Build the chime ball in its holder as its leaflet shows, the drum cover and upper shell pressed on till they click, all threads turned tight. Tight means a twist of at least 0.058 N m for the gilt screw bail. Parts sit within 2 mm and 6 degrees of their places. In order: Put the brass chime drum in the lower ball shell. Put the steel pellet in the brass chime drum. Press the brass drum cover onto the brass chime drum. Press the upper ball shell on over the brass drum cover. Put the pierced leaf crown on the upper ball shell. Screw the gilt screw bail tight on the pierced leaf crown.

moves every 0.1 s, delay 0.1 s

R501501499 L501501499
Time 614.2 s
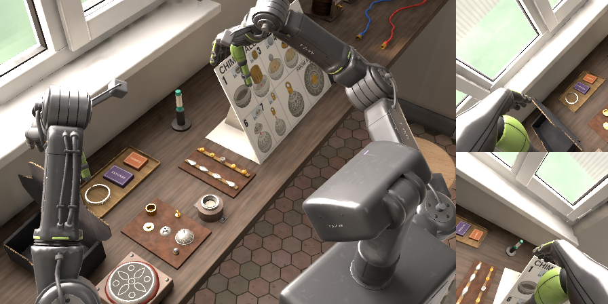C546 R498687503500600500433500575096t515488623i521606624m504606625r487607622l472604602e576685481 L421676423500600501567501426096t515512623i521394624m504394625r487393622l472396602e439674344

Lm500502500
Li498500500m500519499r500511501l500502501
Li496500500m500544485r500542494l502524507
Li495500500m501556462r502564467l506554496
Lm502543456r503553448l507562468
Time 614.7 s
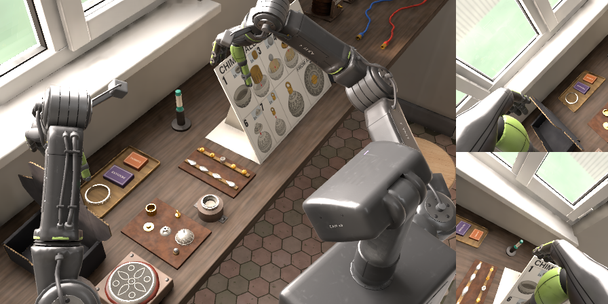C546 R498687503500600500433500574096t515488623i521606624m504606625r487607622l472604602e576685481 L421676423500600501567501426087t515512623i518395624m504426619r487420621l473409608e439674343

Li498500500m502520467r502526452l504540454
Lm501505486l502514464
Lm501501493
Lt500499500i499501500m500500495r500499497l501499493
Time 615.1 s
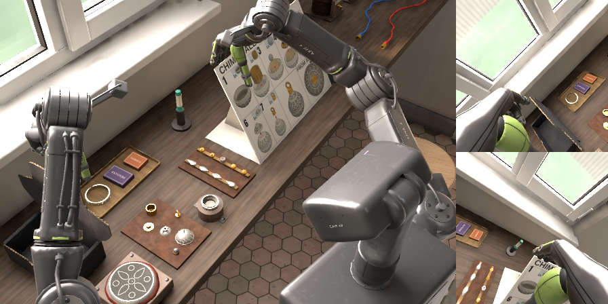C546 R498687503500600500433500574096t515488623i521606624m504606625r487607622l472604602e576685481 L421676423500600501567501426071t515512623i516395624m506457579r490461568l478462565e439674343

R507500498 L504505504t500488501i499511501
R518500496500501500500 L509514510500501500500t500488501
R530500493500503500500 L514523517500502500500t500485501i500515501
R539500491500504500500e536499504 L518530522500503500500t500487500i500513500
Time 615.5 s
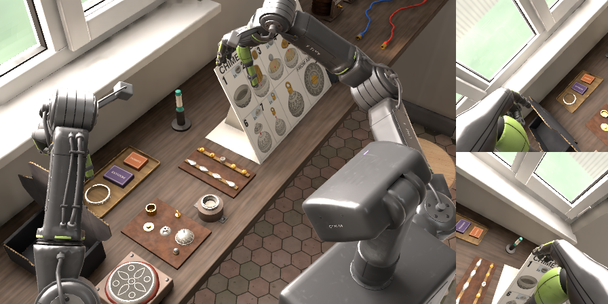C546 R503687502500600500434500575096t515488623i521606624m504606625r487607622l472604602e579685482 L424680426500600501566501425055t515501624i515405625m506457574r490460566l479461559e439675344

R545500490500505500500e545493501 L520535524500504500500t500487500i500513500
R548500489500506500500e546494498 L521538524500505500500t500486500i500512500
R547501488500506500500e544495495 L521539524500506500500t500488500i500512500
R547501488499506499500e542497493 L520540524500506500500t500495500i501505500
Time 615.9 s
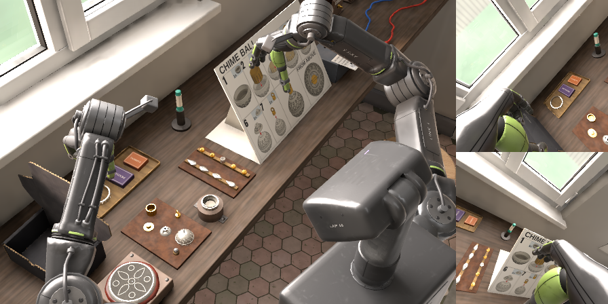C546 R523687498499600501441499580096t515488623i521606624m504606625r487607622l472604602e598684483 L432696437499600500561501421032t515486624i515421625m506457574r490460566l479461559e437681349

R547500489499507499500e541497491 L518541523500506499500t501482496i502519496m500500498r500500498l500500498
R547500489500507500500e540499489 L518542522500507499500t500498500i500502500m500500501r500500501l500501500
R547500488500506500500 L517543520501508500500t500501500m500500501r500500501l500500501
R548501488499506499500 L516544519501509500500t501491498i501509498m500500499r500500499l501500500
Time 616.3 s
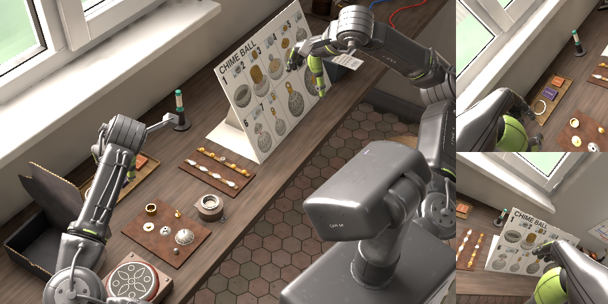C546 R544687493499600501449499586096t515488623i521606624m504606625r487607622l472604602e617684479 L440714448500600500552500415015t516475623i516433624m506457574r490460565l478461559e437688355

R544500490499506499500 L513545517500508500500t500502501i500498501m500499500r500500501l500500501
R539500491500504499500 L512547515500508500500r500500501e500520508
R531500492500503499500 L510544511500507499500i499491502m500500501r500500501e500517505
R524500493 L507541507500506500500
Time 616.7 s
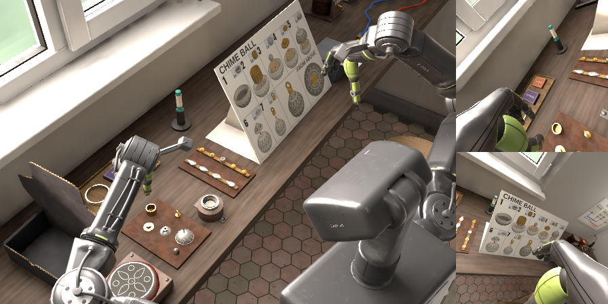C546 R562687489500600501456499590096t515488623i521606624m504606625r487607622l472604602e631688474 L446734456500600500541500409019t515477624i516430626m506456574r490460566l478461560e436698360

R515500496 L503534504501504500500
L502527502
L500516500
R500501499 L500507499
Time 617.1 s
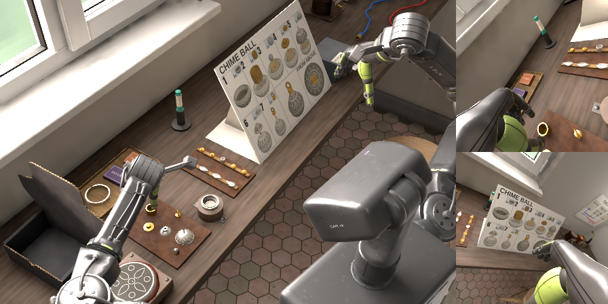C546 R568687487500600500457500590096t515488623i521606624m504606625r487607622l472604602e635691472 L448747458500600500537500407021t515478625i516428626m506456574r490460566l478461560e436705361

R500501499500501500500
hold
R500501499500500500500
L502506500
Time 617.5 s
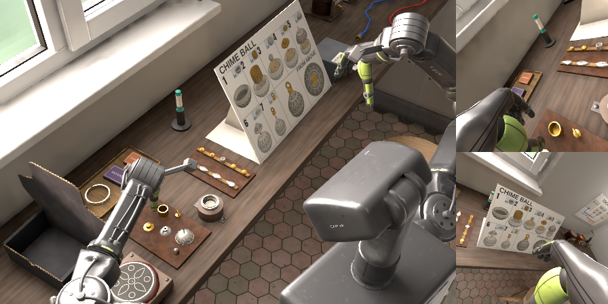C546 R568687487500600500458500591096t515488623i521606624m504606625r487607622l472604602e635691472 L448748458500600500537500407021t515478625i516428626m506456574r490460566l478461560e436706361

L507515499
L509521499
L505520499
L502513499
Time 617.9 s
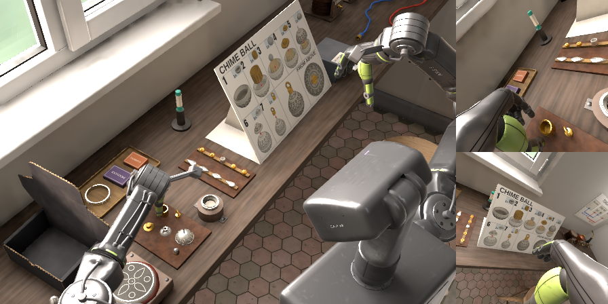C546 R568687487500600500457500590096t515488623i521606624m504606625r487607622l472604602e635691472 L450754458500600500537500407021t515478625i516428626m506456574r490460566l478461560e436709361

L500506499
hold
hold
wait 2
L500493500
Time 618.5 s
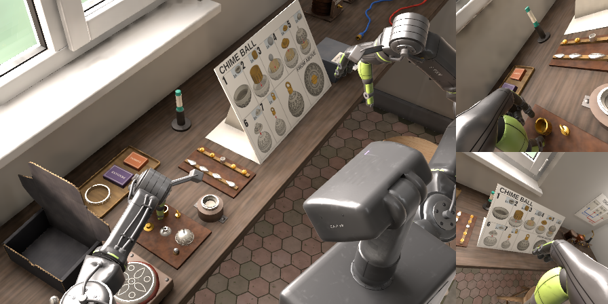C546 R568687487500600500457500590096t515488623i521606624m504606625r487607622l472604602e635691472 L450757457500600500537500407021t515478625i516428626m506456574r490460566l478461560e436711361

L500486500
L503482499
L506484499e500488502
L508491499
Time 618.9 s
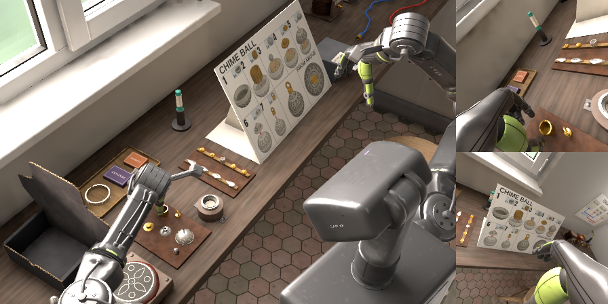C546 R568687487500600500457500590096t515488623i521606624m504606625r487607622l472604602e635691472 L451751457500600500537500407021t515478625i516428626m506456574r490460566l478461560e436709361

L508500499
L505503499
hold
hold
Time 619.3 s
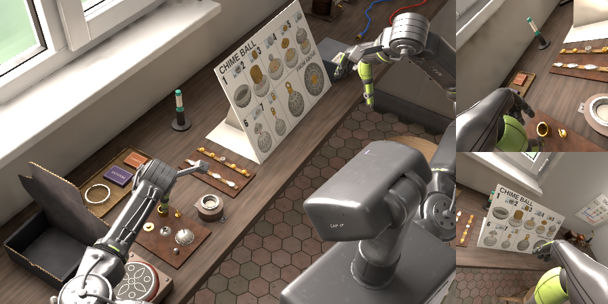C546 R568687487500600500457500590096t515488623i521606624m504606625r487607622l472604602e635691472 L454749457500600500537500407021t515478625i516428626m506456574r490460566l478461560e437707362

hold
hold
L500501499
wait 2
L500510499
L500518499
L500519499
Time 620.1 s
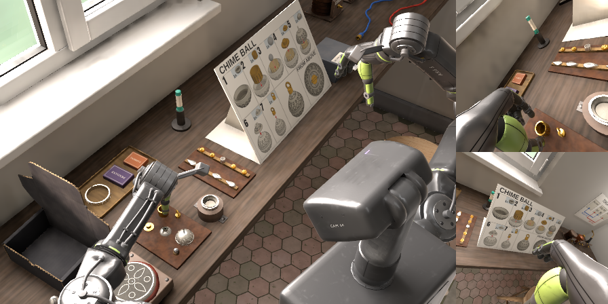C546 R568687487500600500457500590096t515488623i521606624m504606625r487607622l472604602e635691472 L454752457500600500537500407021t515478625i516428626m506456574r490460566l478461560e437707362

L500514500
L500508500
hold
L500501499
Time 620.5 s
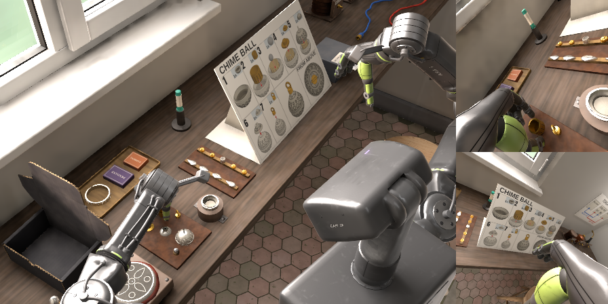C546 R568687487500600500457500590096t515488623i521606624m504606625r487607622l472604602e635691472 L454757457500600500537500407021t515478625i516428626m506456574r490460566l478461560e437711362

hold
Lt500493500i500506500
hold
Li500506500
L500500500t500494500i500506500
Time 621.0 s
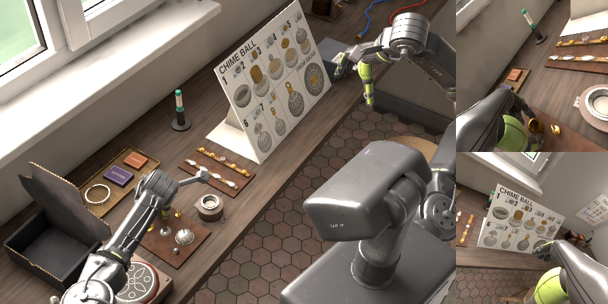C546 R568687487500600500457500590096t515488623i521606624m504606625r487607622l472604602e635691472 L454757457500600500537500407013t515473625i516432626m506457574r490460566l478461560e437711362

Li500506500
Lt500499499i500503499
Lt500495498i500507498m500500499r500500499l501500499
Lt501491497i501510497m500500497r500500497l501500497
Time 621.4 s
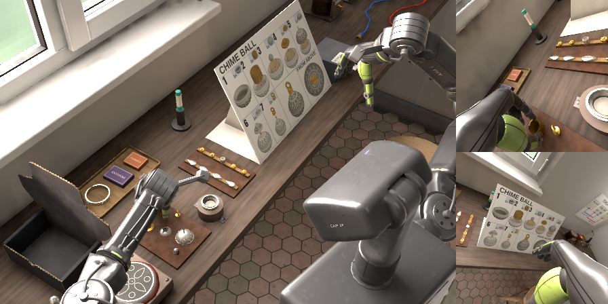C546 R568687487500600500457500590096t515488623i521606624m504606625r487607622l472604602e635691472 L454757457500600500537500407011t515472625i515435626m506457574r490460566l478461560e437711362

L500499499i501508497
L500490499t500490498i501509498m500500497r500500497
L503480500m500500497r500500497l501499497
L515475501m500500497
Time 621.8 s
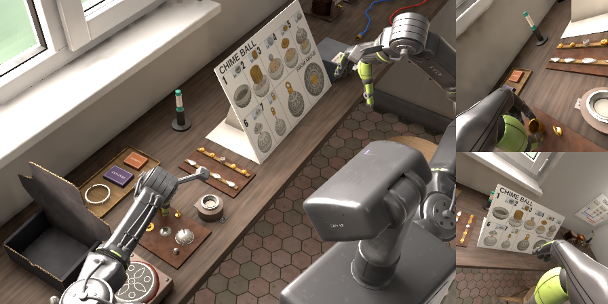C546 R568687487500600500457500590096t515488623i521606624m504606625r487607622l472604602e635691472 L454755457500600500537500407010t515471624i515436625m506456571r490460563l479461557e437710362

L529476501m500500497r500500497e506482514
R500500500 L539484502m500500497r500500497l500500498
L545493502499500500500
L543499502m500500497r500499497l500500498
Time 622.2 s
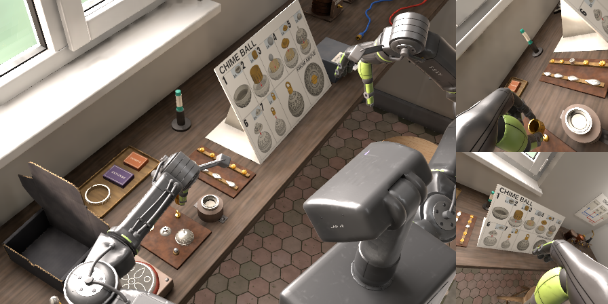C546 R568687487500600500457500590096t515488623i521606624m504606625r487607622l472604602e635691472 L468745458500600500537500407010t515471624i515435626m506456567r490460560l479460554e439704367

L536501502
L527502502
L518503501m500499498r500499498l500499499
L510503500
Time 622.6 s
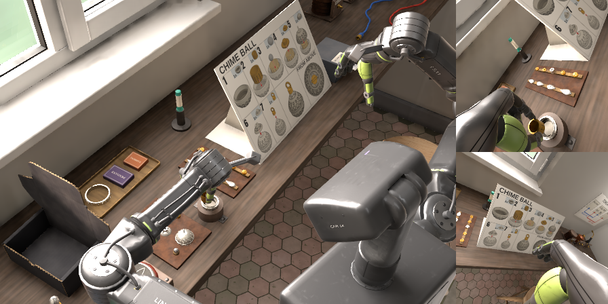C546 R568687488500600500457500590096t515488623i521606624m504606625r487607622l472604602e635691472 L483745459500600500537500407010t515471624i515435626m507456565r490459557l479460552e443703376

L503502499
Lr499498499l500499499
hold
hold
L498502501
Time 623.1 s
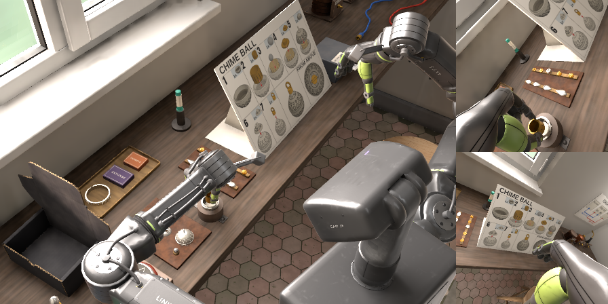C546 R568687488500600500457500590096t515488623i521606624m504606625r487607622l472604602e635691472 L484745459500600500537500407011t515471624i515435626m507455563r490457556l478458551e444703377

L498504502
L499507501
L500510499
L500509499
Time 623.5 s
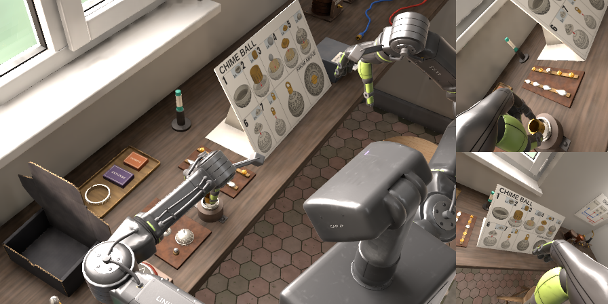C546 R568687488500600500457500590096t515488623i521606624m504606625r487607622l472604602e635691472 L484747460500600500537500407011t515471624i515435626m507455563r490457556l478458551e444704377

L500507499
hold
hold
Lt501493498i501507498
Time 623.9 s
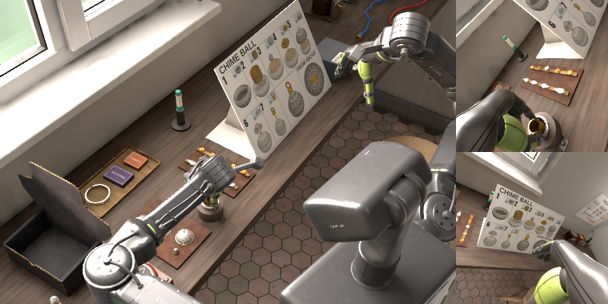C546 R568687488500600500457500590096t515488623i521606624m504606625r487607622l472604602e635691472 L484749460500600500537500407011t515471624i515435626m507455563r490457556l478458551e444706377

Lt500498499i500502499
Lt500501500i500499500
Lt500503500i500497500
Lt500505500i500495500
Lt500508500i500493500m500502503r500502504l501502504
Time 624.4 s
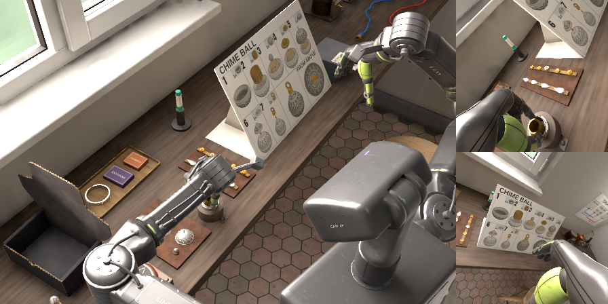C546 R568687488500600500457500590096t515488623i521606624m504606625r487607622l472604602e635691472 L484749460500600500537500407014t515473624i515433626m507455563r490457556l478458551e444706377

L499501500t500505500m500502507r500501504l500501503
Lt500502500i500498500m500501509r500502507l501502506
Lr500500504
L500496499m500499505r500500504l500500503
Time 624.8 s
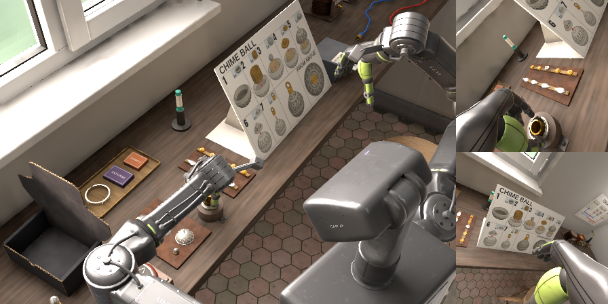C546 R568687488500600500457500590096t515488623i521606624m504606625r487607622l472604602e635691472 L484749460500600500537500407021t514479624i515427626m507457571r490459561l478460556e444706377

L499493498i500501500r500500502l500500502
L495493491r500500502e496492493
L489496482500499500500e490492483
L483499471500496500500r500500501l501500501
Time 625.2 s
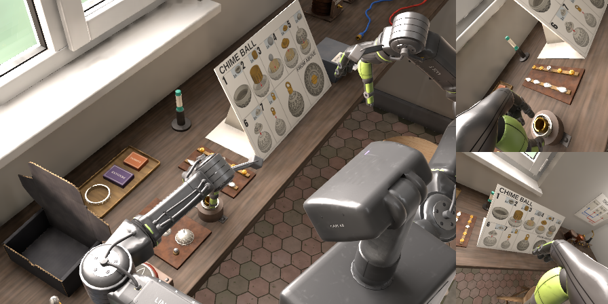C546 R568687488500600500457500590096t515488623i521606624m504606625r487607622l472604602e635691472 L482747457500600500537500407021t515478624i515428626m507456574r490459564l478461558e443704376

L478501463500494500500r500501501
L476501459500492500500
L475501458500491500500r500501501
L477502461499493500500
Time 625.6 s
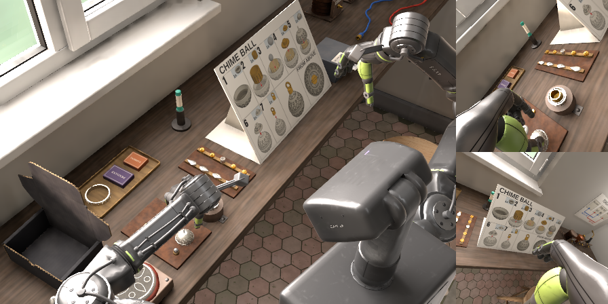C546 R568687487500600500457500590096t515488623i521606624m504606625r487607622l472604602e635691472 L473746441500600501546501411021t515478624i515428626m507456574r490460565l479461559e436704361

L481504466499495500500
L486507476499497500500
L491508485
L496506492
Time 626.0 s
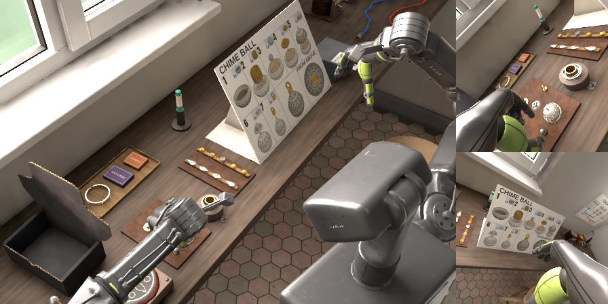C546 R568687487500600500457500590096t515488623i521606624m504606625r487607622l472604602e635691472 L465748428500600500552500415021t515478624i515428626m507456574r490460566l479461559e432705346

hold
hold
hold
L498504502t500495500i500507500e500498501
L497507503e500499501
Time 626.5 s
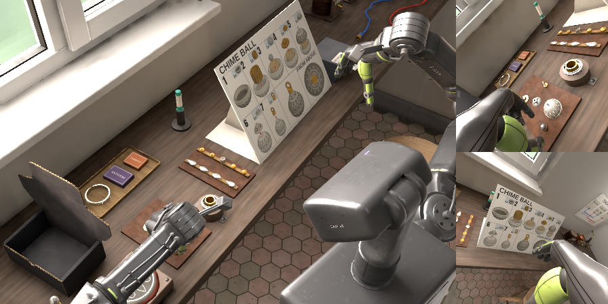C546 R568687487500600500457500590096t515488623i521606624m504606625r487607622l472604602e635691472 L464749427500600500552500415021t515478624i515428626m507456574r490460566l479461559e432706344

L498514502
L500520501t500499500i500504499
L500519500t501495499i501507498m500500499r500500499l500500499
L500515499t500498500i500501500m499500500r500500501l500500501
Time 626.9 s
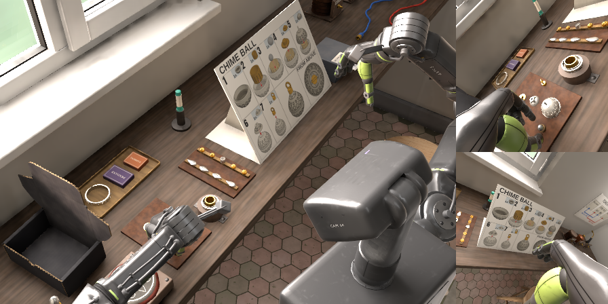C546 R568687487500600500457500590096t515488623i521606624m504606625r487607622l472604602e635690472 L464755428499600499552500415013t515474624i515435626m507456574r490460566l479461559e432708344

L500509499
Lm500500501r500500501l500500501
Li500498500
Li500498500
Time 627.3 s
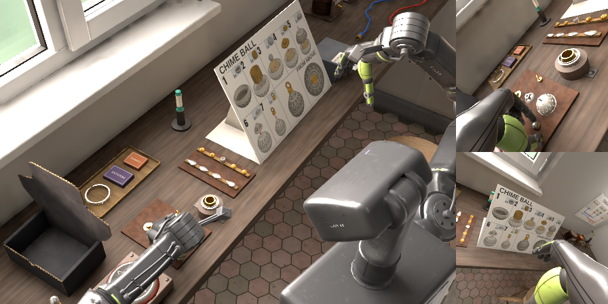C546 R568687487500600500457500590096t515488623i521606624m504606625r487607622l472604602e635690472 L464758428499600500552500415010t515472624i515437625m506456574r490460567l478461560e432710344

Lt500495500i500504500
Li500504500
L500501500t500495500i500504500
L500501500t500495500i501506500
Lt500496500i500501500
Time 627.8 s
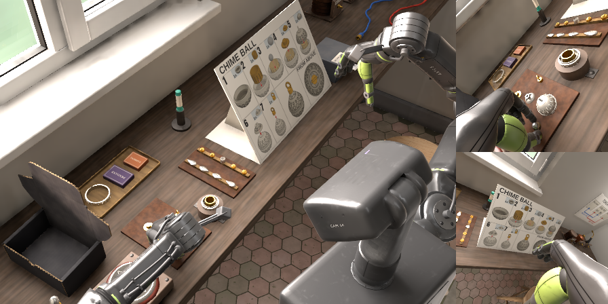C546 R568687487500600500457500590096t515488623i521606624m504606625r487607622l472604602e635690472 L464758428499600500552500415004t515467624i515439626m507456574r490460567l478461560e432710344

Lt500495500
Lt501497499i501505498r500500499
Lt501494498i502510497m500500497r500500497l501500497
L500500500
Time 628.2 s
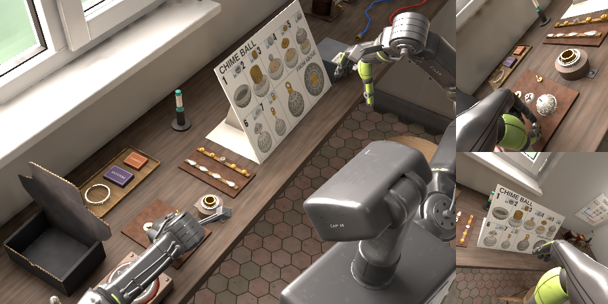C546 R568687487500600500457500590096t515488623i521606624m504606625r487607622l472604602e635690472 L464758428499600500552500415002t515464625i515440626m506456574r490460566l478461560e432710344

L500492500t500494498m500500497r500500497
L502482502m500500497r500500497l500500497
L507476511m500500497r500500497
L512475521t501493498m500500497r500500497e506483528
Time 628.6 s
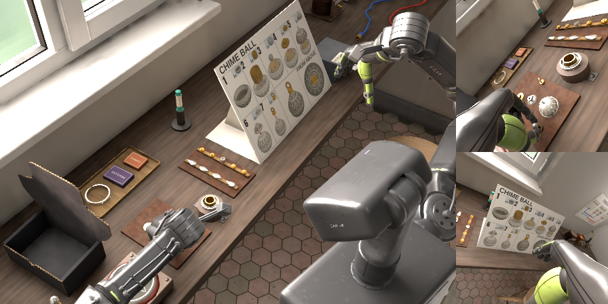C546 R568687487500600500457500590096t515488623i521606624m504606625r487607622l472604602e635690472 L464754429499600500552500415001t515465624i516442625m507456571r490460563l479461557e432708345

L518482530m500500497r500500497l501499498e509484537
L522490536
L524496538m500500497r500499498l500499498
L523500537
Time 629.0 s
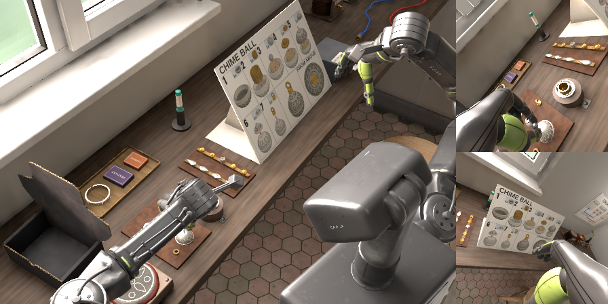C546 R568687487500600500457500590096t515488623i521606624m504606625r487607622l472604602e635691472 L472746441500600499552500415001t515465624i516442625m507456567r490460559l479460554e436703360

L521501533
L518501528
L513502520i500507498m500499499r500499499l500499499
L508504513
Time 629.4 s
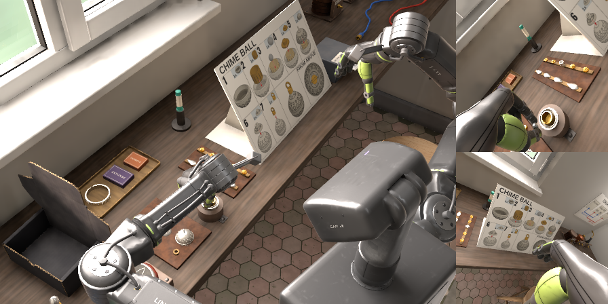C546 R568687488500600500457500590096t515488623i521606624m504606625r487607622l472604602e635691472 L482745456500600499552499415001t515465624i516442625m507456565r490459558l478459553e444703377

L504503506
hold
L499501500501499500500
hold
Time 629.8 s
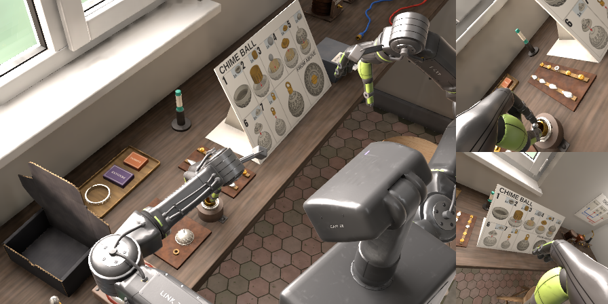C546 R568687488500600500457500590096t515488623i521606624m504606625r487607622l472604602e635691472 L484746460500600499552499415001t515465624i516442625m507455565r490459557l478458552e447703380

hold
L500504499
L500507498e500500500
Le500499500
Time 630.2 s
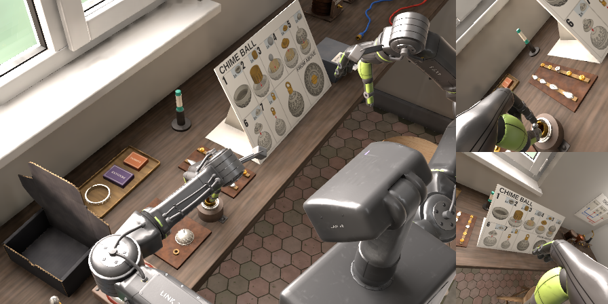C546 R568687488500600500457500590096t515488623i521606624m504606625r487607622l472604602e635691472 L484747460500600500553500415001t515465624i516442625m507455565r490459557l478458552e447704380

L500502499
hold
hold
Lt501494498i501505498r500499500
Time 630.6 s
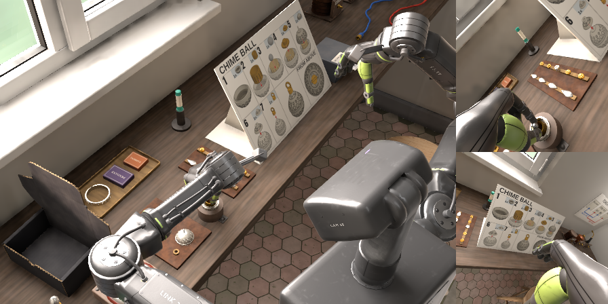C546 R568687488500600500457500590096t515488623i521606624m504606625r487607622l472604602e635690472 L484748460500600500553500415001t515465624i516442625m507455565r490459557l478458552e447704380

Lt500498500i500502500
Lt500501500i500499500r500501500
Lt500503500i500497500r500501500
Lt500505500i499495500
Lt500505500i499494500m500500502r500500502l500500502
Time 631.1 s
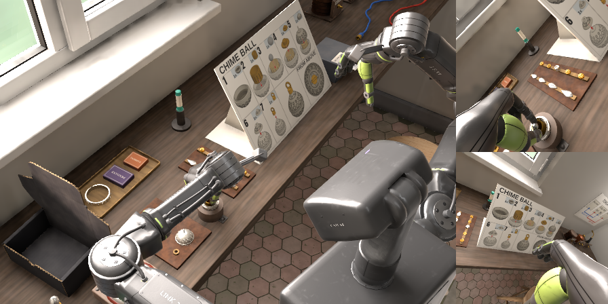C546 R568687488500600500457500590096t515488623i521606624m504606625r487607622l472604602e635690472 L484748460500600500553500415003t515466625i516441626m507455565r490459557l478458552e447704380

Li499494500m500501506r500499504l501502505
Lt500501500i500498500m500501505r500501506l500501504
L499500500m499499504r500501503
L499497500i500501500m499500502r500500502l500500502
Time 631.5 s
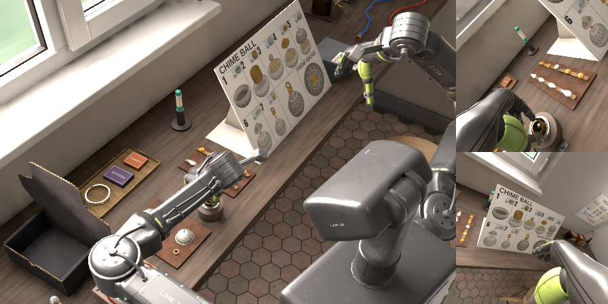C546 R568687488500600500457500590096t515488623i521606624m504606625r487607622l472604602e635690472 L484748460500600500553500415011t515471625i515435625m507456568r490459560l479460555e447704380

L498495499m500500502r500500502
L490495496500501500500m500500502
L480497492m500500502r500500502l500500501
L468499487500503500500m500500502r500500502l500500501
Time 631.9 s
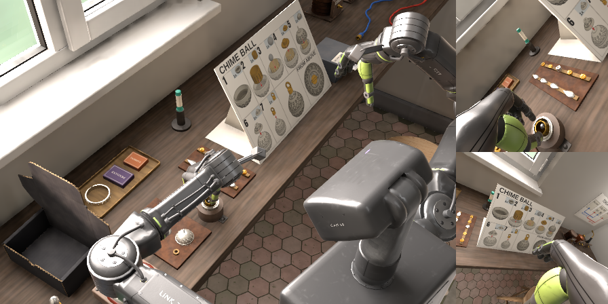C546 R568687488500600500457500590096t515488623i521606624m504606625r487607622l472604602e635690472 L482746459500600500552500415010t515471625i515435626m506456571r490459564l478460558e446703379

L459501483500506500500e480502464
L453501482500508499500e480502459
L453501482500509499500m500501501l501501501e483503459
L457503483501507500500e487502462
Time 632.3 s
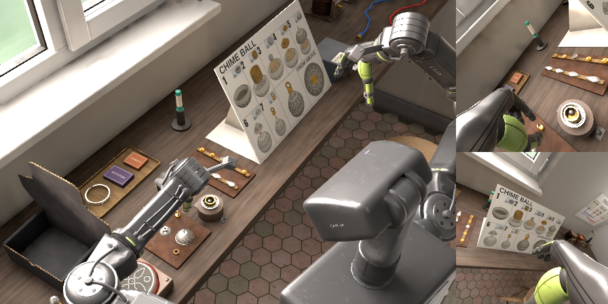C546 R568687487500600500457500590096t515488623i521606624m504606625r487607622l472604602e635690472 L465746453500600500545500411010t515471625i515435626m506456573r490459566l478460559e438704364

L462505485501505500500
L473507490500503500500
L483509494500502500500
L492508497
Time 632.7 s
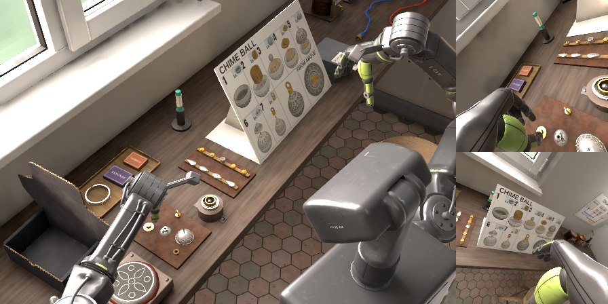C546 R568687487500600500457500590096t515488623i521606624m504606625r487607622l472604602e635691472 L449747447500600500537500407010t515471625i515435626m506457574r490460566l479461559e433706351

hold
L500501499
hold
L500502500
L499511501
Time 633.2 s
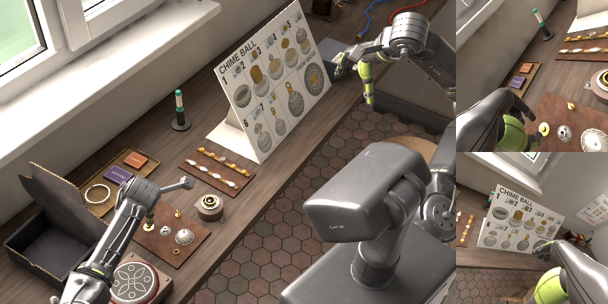C546 R568687487500600500457500590096t515488623i521606624m504606625r487607622l472604602e635691472 L446749446500600500537500407010t515471625i515435626m506457574r490460566l479461559e433707350

L498520501
L498521500
L499517500
R500501499 L500510499
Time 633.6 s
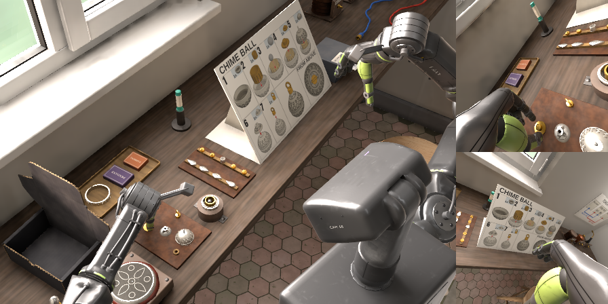C546 R568687487500600500457500590096t515488623i521606624m504606625r487607622l472604602e635691472 L446756446500600500537500407010t515471625i515435626m506457574r490460566l479461559e433710350

hold
hold
hold
Lt500494500i500506500
hold
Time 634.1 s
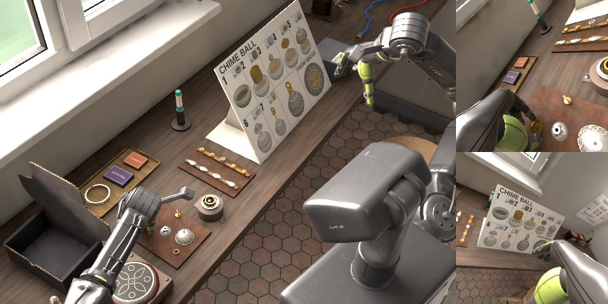C546 R568687487500600500457500590096t515488623i521606624m504606625r487607622l472604602e635691472 L446758446500600500537500407010t515471625i515435626m506457574r490460566l479461559e433711350

Li500501500
Lt500494499
Lt500494499
Lt500499499i500502499
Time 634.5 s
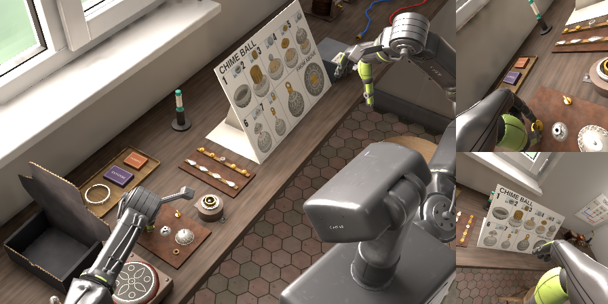C546 R568687487500600500457500590096t515488623i521606624m504606625r487607622l472604602e635691472 L446758446500600500537500407004t515466625i515438626m506457574r490460566l479461559e433711350

Lt501496498i501507498m500500499r500500499
Lt501492497i502511497m500500497r500500497l500500497
L501496500t501491497i502511497
L501486500m500500497r500500497l501500497
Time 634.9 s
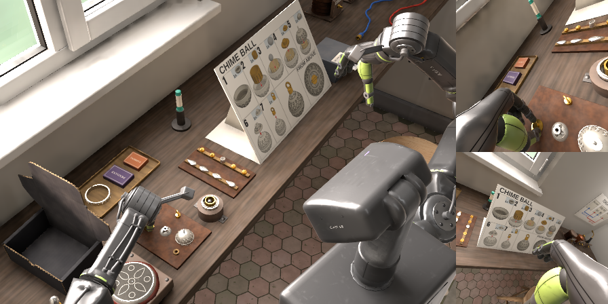C546 R568687487500600500457500590096t515488623i521606624m504606625r487607622l472604602e635691472 L446758446500600500537500407000t515463624i516439625m506457573r491460565l479461559e433711350

L507477502m500500497r499500497l501499498
L519473507m500500497l501499498
L530476511m500500497r500500497l500500498e505483520
L538485514m500500497r500500497l500500498
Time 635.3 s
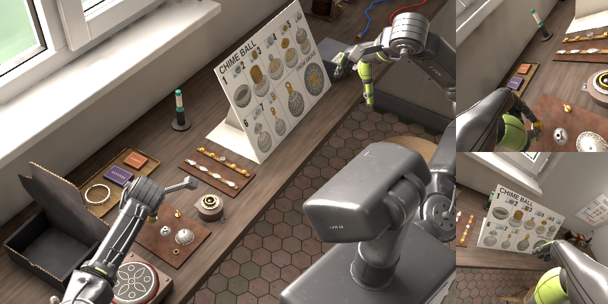C546 R568687487500600500457500590096t515488623i521606624m504606625r487607622l472604602e635691472 L448750447500600500537500407000t515463624i516440625m507457570r490460562l479460556e434707352

L543494515
L545499516m500500497r500499497l500499498
L542500515
L538500513
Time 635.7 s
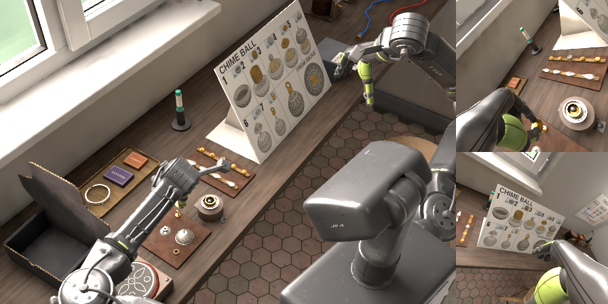C546 R568687487500600500457500590096t515488623i521606624m504606625r487607622l472604602e635691472 L468744454500600500537500407000t515463624i516440625m507456566r490460559l479460553e438704365

L531501511m500499498r500499499l500499499e513494523
L522503508e511496518
L513503504
L505502501500500500500m500499499r499499499
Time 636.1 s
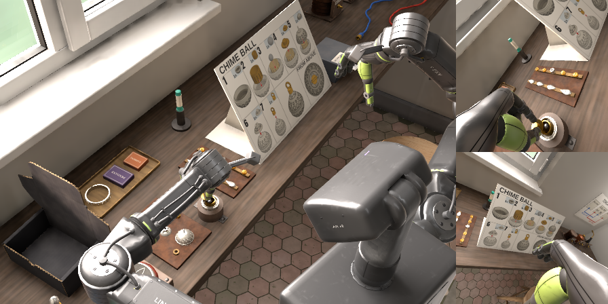C546 R568687487500600500457500590096t515488623i521606624m504606625r487607622l472604602e635691472 L482745460500600500537500407000t515463624i516440625m507456564r490458557l478459552e444702376

hold
hold
L500502498502500501500
L501504496504500501500
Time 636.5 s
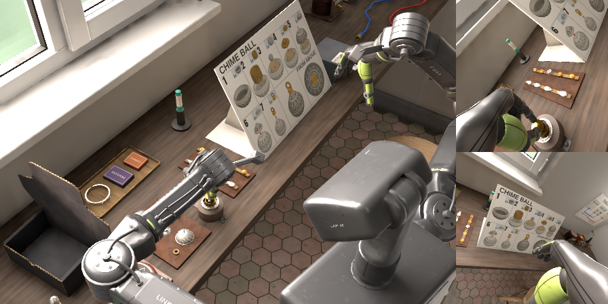C546 R568687487500600500457500590096t515488623i521606624m504606625r487607622l472604602e635691472 L484745460500600500537500407001t515463623i516440625m507455563r490458556l478459551e445703377

L501506496
L500507498
hold
hold
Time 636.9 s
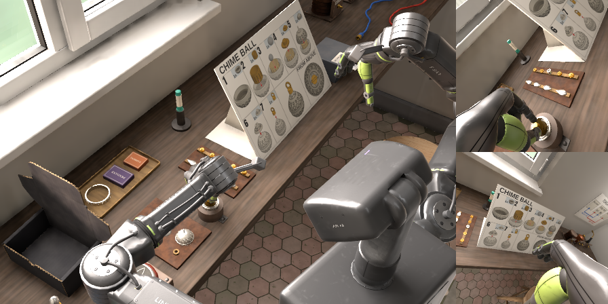C546 R568687487500600500457500590096t515488623i521606624m504606625r487607622l472604602e635691472 L484747459499600503537504407001t515463623i516440625m507455563r490458556l478459551e444704376

hold
L500502499
L500505499
L500507499
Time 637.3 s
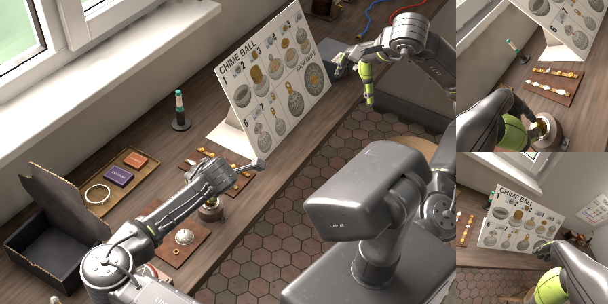C546 R568687487500600500457500590096t515488623i521606624m504606625r487607622l472604602e635691472 L484747459499600504537504407001t515463623i516440625m507455563r490458556l478459551e444704376

L500509499
L500510499
L500511499
L500512499
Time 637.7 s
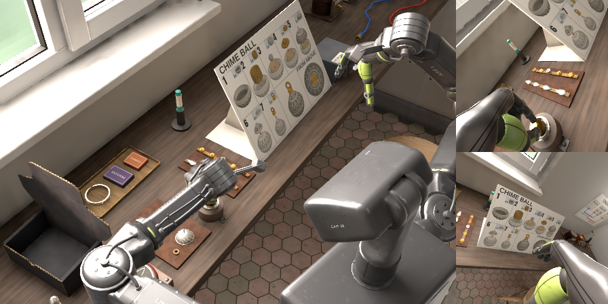C546 R568687487500600500457500590096t515488623i521606624m504606625r487607622l472604602e635691472 L484748460499600505537505407001t514463623i516440625m507455563r490458556l478459551e444705376

L500511498
Lt502492498r500499499
hold
hold
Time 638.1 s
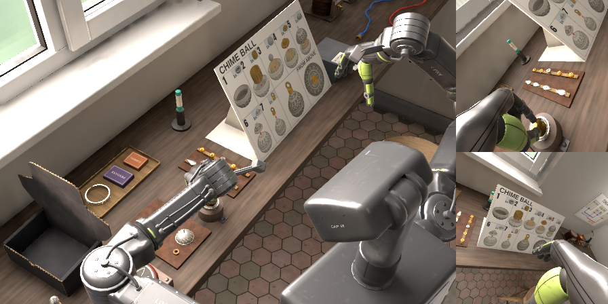C546 R568687487500600500457500590096t515488623i521606624m504606625r487607622l472604602e635691472 L484748460499600505537505407001t514463623i516440625m507455563r490457556l478459551e444705376

hold
L500506498t502495499i501506498
L500502498t500499500i500501500
Lt500502500i500498500
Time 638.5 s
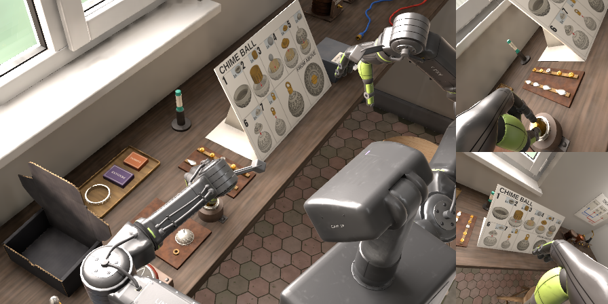C546 R568687487500600500457500590096t515488623i521606624m504606625r487607622l472604602e635691472 L484748460499600505537505407001t515463623i516440625m507455563r490457556l478458551e444705376

L500501499t500504500i500497500
L500496499
L499491498
L494492492t500503500m500500502r500501502l500501502
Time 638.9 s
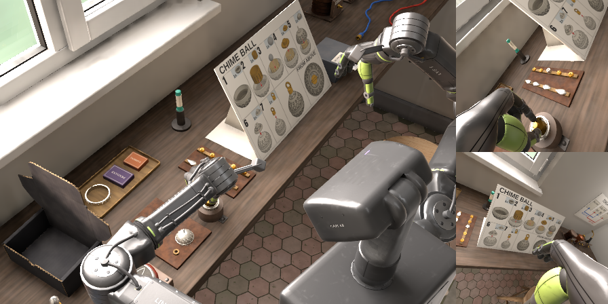C546 R568687487500600500457500590096t515488623i521606624m504606625r487607622l472604602e635691472 L484747459499600503537504407005t515466624i516437625m507455563r490457556l478458551e444705376

L488496483501501500500t500503500i499500500m500502507r500502506l500501503
L481499472501503500500t500503501m500501504r500501504l501503504
L477500465501505500500i499500500m500501507r500503504l501501505
L477502465502505500500m499499504r500502504e483500455
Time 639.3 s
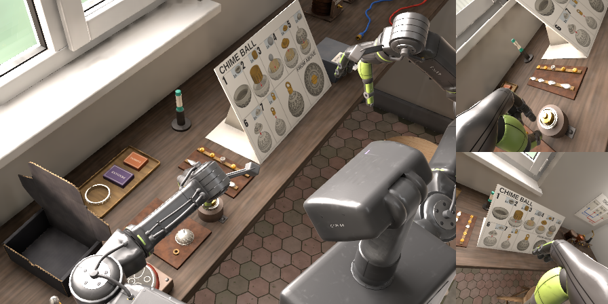C546 R568687488500600500457500590096t515488623i521606624m504606625r487607622l472604602e635691472 L479744452499600505535505406008t515469624i515436625m507456568r490459560l478460554e439704368

L479504469501504501500t500501500l500500503
L484507478500503500500m500500502
L491509486m500500502r500500502l500500502
L496507493500500500500
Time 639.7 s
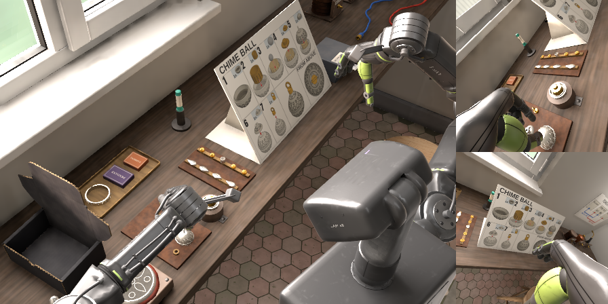C546 R568687487500600500457500590096t515488623i521606624m504606625r487607622l472604602e635690472 L470746439498600507529507405010t514470624i515436625m506456572r490461564l478461558e433705350

Lm500500502r500499501
Lr500499501
hold
L499502500t501499500
L498507501t501495499i501505499m500500499r500500499l501500499
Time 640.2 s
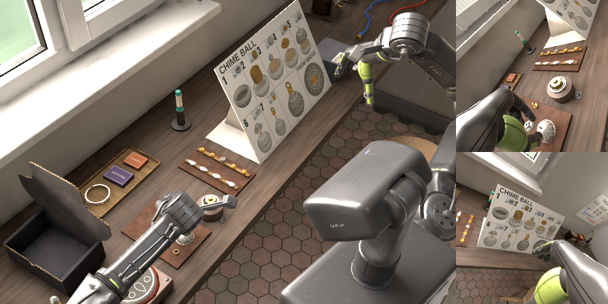C546 R568687487500600500457500590096t515488623i521606624m504606625r487607622l472604602e635690472 L469747438498600507529507405010t514471624i515436625m506456574r490460566l478461560e433706348

L498513503t500499500i500501500m499500500r500500501l501500500
L499514502t500496499i500504499r500500499l500500499
L500512500t500501500i500499500m500500501r500500501l500501500
L499507500t500496499i500503499m500500499r500500499
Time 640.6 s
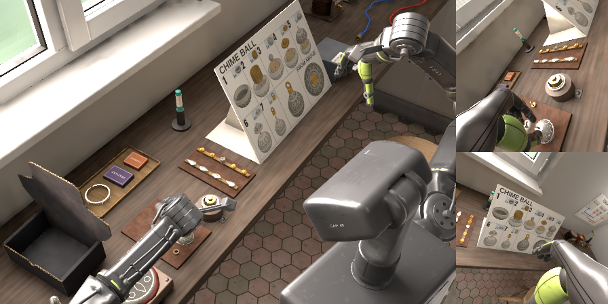C546 R568687487500600500457500590096t515488623i521606624m504606625r487607622l472604602e635690472 L469751439498600506529507404006t515468624i515438625m506456574r490460566l479461559e433709349

L499503500t501493498i501507498m500500497r500500497l500500497
Lt501492498i501508498l501500497
Lm500500497r500500497
Lt499502502i499498502m500500503r500500503l500500503
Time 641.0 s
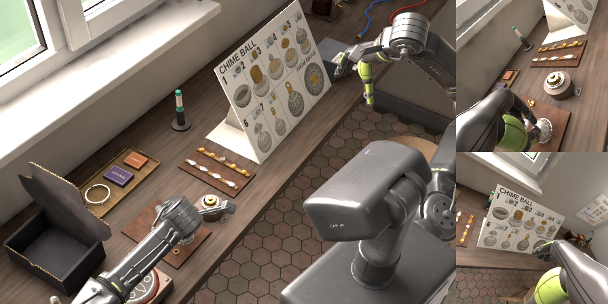C546 R568687487500600500457500590096t515488623i521606624m504606625r487607622l472604602e635690472 L468753439498600506529507405000t516462622i516445623m506456571r490460563l479461557e433710348

L500501499t499504501i499496501m500500503r500500503l500500503
Lt500501500i500499500m501500500r500499500l500499500
Lt500496499i500504499m500500497r500500497l501500497
Lr500500497l501500497
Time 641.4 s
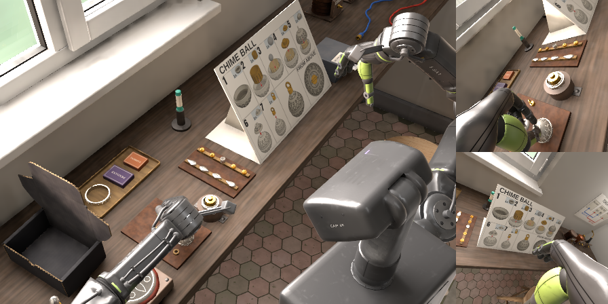C546 R568687487500600500457500590096t515488623i521606624m504606625r487607622l472604602e635690472 L468753439498600506529507405000t515464623i516443624m507456573r490460564l479461558e433710348

Lt500499502i500499502m500500503r500500503l500500502
Lt500503501i500497501r500500503l500500503
Lt500499499i500501499m500500501r500499501l500500501
Lt501494498i501506498m500500497r500500497l500500498
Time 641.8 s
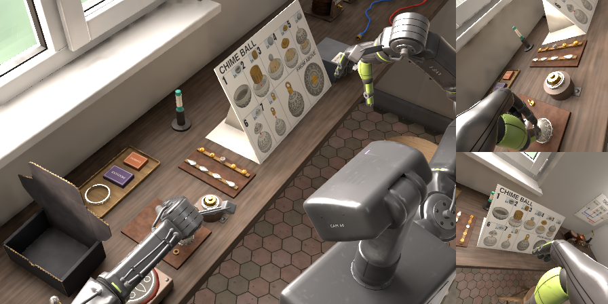C546 R568687487500600500457500590096t515488623i521606624m504606625r487607622l472604602e635690472 L468753439498600506529507405000t515462624i516443625m507456573r490460565l479461558e433710348

Lt500494499l501500497
L500497500m500500497r500500497
L500488500m500500497r500500497l501499498
L501478502m500500497l500500498
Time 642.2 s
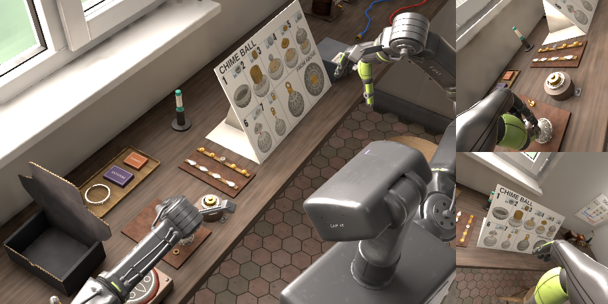C546 R568687487500600500457500590096t515488623i521606624m504606625r487607622l472604602e635690472 L468752439498600506529507405000t515461624i517446625m507456570r490460562l479461556e433709348

L506470509i500503499m500500497r500499498l500499498
L512469518t501498499i500502499
L520479528
L524490533e514489540
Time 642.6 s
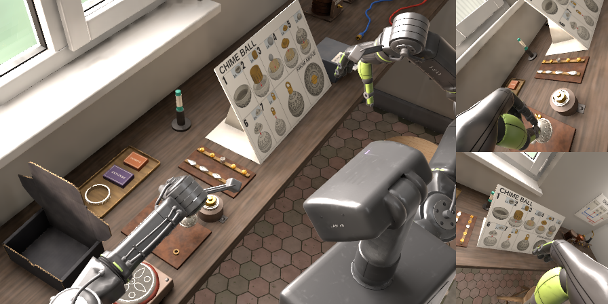C546 R568687487500600500457500590096t515488623i521606624m504606625r487607622l472604602e635690472 L472739444498600507529507405000t515461624i516446624m507456567r491459560l479460554e434703354

L523497532i500502500m500500501l500500501e516492538
L520500527e514496530
L515503519
L509503512r499500501
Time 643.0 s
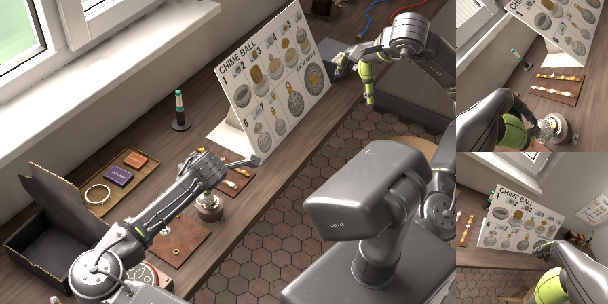C546 R568687487500600500457500590096t515488623i521606624m504606625r487607622l472604602e635690472 L482738458498600506529506404000t515461624i516445625m507456568r491459560l479460555e441700371

L504502505
hold
L499501499
hold
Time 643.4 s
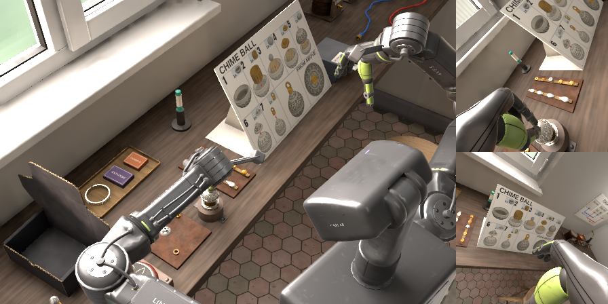C546 R568687487500600500457500590096t515488623i521606624m504606625r487607622l472604602e635690472 L484738460498600506529506404000t515461624i516445625m507456568r490459560l479460555e443700374

hold
L500502500502500500500
L500504500
L500507499501500500500
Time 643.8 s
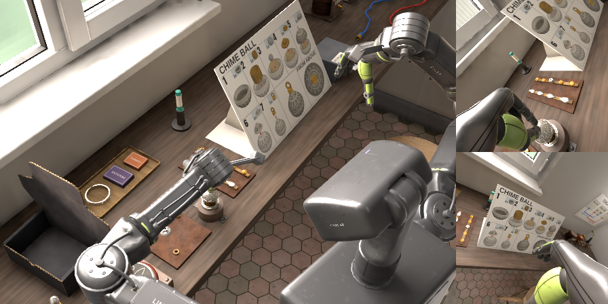C546 R568687487500600500457500590096t515488623i521606624m504606625r487607622l472604602e635690472 L484739460498600508529508405000t515461624i516445625m507456568r490459561l478460555e443701374

L500509499
L500510499
L500509499
L500507499
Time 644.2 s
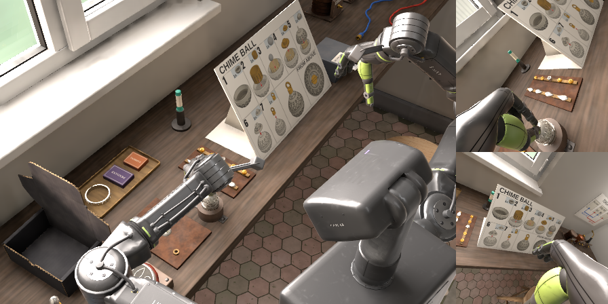C546 R568687487500600500457500590096t515488623i521606624m504606625r487607622l472604602e635690472 L484742460498600508529508405000t515461624i516445625m507456568r490459561l478460555e442703374

L500506500
hold
hold
hold
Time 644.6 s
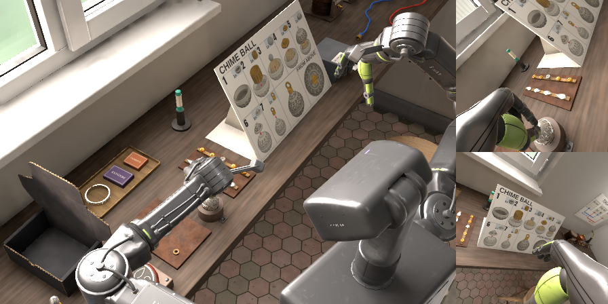C546 R568687487500600500457500590096t515488623i521606624m504606625r487607622l472604602e635690472 L484744460498600508529509405000t515461624i516445625m507456568r490459561l478460555e442704374

L499502499i500503499
L499505499
L500507499
L500509499
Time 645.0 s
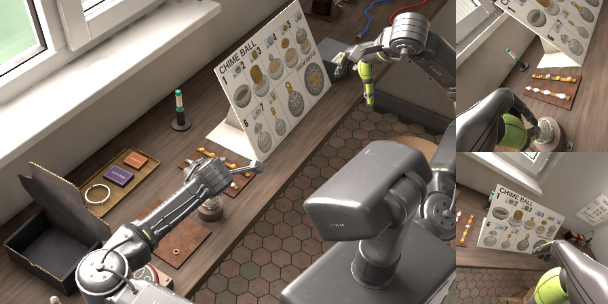C546 R568687487500600500457500590096t515488623i521606624m504606625r487607622l472604602e635690472 L484745460498600509529509405000t515460623i516446625m507456568r490459561l478460555e442705374

L500511499
L499512499
L499513499i501504499
Lt501497500m500500499r500499499l500500499
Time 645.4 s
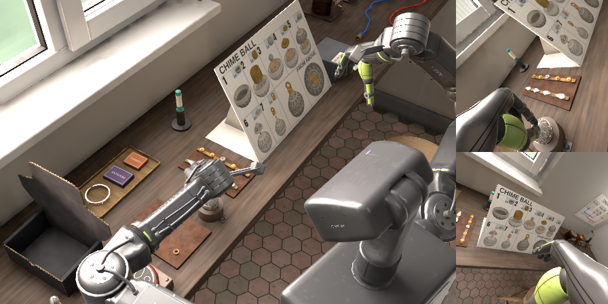C546 R568687487500600500457500590096t515488623i521606624m504606625r487607622l472604602e635690472 L484745460498600510529510405000t515460623i516445625m507456568r490459561l478460555e442705374

Lt501496499i501505498
Lm500500498r500499498
Ll501500499
L498511500t500498500i500503499l500500499
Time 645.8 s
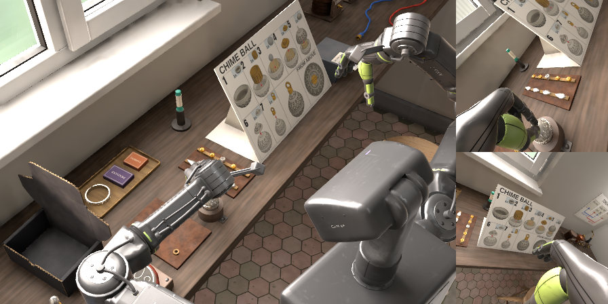C546 R568687487500600500457500590096t515488623i521606624m504606625r487607622l472604602e635690472 L484745460498600509529510405000t515460623i517445625m507456567r490458559l478460554e442706374

L498506500t500499500i500501500m500500501r500500501l500500501
L499503499t500502500i500498500l500500501
L499503499t500504500i500496500
L499500500t500509500i499491500m500500501r500500501l500500501
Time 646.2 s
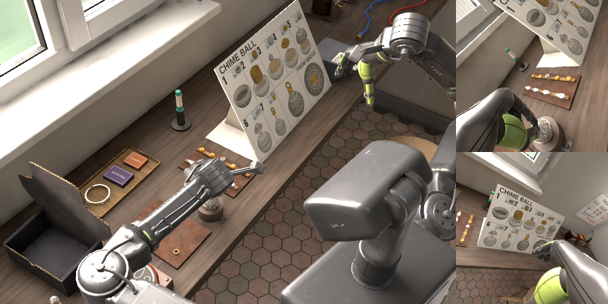C546 R568687487500600500457500590096t515488623i521606624m504606625r487607622l472604602e635690472 L484745460498600508529509405000t515460623i516445625m507456567r490458560l478460554e442705374

L499491500t500512501i499490500m500501503r500501503l501501502
L496486498t500511501i499493500m500502504r500502503l501502503
L489490492t500504501m500501504r500502503l501501503
L480496486500499500500r500501503
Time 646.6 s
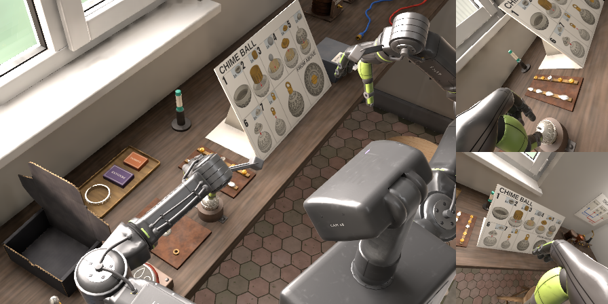C546 R568687488500600500457500590096t515488623i521606624m504606625r487607622l472604602e635690472 L483742460498600508529508405009t515471624i516436625m507457570r490459562l478461556e442704373

L469499480499498500500m500500502l500500502
L462502476499497500500m499499502r500500502e485499465
L460505474499496499500e486501462
L463511475498496499500e490504467
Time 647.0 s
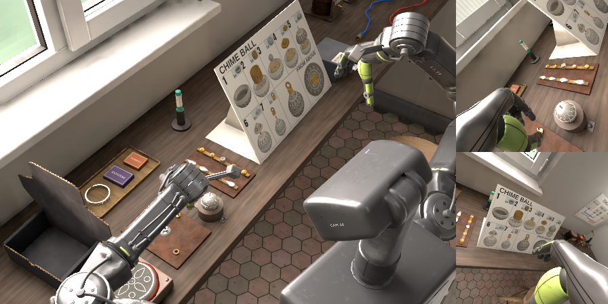C546 R568687487500600500457500590096t515488623i521606624m504606625r487607622l472604602e635690472 L469741450498600507532508406010t515471624i515435625m506457573r490460565l478461559e436703361

L471521481498496500500
L481526488m500500501
L491525493499499500500
L497518497
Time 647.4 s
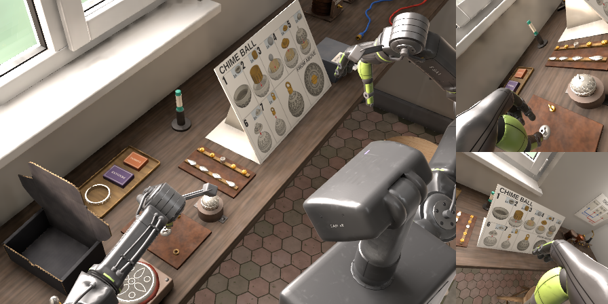C546 R568687487500600500457500590096t515488623i521606624m504606625r487607622l472604602e635690472 L457750443498600505537505407011t515471624i515434625m506457574r490460566l478461559e433707349

L499510499
hold
hold
L499507501
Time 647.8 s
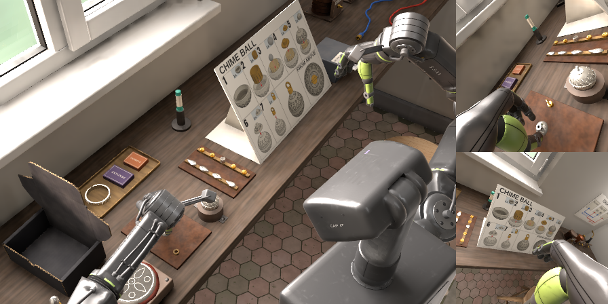C546 R568687487500600500457500590096t515488623i521606624m504606625r487607622l472604602e635690472 L457753443498600505537505407010t515471624i515434625m506457574r490460566l478461559e433710349

L498513502
L498515501
L499511500
L500507500
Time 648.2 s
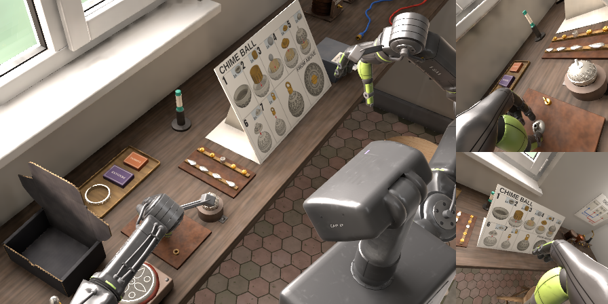C546 R568687487500600500457500590096t515488623i521606624m504606625r487607622l472604602e635690472 L456758443498600504537505407010t515471624i515434625m506457574r490460566l478461559e433712349

hold
hold
Lt501495500i500503500
hold
hold
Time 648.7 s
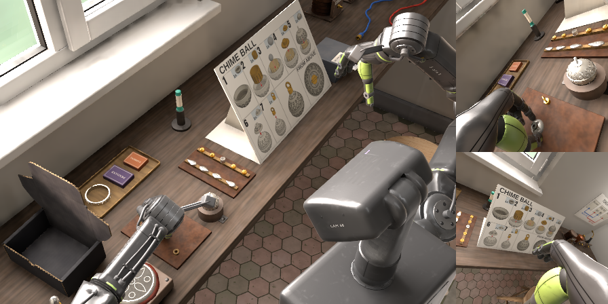C546 R568687487500600500457500590096t515488623i521606624m504606625r487607622l472604602e635690472 L456758443498600504537505407009t515471624i516435625m506457574r490460566l478461559e433713349

Lt500495500i500503501
Lt500500499
Lt500496499i500502499
Lt501492498i501505498m500500497r500499498l501499498
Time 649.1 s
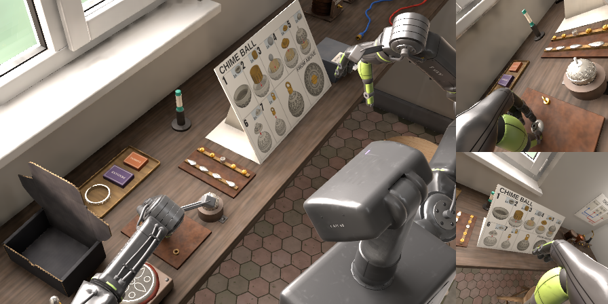C546 R568687487500600500457500590096t515488623i521606624m504606625r487607622l472604602e635690472 L456758443498600505537505407006t515468625i515437626m506457574r490460566l478461559e433713349

Lt501492498r500500497
L500500499t501492498i501505499m500500497l501500497
L500492500m500500497r500500497l500500498
L500482501t500496499i500504499m500500497r500500497l500500498
L504470503t500498500m500500497l500500498e500482505
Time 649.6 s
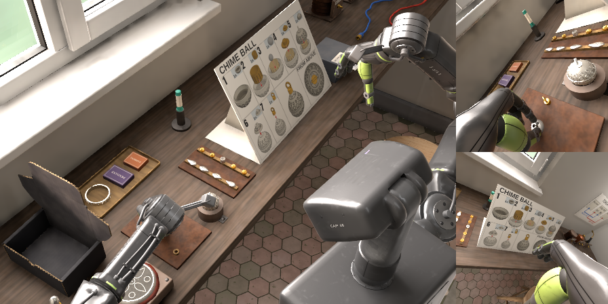C546 R568687487500600500457500590096t515488623i521606624m504606625r487607622l472604602e635690472 L456757443498600504537505407000t516463623i516440625m506457571r490460563l479461556e433712349

L510465505t500499500i500501499m500500497r500499498l500499498e501479511
L519468512e505479520
L528476517i500501500m500500499l500499500e509484530
L535486520r500499500e512490535
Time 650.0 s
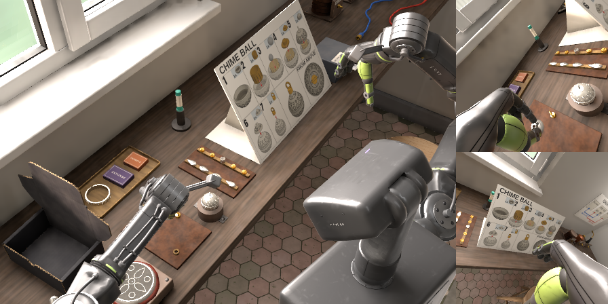C546 R568687487500600500457500590096t515488623i521606624m504606625r487607622l472604602e635690472 L461743447498600505537505407001t515464624i516440624m506456567r490459560l478460554e434704354

L537494522m500500501e515492537
L533500520
L529501517i500502499r500500501
L522503513
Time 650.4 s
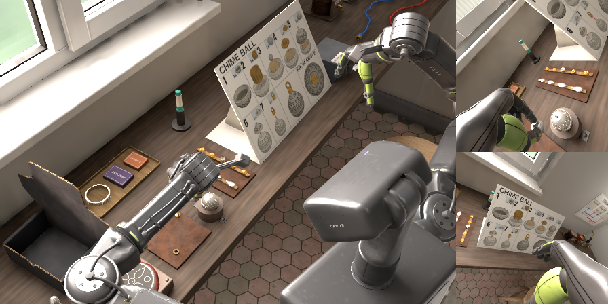C546 R568687487500600500457500590096t515488623i521606624m504606625r487607622l472604602e635691472 L477739456498600504537505407001t515464624i516440625m506457568r490459560l478459554e440701369

L514504508
L506503503
hold
hold
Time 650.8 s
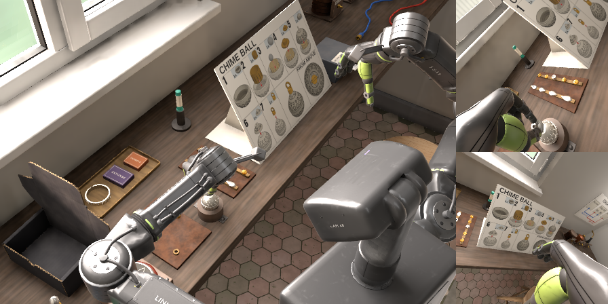C546 R568687487500600500457500590096t515488623i521606624m504606625r487607622l472604602e635691472 L484740460499600505537505407001t515464624i516440624m506456568r490459561l478459555e444701376

L501502499499500500500
L503504500498500500500
L502508500
L500512499499500500500
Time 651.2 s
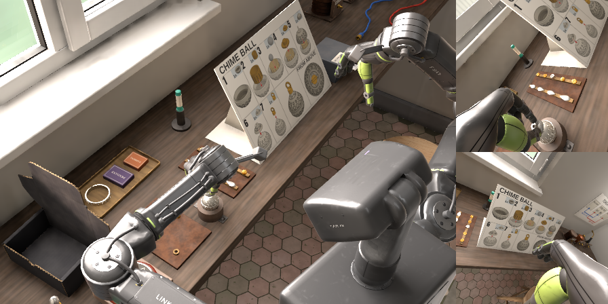C546 R568687487500600500457500590096t515488623i521606624m504606625r487607622l472604602e635691472 L484740460499600503537503407001t515464624i516440624m506456568r490459561l478459555e445701377

L500512499
L500509500
L500505499
hold
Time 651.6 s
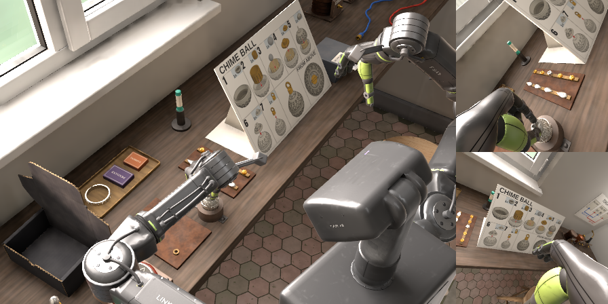C546 R568687487500600500457500590096t515488623i521606624m504606625r487607622l472604602e635691472 L485745460499600502537502407001t515464624i516440624m506456568r490459561l478459555e445703377

Lt500498500
hold
Lt500499500
Li500501500
Lt500501500i500499500
Lt500503500i500497500
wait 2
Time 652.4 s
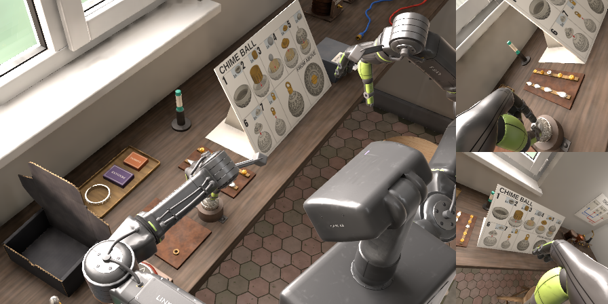C546 R568687487500600500457500590096t515488623i521606624m504606625r487607622l472604602e635691472 L485745460498600502537503407002t515465624i516439624m506456568r490459561l478459555e445703377

Lt500504500m500500502r500500502l500500501
Li499499501m500501503l500500502
L500500500t500504500i499499501m500501504
L500493500i499499500r500500502l500500502
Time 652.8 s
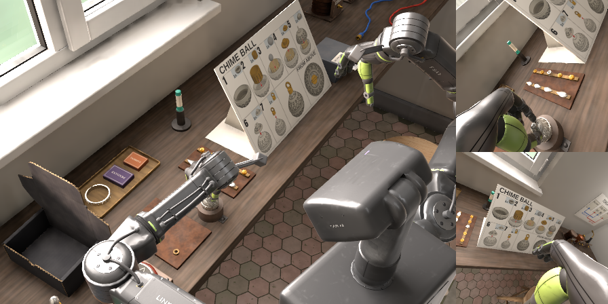C546 R568687487500600500457500590096t515488623i521606624m504606625r487607622l472604602e635691472 L485745460498600502537502407008t515469624i516436625m506457570r490459562l478459556e445703377

L498486499500499500500i500499500m500500502
L490488497500493500500m500499502r500500502l500500502
L481494494500484500500r500500502
L478499493500471500500e504491505
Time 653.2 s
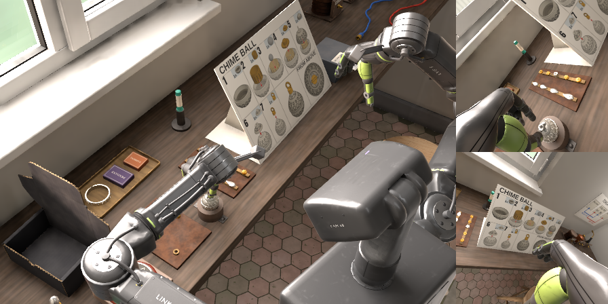C546 R568687487500600500457500590096t515488623i521606624m504606625r487607622l472604602e635691472 L482740459498600502544502410010t515471624i515435625m506457573r490459564l478460558e445701377

L478501493499461500500r500501501l501501501
L480501494499458501500m500500501r500501501
L481503495499457501500e516491519
L482505495500456500500e520478520
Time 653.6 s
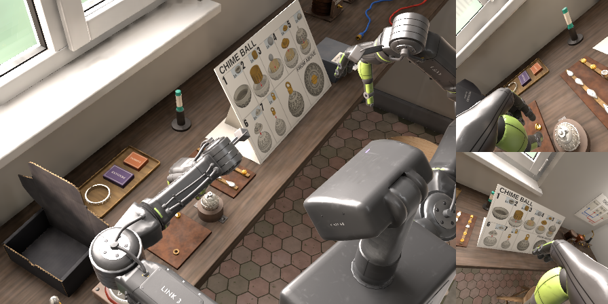C546 R568687487500600500457500590096t515488623i521606624m504606625r487607622l472604602e635690472 L473740456499600500586501449010t515471624i515435625m506457574r490460566l479460559e448699381

L483507494500456500500e522473519
L485512494500456501500e524475518
L487517496500458501500e526481519
L491519497500469500500e519493515
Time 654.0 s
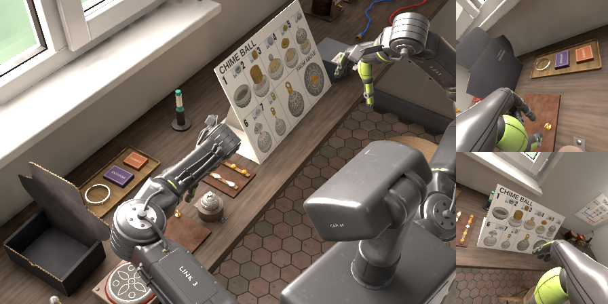C546 R568687487500600500457500590096t515488623i521606624m504606625r487607622l472604602e635690472 L467744455500600500600500506010t515471624i515435625m506457574r490460566l479461559e457689389

L496518498500482500500e510503509
L499512499500492500500
L499505499
hold
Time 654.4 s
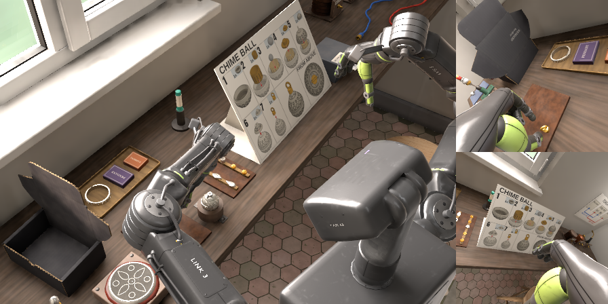C546 R568687488500600500457500590096t515488623i521606624m504606625r487607622l472604602e635690472 L464751454500600500593500537010t515471624i515435625m506457574r490460566l479461559e462689394

hold
L500507502
L500514504t500496499i500505499m500500499r500500499
L500515503t500501500i499500500m500499500r499500500
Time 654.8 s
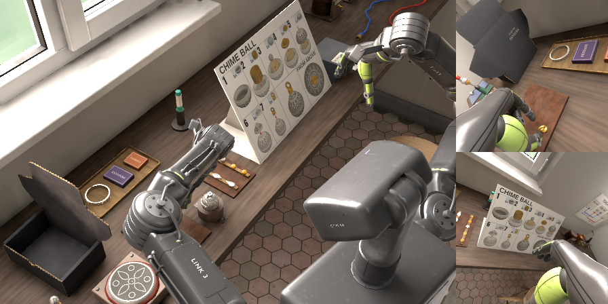C546 R568687487500600500457500590096t515488623i521606624m504606625r487607622l472604602e635690472 L464753455500600500593500537010t515471624i515435625m506457574r490460566l479461559e462690394

L500512501t500496499i500504499m500500499r500500499
L499507499t501493498i501507498m500500497r500500497l500500497
Lt501493499i501507498
L500501499m500500497r500500497l501500497
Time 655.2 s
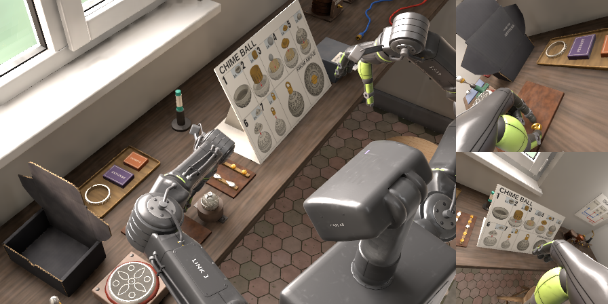C546 R568687488500600500457500590096t515488623i521606624m504606625r487607622l472604602e635690472 L464757455500600500593500537002t516466623i516441624m507457572r490460564l479460558e463693395

Lt499506502i499494502m500500502r500500502l500500502
Lt499502502i499498502m500500504r500500503
Lt499500502
Lt500496500i501503500
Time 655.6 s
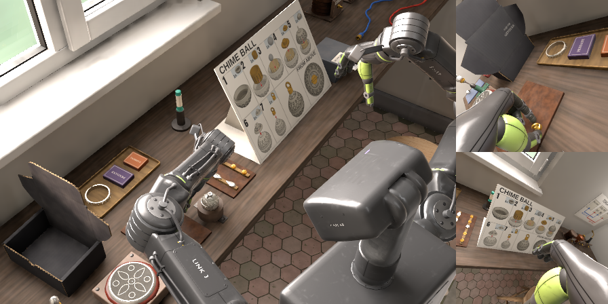C546 R568687488500600500457500590096t515488623i521606624m504606625r487607622l472604602e635690472 L464757455500600500593500537004t515467624i515439625m507457573r490460565l479461559e463693395

Lt500494500i501505500
Lt500494499
Lt500496500i500504500
Lt500496500i500505500
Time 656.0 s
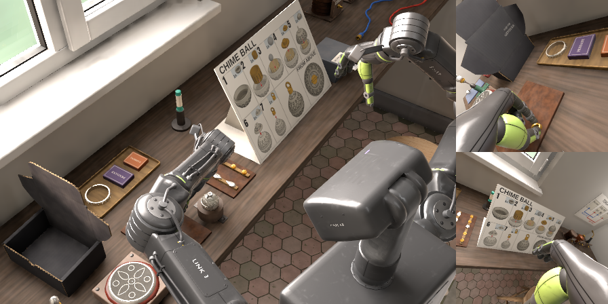C546 R568687488500600500457500590096t515488623i521606624m504606625r487607622l472604602e635690472 L464757455500600500593500537000t515461624i516444625m507457575r490460566l478460559e463693395

Lt500497500
Lt500499499i500502499
Lt501497498i501503498m500500498r500499498l500500499
L500499499t500497498m500500497r500500497l500500498
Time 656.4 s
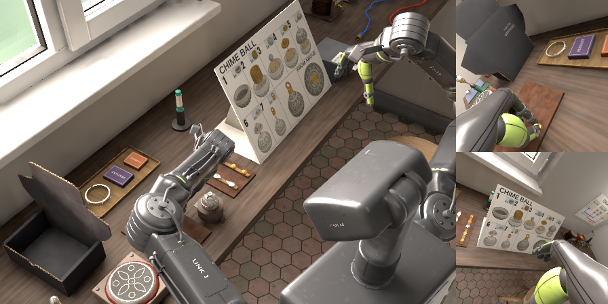C546 R568687488500600500457500590096t515488623i521606624m504606625r487607622l472604602e635690472 L464757455500600500593500537000t515460624i516447626m507457575r490460566l478460559e463693395

L500490499500501500500t500494499i500504499
L500480500500503500500t500495499i500504499m500500497r500500497l501500498
L502473500500509500500m500500497l501500498
L504470500500514500500i501505499
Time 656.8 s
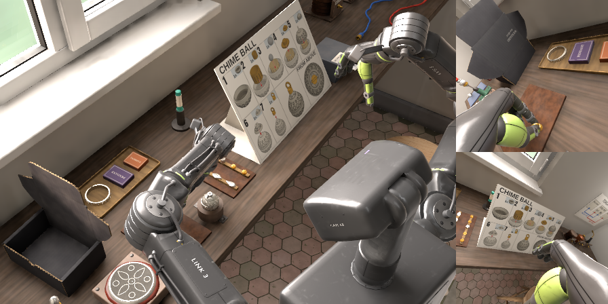C546 R568687488500600500457500590096t515488623i521606624m504606625r487607622l472604602e635690472 L465751456500600500594500534000t515458624i516447625m507457571r490460562l479460557e463690395

L507472501500516500500m500500498r500499499e498479491
L511477502500516499500e500480492
L517484503500516499500
L522489504500516500500
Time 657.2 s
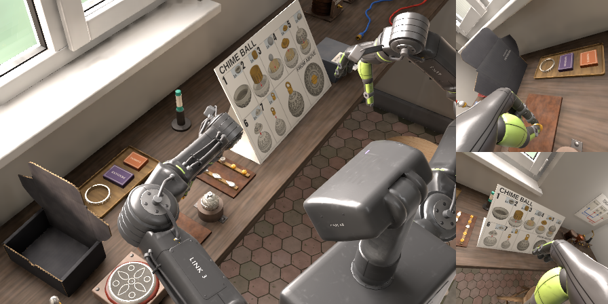C546 R568687487500600500457500590096t515488623i521606624m504606625r487607622l472604602e635690472 L469739456500600500600500510000t515458624i517447626m507457568r490459561l479460555e462682391

L527495505500516500500
L528500506500514500500
L524502505501509499500
L517503503
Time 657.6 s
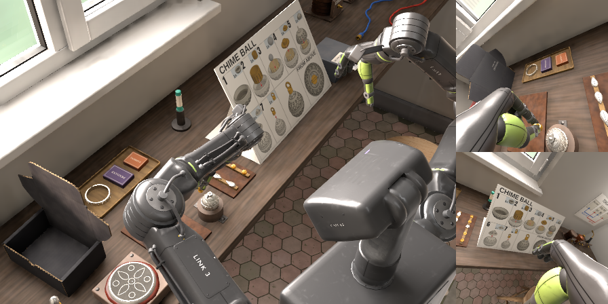C546 R568687487500600500457500590096t515488623i521606624m504606625r487607622l472604602e635690472 L481737459500600500599500487000t515458624i517447626m507457568r490459561l479460555e464679392

L508503501500501500500
hold
hold
hold
L500501499
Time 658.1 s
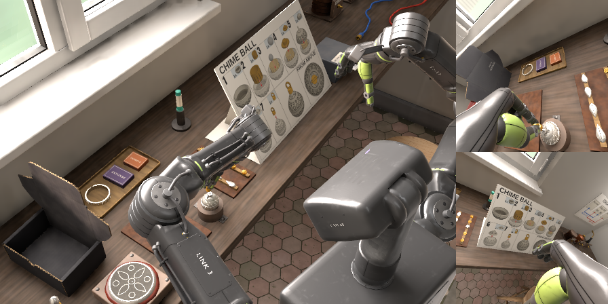C546 R568687487500600500457500590096t515488623i521606624m504606625r487607622l472604602e635690472 L484737460500600500599500486000t515458624i517447626m507457568r490459561l479460555e466679394

L501502499
L502503499499500502500t502495499r499500499l500499499
L502504500499500503500e504505505
L501505500e500509504
L500506499e497510502
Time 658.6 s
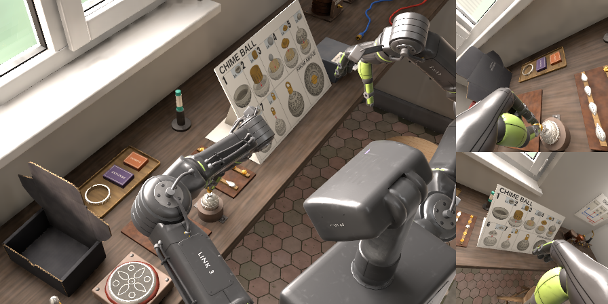C546 R568687487500600500457500590096t515488623i521606624m504606625r487607622l472604602e635690472 L485738460498600499599502486000t515459624i517447626m507457568r490459560l479460555e467680395

L499505499e497509501
L499504499e498507501
hold
hold
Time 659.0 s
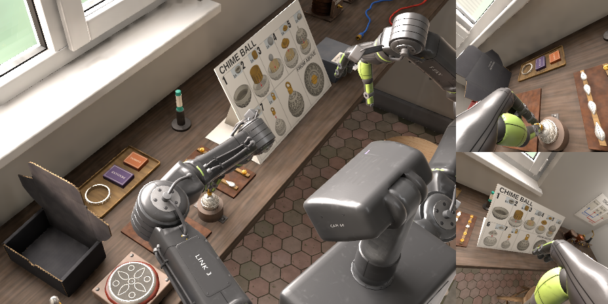C546 R568687488500600500457500590096t515488623i521606624m504606625r487607622l472604602e635691472 L485740460497600499599503486000t516458624i517447626m507457568r490459560l478459555e466684395

hold
hold
L500503499500518499500t501494498i501506498m500500499
L500504499500536499500t501493498i501507498m500499498r500499499l500500499
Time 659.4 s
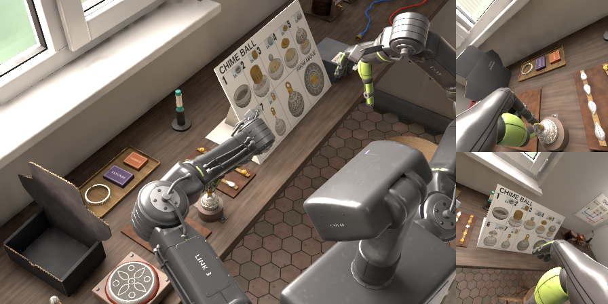C546 R568687487500600500457500590096t515488623i521606624m504606625r487607622l472604602e635690472 L485740460497600499599503486000t516458624i517447626m507457568r490459560l478459555e466685395

L499504498500546499500i501507497r500499498e469498471
L499504499499552499500t501492497i501508497m500499498l500499498e466500465
L500504499500555499500m500500497r500499498e466507463
L501504499500555498500m500500497r500499498l500499498e468513463
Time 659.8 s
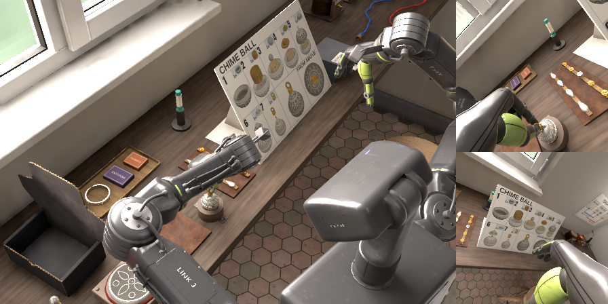C546 R568687487500600500457500590096t515488623i521606624m504606625r487607622l472604602e635691472 L484740460497600500577502436000t516458624i517448625m507456567r490458559l478459554e453684384

L500504499500550498500r500499498e476514470
L500504500501546499500e483512477
L501503500501543499500e488515485
L500503500500541498500
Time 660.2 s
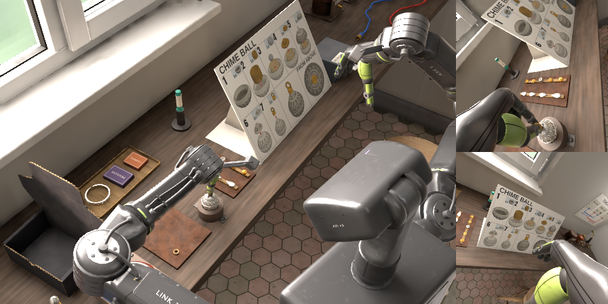C546 R568687487500600500457500590096t515488623i521606624m504606625r487607622l472604602e635691472 L484740460498600502501502400000t516458624i517448625m507456564r490457556l478458552e443689371

L500503500500539498500e496521500
L500503500501540499500
L501502501501542499500e506521516
L501502501500543499500
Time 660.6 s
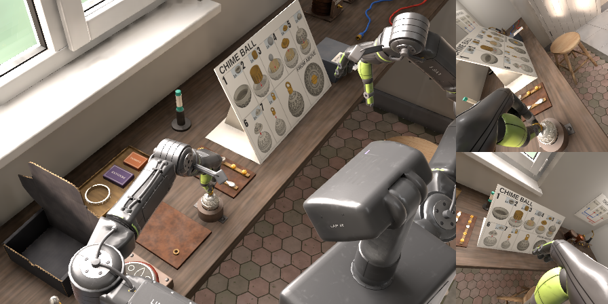C546 R568687487500600500457500590096t515488623i521606624m504606625r487607622l472604602e635690472 L484740460499600503444502417000t516458624i517448625m507456564r490457556l478458551e441698371

L501502501500548500500
L501501500500552499500
L501501500500549499500e536501542
L501501500500542499500
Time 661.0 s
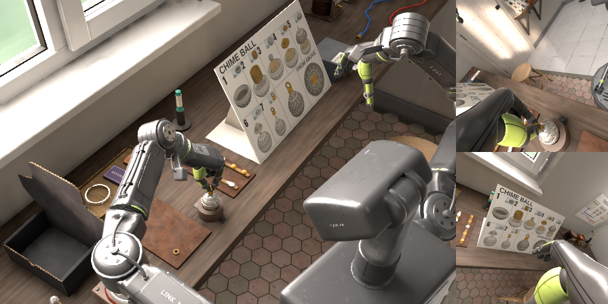C546 R568687487500600500457500590096t515488623i521606624m504606625r487607622l472604602e635690472 L484741461501600502403502474000t516458624i517448625m507456564r490457556l478458551e450704385

L501500499500525500500
hold
L500501499t499493498i501507498
Lt499496499i501504499m500500501r500500501
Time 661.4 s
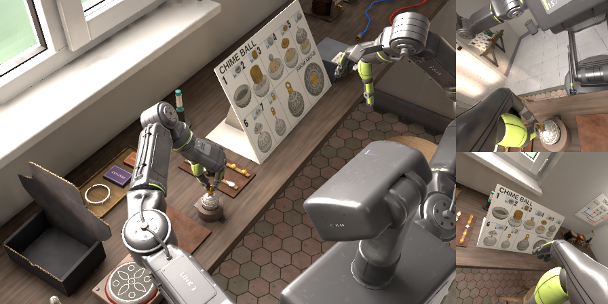C546 R568687488500600500457500590096t515488623i521606624m504606625r487607622l472604602e635691472 L485741461503600501401503514000t516458624i517448625m507456564r490457556l478458551e460703394

Lt499497499i500503499l501501501
L500500499t500499499i500501499l500500501
L499499499t501500500i500499500m500500499r500500499l500499500
Lt501503500i500497500m500500499r500500499l500499499
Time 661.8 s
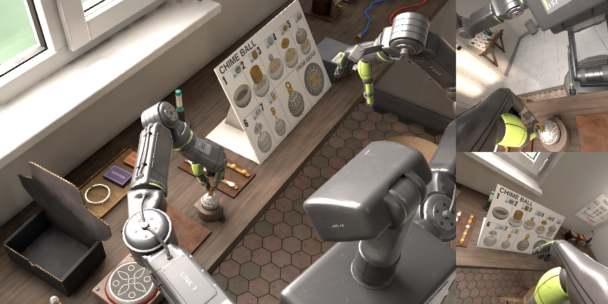C546 R568687487500600500457500590096t515488623i521606624m504606625r487607622l472604602e635691472 L485741461503600501401502514000t516459624i516447626m507456564r490457557l478459552e460703395

L500499499500498500500t500505500i499495500
L500500499500483500500t499512499i498488499m500501505r500501504l501502502
L500501499500466500500t499511500m500501504l501503504e468502469
L499502498499454500500t499507500i499493500m500502505l500501504
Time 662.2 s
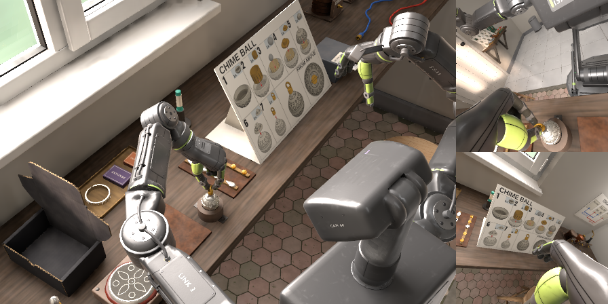C546 R568687488500600500457500590096t515488623i521606624m504606625r487607622l472604602e635691472 L485740461502600501400502503000t516464624i516442625m507456564r490458557l478458552e457704392

L500502497499448500500m499500506r500503504l500501502e467491459
L500501498500451500500r500502504l500500502e475479461
L500501498500455500500l500500503
L500502498500458500500m500500502r500500502l501500502
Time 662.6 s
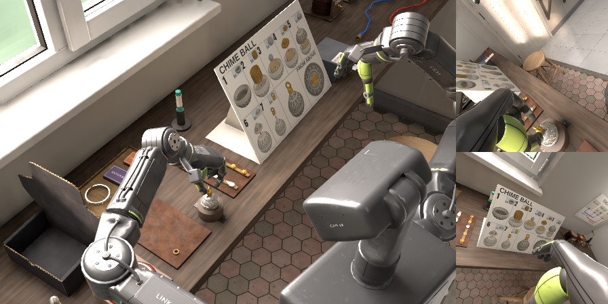C546 R568687487500600500457500590096t515488623i521606624m504606625r487607622l472604602e635690472 L485740461500600501423501436010t515471624i515435625m506457572r490461563l478460556e444699376

L500501498500461500500m500500502r500500502l501500502e499469487
L500501498500462500500
L500501499500462500500r500499501l500500501
L500502499499461500500l500501501e508488508
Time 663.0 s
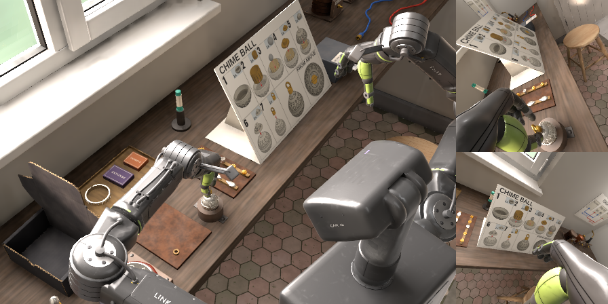C546 R568687487500600500457500590096t515488623i521606624m504606625r487607622l472604602e635690472 L485740460499600501474501404010t515471624i515435625m506457574r490461565l479460558e443686370

L500501499499461501500e506506514
L500501500500456501500
L499501500500449500500
L499500499500445501500
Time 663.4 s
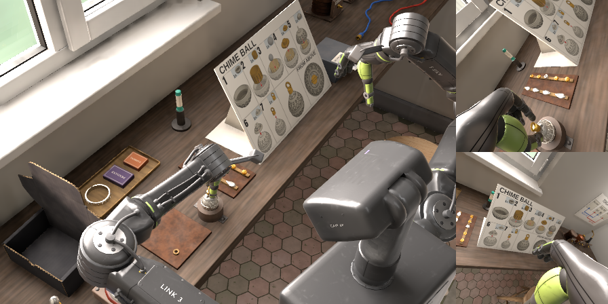C546 R568687487500600500457500590096t515488623i521606624m504606625r487607622l472604602e635691472 L485741460499600501534501406010t515471624i515435625m506457574r490460566l479461559e447684376

L499500499499444501500
L499501499499449501500
L500501499499455500500
L500501499499470500500e521502518
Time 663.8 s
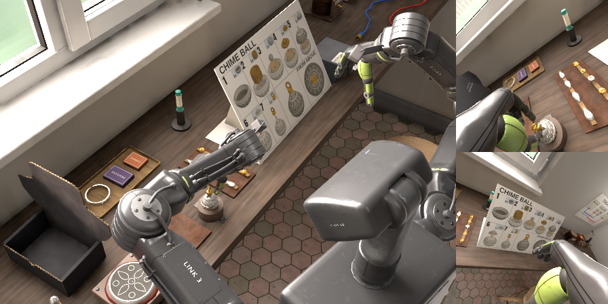C546 R568687488500600500457500590096t515488623i521606624m504606625r487607622l472604602e635690472 L485740460500600501592501460010t515471624i515435625m506457574r490460566l479461559e461682390

L500501499499488500500
hold
hold
Lt500498500i500502500
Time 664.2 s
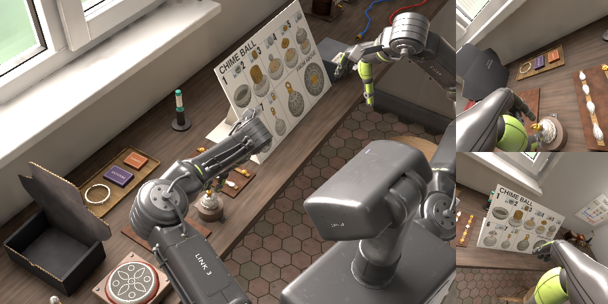C546 R568687487500600500457500590096t515488623i521606624m504606625r487607622l472604602e635690472 L485740460500600500599500486010t515471624i515435625m506457574r490460566l479461559e466683395

L500501499t500495500i501505500
L500501498
Lt500496500i501505500
Lt500496500i500505500
Lt500496500i500505500
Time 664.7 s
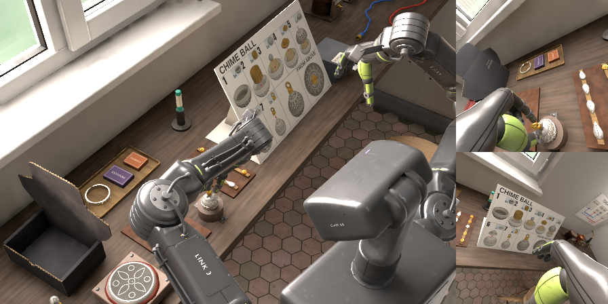C546 R568687487500600500457500590096t515488623i521606624m504606625r487607622l472604602e635690472 L485740460500600500599500486004t515467624i516439625m506457574r490460566l479461559e466683395

Lt500496500i500505500
Lt500496500i501505500
L499501499t500496500i501505500
Lt500496500
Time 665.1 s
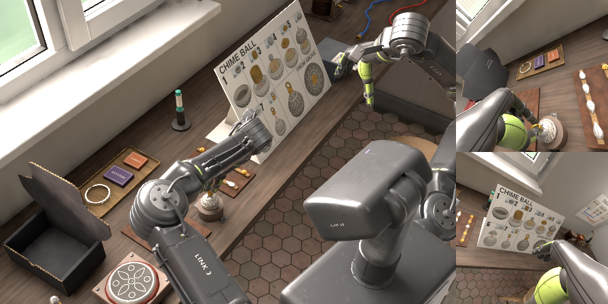C546 R568687487500600500457500590096t515488623i521606624m504606625r487607622l472604602e635690472 L485740460500600500599500486000t515462624i516445626m506457574r490460566l479461559e466683395

Lt499495500i500504499
Lt500496499i501506498m500500499
Lt501493497i502510496m500500497r500500497l501499498
L500503499500512500500t501492496
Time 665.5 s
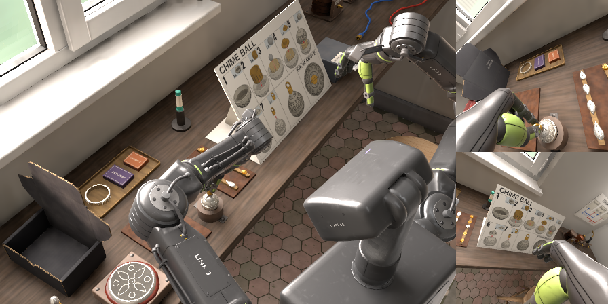C546 R568687487500600500457500590096t515488623i521606624m504606625r487607622l472604602e635690472 L485740460500600500599500486000t515460625i516447626m506457574r490460566l479461559e466683395

L500504499500530500500t500493498i501508498m500500497r500500497l501499497
L499504499500543499500t500493498m500500497r500500497l500500498e471497473
L500504498500551498500t500492498i500508498m500500497r500500497l500500498e466501466
L500505498500555498500t501491497i501509497m500500497r500500497l500500498e465508463
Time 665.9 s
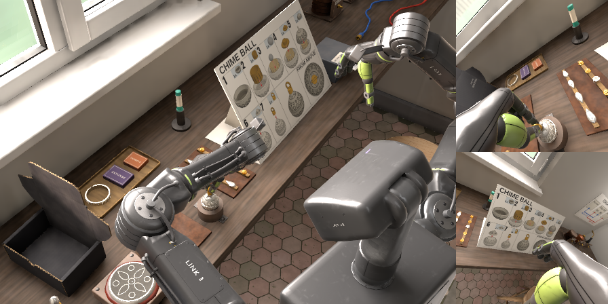C546 R568687487500600500457500590096t515488623i521606624m504606625r487607622l472604602e635690472 L484740460500600500586500449000t515459624i517449626m506457570r490460562l479460556e458682388

L500505498500555498500m500500497r500500497l500499498e468515465
L499505497500552499500m500500497l500499498e475512469
L499505497500547499500m500500497r500499497l500499498e482511476
L499505498500543499500m500500497l500499498e486517484
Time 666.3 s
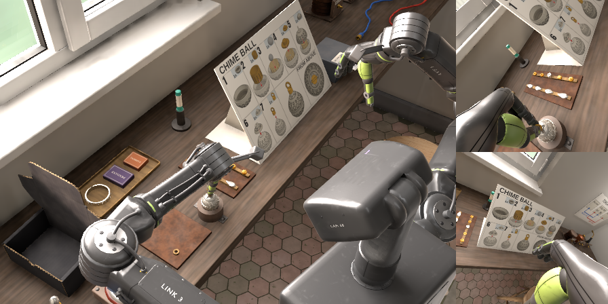C546 R568687487500600500457500590096t515488623i521606624m504606625r487607622l472604602e635691472 L484740460500600500532500405000t515460624i517450625m506457567r490460559l479460554e445685374

L499505499501541498500e490522492
L498505499500540498500m500499498r500499499l500499498e494524498
L498504498500540499500e499522506
L499504499500542499500e504522513
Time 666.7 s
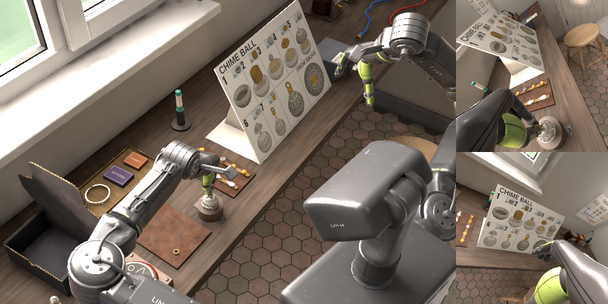C546 R568687487500600500457500590096t515488623i521606624m504606625r487607622l472604602e635691472 L484740460500600500468500405000t515460624i517450625m506457564r490459557l478459552e441693370

L499504499500544499500m500499499r499499499e510521522
L499504499500548500500e517519529
L499504499500552500500e526512537
L499503499500551499500e533505541
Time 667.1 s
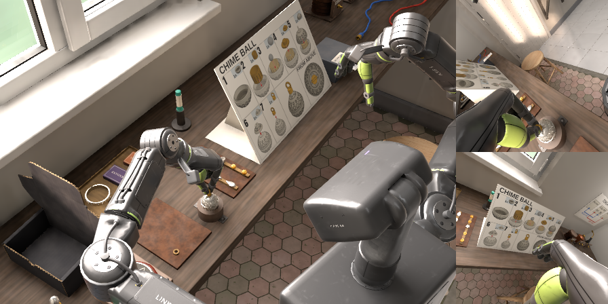C546 R568687487500600500457500590096t515488623i521606624m504606625r487607622l472604602e635690472 L484741459500600500417500444000t515460624i517450625m506455563r490458556l478458551e445702378

L499503499500544499500
L500503499500529500500
hold
hold
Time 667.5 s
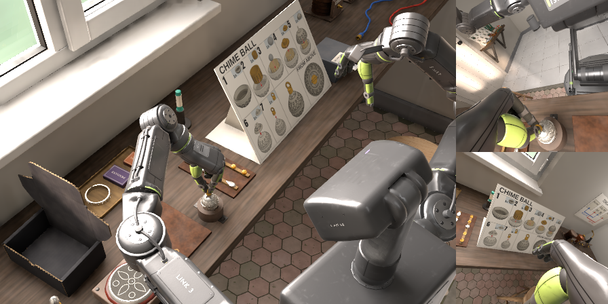C546 R568687488500600500457500590096t515488623i521606624m504606625r487607622l472604602e635690472 L484741459500600501401500512000t515460624i517450625m506455562r490458556l478458551e458703393

L498503499499500500500
hold
hold
L499501499t502492497i501506498
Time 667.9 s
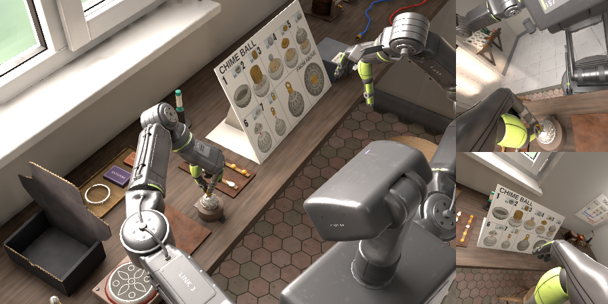C546 R568687487500600500457500590096t515488623i521606624m504606625r487607622l472604602e635690472 L484741459500600500401500514000t515460624i517450625m506455562r490458556l478458551e459703394

Lt501497499i501502499
L499501499t500501500i500499500
L500501499500497500500t500502500i500497501
L500501499500483500500t500504500i499494501
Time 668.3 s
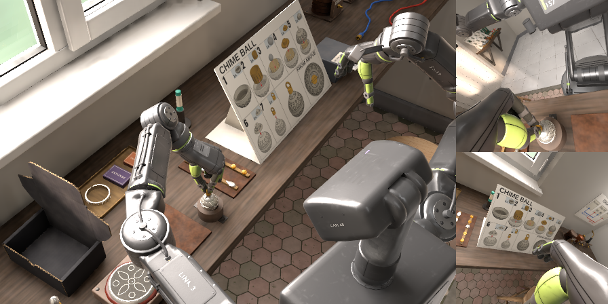C546 R568687488500600500457500590096t515488623i521606624m504606625r487607622l472604602e635690472 L484741459500600500401500514000t515462625i517450625m506455562r490458556l478458551e459703394

L499501499500466500500t500512499i497482500m500501504r500500503l500502503e470499470
L499502498500454500500t500514499i497480499m500502507r500501504l500501503
L500502498500449500500t500507500i497478498m500502508r500502507l501502506
L501501499500450500500t500501500i499489498m500502505l501500504e477483464
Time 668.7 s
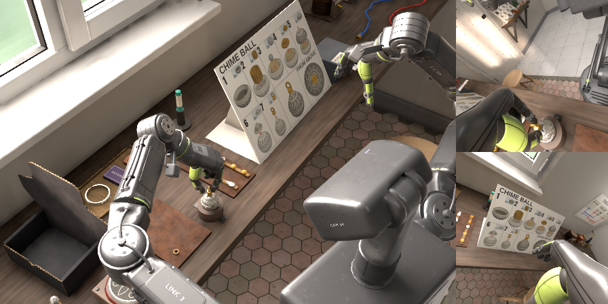C546 R568687487500600500457500590096t515488623i521606624m504606625r487607622l472604602e635690472 L483741459499600499405499469009t515471624i515438626m506456566r490458558l478459553e449702383

L501500499500453500500t500497500i500502500m500501503r500500504l500500503e486470471
L500500499501457500500i501508501m500500502r500500502l500500502
L500501499501460500500i501508501m500500502r500500502
L500501499500462500500
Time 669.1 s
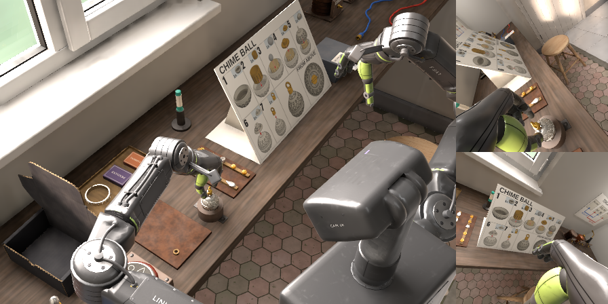C546 R568687487500600500457500590096t515488623i521606624m504606625r487607622l472604602e635691472 L484741459499600499448499414013t515472624i514430625m506458571r490459564l478460557e442692370

L500501499500462500500m500499502r500500502l501500501
L501501499500461500500e511481508
L501501500500460501500e508499514
L500500501500455501500m500499501l500501501e512506523
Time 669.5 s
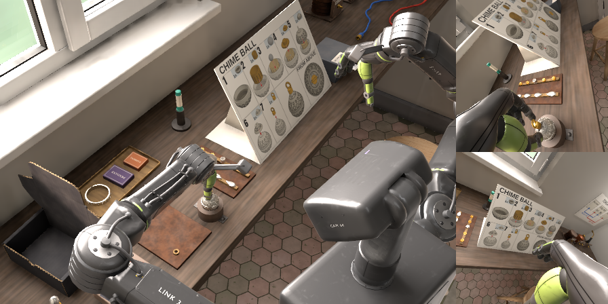C546 R568687487500600500457500590096t515488623i521606624m504606625r487607622l472604602e635690472 L484741459500600500504500400010t515471624i515435625m506457573r490459566l479460559e445681370

L499500501500449501500
L500500500499446501500
L501500500499445501500
L501500500500449501500e535497534
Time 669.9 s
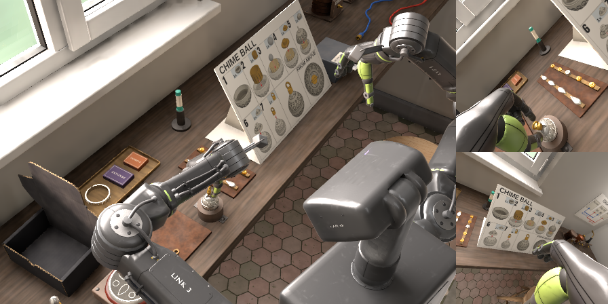C546 R568687487500600500457500590096t515488623i521606624m504606625r487607622l472604602e635691472 L484741460500600500571500429010t515471624i515435625m506457574r490459566l478461559e454681383

L501500499500456501500
L500500499499472501500
L500501499499489500500
hold
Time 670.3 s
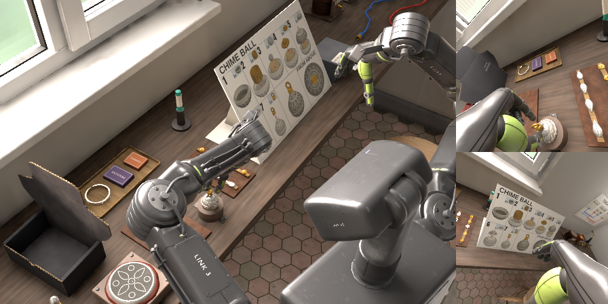C546 R568687488500600500457500590096t515488623i521606624m504606625r487607622l472604602e635690472 L485740460500600500599500484010t515471624i515435625m506457574r490459566l478461559e466682394

hold
Lt500498500i500503500
Lt500496500i500504500
Li500505500
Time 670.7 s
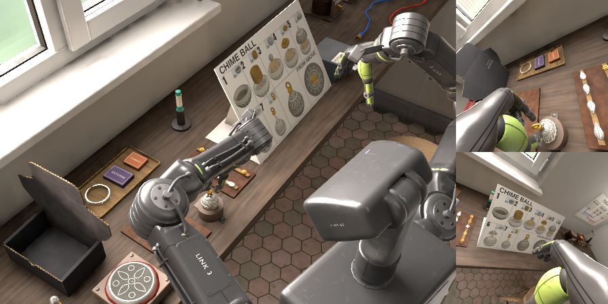C546 R568687487500600500457500590096t515488623i521606624m504606625r487607622l472604602e635690472 L485740460500600500599500486010t515471624i515435625m506457574r490459566l478461559e466682394

L500502500t500497500i500505500
Lt500497500i500505500
L500501499t500497500i501505500
Lt500497500i501505500
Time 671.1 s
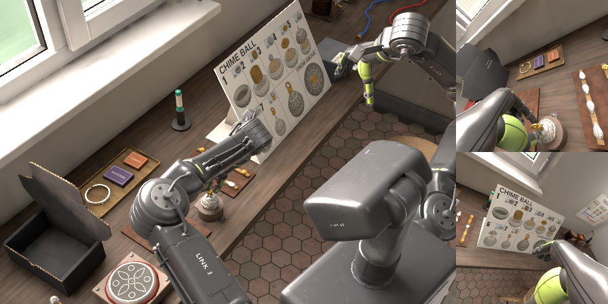C546 R568687487500600500457500590096t515488623i521606624m504606625r487607622l472604602e635690472 L485741460500600500599500486002t515466624i516442626m506456574r490459566l478461559e466682395

Lt500497500i501505500
Lt500497501i500501500
Lt500496500
L500501499500501500500t500496500
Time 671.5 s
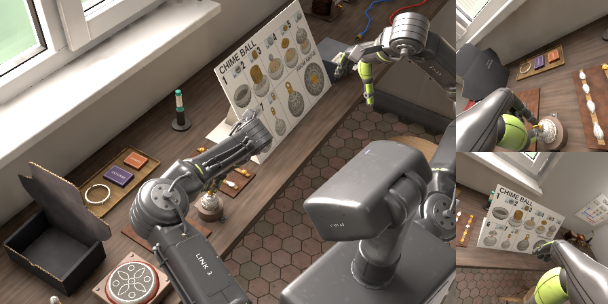C546 R568687487500600500457500590096t515488623i521606624m504606625r487607622l472604602e635690472 L485740460500600500599500486000t515463624i516446626m506456574r490459566l478461559e466682394

L500502499500514500500t500494500
L499504499500531499500t500497499i501505499e480495482
L499504499500544499500t501493497i502511497m500500497r500500497l501500498e471497473
L499504498500551499500t501492496i502513496e466503467
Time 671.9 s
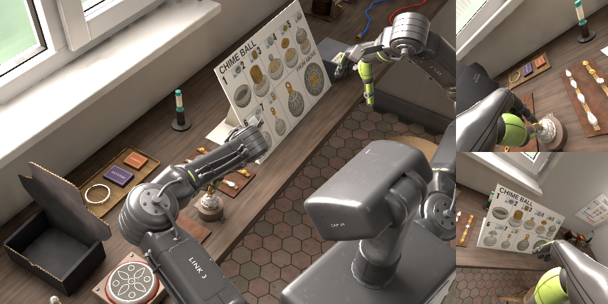C546 R568687487500600500457500590096t515488623i521606624m504606625r487607622l472604602e635690472 L485741460500600500590500456000t515460625i516444626m506456574r490459566l478461559e462681391

L500504498500554498500m500500497r500500497l501499497e465509464
L500504498500555498500m500500497r500500497l501500497e468514465
L500504498500551499500t500492498m500500497e476513471
L499505498500545499500m500500497r500500497l500500498e483512478
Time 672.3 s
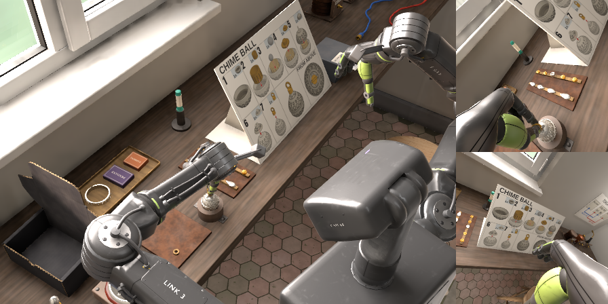C546 R568687487500600500457500590096t515488623i521606624m504606625r487607622l472604602e635690472 L484740460499600500530500404000t516459624i516448625m506456570r490460562l479461556e448683376

L499504499500541498500m500500497r500500497l500500498e487516485
L499504499500539498500e490522492
L498504499500539499500m500500497r500499497l500499498e494521498
L499504499500540499500e499521506
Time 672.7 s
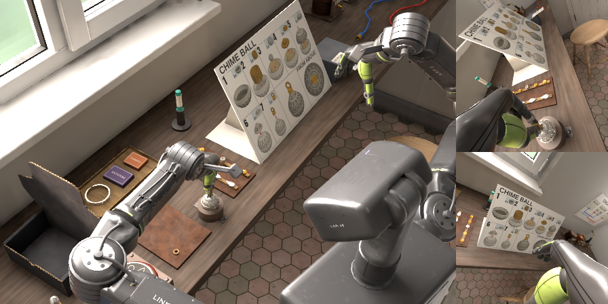C546 R568687487500600500457500590096t515488623i521606624m504606625r487607622l472604602e635691472 L484741460499600500475500403000t515459624i517448625m506456567r490460559l479461554e442690370

L499504499500542499500t501492497m500500497r500499498l500499498e503526513
L499504499500544499500e509524521
L499504499500548499500m500499498r500499499l500499499e517519530
L500503499500552499500e526513538
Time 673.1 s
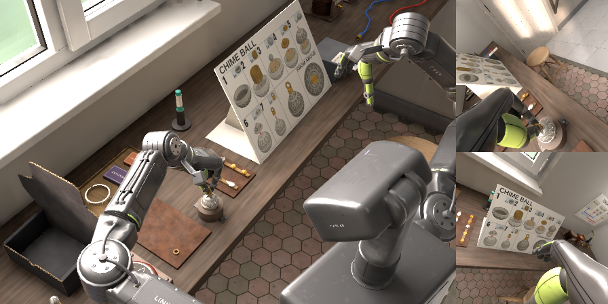C546 R568687487500600500457500590096t515488623i521606624m504606625r487607622l472604602e635691472 L484741460499600500423500437000t515459624i517448625m506456564r490459557l478459552e443699375

L500503499499550499500
L500503500499544500500r500499499
L500502499500528500500
L500502498500511500500
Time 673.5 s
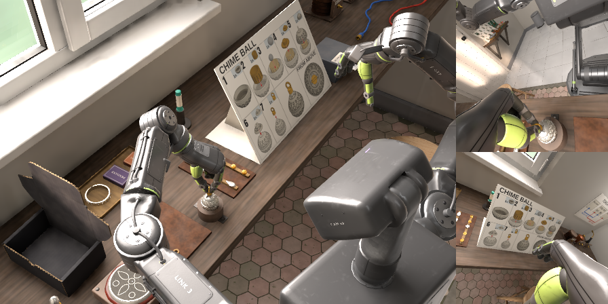C546 R568687487500600500457500590096t515488623i521606624m504606625r487607622l472604602e635690472 L484741460500600500400500505000t516459624i517448625m506455563r490458557l478459551e457703391

hold
L499502499
hold
Li501507498
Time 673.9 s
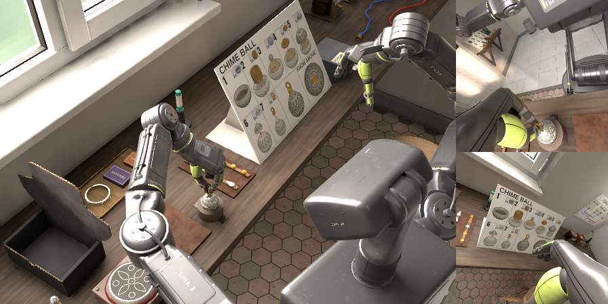C546 R568687487500600500457500590096t515488623i521606624m504606625r487607622l472604602e635690472 L484741459501600501401501514000t516459624i517448625m506455563r490457556l478459551e459703394

Lt500496499i500504499
L499500499t500501500i500499500
Lt500503500i500498500
Lt500504500i499496500
L500501499500489500500t500511500i499488500m500501503r500501502l500501501
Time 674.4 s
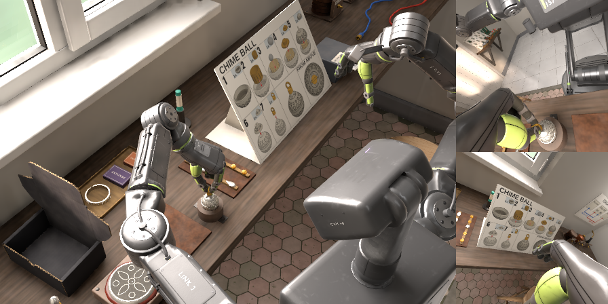C546 R568687488500600500457500590096t515488623i521606624m504606625r487607622l472604602e635690472 L484741459500600500401500514000t515461624i516447625m506455563r490457556l478459551e459703394

L500501499499472501500i498486499m500500504r500501504l501503503e476499476
L499501499499458500500i499490499m500503506r500503505l501502505
L500501499500450500500i500496500m500501506r500501506l500501503
L501501498501449500500i500500501m500500504l500500502e472486460
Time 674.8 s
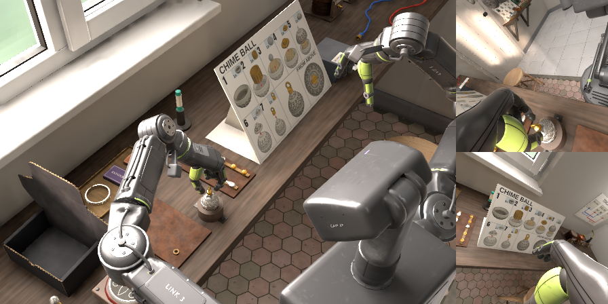C546 R568687488500600500457500590096t515488623i521606624m504606625r487607622l472604602e635691472 L484741460499600499405499467010t515471624i515434625m506457568r490460561l479461555e450703385

L501500498501452500500i500501501m500499504r500499503l500500502e482472468
L500500499500456499500m500499503r500500502
L500501499500459499500r500500502
L500501499501461500500m500500502l500500502e504465491
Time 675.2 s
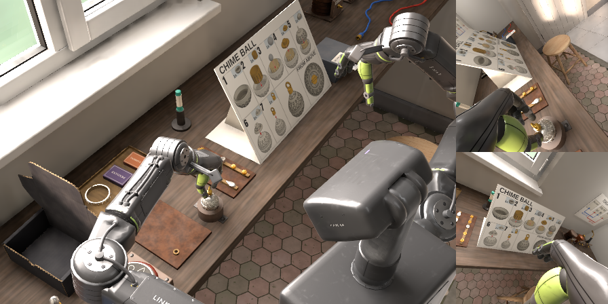C546 R568687487500600500457500590096t515488623i521606624m504606625r487607622l472604602e635690472 L484741460500600499443499418011t515472624i515434626m507457572r490459564l478461557e442693371

L500501499500462501500
L500501499499462500500e512475505
L500501499500461500500l501500501e509494511
L501501500500458501500e509506519
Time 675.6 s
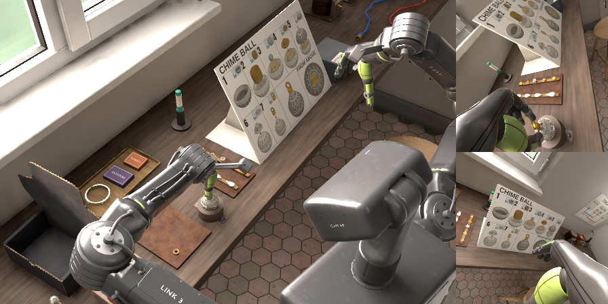C546 R568687487500600500457500590096t515488623i521606624m504606625r487607622l472604602e635691472 L484741459500600499505499400011t515472624i515435626m507457574r490459566l478461559e445680370

L500500500500451501500
L500500500500446501500
L500500501500445501500
L500500500499447501500
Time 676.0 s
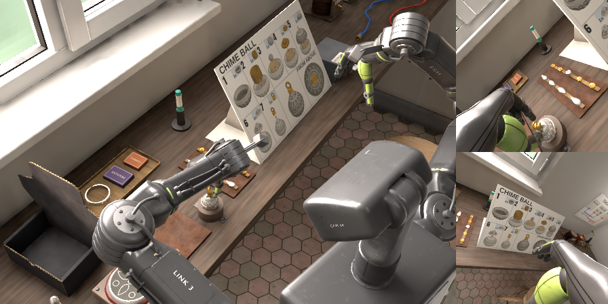C546 R568687487500600500457500590096t515488623i521606624m504606625r487607622l472604602e635690472 L485741460501600501572500430011t515472624i515435626m507457574r490459566l479461559e453680381

L500500499499452501500
L501500499499465501500
L501501499499483500500
hold
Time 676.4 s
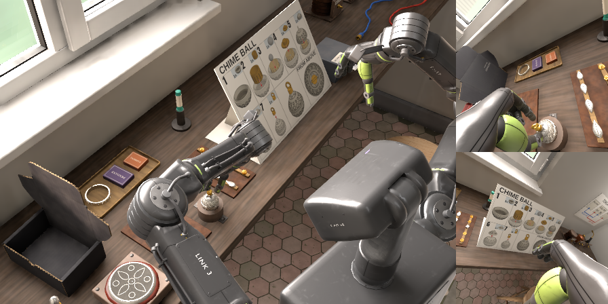C546 R568687488500600500457500590096t515488623i521606624m504606625r487607622l472604602e635690472 L485740460500600500599500484011t515472624i515435626m507457574r490459566l479461559e466681393

hold
hold
Lt499496500i500506500
hold
Lt500496500i501507500
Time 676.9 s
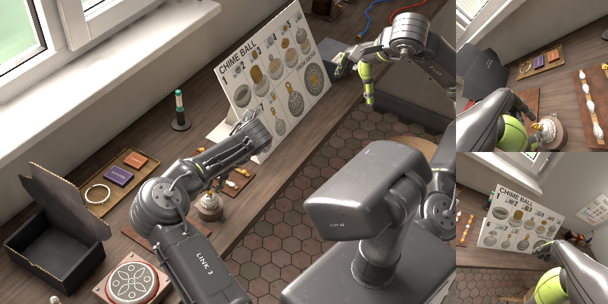C546 R568687487500600500457500590096t515488623i521606624m504606625r487607622l472604602e635690472 L485741460500600500599500485010t515471624i515436626m507457574r490459566l479461559e466681394

Lt500496500i501507500
Lt500496500i501506500
Lt500496500i501507499
Lt500496500i500501499
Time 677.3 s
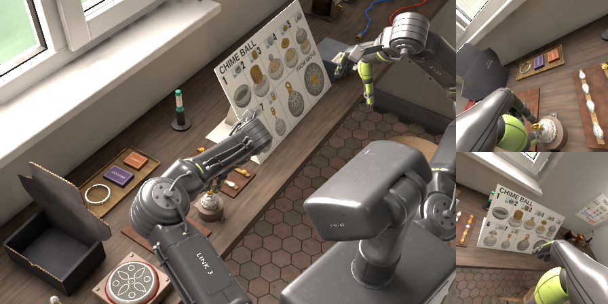C546 R568687487500600500457500590096t515488623i521606624m504606625r487607622l472604602e635690472 L485741460500600500599500485001t515466624i516444626m507457574r490459566l479461559e466681394

Lt500496500
L500502499500507500500t500496500
L500503499500524500500t500496500
L499504499500539499500t500496500i500499500
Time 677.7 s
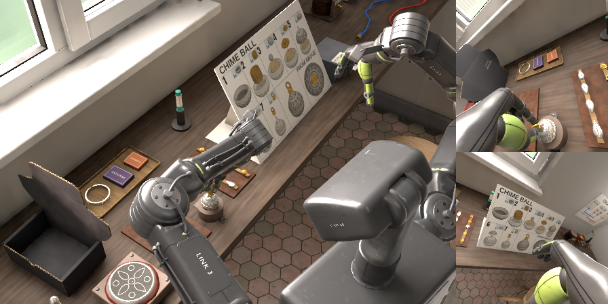C546 R568687488500600500457500590096t515488623i521606624m504606625r487607622l472604602e635690472 L485741460500600500598500481000t515461624i516445625m507457574r490459566l479461559e466681394

L499504498500548499500t500497499i500503499
L500504498500554498500t500493497i501509497m500500497r500500498l500499498e465507465
L500504499500555498500t501493497i502510497r500500497l500500497e467511464
L499504499500552499500m500500497e473512468
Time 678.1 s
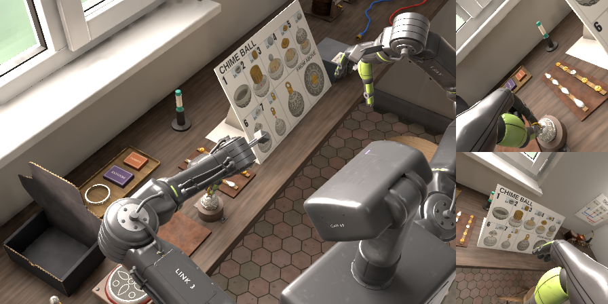C546 R568687487500600500457500590096t515488623i521606624m504606625r487607622l472604602e635690472 L485741460500600500563500423000t515459624i516444625m507457574r490459565l479461559e452682381

L499504498501547499500m500500497r500500497l501500498e480511474
L499504498501542498500m500500497r500500497l501499498e485515482
L499504499500540498500e489520490
L499504499500540499500m500500497r499500497l500500498e493522497
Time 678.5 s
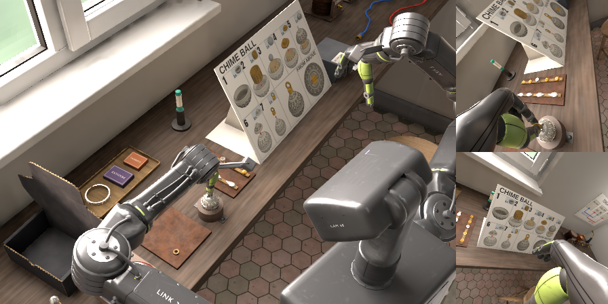C546 R568687487500600500457500590096t515488623i521606624m504606625r487607622l472604602e635691472 L484741460499600500496500400000t515459624i517447625m507457569r491459562l479460556e443687370

L499504499500540499500e497522503
L499504499500541499500m500500497r500499497l500500498e502524512
L500503499500543499500e507525519
L500503499500546499500m500500497r500499498l500499498
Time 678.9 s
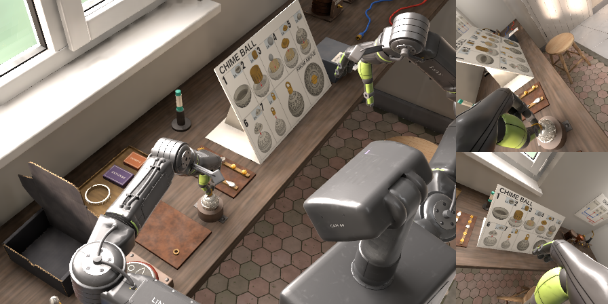C546 R568687487500600500457500590096t515488623i521606624m504606625r487607622l472604602e635690472 L484741460499600500446500416000t515459624i517447625m507456567r490460559l479460554e442696372

L499503500500551499500e523515535
L500503499499552499500
L500503499499547500500m500499499r500499499l500499499
L500502499500535500500
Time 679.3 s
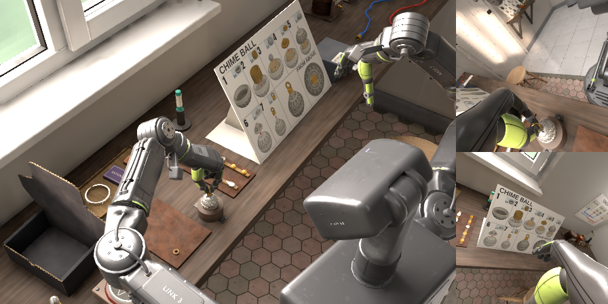C546 R568687487500600500457500590096t515488623i521606624m504606625r487607622l472604602e635690472 L484741460500600501404500473000t516458624i517447625m507456564r490459557l479459552e451703386

L500502499500518500500
hold
hold
L500502498499500500500
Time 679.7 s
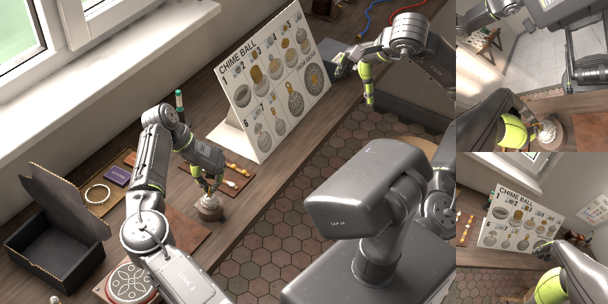C546 R568687488500600500457500590096t515488623i521606624m504606625r487607622l472604602e635690472 L484741460500600501401500514000t516458624i517447625m507455563r490458556l478458551e459703394

Lt500496499i500504499
L499501499t500499500i500501500
L499500500t500502500i500498500
Lt500504500i500496500
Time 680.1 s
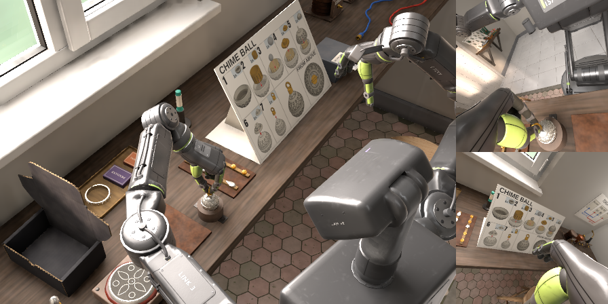C546 R568687487500600500457500590096t515488623i521606624m504606625r487607622l472604602e635690472 L484741459500600500401500515000t515459624i517447625m507455563r490458556l478458551e459703394

L500501499500492500500t500510500i499490500m500500502r500501502l500501501
L500501498500475500500t500512500i498488500r500500504l500501503e476499477
L500501498500461500500t500509500i499492500m500501507r500501503l500501503
L500501498500452500500t500504500i499497500m500501504r500501506l501501505
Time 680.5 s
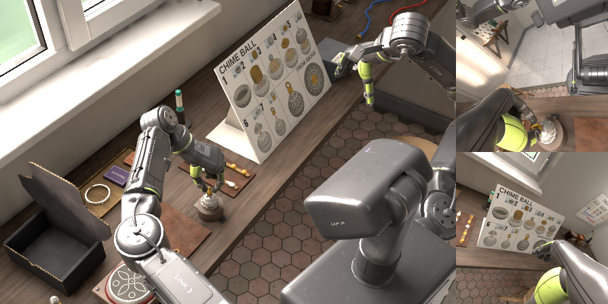C546 R568687488500600500457500590096t515488623i521606624m504606625r487607622l472604602e635690472 L484741460500600500400500497005t515467624i516438625m507455564r490458558l478459552e455703390

L500500499500448500500m500502505e471488459
L500500499500451500500m500501504r500501505l500500503e480475465
L501500499501455500500l500500502
L501501499501459500500r500500502l500500502e497467483
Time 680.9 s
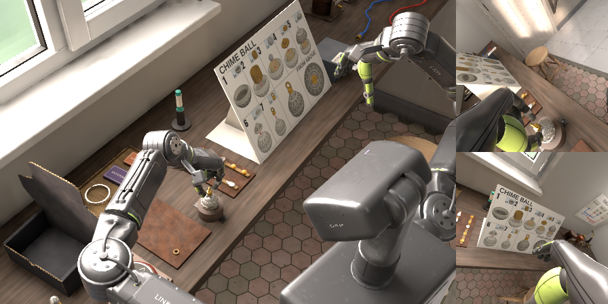C546 R568687487500600500457500590096t515488623i521606624m504606625r487607622l472604602e635690472 L484741459499600499428499431010t515471624i515435625m507458570r490460564l479460557e443697374

L500501499500461499500m499499502
L499501499500461500500
L500501499500461500500l500501501
L501501499500461500500m500499501e509490510
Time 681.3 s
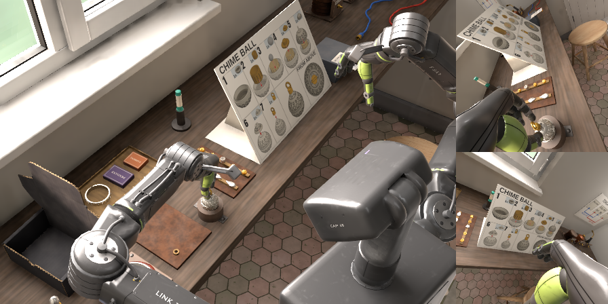C546 R568687487500600500457500590096t515488623i521606624m504606625r487607622l472604602e635691472 L484741459500600500481500402010t515471624i515435625m506457573r490460566l478460559e444683369

L501501500499459501500e507508518
L500501500499453501500
L500500500500447501500
L500499501500445502500
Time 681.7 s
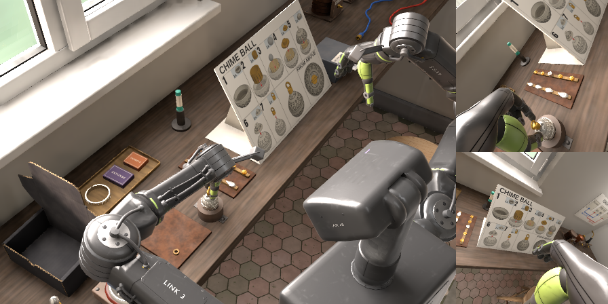C546 R568687487500600500457500590096t515488623i521606624m504606625r487607622l472604602e635690472 L485741459500600499543499410010t515471624i515435625m506456574r490460566l478461560e449681377

L500500501500446501500
L500501500500451501500
L500501499499461501500
L501501498499479500500
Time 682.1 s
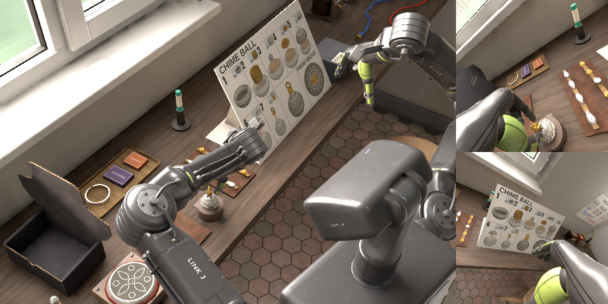C546 R568687488500600500457500590096t515488623i521606624m504606625r487607622l472604602e635690472 L485741460500600501595500468010t515471624i515435625m506456574r490460566l478461560e463680391

hold
hold
hold
Lt500496500i500504500
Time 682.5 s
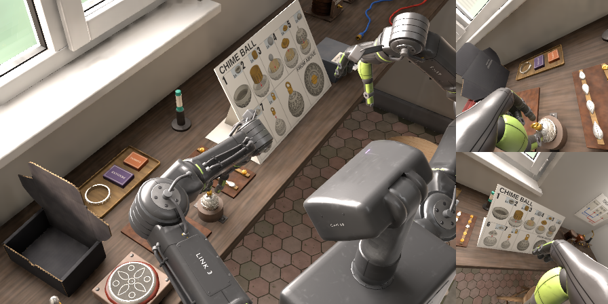C546 R568687487500600500457500590096t515488623i521606624m504606625r487607622l472604602e635690472 L485741460500600500599500486010t515471624i515435625m506456574r490460566l478461560e466681394

L499500499
Li500504500
Lt500497500i501504500
Lt500497500i501504500
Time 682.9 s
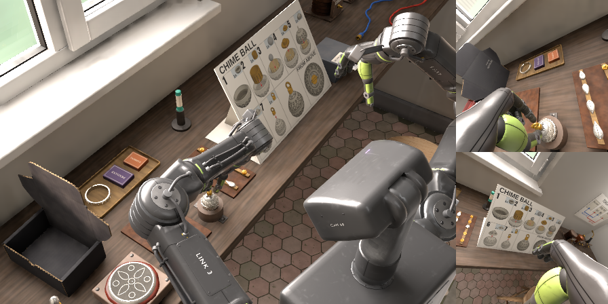C546 R568687487500600500457500590096t515488623i521606624m504606625r487607622l472604602e635690472 L485741460500600500599500485005t515467624i515439625m506456574r490460566l478461560e466681394

Lt500497500i501504500
Lt500497500i500504500
Lt500497500i500504500
Lt499497500i500504500
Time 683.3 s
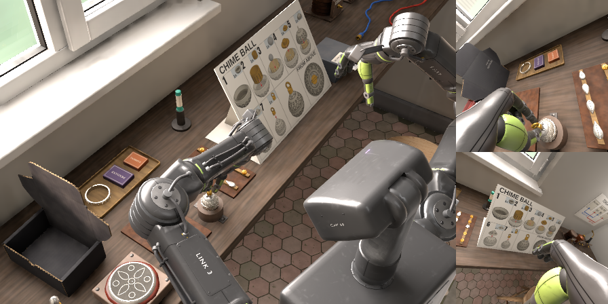C546 R568687487500600500457500590096t515488623i521606624m504606625r487607622l472604602e635690472 L485741460500600500599500485000t516464624i516444625m506456574r490460566l478461560e466681394

Lt499497500i500505500
Lt500497500
Lt500496500
Lt501499500i501504499
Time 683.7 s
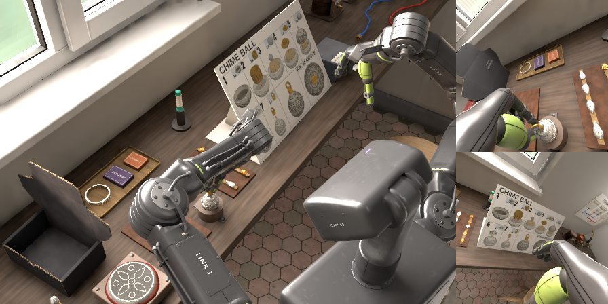C546 R568687487500600500457500590096t515488623i521606624m504606625r487607622l472604602e635690472 L485740460500600500599500485000t515461624i516447626m506456574r490460566l478461560e466681394

Lt501494498i502508497m500500498r500500498l501499498
L499502500500505500500t501493497i502510496m500500497r500500497
L499503500500520500500t500492497i501508497m500500497l501499497
L500504499500536499500t500493498i500506498m500500497r500500497
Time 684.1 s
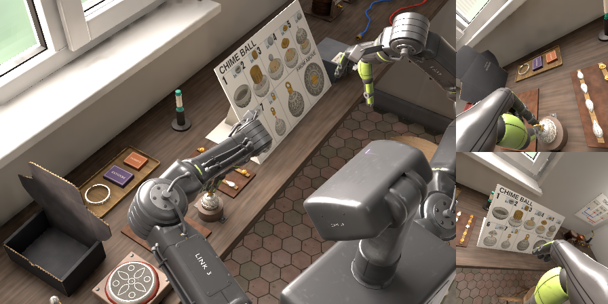C546 R568687488500600500457500590096t515488623i521606624m504606625r487607622l472604602e635690472 L485741460500600500598500478000t515461624i517450625m506456572r490460564l479460558e466681394

L500504498500548499500m500500497r500500497l500500498
L500504498500553499500i501507498m500500497l500500498e465506465
L500505498499555498500t501492497i502508497m500500497r499500497l500500498e467510464
L500505498500554498500m500500497l500499498e471514466
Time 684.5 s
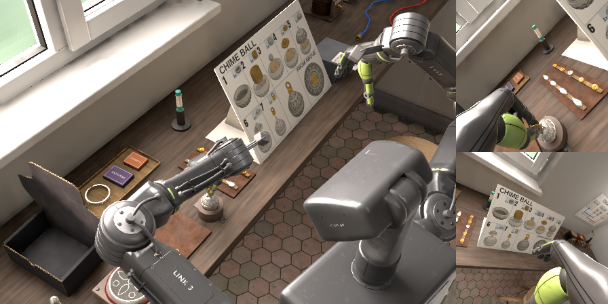C546 R568687487500600500457500590096t515488623i521606624m504606625r487607622l472604602e635690472 L484740460499600500558500419000t515460624i517450625m506456568r491460561l479460555e453682382

L499505498501548498500i501508497m500500497r500499497l500499498e479511473
L499504498500543499500m500500497l500499498
L499504498500540499500m500500497r500499498l500499498
L499504499500540498500
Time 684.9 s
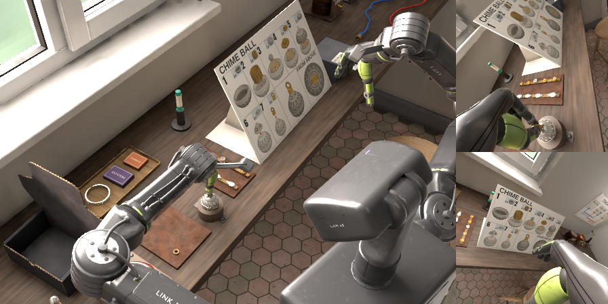C546 R568687487500600500457500590096t515488623i521606624m504606625r487607622l472604602e635690472 L484741460499600500491500400000t515460624i517450625m506456565r490459558l478459553e443687371

L498504499500539499500e496521501
L499504499500541499500m500499499r500499499l500500499e501520508
L499504499500543499500e506523517
L499504499500545499500e512521524
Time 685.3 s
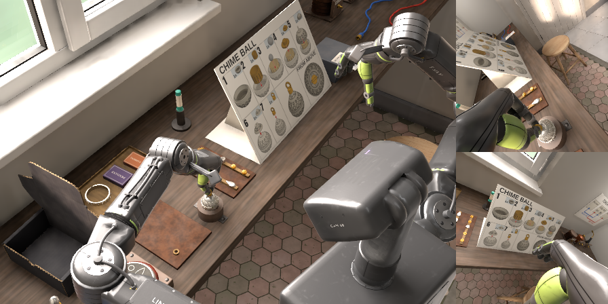C546 R568687487500600500457500590096t515488623i521606624m504606625r487607622l472604602e635690472 L484741460499600500442500419000t515460624i517450625m506456563r490458557l478458552e442696371

L499503499500549499500
L500503499500552500500
L500503500500549500500
L500502499499539500500
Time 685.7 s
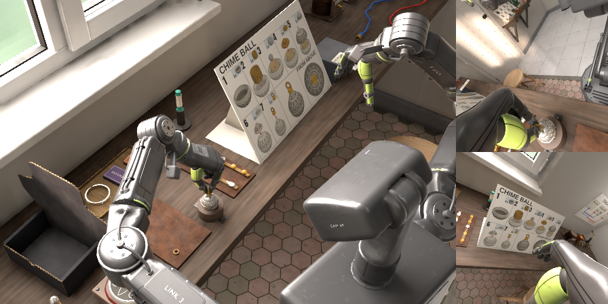C546 R568687487500600500457500590096t515488623i521606624m504606625r487607622l472604602e635691472 L484741459500600501401500487000t515460624i517450625m506455562r490458556l478458551e450703385

L500502499499521500500
hold
hold
hold
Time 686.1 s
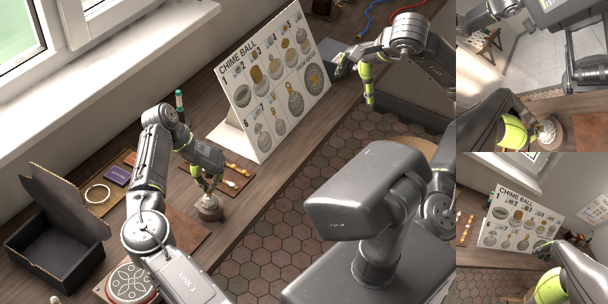C546 R568687488500600500457500590096t515488623i521606624m504606625r487607622l472604602e635690472 L484741459500600500401500514000t515460624i517450625m506455562r490458556l478458551e459703394

L499501499t501494498i501505498r500499500
L499500499t500498500i500501500r500499500
Lt500501500i500499500r500501500
L500500499500497500500t500504500i500497500r500501500e497496497
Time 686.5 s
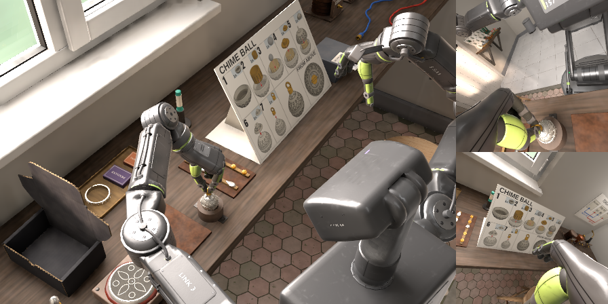C546 R568687487500600500457500590096t515488623i521606624m504606625r487607622l472604602e635690472 L484741459500600500401500514000t515461624i517449625m506455562r490457556l478458551e459703394

L500501499500483500500t500506500i499494500m500500501e484497486
L500501499500466500500t500513500i498485499m500501505r500501502l500501501
L500501498500454500500t500508500i498483499m500501504r500501506l501502505
L500501498500449500500i498486499m500501507l501501504e468493458
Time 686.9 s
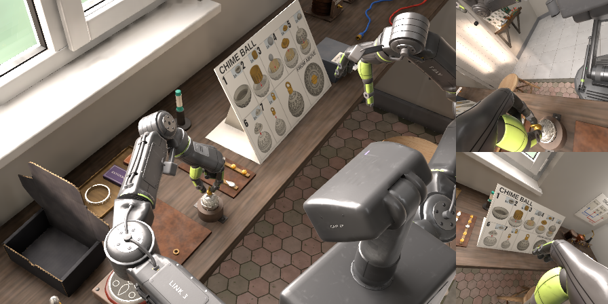C546 R568687488500600500457500590096t515488623i521606624m504606625r487607622l472604602e635691472 L484741460499600500401499488002t515467624i516444625m506455564r490458557l478459551e453703387

L501501499500450499500i499497500m500500504l501501503e477481465
L501500499501453499500i500503501m500499504r500500502l501502503
L500501499501457500500m500500502r500500502e493469478
L500500499500460500500m500500502
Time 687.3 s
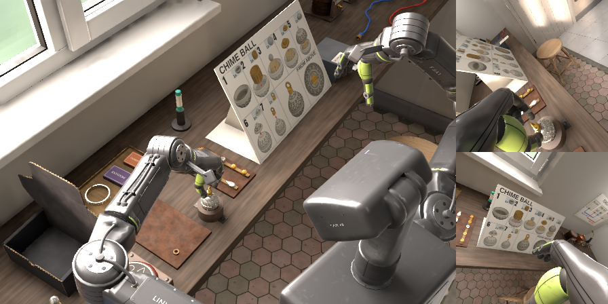C546 R568687487500600500457500590096t515488623i521606624m504606625r487607622l472604602e635690472 L484741460500600500442499419012t515472624i515433625m506456570r490459563l479461556e442696372

L500500499500461500500m500500502r500500502l500500501
L500501499500462500500m500500502r500500502
L500501499500462500500m500500502l500499501e510482507
L500501499500461501500e508500514
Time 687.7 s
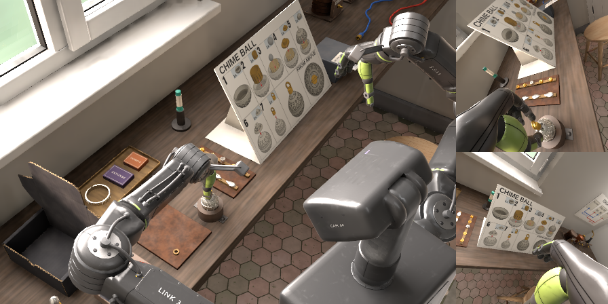C546 R568687487500600500457500590096t515488623i521606624m504606625r487607622l472604602e635691472 L484741459500600500489500401011t515472624i515435625m506456572r491459565l479462558e444682370

L501501500500455501500m500500501l500499501e512506523
L500501501500448501500
L500500501499445501500
L500500500499445501500
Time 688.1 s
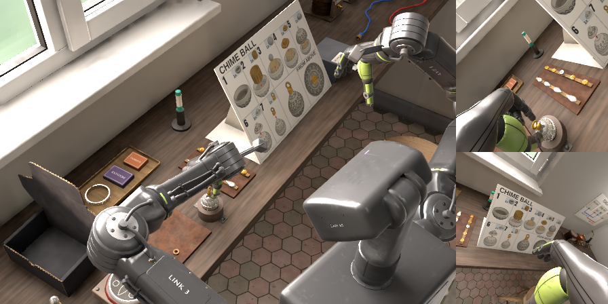C546 R568687487500600500457500590096t515488623i521606624m504606625r487607622l472604602e635691472 L484741460500600500563500422011t515472624i515435625m507456574r491459566l479461559e450681379

L500500499500449501500e535496533
L501500499500457501500
L501500499499472501500e519508519
L501501499499489500500
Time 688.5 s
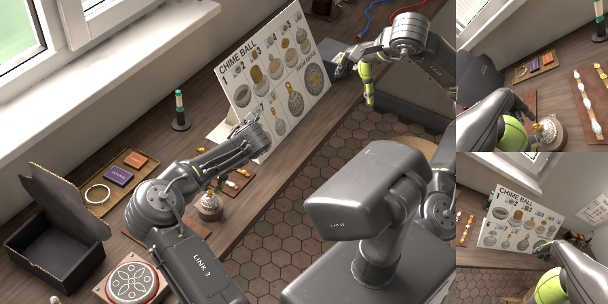C546 R568687487500600500457500590096t515488623i521606624m504606625r487607622l472604602e635690472 L484740460500600501597500476011t515472624i515435625m507456574r491459566l479461559e464680392

hold
hold
Lt500498500i500503500
L500502500t500496500i500505500
L499502500
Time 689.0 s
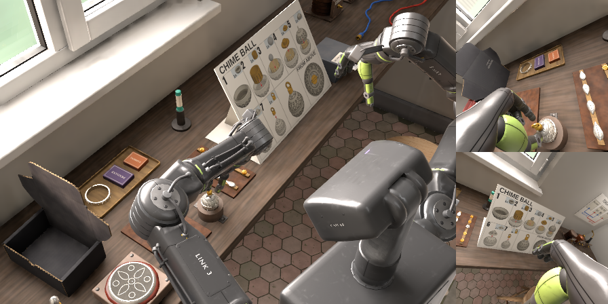C546 R568687487500600500457500590096t515488623i521606624m504606625r487607622l472604602e635690472 L485740460500600500599500486011t515472624i515435625m507456574r491459566l479461559e466682394

Lt500497500i501505500
Lt500497500i501505500
Lt500497500i501505500
Lt500497500i500505500
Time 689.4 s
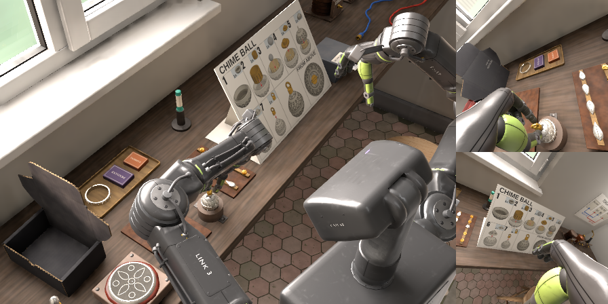C546 R568687487500600500457500590096t515488623i521606624m504606625r487607622l472604602e635690472 L485741460500600500599500486004t515467624i516441626m507456574r491459566l479461559e466682395

Lt500497500i500505500
Lt500497501i501505500
Lt500496500
L500501499500501500500t500496500
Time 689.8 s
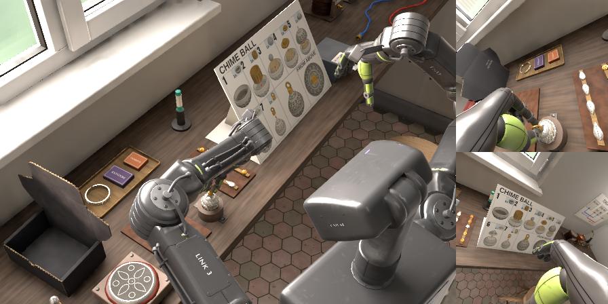C546 R568687487500600500457500590096t515488623i521606624m504606625r487607622l472604602e635690472 L485741460500600500599500486000t515464624i516447626m507456574r491459566l479461559e466682395

L500502499500514500500t500494499i500502499
L499504499500531499500t500498499i500504499
L499505498500544499500t500494498i501509497m500500499r500500499l500500499e470499473
L500504498500551499500t500492497i502512496m500500497r499500497l500500497e467501467
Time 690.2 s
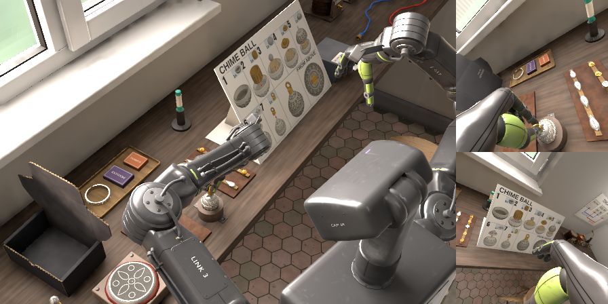C546 R568687488500600500457500590096t515488623i521606624m504606625r487607622l472604602e635690472 L484741460500600500593500464000t516461625i516447626m507456574r491459566l479461559e461682391

L500504498500555499500l501500497e466508464
L500505498500555498500m500500497r500500497e468515465
L499505498500551498500m500500497r500500497l501499498e476513471
L499504498500545499500i501509497m500500497l501499498e483512478
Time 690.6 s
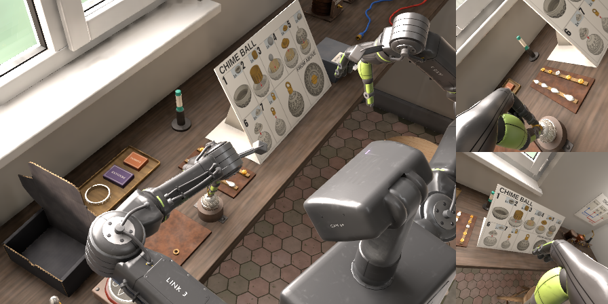C546 R568687487500600500457500590096t515488623i521606624m504606625r487607622l472604602e635690472 L484741460500600500539500408000t515461624i517450625m507456571r490460563l479461556e447684376

L499504499500542499500e487516485
L499504499500540499500m500500497r500499497l500500498e490521491
L498504499501539499500e494523498
L498504499500540499500e499523506
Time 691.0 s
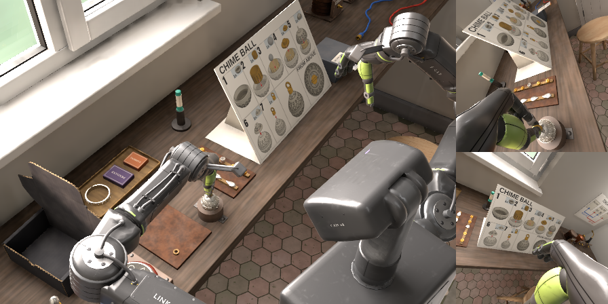C546 R568687487500600500457500590096t515488623i521606624m504606625r487607622l472604602e635690472 L484741460499600500475500403000t515461624i517450625m507456568r490459560l479460554e442691370

L498504499500542499500t501491497m500500497r500499498l500499498e504522514
L499504499500544499500e510520522
L499504499500548499500e517518529
L499503499500552499500m500499498r499499498l500499499
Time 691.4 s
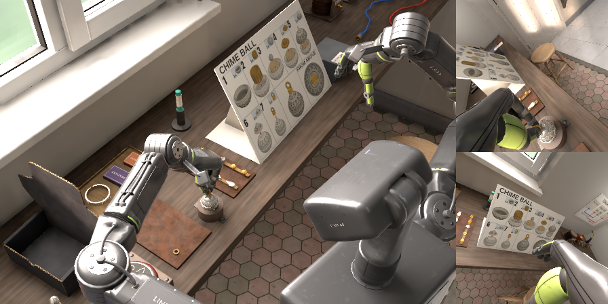C546 R568687487500600500457500590096t515488623i521606624m504606625r487607622l472604602e635691472 L484741460499600500423500437000t515461624i517450625m507456564r490458557l479459552e443700375

L499503500500550500500
L500503499500544500500
L500502499499529500500
hold
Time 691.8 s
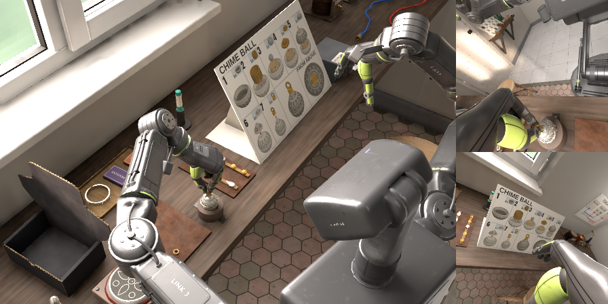C546 R568687487500600500457500590096t515488623i521606624m504606625r487607622l472604602e635690472 L484741460500600501400500504000t516461624i517450625m507455562r490457556l478458551e456703391

hold
hold
L499501499t500492498i501507498
Lt500496499i500503499
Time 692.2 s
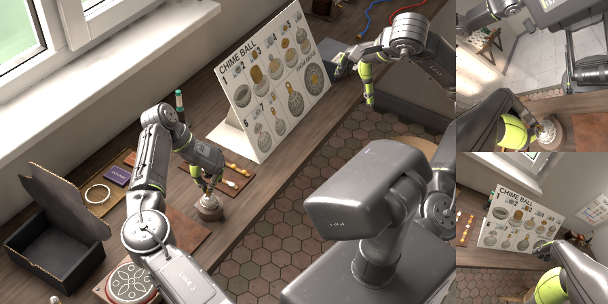C546 R568687487500600500457500590096t515488623i521606624m504606625r487607622l472604602e635690472 L484741459500600500401500514000t516461624i517450625m507455562r489457556l478458551e459703394

L500500499t500501500i500499500
L500500499500497500500t500502500i499497501
L500501499500483500500t500504500i499495501e484498486
L499502499500467500500t500512499i498482500m500501504r500501502l500501501
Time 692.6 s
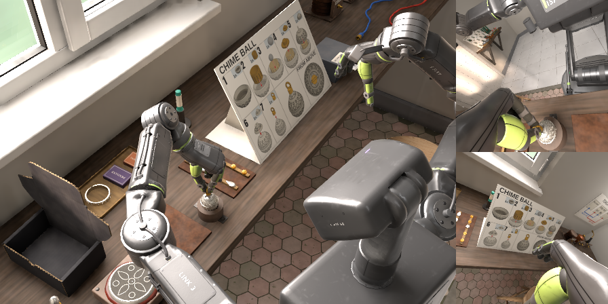C546 R568687488500600500457500590096t515488623i521606624m504606625r487607622l472604602e635690472 L484741459500600500401500513000t515463625i517450625m507455562r489457556l478458551e459703394

L499502498500454500500t500513500i497478500m500502507r500502506l501502505
L500502499500448500500t500507500i498477498m500501509r500501505l500501504e468492459
L501501499500450500500t500499500i499489498r500501503l500501503e476480462
L501500499501453500500i500503500m500500505r500500502l501502503
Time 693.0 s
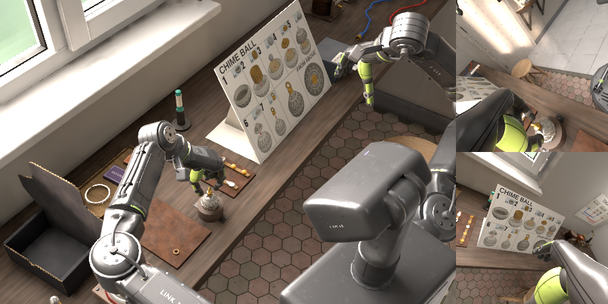C546 R568687487500600500457500590096t515488623i521606624m504606625r487607622l472604602e635691472 L484742460499600499413499451016t515475624i514430625m507457569r490459560l478460554e446701379

L500500499501457500500i501508501l501502503e493469479
L500501498501460500500i501508501r500500502
L500501499500461500500r500500502
L500501499500462500500r500500502l500499501
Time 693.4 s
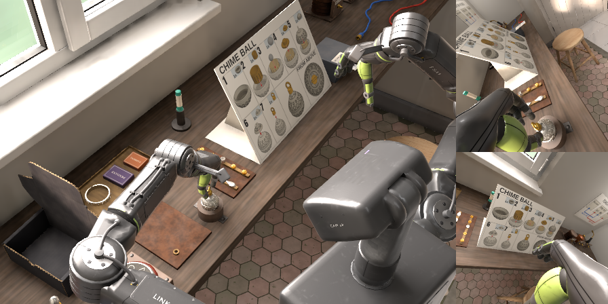C546 R568687487500600500457500590096t515488623i521606624m504606625r487607622l472604602e635690472 L484741460499600500455499411012t515471624i515432625m507457573r490459562l479462557e442688370

L500501499500462500500m499499501r500500502e510482507
L500501500500461500500r500500502l500499501e508501514
L500501500500455501500l501500501e512507523
L500501500499448501500
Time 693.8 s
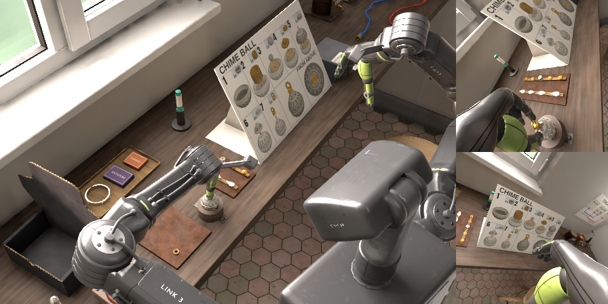C546 R568687487500600500457500590096t515488623i521606624m504606625r487607622l472604602e635691472 L484741460500600500519500402010t515471624i515435625m506457574r490459565l478461559e446682372

L500499501500445501500
L500499501500445501500
L500500500500449501500e536496534
L501501499499456501500
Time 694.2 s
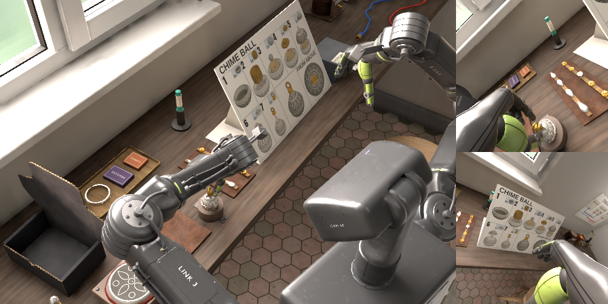C546 R568687487500600500457500590096t515488623i521606624m504606625r487607622l472604602e635691472 L484741460500600501584500446010t515471624i515435625m506456574r490459566l479461559e458681387

L501500499499472501500e518508518
hold
L499501499500498500500
hold
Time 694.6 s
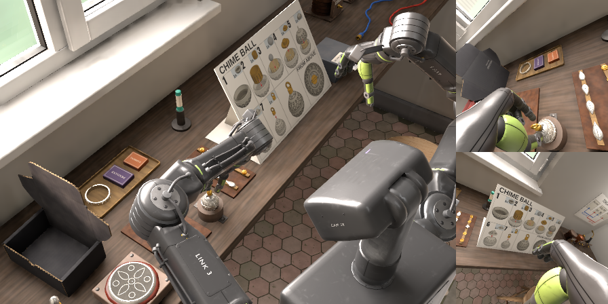C546 R568687488500600500457500590096t515488623i521606624m504606625r487607622l472604602e635690472 L485741460500600500599500485010t515471624i515435625m506456574r490459566l479461559e466682395

Lt500497500i500503500
Lt500496500i500505500
L500501498t500496500i500505500
Lt499496500i500505500
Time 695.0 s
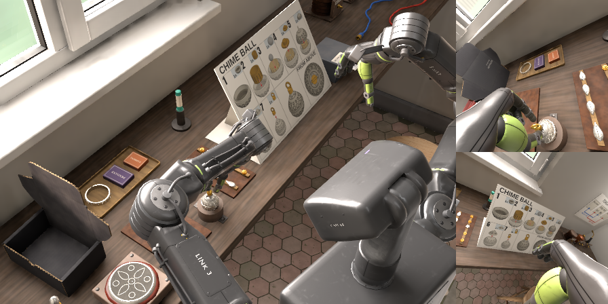C546 R568687487500600500457500590096t515488623i521606624m504606625r487607622l472604602e635690472 L485741460500600500599500486007t515469624i516437626m506456574r490459566l479461559e466683395

Lt499496500i500505500
Lt500496500i501505500
Lt500496500i501506500
Lt500496500i501506500
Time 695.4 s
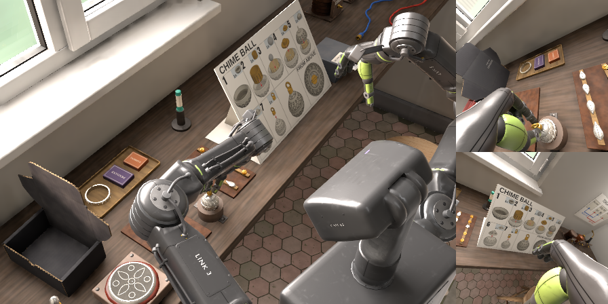C546 R568687487500600500457500590096t515488623i521606624m504606625r487607622l472604602e635690472 L485741460500600500599500486000t515464624i516444626m506456574r490459566l479461559e466683395

Lt500496500
Lt500496500
Lt500499500i500504499
Lt501495498i501508497m500500498r500500499l500500499
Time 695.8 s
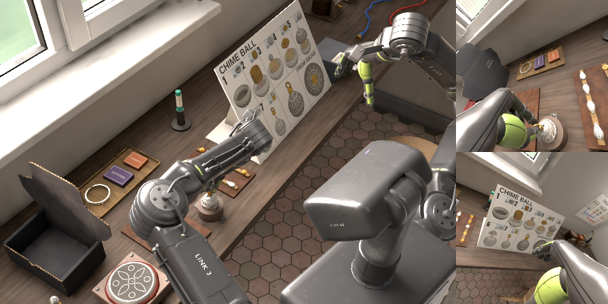C546 R568687487500600500457500590096t515488623i521606624m504606625r487607622l472604602e635690472 L485741460500600500599500486000t515461625i517447626m506456574r490459566l479461559e466682394

L500502500500501500500t501492497i502511496m501500497r500500497l500500497
L500503499500514499500l501500497
L500504499500531499500t501491497m500500497r500500497
L499504499500544499500m500500497r500500497l501499497e471498473
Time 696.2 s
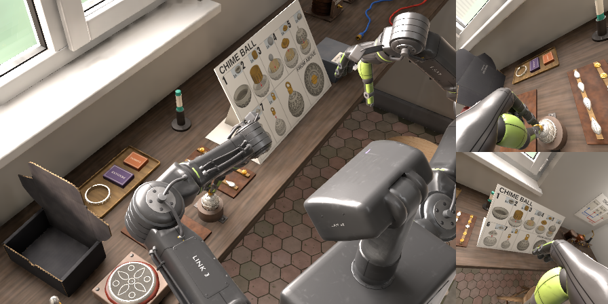C546 R568687488500600500457500590096t515488623i521606624m504606625r487607622l472604602e635690472 L485741460500600500596500471000t515460624i517450625m507456572r490459563l479461557e464682393

L499505498499552499500m500500497e466501466
L500505498499555499500m500500497r500500497e466507464
L500505498500555498500m500500497r500499497l500500498e468516465
L500505498500551498500e475513469
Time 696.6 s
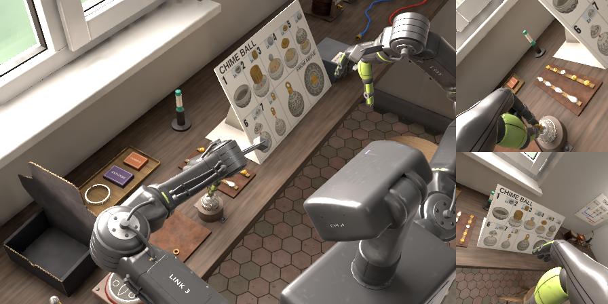C546 R568687487500600500457500590096t515488623i521606624m504606625r487607622l472604602e635690472 L484741460499600500548500412000t515460624i517450625m506456568r490459560l479460554e451683380

L499505497501545498500m500500497r500499497l500499498e483510477
L499505498501541499500
L499504498500540499500
L499504498500540499500m500499498r500499499l500499499
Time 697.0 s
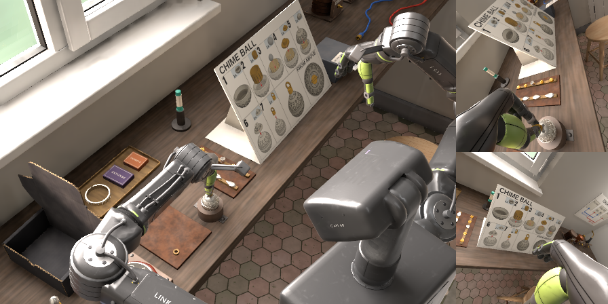C546 R568687487500600500457500590096t515488623i521606624m504606625r487607622l472604602e635690472 L484741460499600500483500401000t515460624i517450625m506456565r490458557l479459552e443688370

L499505499500541499500e499522506
L499504499500542499500e504522513
L499504499500544499500e510521522
L499504499500548499500e517518529
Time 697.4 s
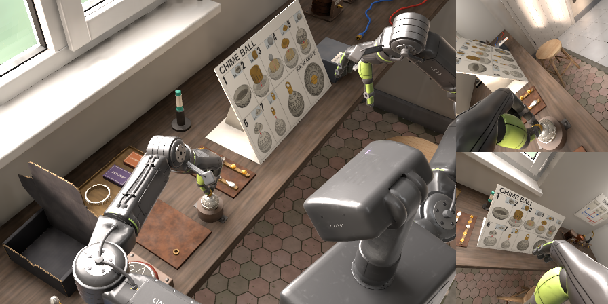C546 R568687487500600500457500590096t515488623i521606624m504606625r487607622l472604602e635690472 L484741460500600500428500430000t515460624i517450625m506455563r490458556l478459551e442698373

L499503499500552500500e527513540
L499503499500550500500
L500503499499544500500
L500502499499529500500
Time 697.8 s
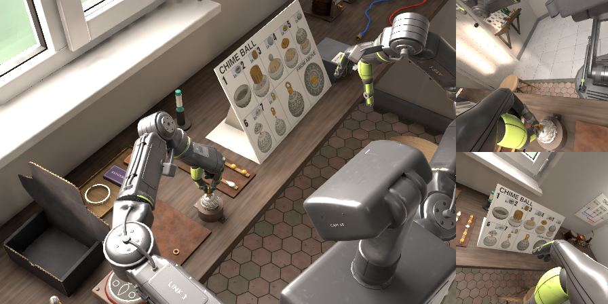C546 R568687488500600500457500590096t515488623i521606624m504606625r487607622l472604602e635690472 L484741460500600501400500497000t515460624i517450625m506455563r490458556l478459551e452703387

hold
L498502498500502500500
hold
Lt501493498i500507498
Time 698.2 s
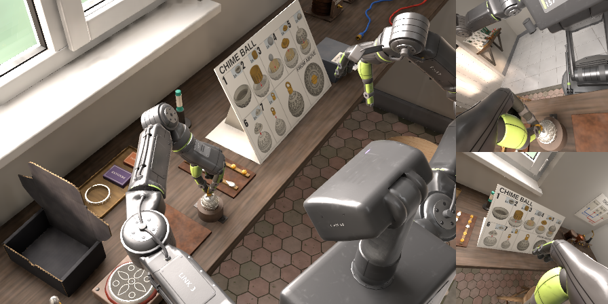C546 R568687487500600500457500590096t515488623i521606624m504606625r487607622l472604602e635690472 L484741459501600500401501514000t515460624i517450625m506455563r490458556l478459551e459703394

Lt500497499i500503499
L499501499t500501500i500499500
L499500499t500503500i500497500
Lt500504500i500495500
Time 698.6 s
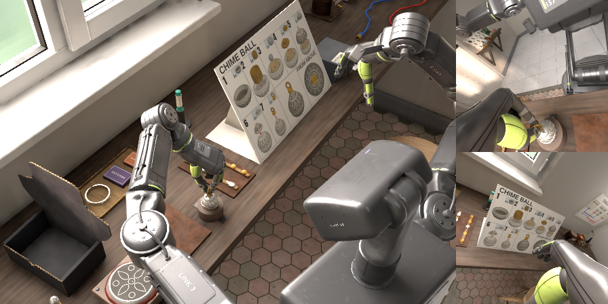C546 R568687487500600500457500590096t515488623i521606624m504606625r487607622l472604602e635690472 L484741459501600500401500514000t515461624i517449625m506455563r490458556l478459551e459703394

L499501499500488501500t501512500i499486500m500500502r500502502l500501502e488497488
L500501499500470501500t500509500i498484499m500500504r500501504l500502505
L499501498500457500500t500506500i498489500m500501505l500501504
L500502498500449499500i499497500m500501507r500501506e467493460
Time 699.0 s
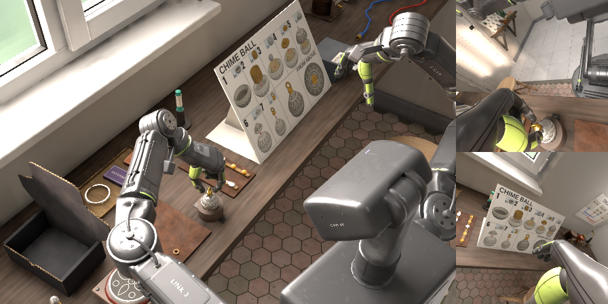C546 R568687488500600500457500590096t515488623i521606624m504606625r487607622l472604602e635691472 L484741460499600500401499484010t515471624i516435625m506455566r490459559l478460554e454703389

L501501499500449499500m500501506r500501505l501501503
L501500499500453500500m500499504r500501505e483475468
L500501499501456500500m500500502r500500502l501501503
L499501498501459500500m500500502r500500501
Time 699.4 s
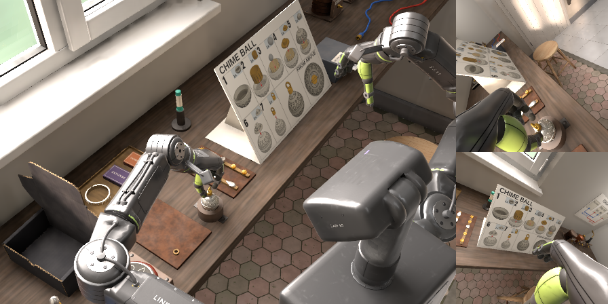C546 R568687487500600500457500590096t515488623i521606624m504606625r487607622l472604602e635690472 L484741460499600499438499422011t515471624i515434625m506456572r490460565l479461558e443697373

L500501498500461500500r500500501l500500502
L500500499500462500500e510466500
L501501500500461500500e512475506
L500501500500461500500e509496513
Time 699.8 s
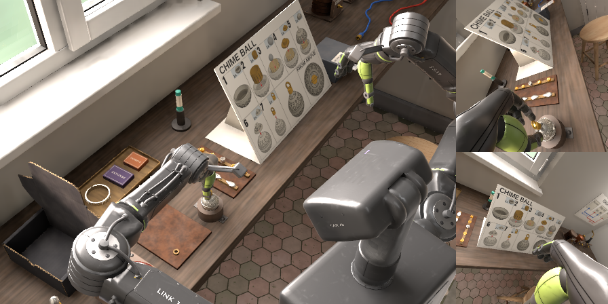C546 R568687487500600500457500590096t515488623i521606624m504606625r487607622l472604602e635690472 L484741459500600500492500400011t515471624i515435625m507456574r490460566l479461560e444683369

L500501500499457500500e509508520
L500500500500451501500
L500501500500446502500
L500500500500444501500
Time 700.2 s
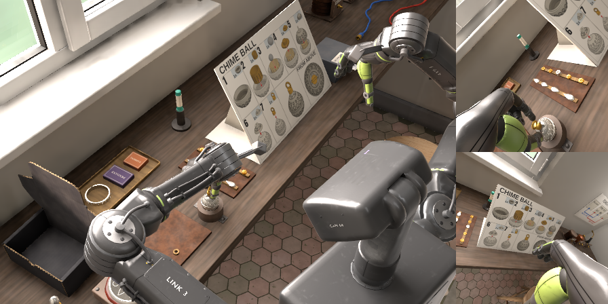C546 R568687487500600500457500590096t515488623i521606624m504606625r487607622l472604602e635690472 L484741460500600500558500418011t515471624i515435625m507456574r490460566l479461560e449682378

L500500500499448501500
L500500500499454501500e533500530
L501500499499467501500
L501500499499485500500
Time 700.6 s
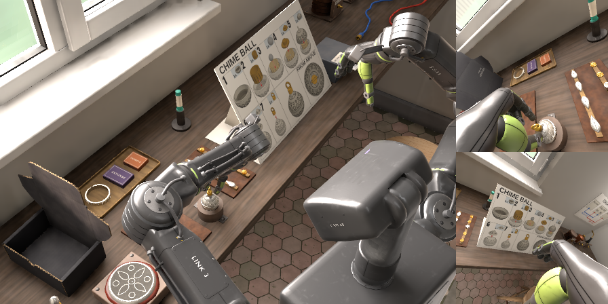C546 R568687488500600500457500590096t515488623i521606624m504606625r487607622l472604602e635690472 L484741460500600501598500478011t515471624i515435625m507456574r490460566l479461560e463681392

L500502498500496500500
hold
L500501499
Lt500496500i500504500
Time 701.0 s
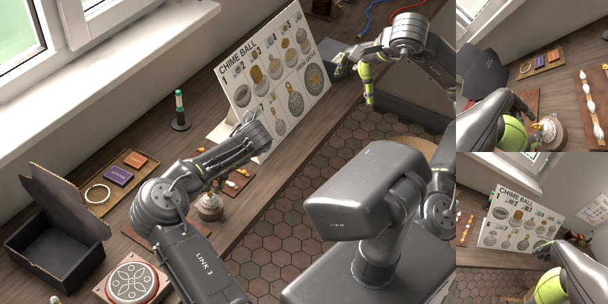C546 R568687487500600500457500590096t515488623i521606624m504606625r487607622l472604602e635690472 L485741460500600501599500486011t515471624i515435625m507456574r490460566l479461560e466681394

hold
Lt500496500e498505501
Lt500496500i500504500
Lt500496500i500504500
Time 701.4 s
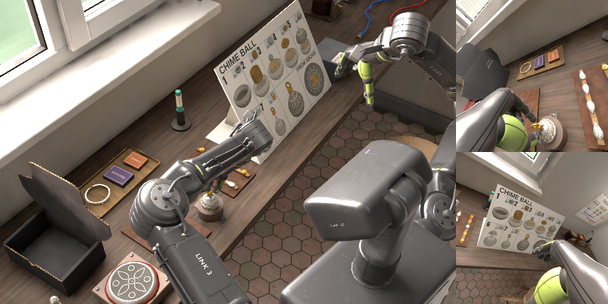C546 R568687487500600500457500590096t515488623i521606624m504606625r487607622l472604602e635690472 L485741460500600500599500486005t515467624i515438625m507456574r490460566l479461560e466682395

Lt500496500
Lt500496500i501504500
Lt500496500i501504500
Lt500496500i501504500
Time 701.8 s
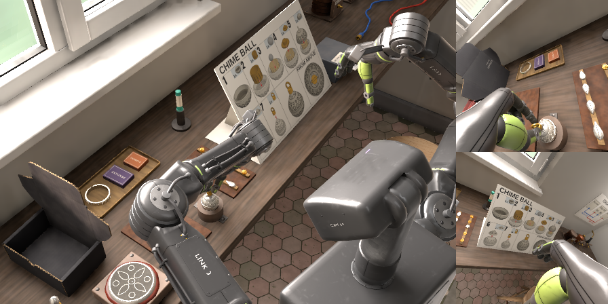C546 R568687487500600500457500590096t515488623i521606624m504606625r487607622l472604602e635690472 L485741460500600500599500486000t515463624i516443625m507456574r490460566l479461560e466683395

Lt500496500i500504500
Lt500496500i500505500
Lt500498500i500503500
Lt500494498i501506498m500500499r500500499l500500499
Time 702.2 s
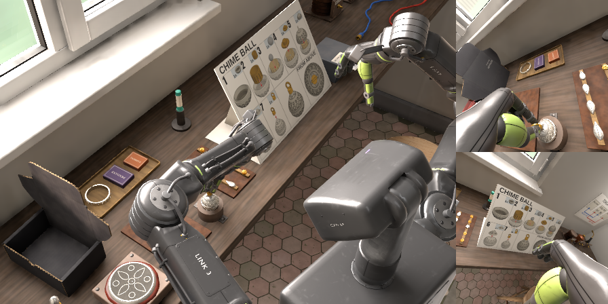C546 R568687487500600500457500590096t515488623i521606624m504606625r487607622l472604602e635690472 L485741460500600500599500486000t515460625i516446626m506456574r490460566l479461560e466683395

Lt501491496i502508496m500500497r500500497l501500497
L500503499500509499500t501490496i501506497
L500504499499526499500t501487496i501508497m500500497r500500497
L499504499499541499500i501510497m500500497r500500497l501500497
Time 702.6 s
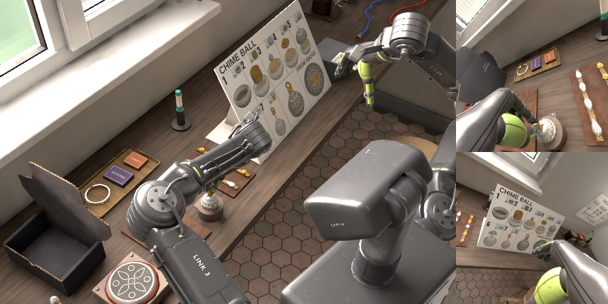C546 R568687488500600500457500590096t515488623i521606624m504606625r487607622l472604602e635690472 L485741460500600500597500475000t515458624i517447625m507456571r490460564l479461557e465683394

L499504499500550499500t501490498m500500497r500500497
L500505498500554498500
L500505498500555498500m500500497r500500497l500500498
L499506498500552499500e473516468
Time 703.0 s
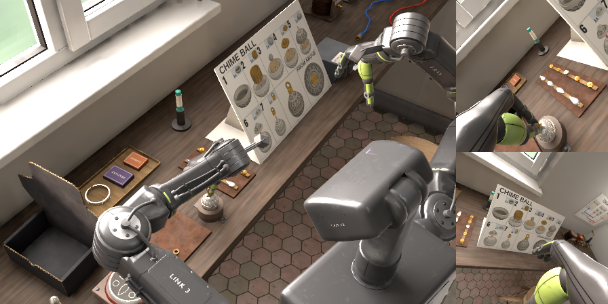C546 R568687487500600500457500590096t515488623i521606624m504606625r487607622l472604602e635690472 L485741460500600500553500415000t515458625i516447626m507456568r491460561l480461555e451685381

L499506498500547499500e480515474
L499505498500544498500m500500497r499499498l500499498e486518483
L499505499500542498500e490522490
L499505499500541499500e495523498
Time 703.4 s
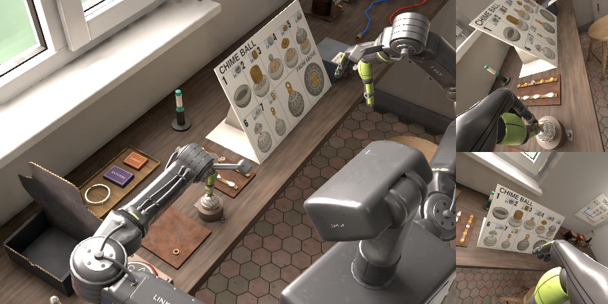C546 R568687487500600500457500590096t515488623i521606624m504606625r487607622l472604602e635690472 L484741460499600500485500401000t515457625i516447626m507456565r490460558l479461552e442691371

L499505499500541499500m500499499r500499499l500499499e500521506
L499505499500542499500e504518511
L499505499500542499500e509517518
L499505499500545499500r500498499l500499500e516517528
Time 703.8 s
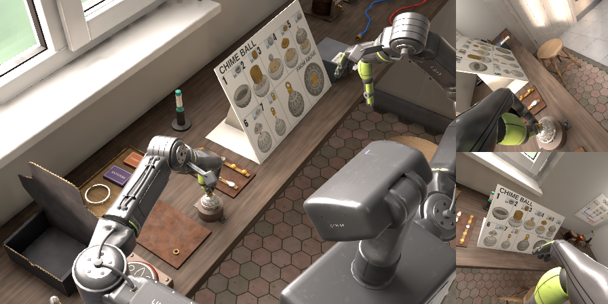C546 R568687487500600500457500590096t515488623i521606624m504606625r487607622l472604602e635690472 L484741460499600500430500429000t515457625i516447626m507455563r490459557l479459551e442699372

L499504499499551500500e526513538
L500504499499551500500e533504541
L500504499500546499500
L500503499500532500500
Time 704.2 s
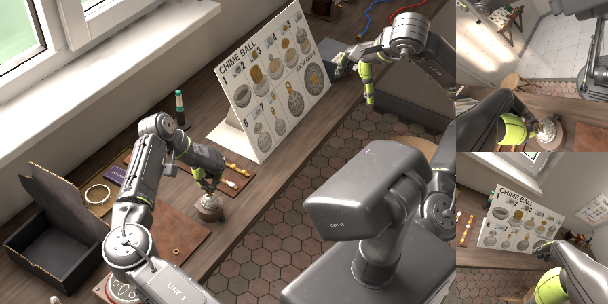C546 R568687487500600500457500590096t515488623i521606624m504606625r487607622l472604602e635690472 L484741460500600500400500494000t515457625i516447626m507455563r490457556l478459551e452704387

L500503499499514500500
hold
hold
hold
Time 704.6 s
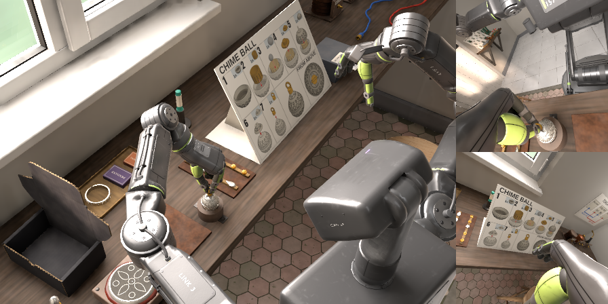C546 R568687487500600500457500590096t515488623i521606624m504606625r487607622l472604602e635690472 L484741459501600500401500514000t515457625i516447626m507455563r490457556l478459551e459704394

L500502499t501495499i501504499
L499501499t500501500i500499500
Lt500502500i500498500
L500502499500497500500t500504500i499496500
L500502499500483500500t500511499i498485500m500501503r500501502l500501501
L499502499500466500500t500514498i498483498m500501507r500503503l501503503e470501470
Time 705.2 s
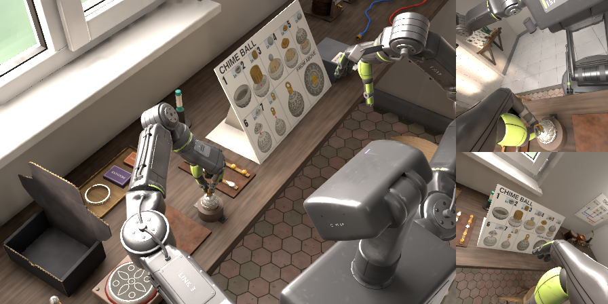C546 R568687488500600500457500590096t515488623i521606624m504606625r487607622l472604602e635690472 L484741459500600500401500512000t515461625i517448626m507455563r490457556l478459551e459704394

L499502498500454500500i498483496m500502507r500502506l501502505
L501501498500449500500t500505500i499493499m500500506r500501504l500501503
L501500499500450500500t500500501i500501501m500500505r500500503l500500502e477482465
L501500499500454500500i500505502m500500502r500500502l500500502
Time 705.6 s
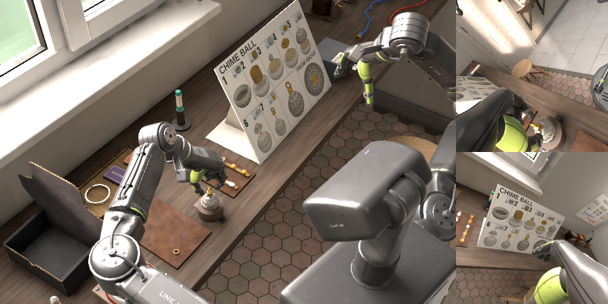C546 R568687487500600500457500590096t515488623i521606624m504606625r487607622l472604602e635691472 L484742459499600500413499451015t515473624i515430624m507457570r490460561l479461555e446703379

L500500499500457500500t500498500m500500502r500500502
L500501499501460499500r500500502e498471487
L500501499501461500500r500500502l500500502
L500501499500462500500i500501500r500500502
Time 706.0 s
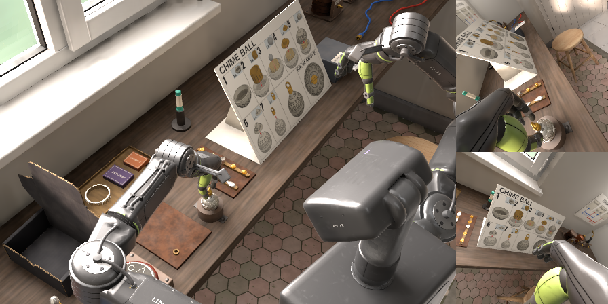C546 R568687487500600500457500590096t515488623i521606624m504606625r487607622l472604602e635690472 L484741460500600500461500408011t515471624i515434626m507457573r490460564l478461557e442691370

L500501499499461500500m499500501r500500502e507491508
L500501499499461501500l501500501e506509515
L500501500500455501500
L500500501500448501500
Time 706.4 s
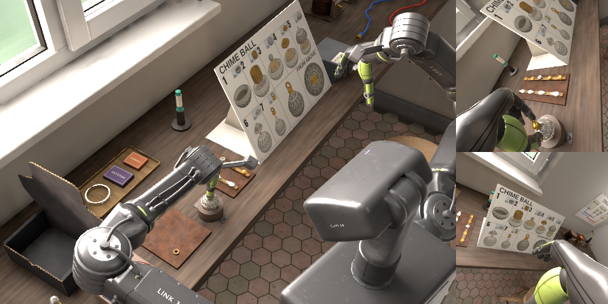C546 R568687487500600500457500590096t515488623i521606624m504606625r487607622l472604602e635691472 L484741459500600500511500401010t515471624i515435626m506457574r490460566l478461559e444687373

L501499501500446501500
L500500500500445501500
L499501499499449501500e535494533
L500501499499456501500
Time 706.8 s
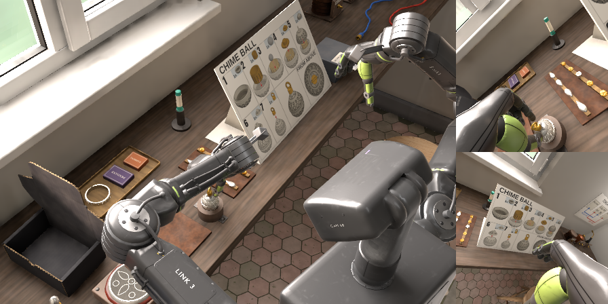C546 R568687487500600500457500590096t515488623i521606624m504606625r487607622l472604602e635691472 L485741460501600501584500445010t515471624i515435626m506457574r490460566l479461559e456685387

L501500499499472501500
L501501499499489500500
hold
hold
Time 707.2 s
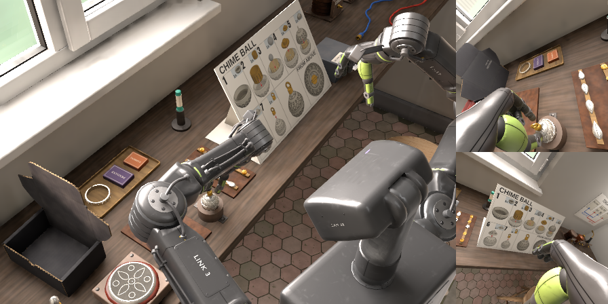C546 R568687488500600500457500590096t515488623i521606624m504606625r487607622l472604602e635690472 L485741460500600500599500485010t515471624i515435626m506457574r490460566l479461559e465684395

L500501499t500497500i500505500
Lt500496500i500506500
Lt500496500i501506500
L499500499t500496500i501507500
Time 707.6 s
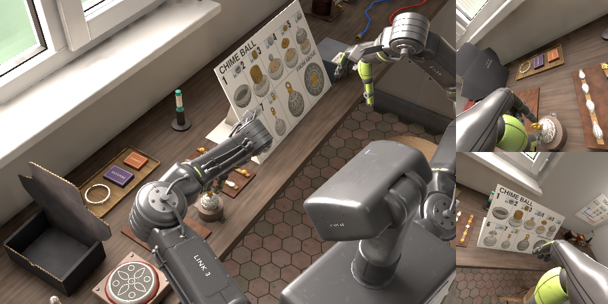C546 R568687487500600500457500590096t515488623i521606624m504606625r487607622l472604602e635690472 L485741460500600500599500486005t515468624i515439626m506457574r490460566l479461559e465684395

Lt500496500i501506500
Lt500496500i501506500
Lt500496500i501506499
Lt500496500
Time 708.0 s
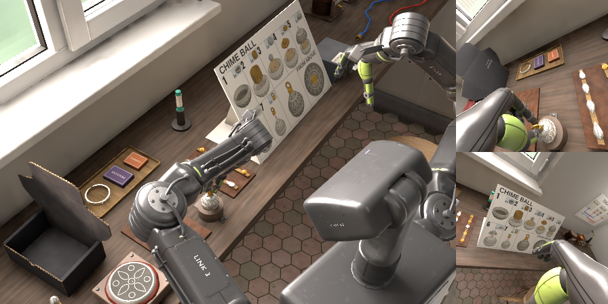C546 R568687487500600500457500590096t515488623i521606624m504606625r487607622l472604602e635690472 L485741460500600500599500486000t515464624i516445626m506457574r490460566l479461559e465684395

Lt500496500
L500502499t500495500
Lt500497499i500503499
L500504499t501493497i501509497m500500498r500500498l500500499
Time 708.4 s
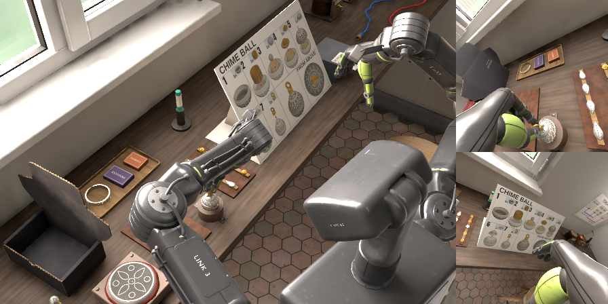C546 R568687487500600500457500590096t515488623i521606624m504606625r487607622l472604602e635690472 L485741460500600500599500486000t515461625i517448626m506457574r490460566l479461559e465684395

L500506499t501489495i502514494m501500497r500500497l500500497
L500508499l501500497
L500511499500502500500t501488496i502512495m500500497r500500497
L500512499499518499500m500500497r500500497l501499497e490499492
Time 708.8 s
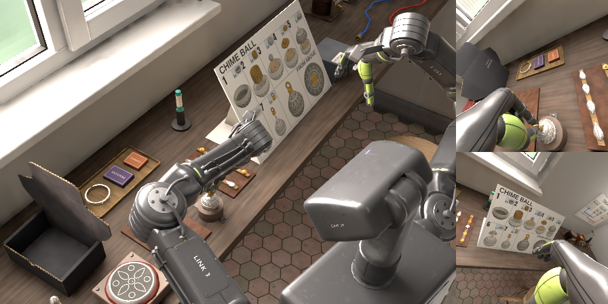C546 R568687487500600500457500590096t515488623i521606624m504606625r487607622l472604602e635690472 L484741460500600501599501486000t515460624i517450625m507457571r490460563l479461557e465685395

L500513498499537499500m500500497e476498479
L500514497499548499500m500500497r500500497e468502471
L500514497498551498500m500500497r500500497l500500498e467507468
L500514497498551498500e468512467
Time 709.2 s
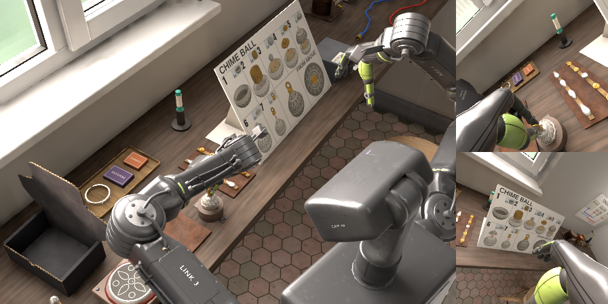C546 R568687487500600500457500590096t515488623i521606624m504606625r487607622l472604602e635690472 L484741460499600501576501435000t515460624i517450625m506457568r491460560l479460554e456683387

L499514497499549499500m500500497r499499497l500500498e472515469
L499514497499534499500
L499514497499513499500
Lm500499498r500499499l500499499
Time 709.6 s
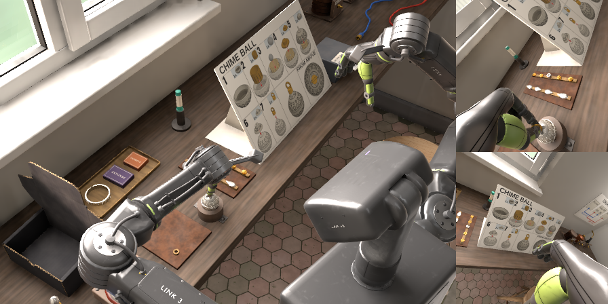C546 R568687487500600500457500590096t515488623i521606624m504606625r487607622l472604602e635691472 L484741460500600502528502404000t515460624i517450625m506457565r490459557l479460552e446686375

hold
L499514497498501500500
L499514497498513499500m500499499r500498499l500499500
L499514497498530499500e490511488
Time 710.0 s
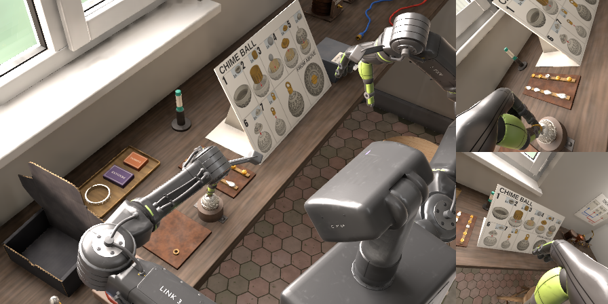C546 R568687487500600500457500590096t515488623i521606624m504606625r487607622l472604602e635691472 L484741460499600502525502403000t515460624i517450625m506456563r490459557l479459551e445687374

L498514497498539499500e490512488
L498514497499540500500
L498514497499540500500
L499513498499541500500e498539507
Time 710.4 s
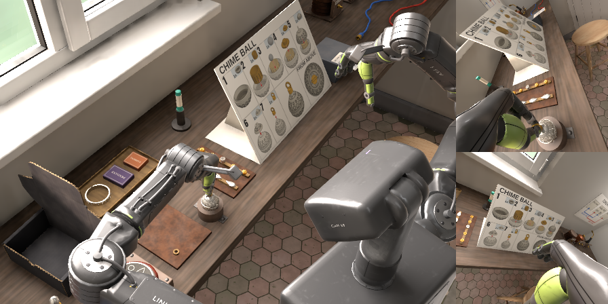C546 R568687487500600500457500590096t515488623i521606624m504606625r487607622l472604602e635690472 L484741460500600501476501403000t516460624i517450625m506455562r490457556l478458551e442691370

L499513498499543500500e504551517
L499513498499536499500e508541517
L499513498499519499500
hold
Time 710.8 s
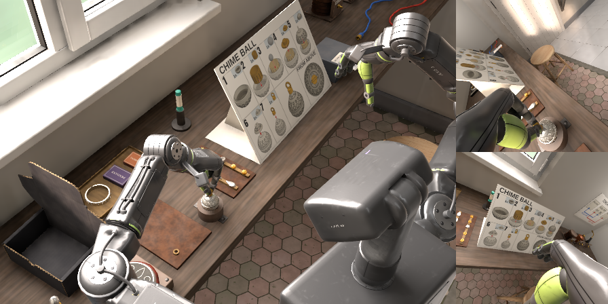C546 R568687487500600500457500590096t515488623i521606624m504606625r487607622l472604602e635691472 L484742460501600502425502434000t518460624i517450625m506455562r490457556l478458551e443707375

hold
L498513498498522501500
L498514499498540501500
L499513499499529500500
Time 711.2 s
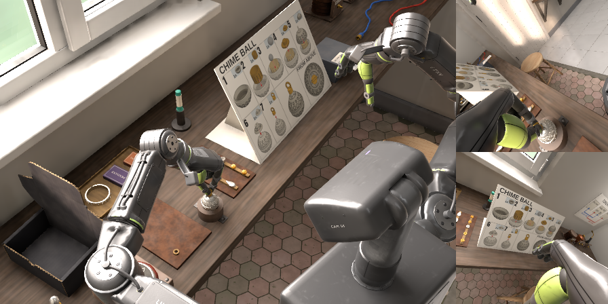C546 R568687487500600500457500590096t515488623i521606624m504606625r487607622l472604602e635690472 L484742460500600501412501453000t519460624i517450625m506455562r490457556l478458551e445708378

L498513498499511500500
hold
hold
L498507498t497492497i501509497
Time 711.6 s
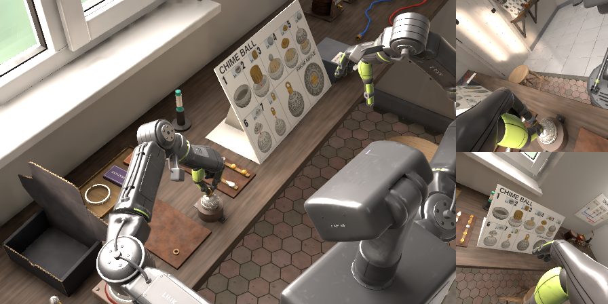C546 R568687487500600500457500590096t515488623i521606624m504606625r487607622l472604602e635690472 L484742460501600501405501469000t520460624i517450625m506455562r490457556l478458551e449709384

L498501497t499497499i500503499
L499500497t501501500i500499500
L499501498500500501500t501503500i500497500
Lt501505500i499495500
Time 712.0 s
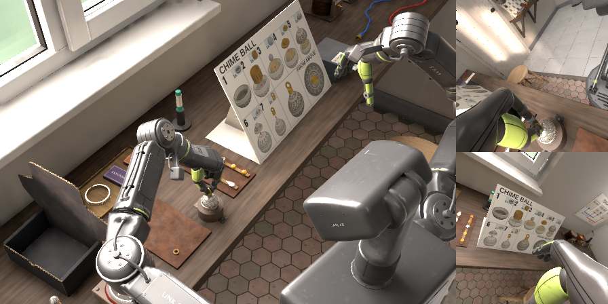C546 R568687488500600500457500590096t515488623i521606624m504606625r487607622l472604602e635690472 L484741459501600500405501469000t519461624i517449625m506455562r490457556l478458551e449709384

L499499499t498517500i498481499m500501505r500502504l501502502
L499491499t496515500i498479499m500501504l500502505
L500480498t496510500m500501508r500502507l500501504
L501470497i500495500m500500505r500500504l500501503e501480501
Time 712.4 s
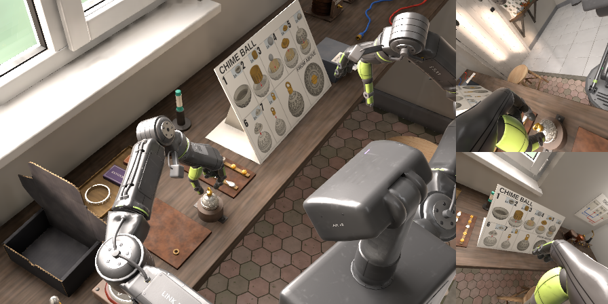C546 R568687488500600500457500590096t515488623i521606624m504606625r487607622l472604602e635690472 L483740459500600500405500469013t518473624i515434625m506456566r490459559l479460553e449708384

L501463495i500502501m500500506r500500504e501476500
L501460492m500500504l500500502e501477499
L502461489r500500502l500500502e500479497
L503466486t499500500r500500502
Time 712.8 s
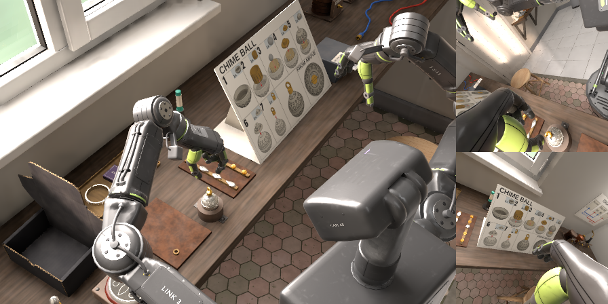C546 R568687488500600500457500590096t515488623i521606624m504606625r487607622l472604602e635690472 L484722457500600500405500469018t516476624i515430625m506456573r490459564l478461557e449699384

L503472484m500500501l501500502
L502480486r500501501
L502486488
L501493493l500500501
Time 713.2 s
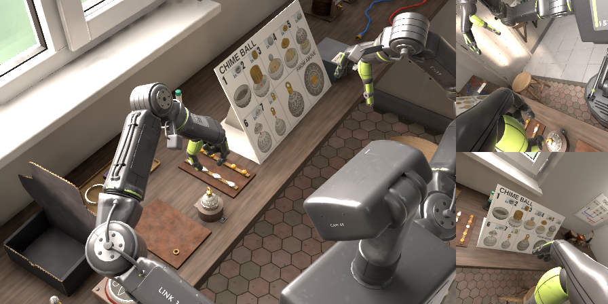C546 R568687487500600500457500590096t515488623i521606624m504606625r487607622l472604602e635690472 L485710451500600500405500469018t515476624i515430625m507457574r490460566l479461559e448692381

hold
L500501499
hold
hold
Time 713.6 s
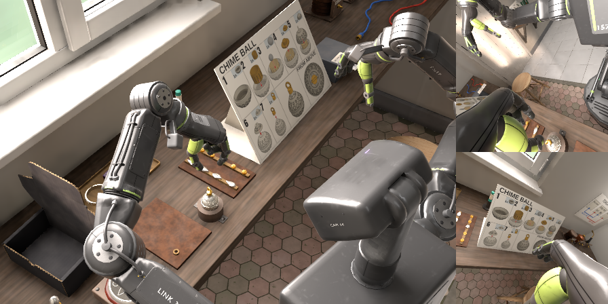C546 R568687487500600500457500590096t515488623i521606624m504606625r487607622l472604602e635690472 L486709450500600500405500469018t515476624i515430625m507457574r490460566l479461560e448692380

hold
hold
hold
hold
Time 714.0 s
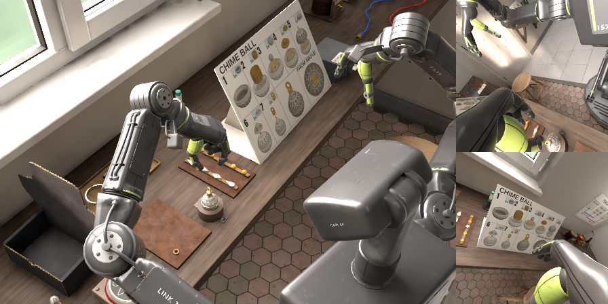C546 R568687487500600500457500590096t515488623i521606624m504606625r487607622l472604602e635690472 L486709450500600500405500469018t515476624i515430625m507457574r490460566l479461560e448692380

done
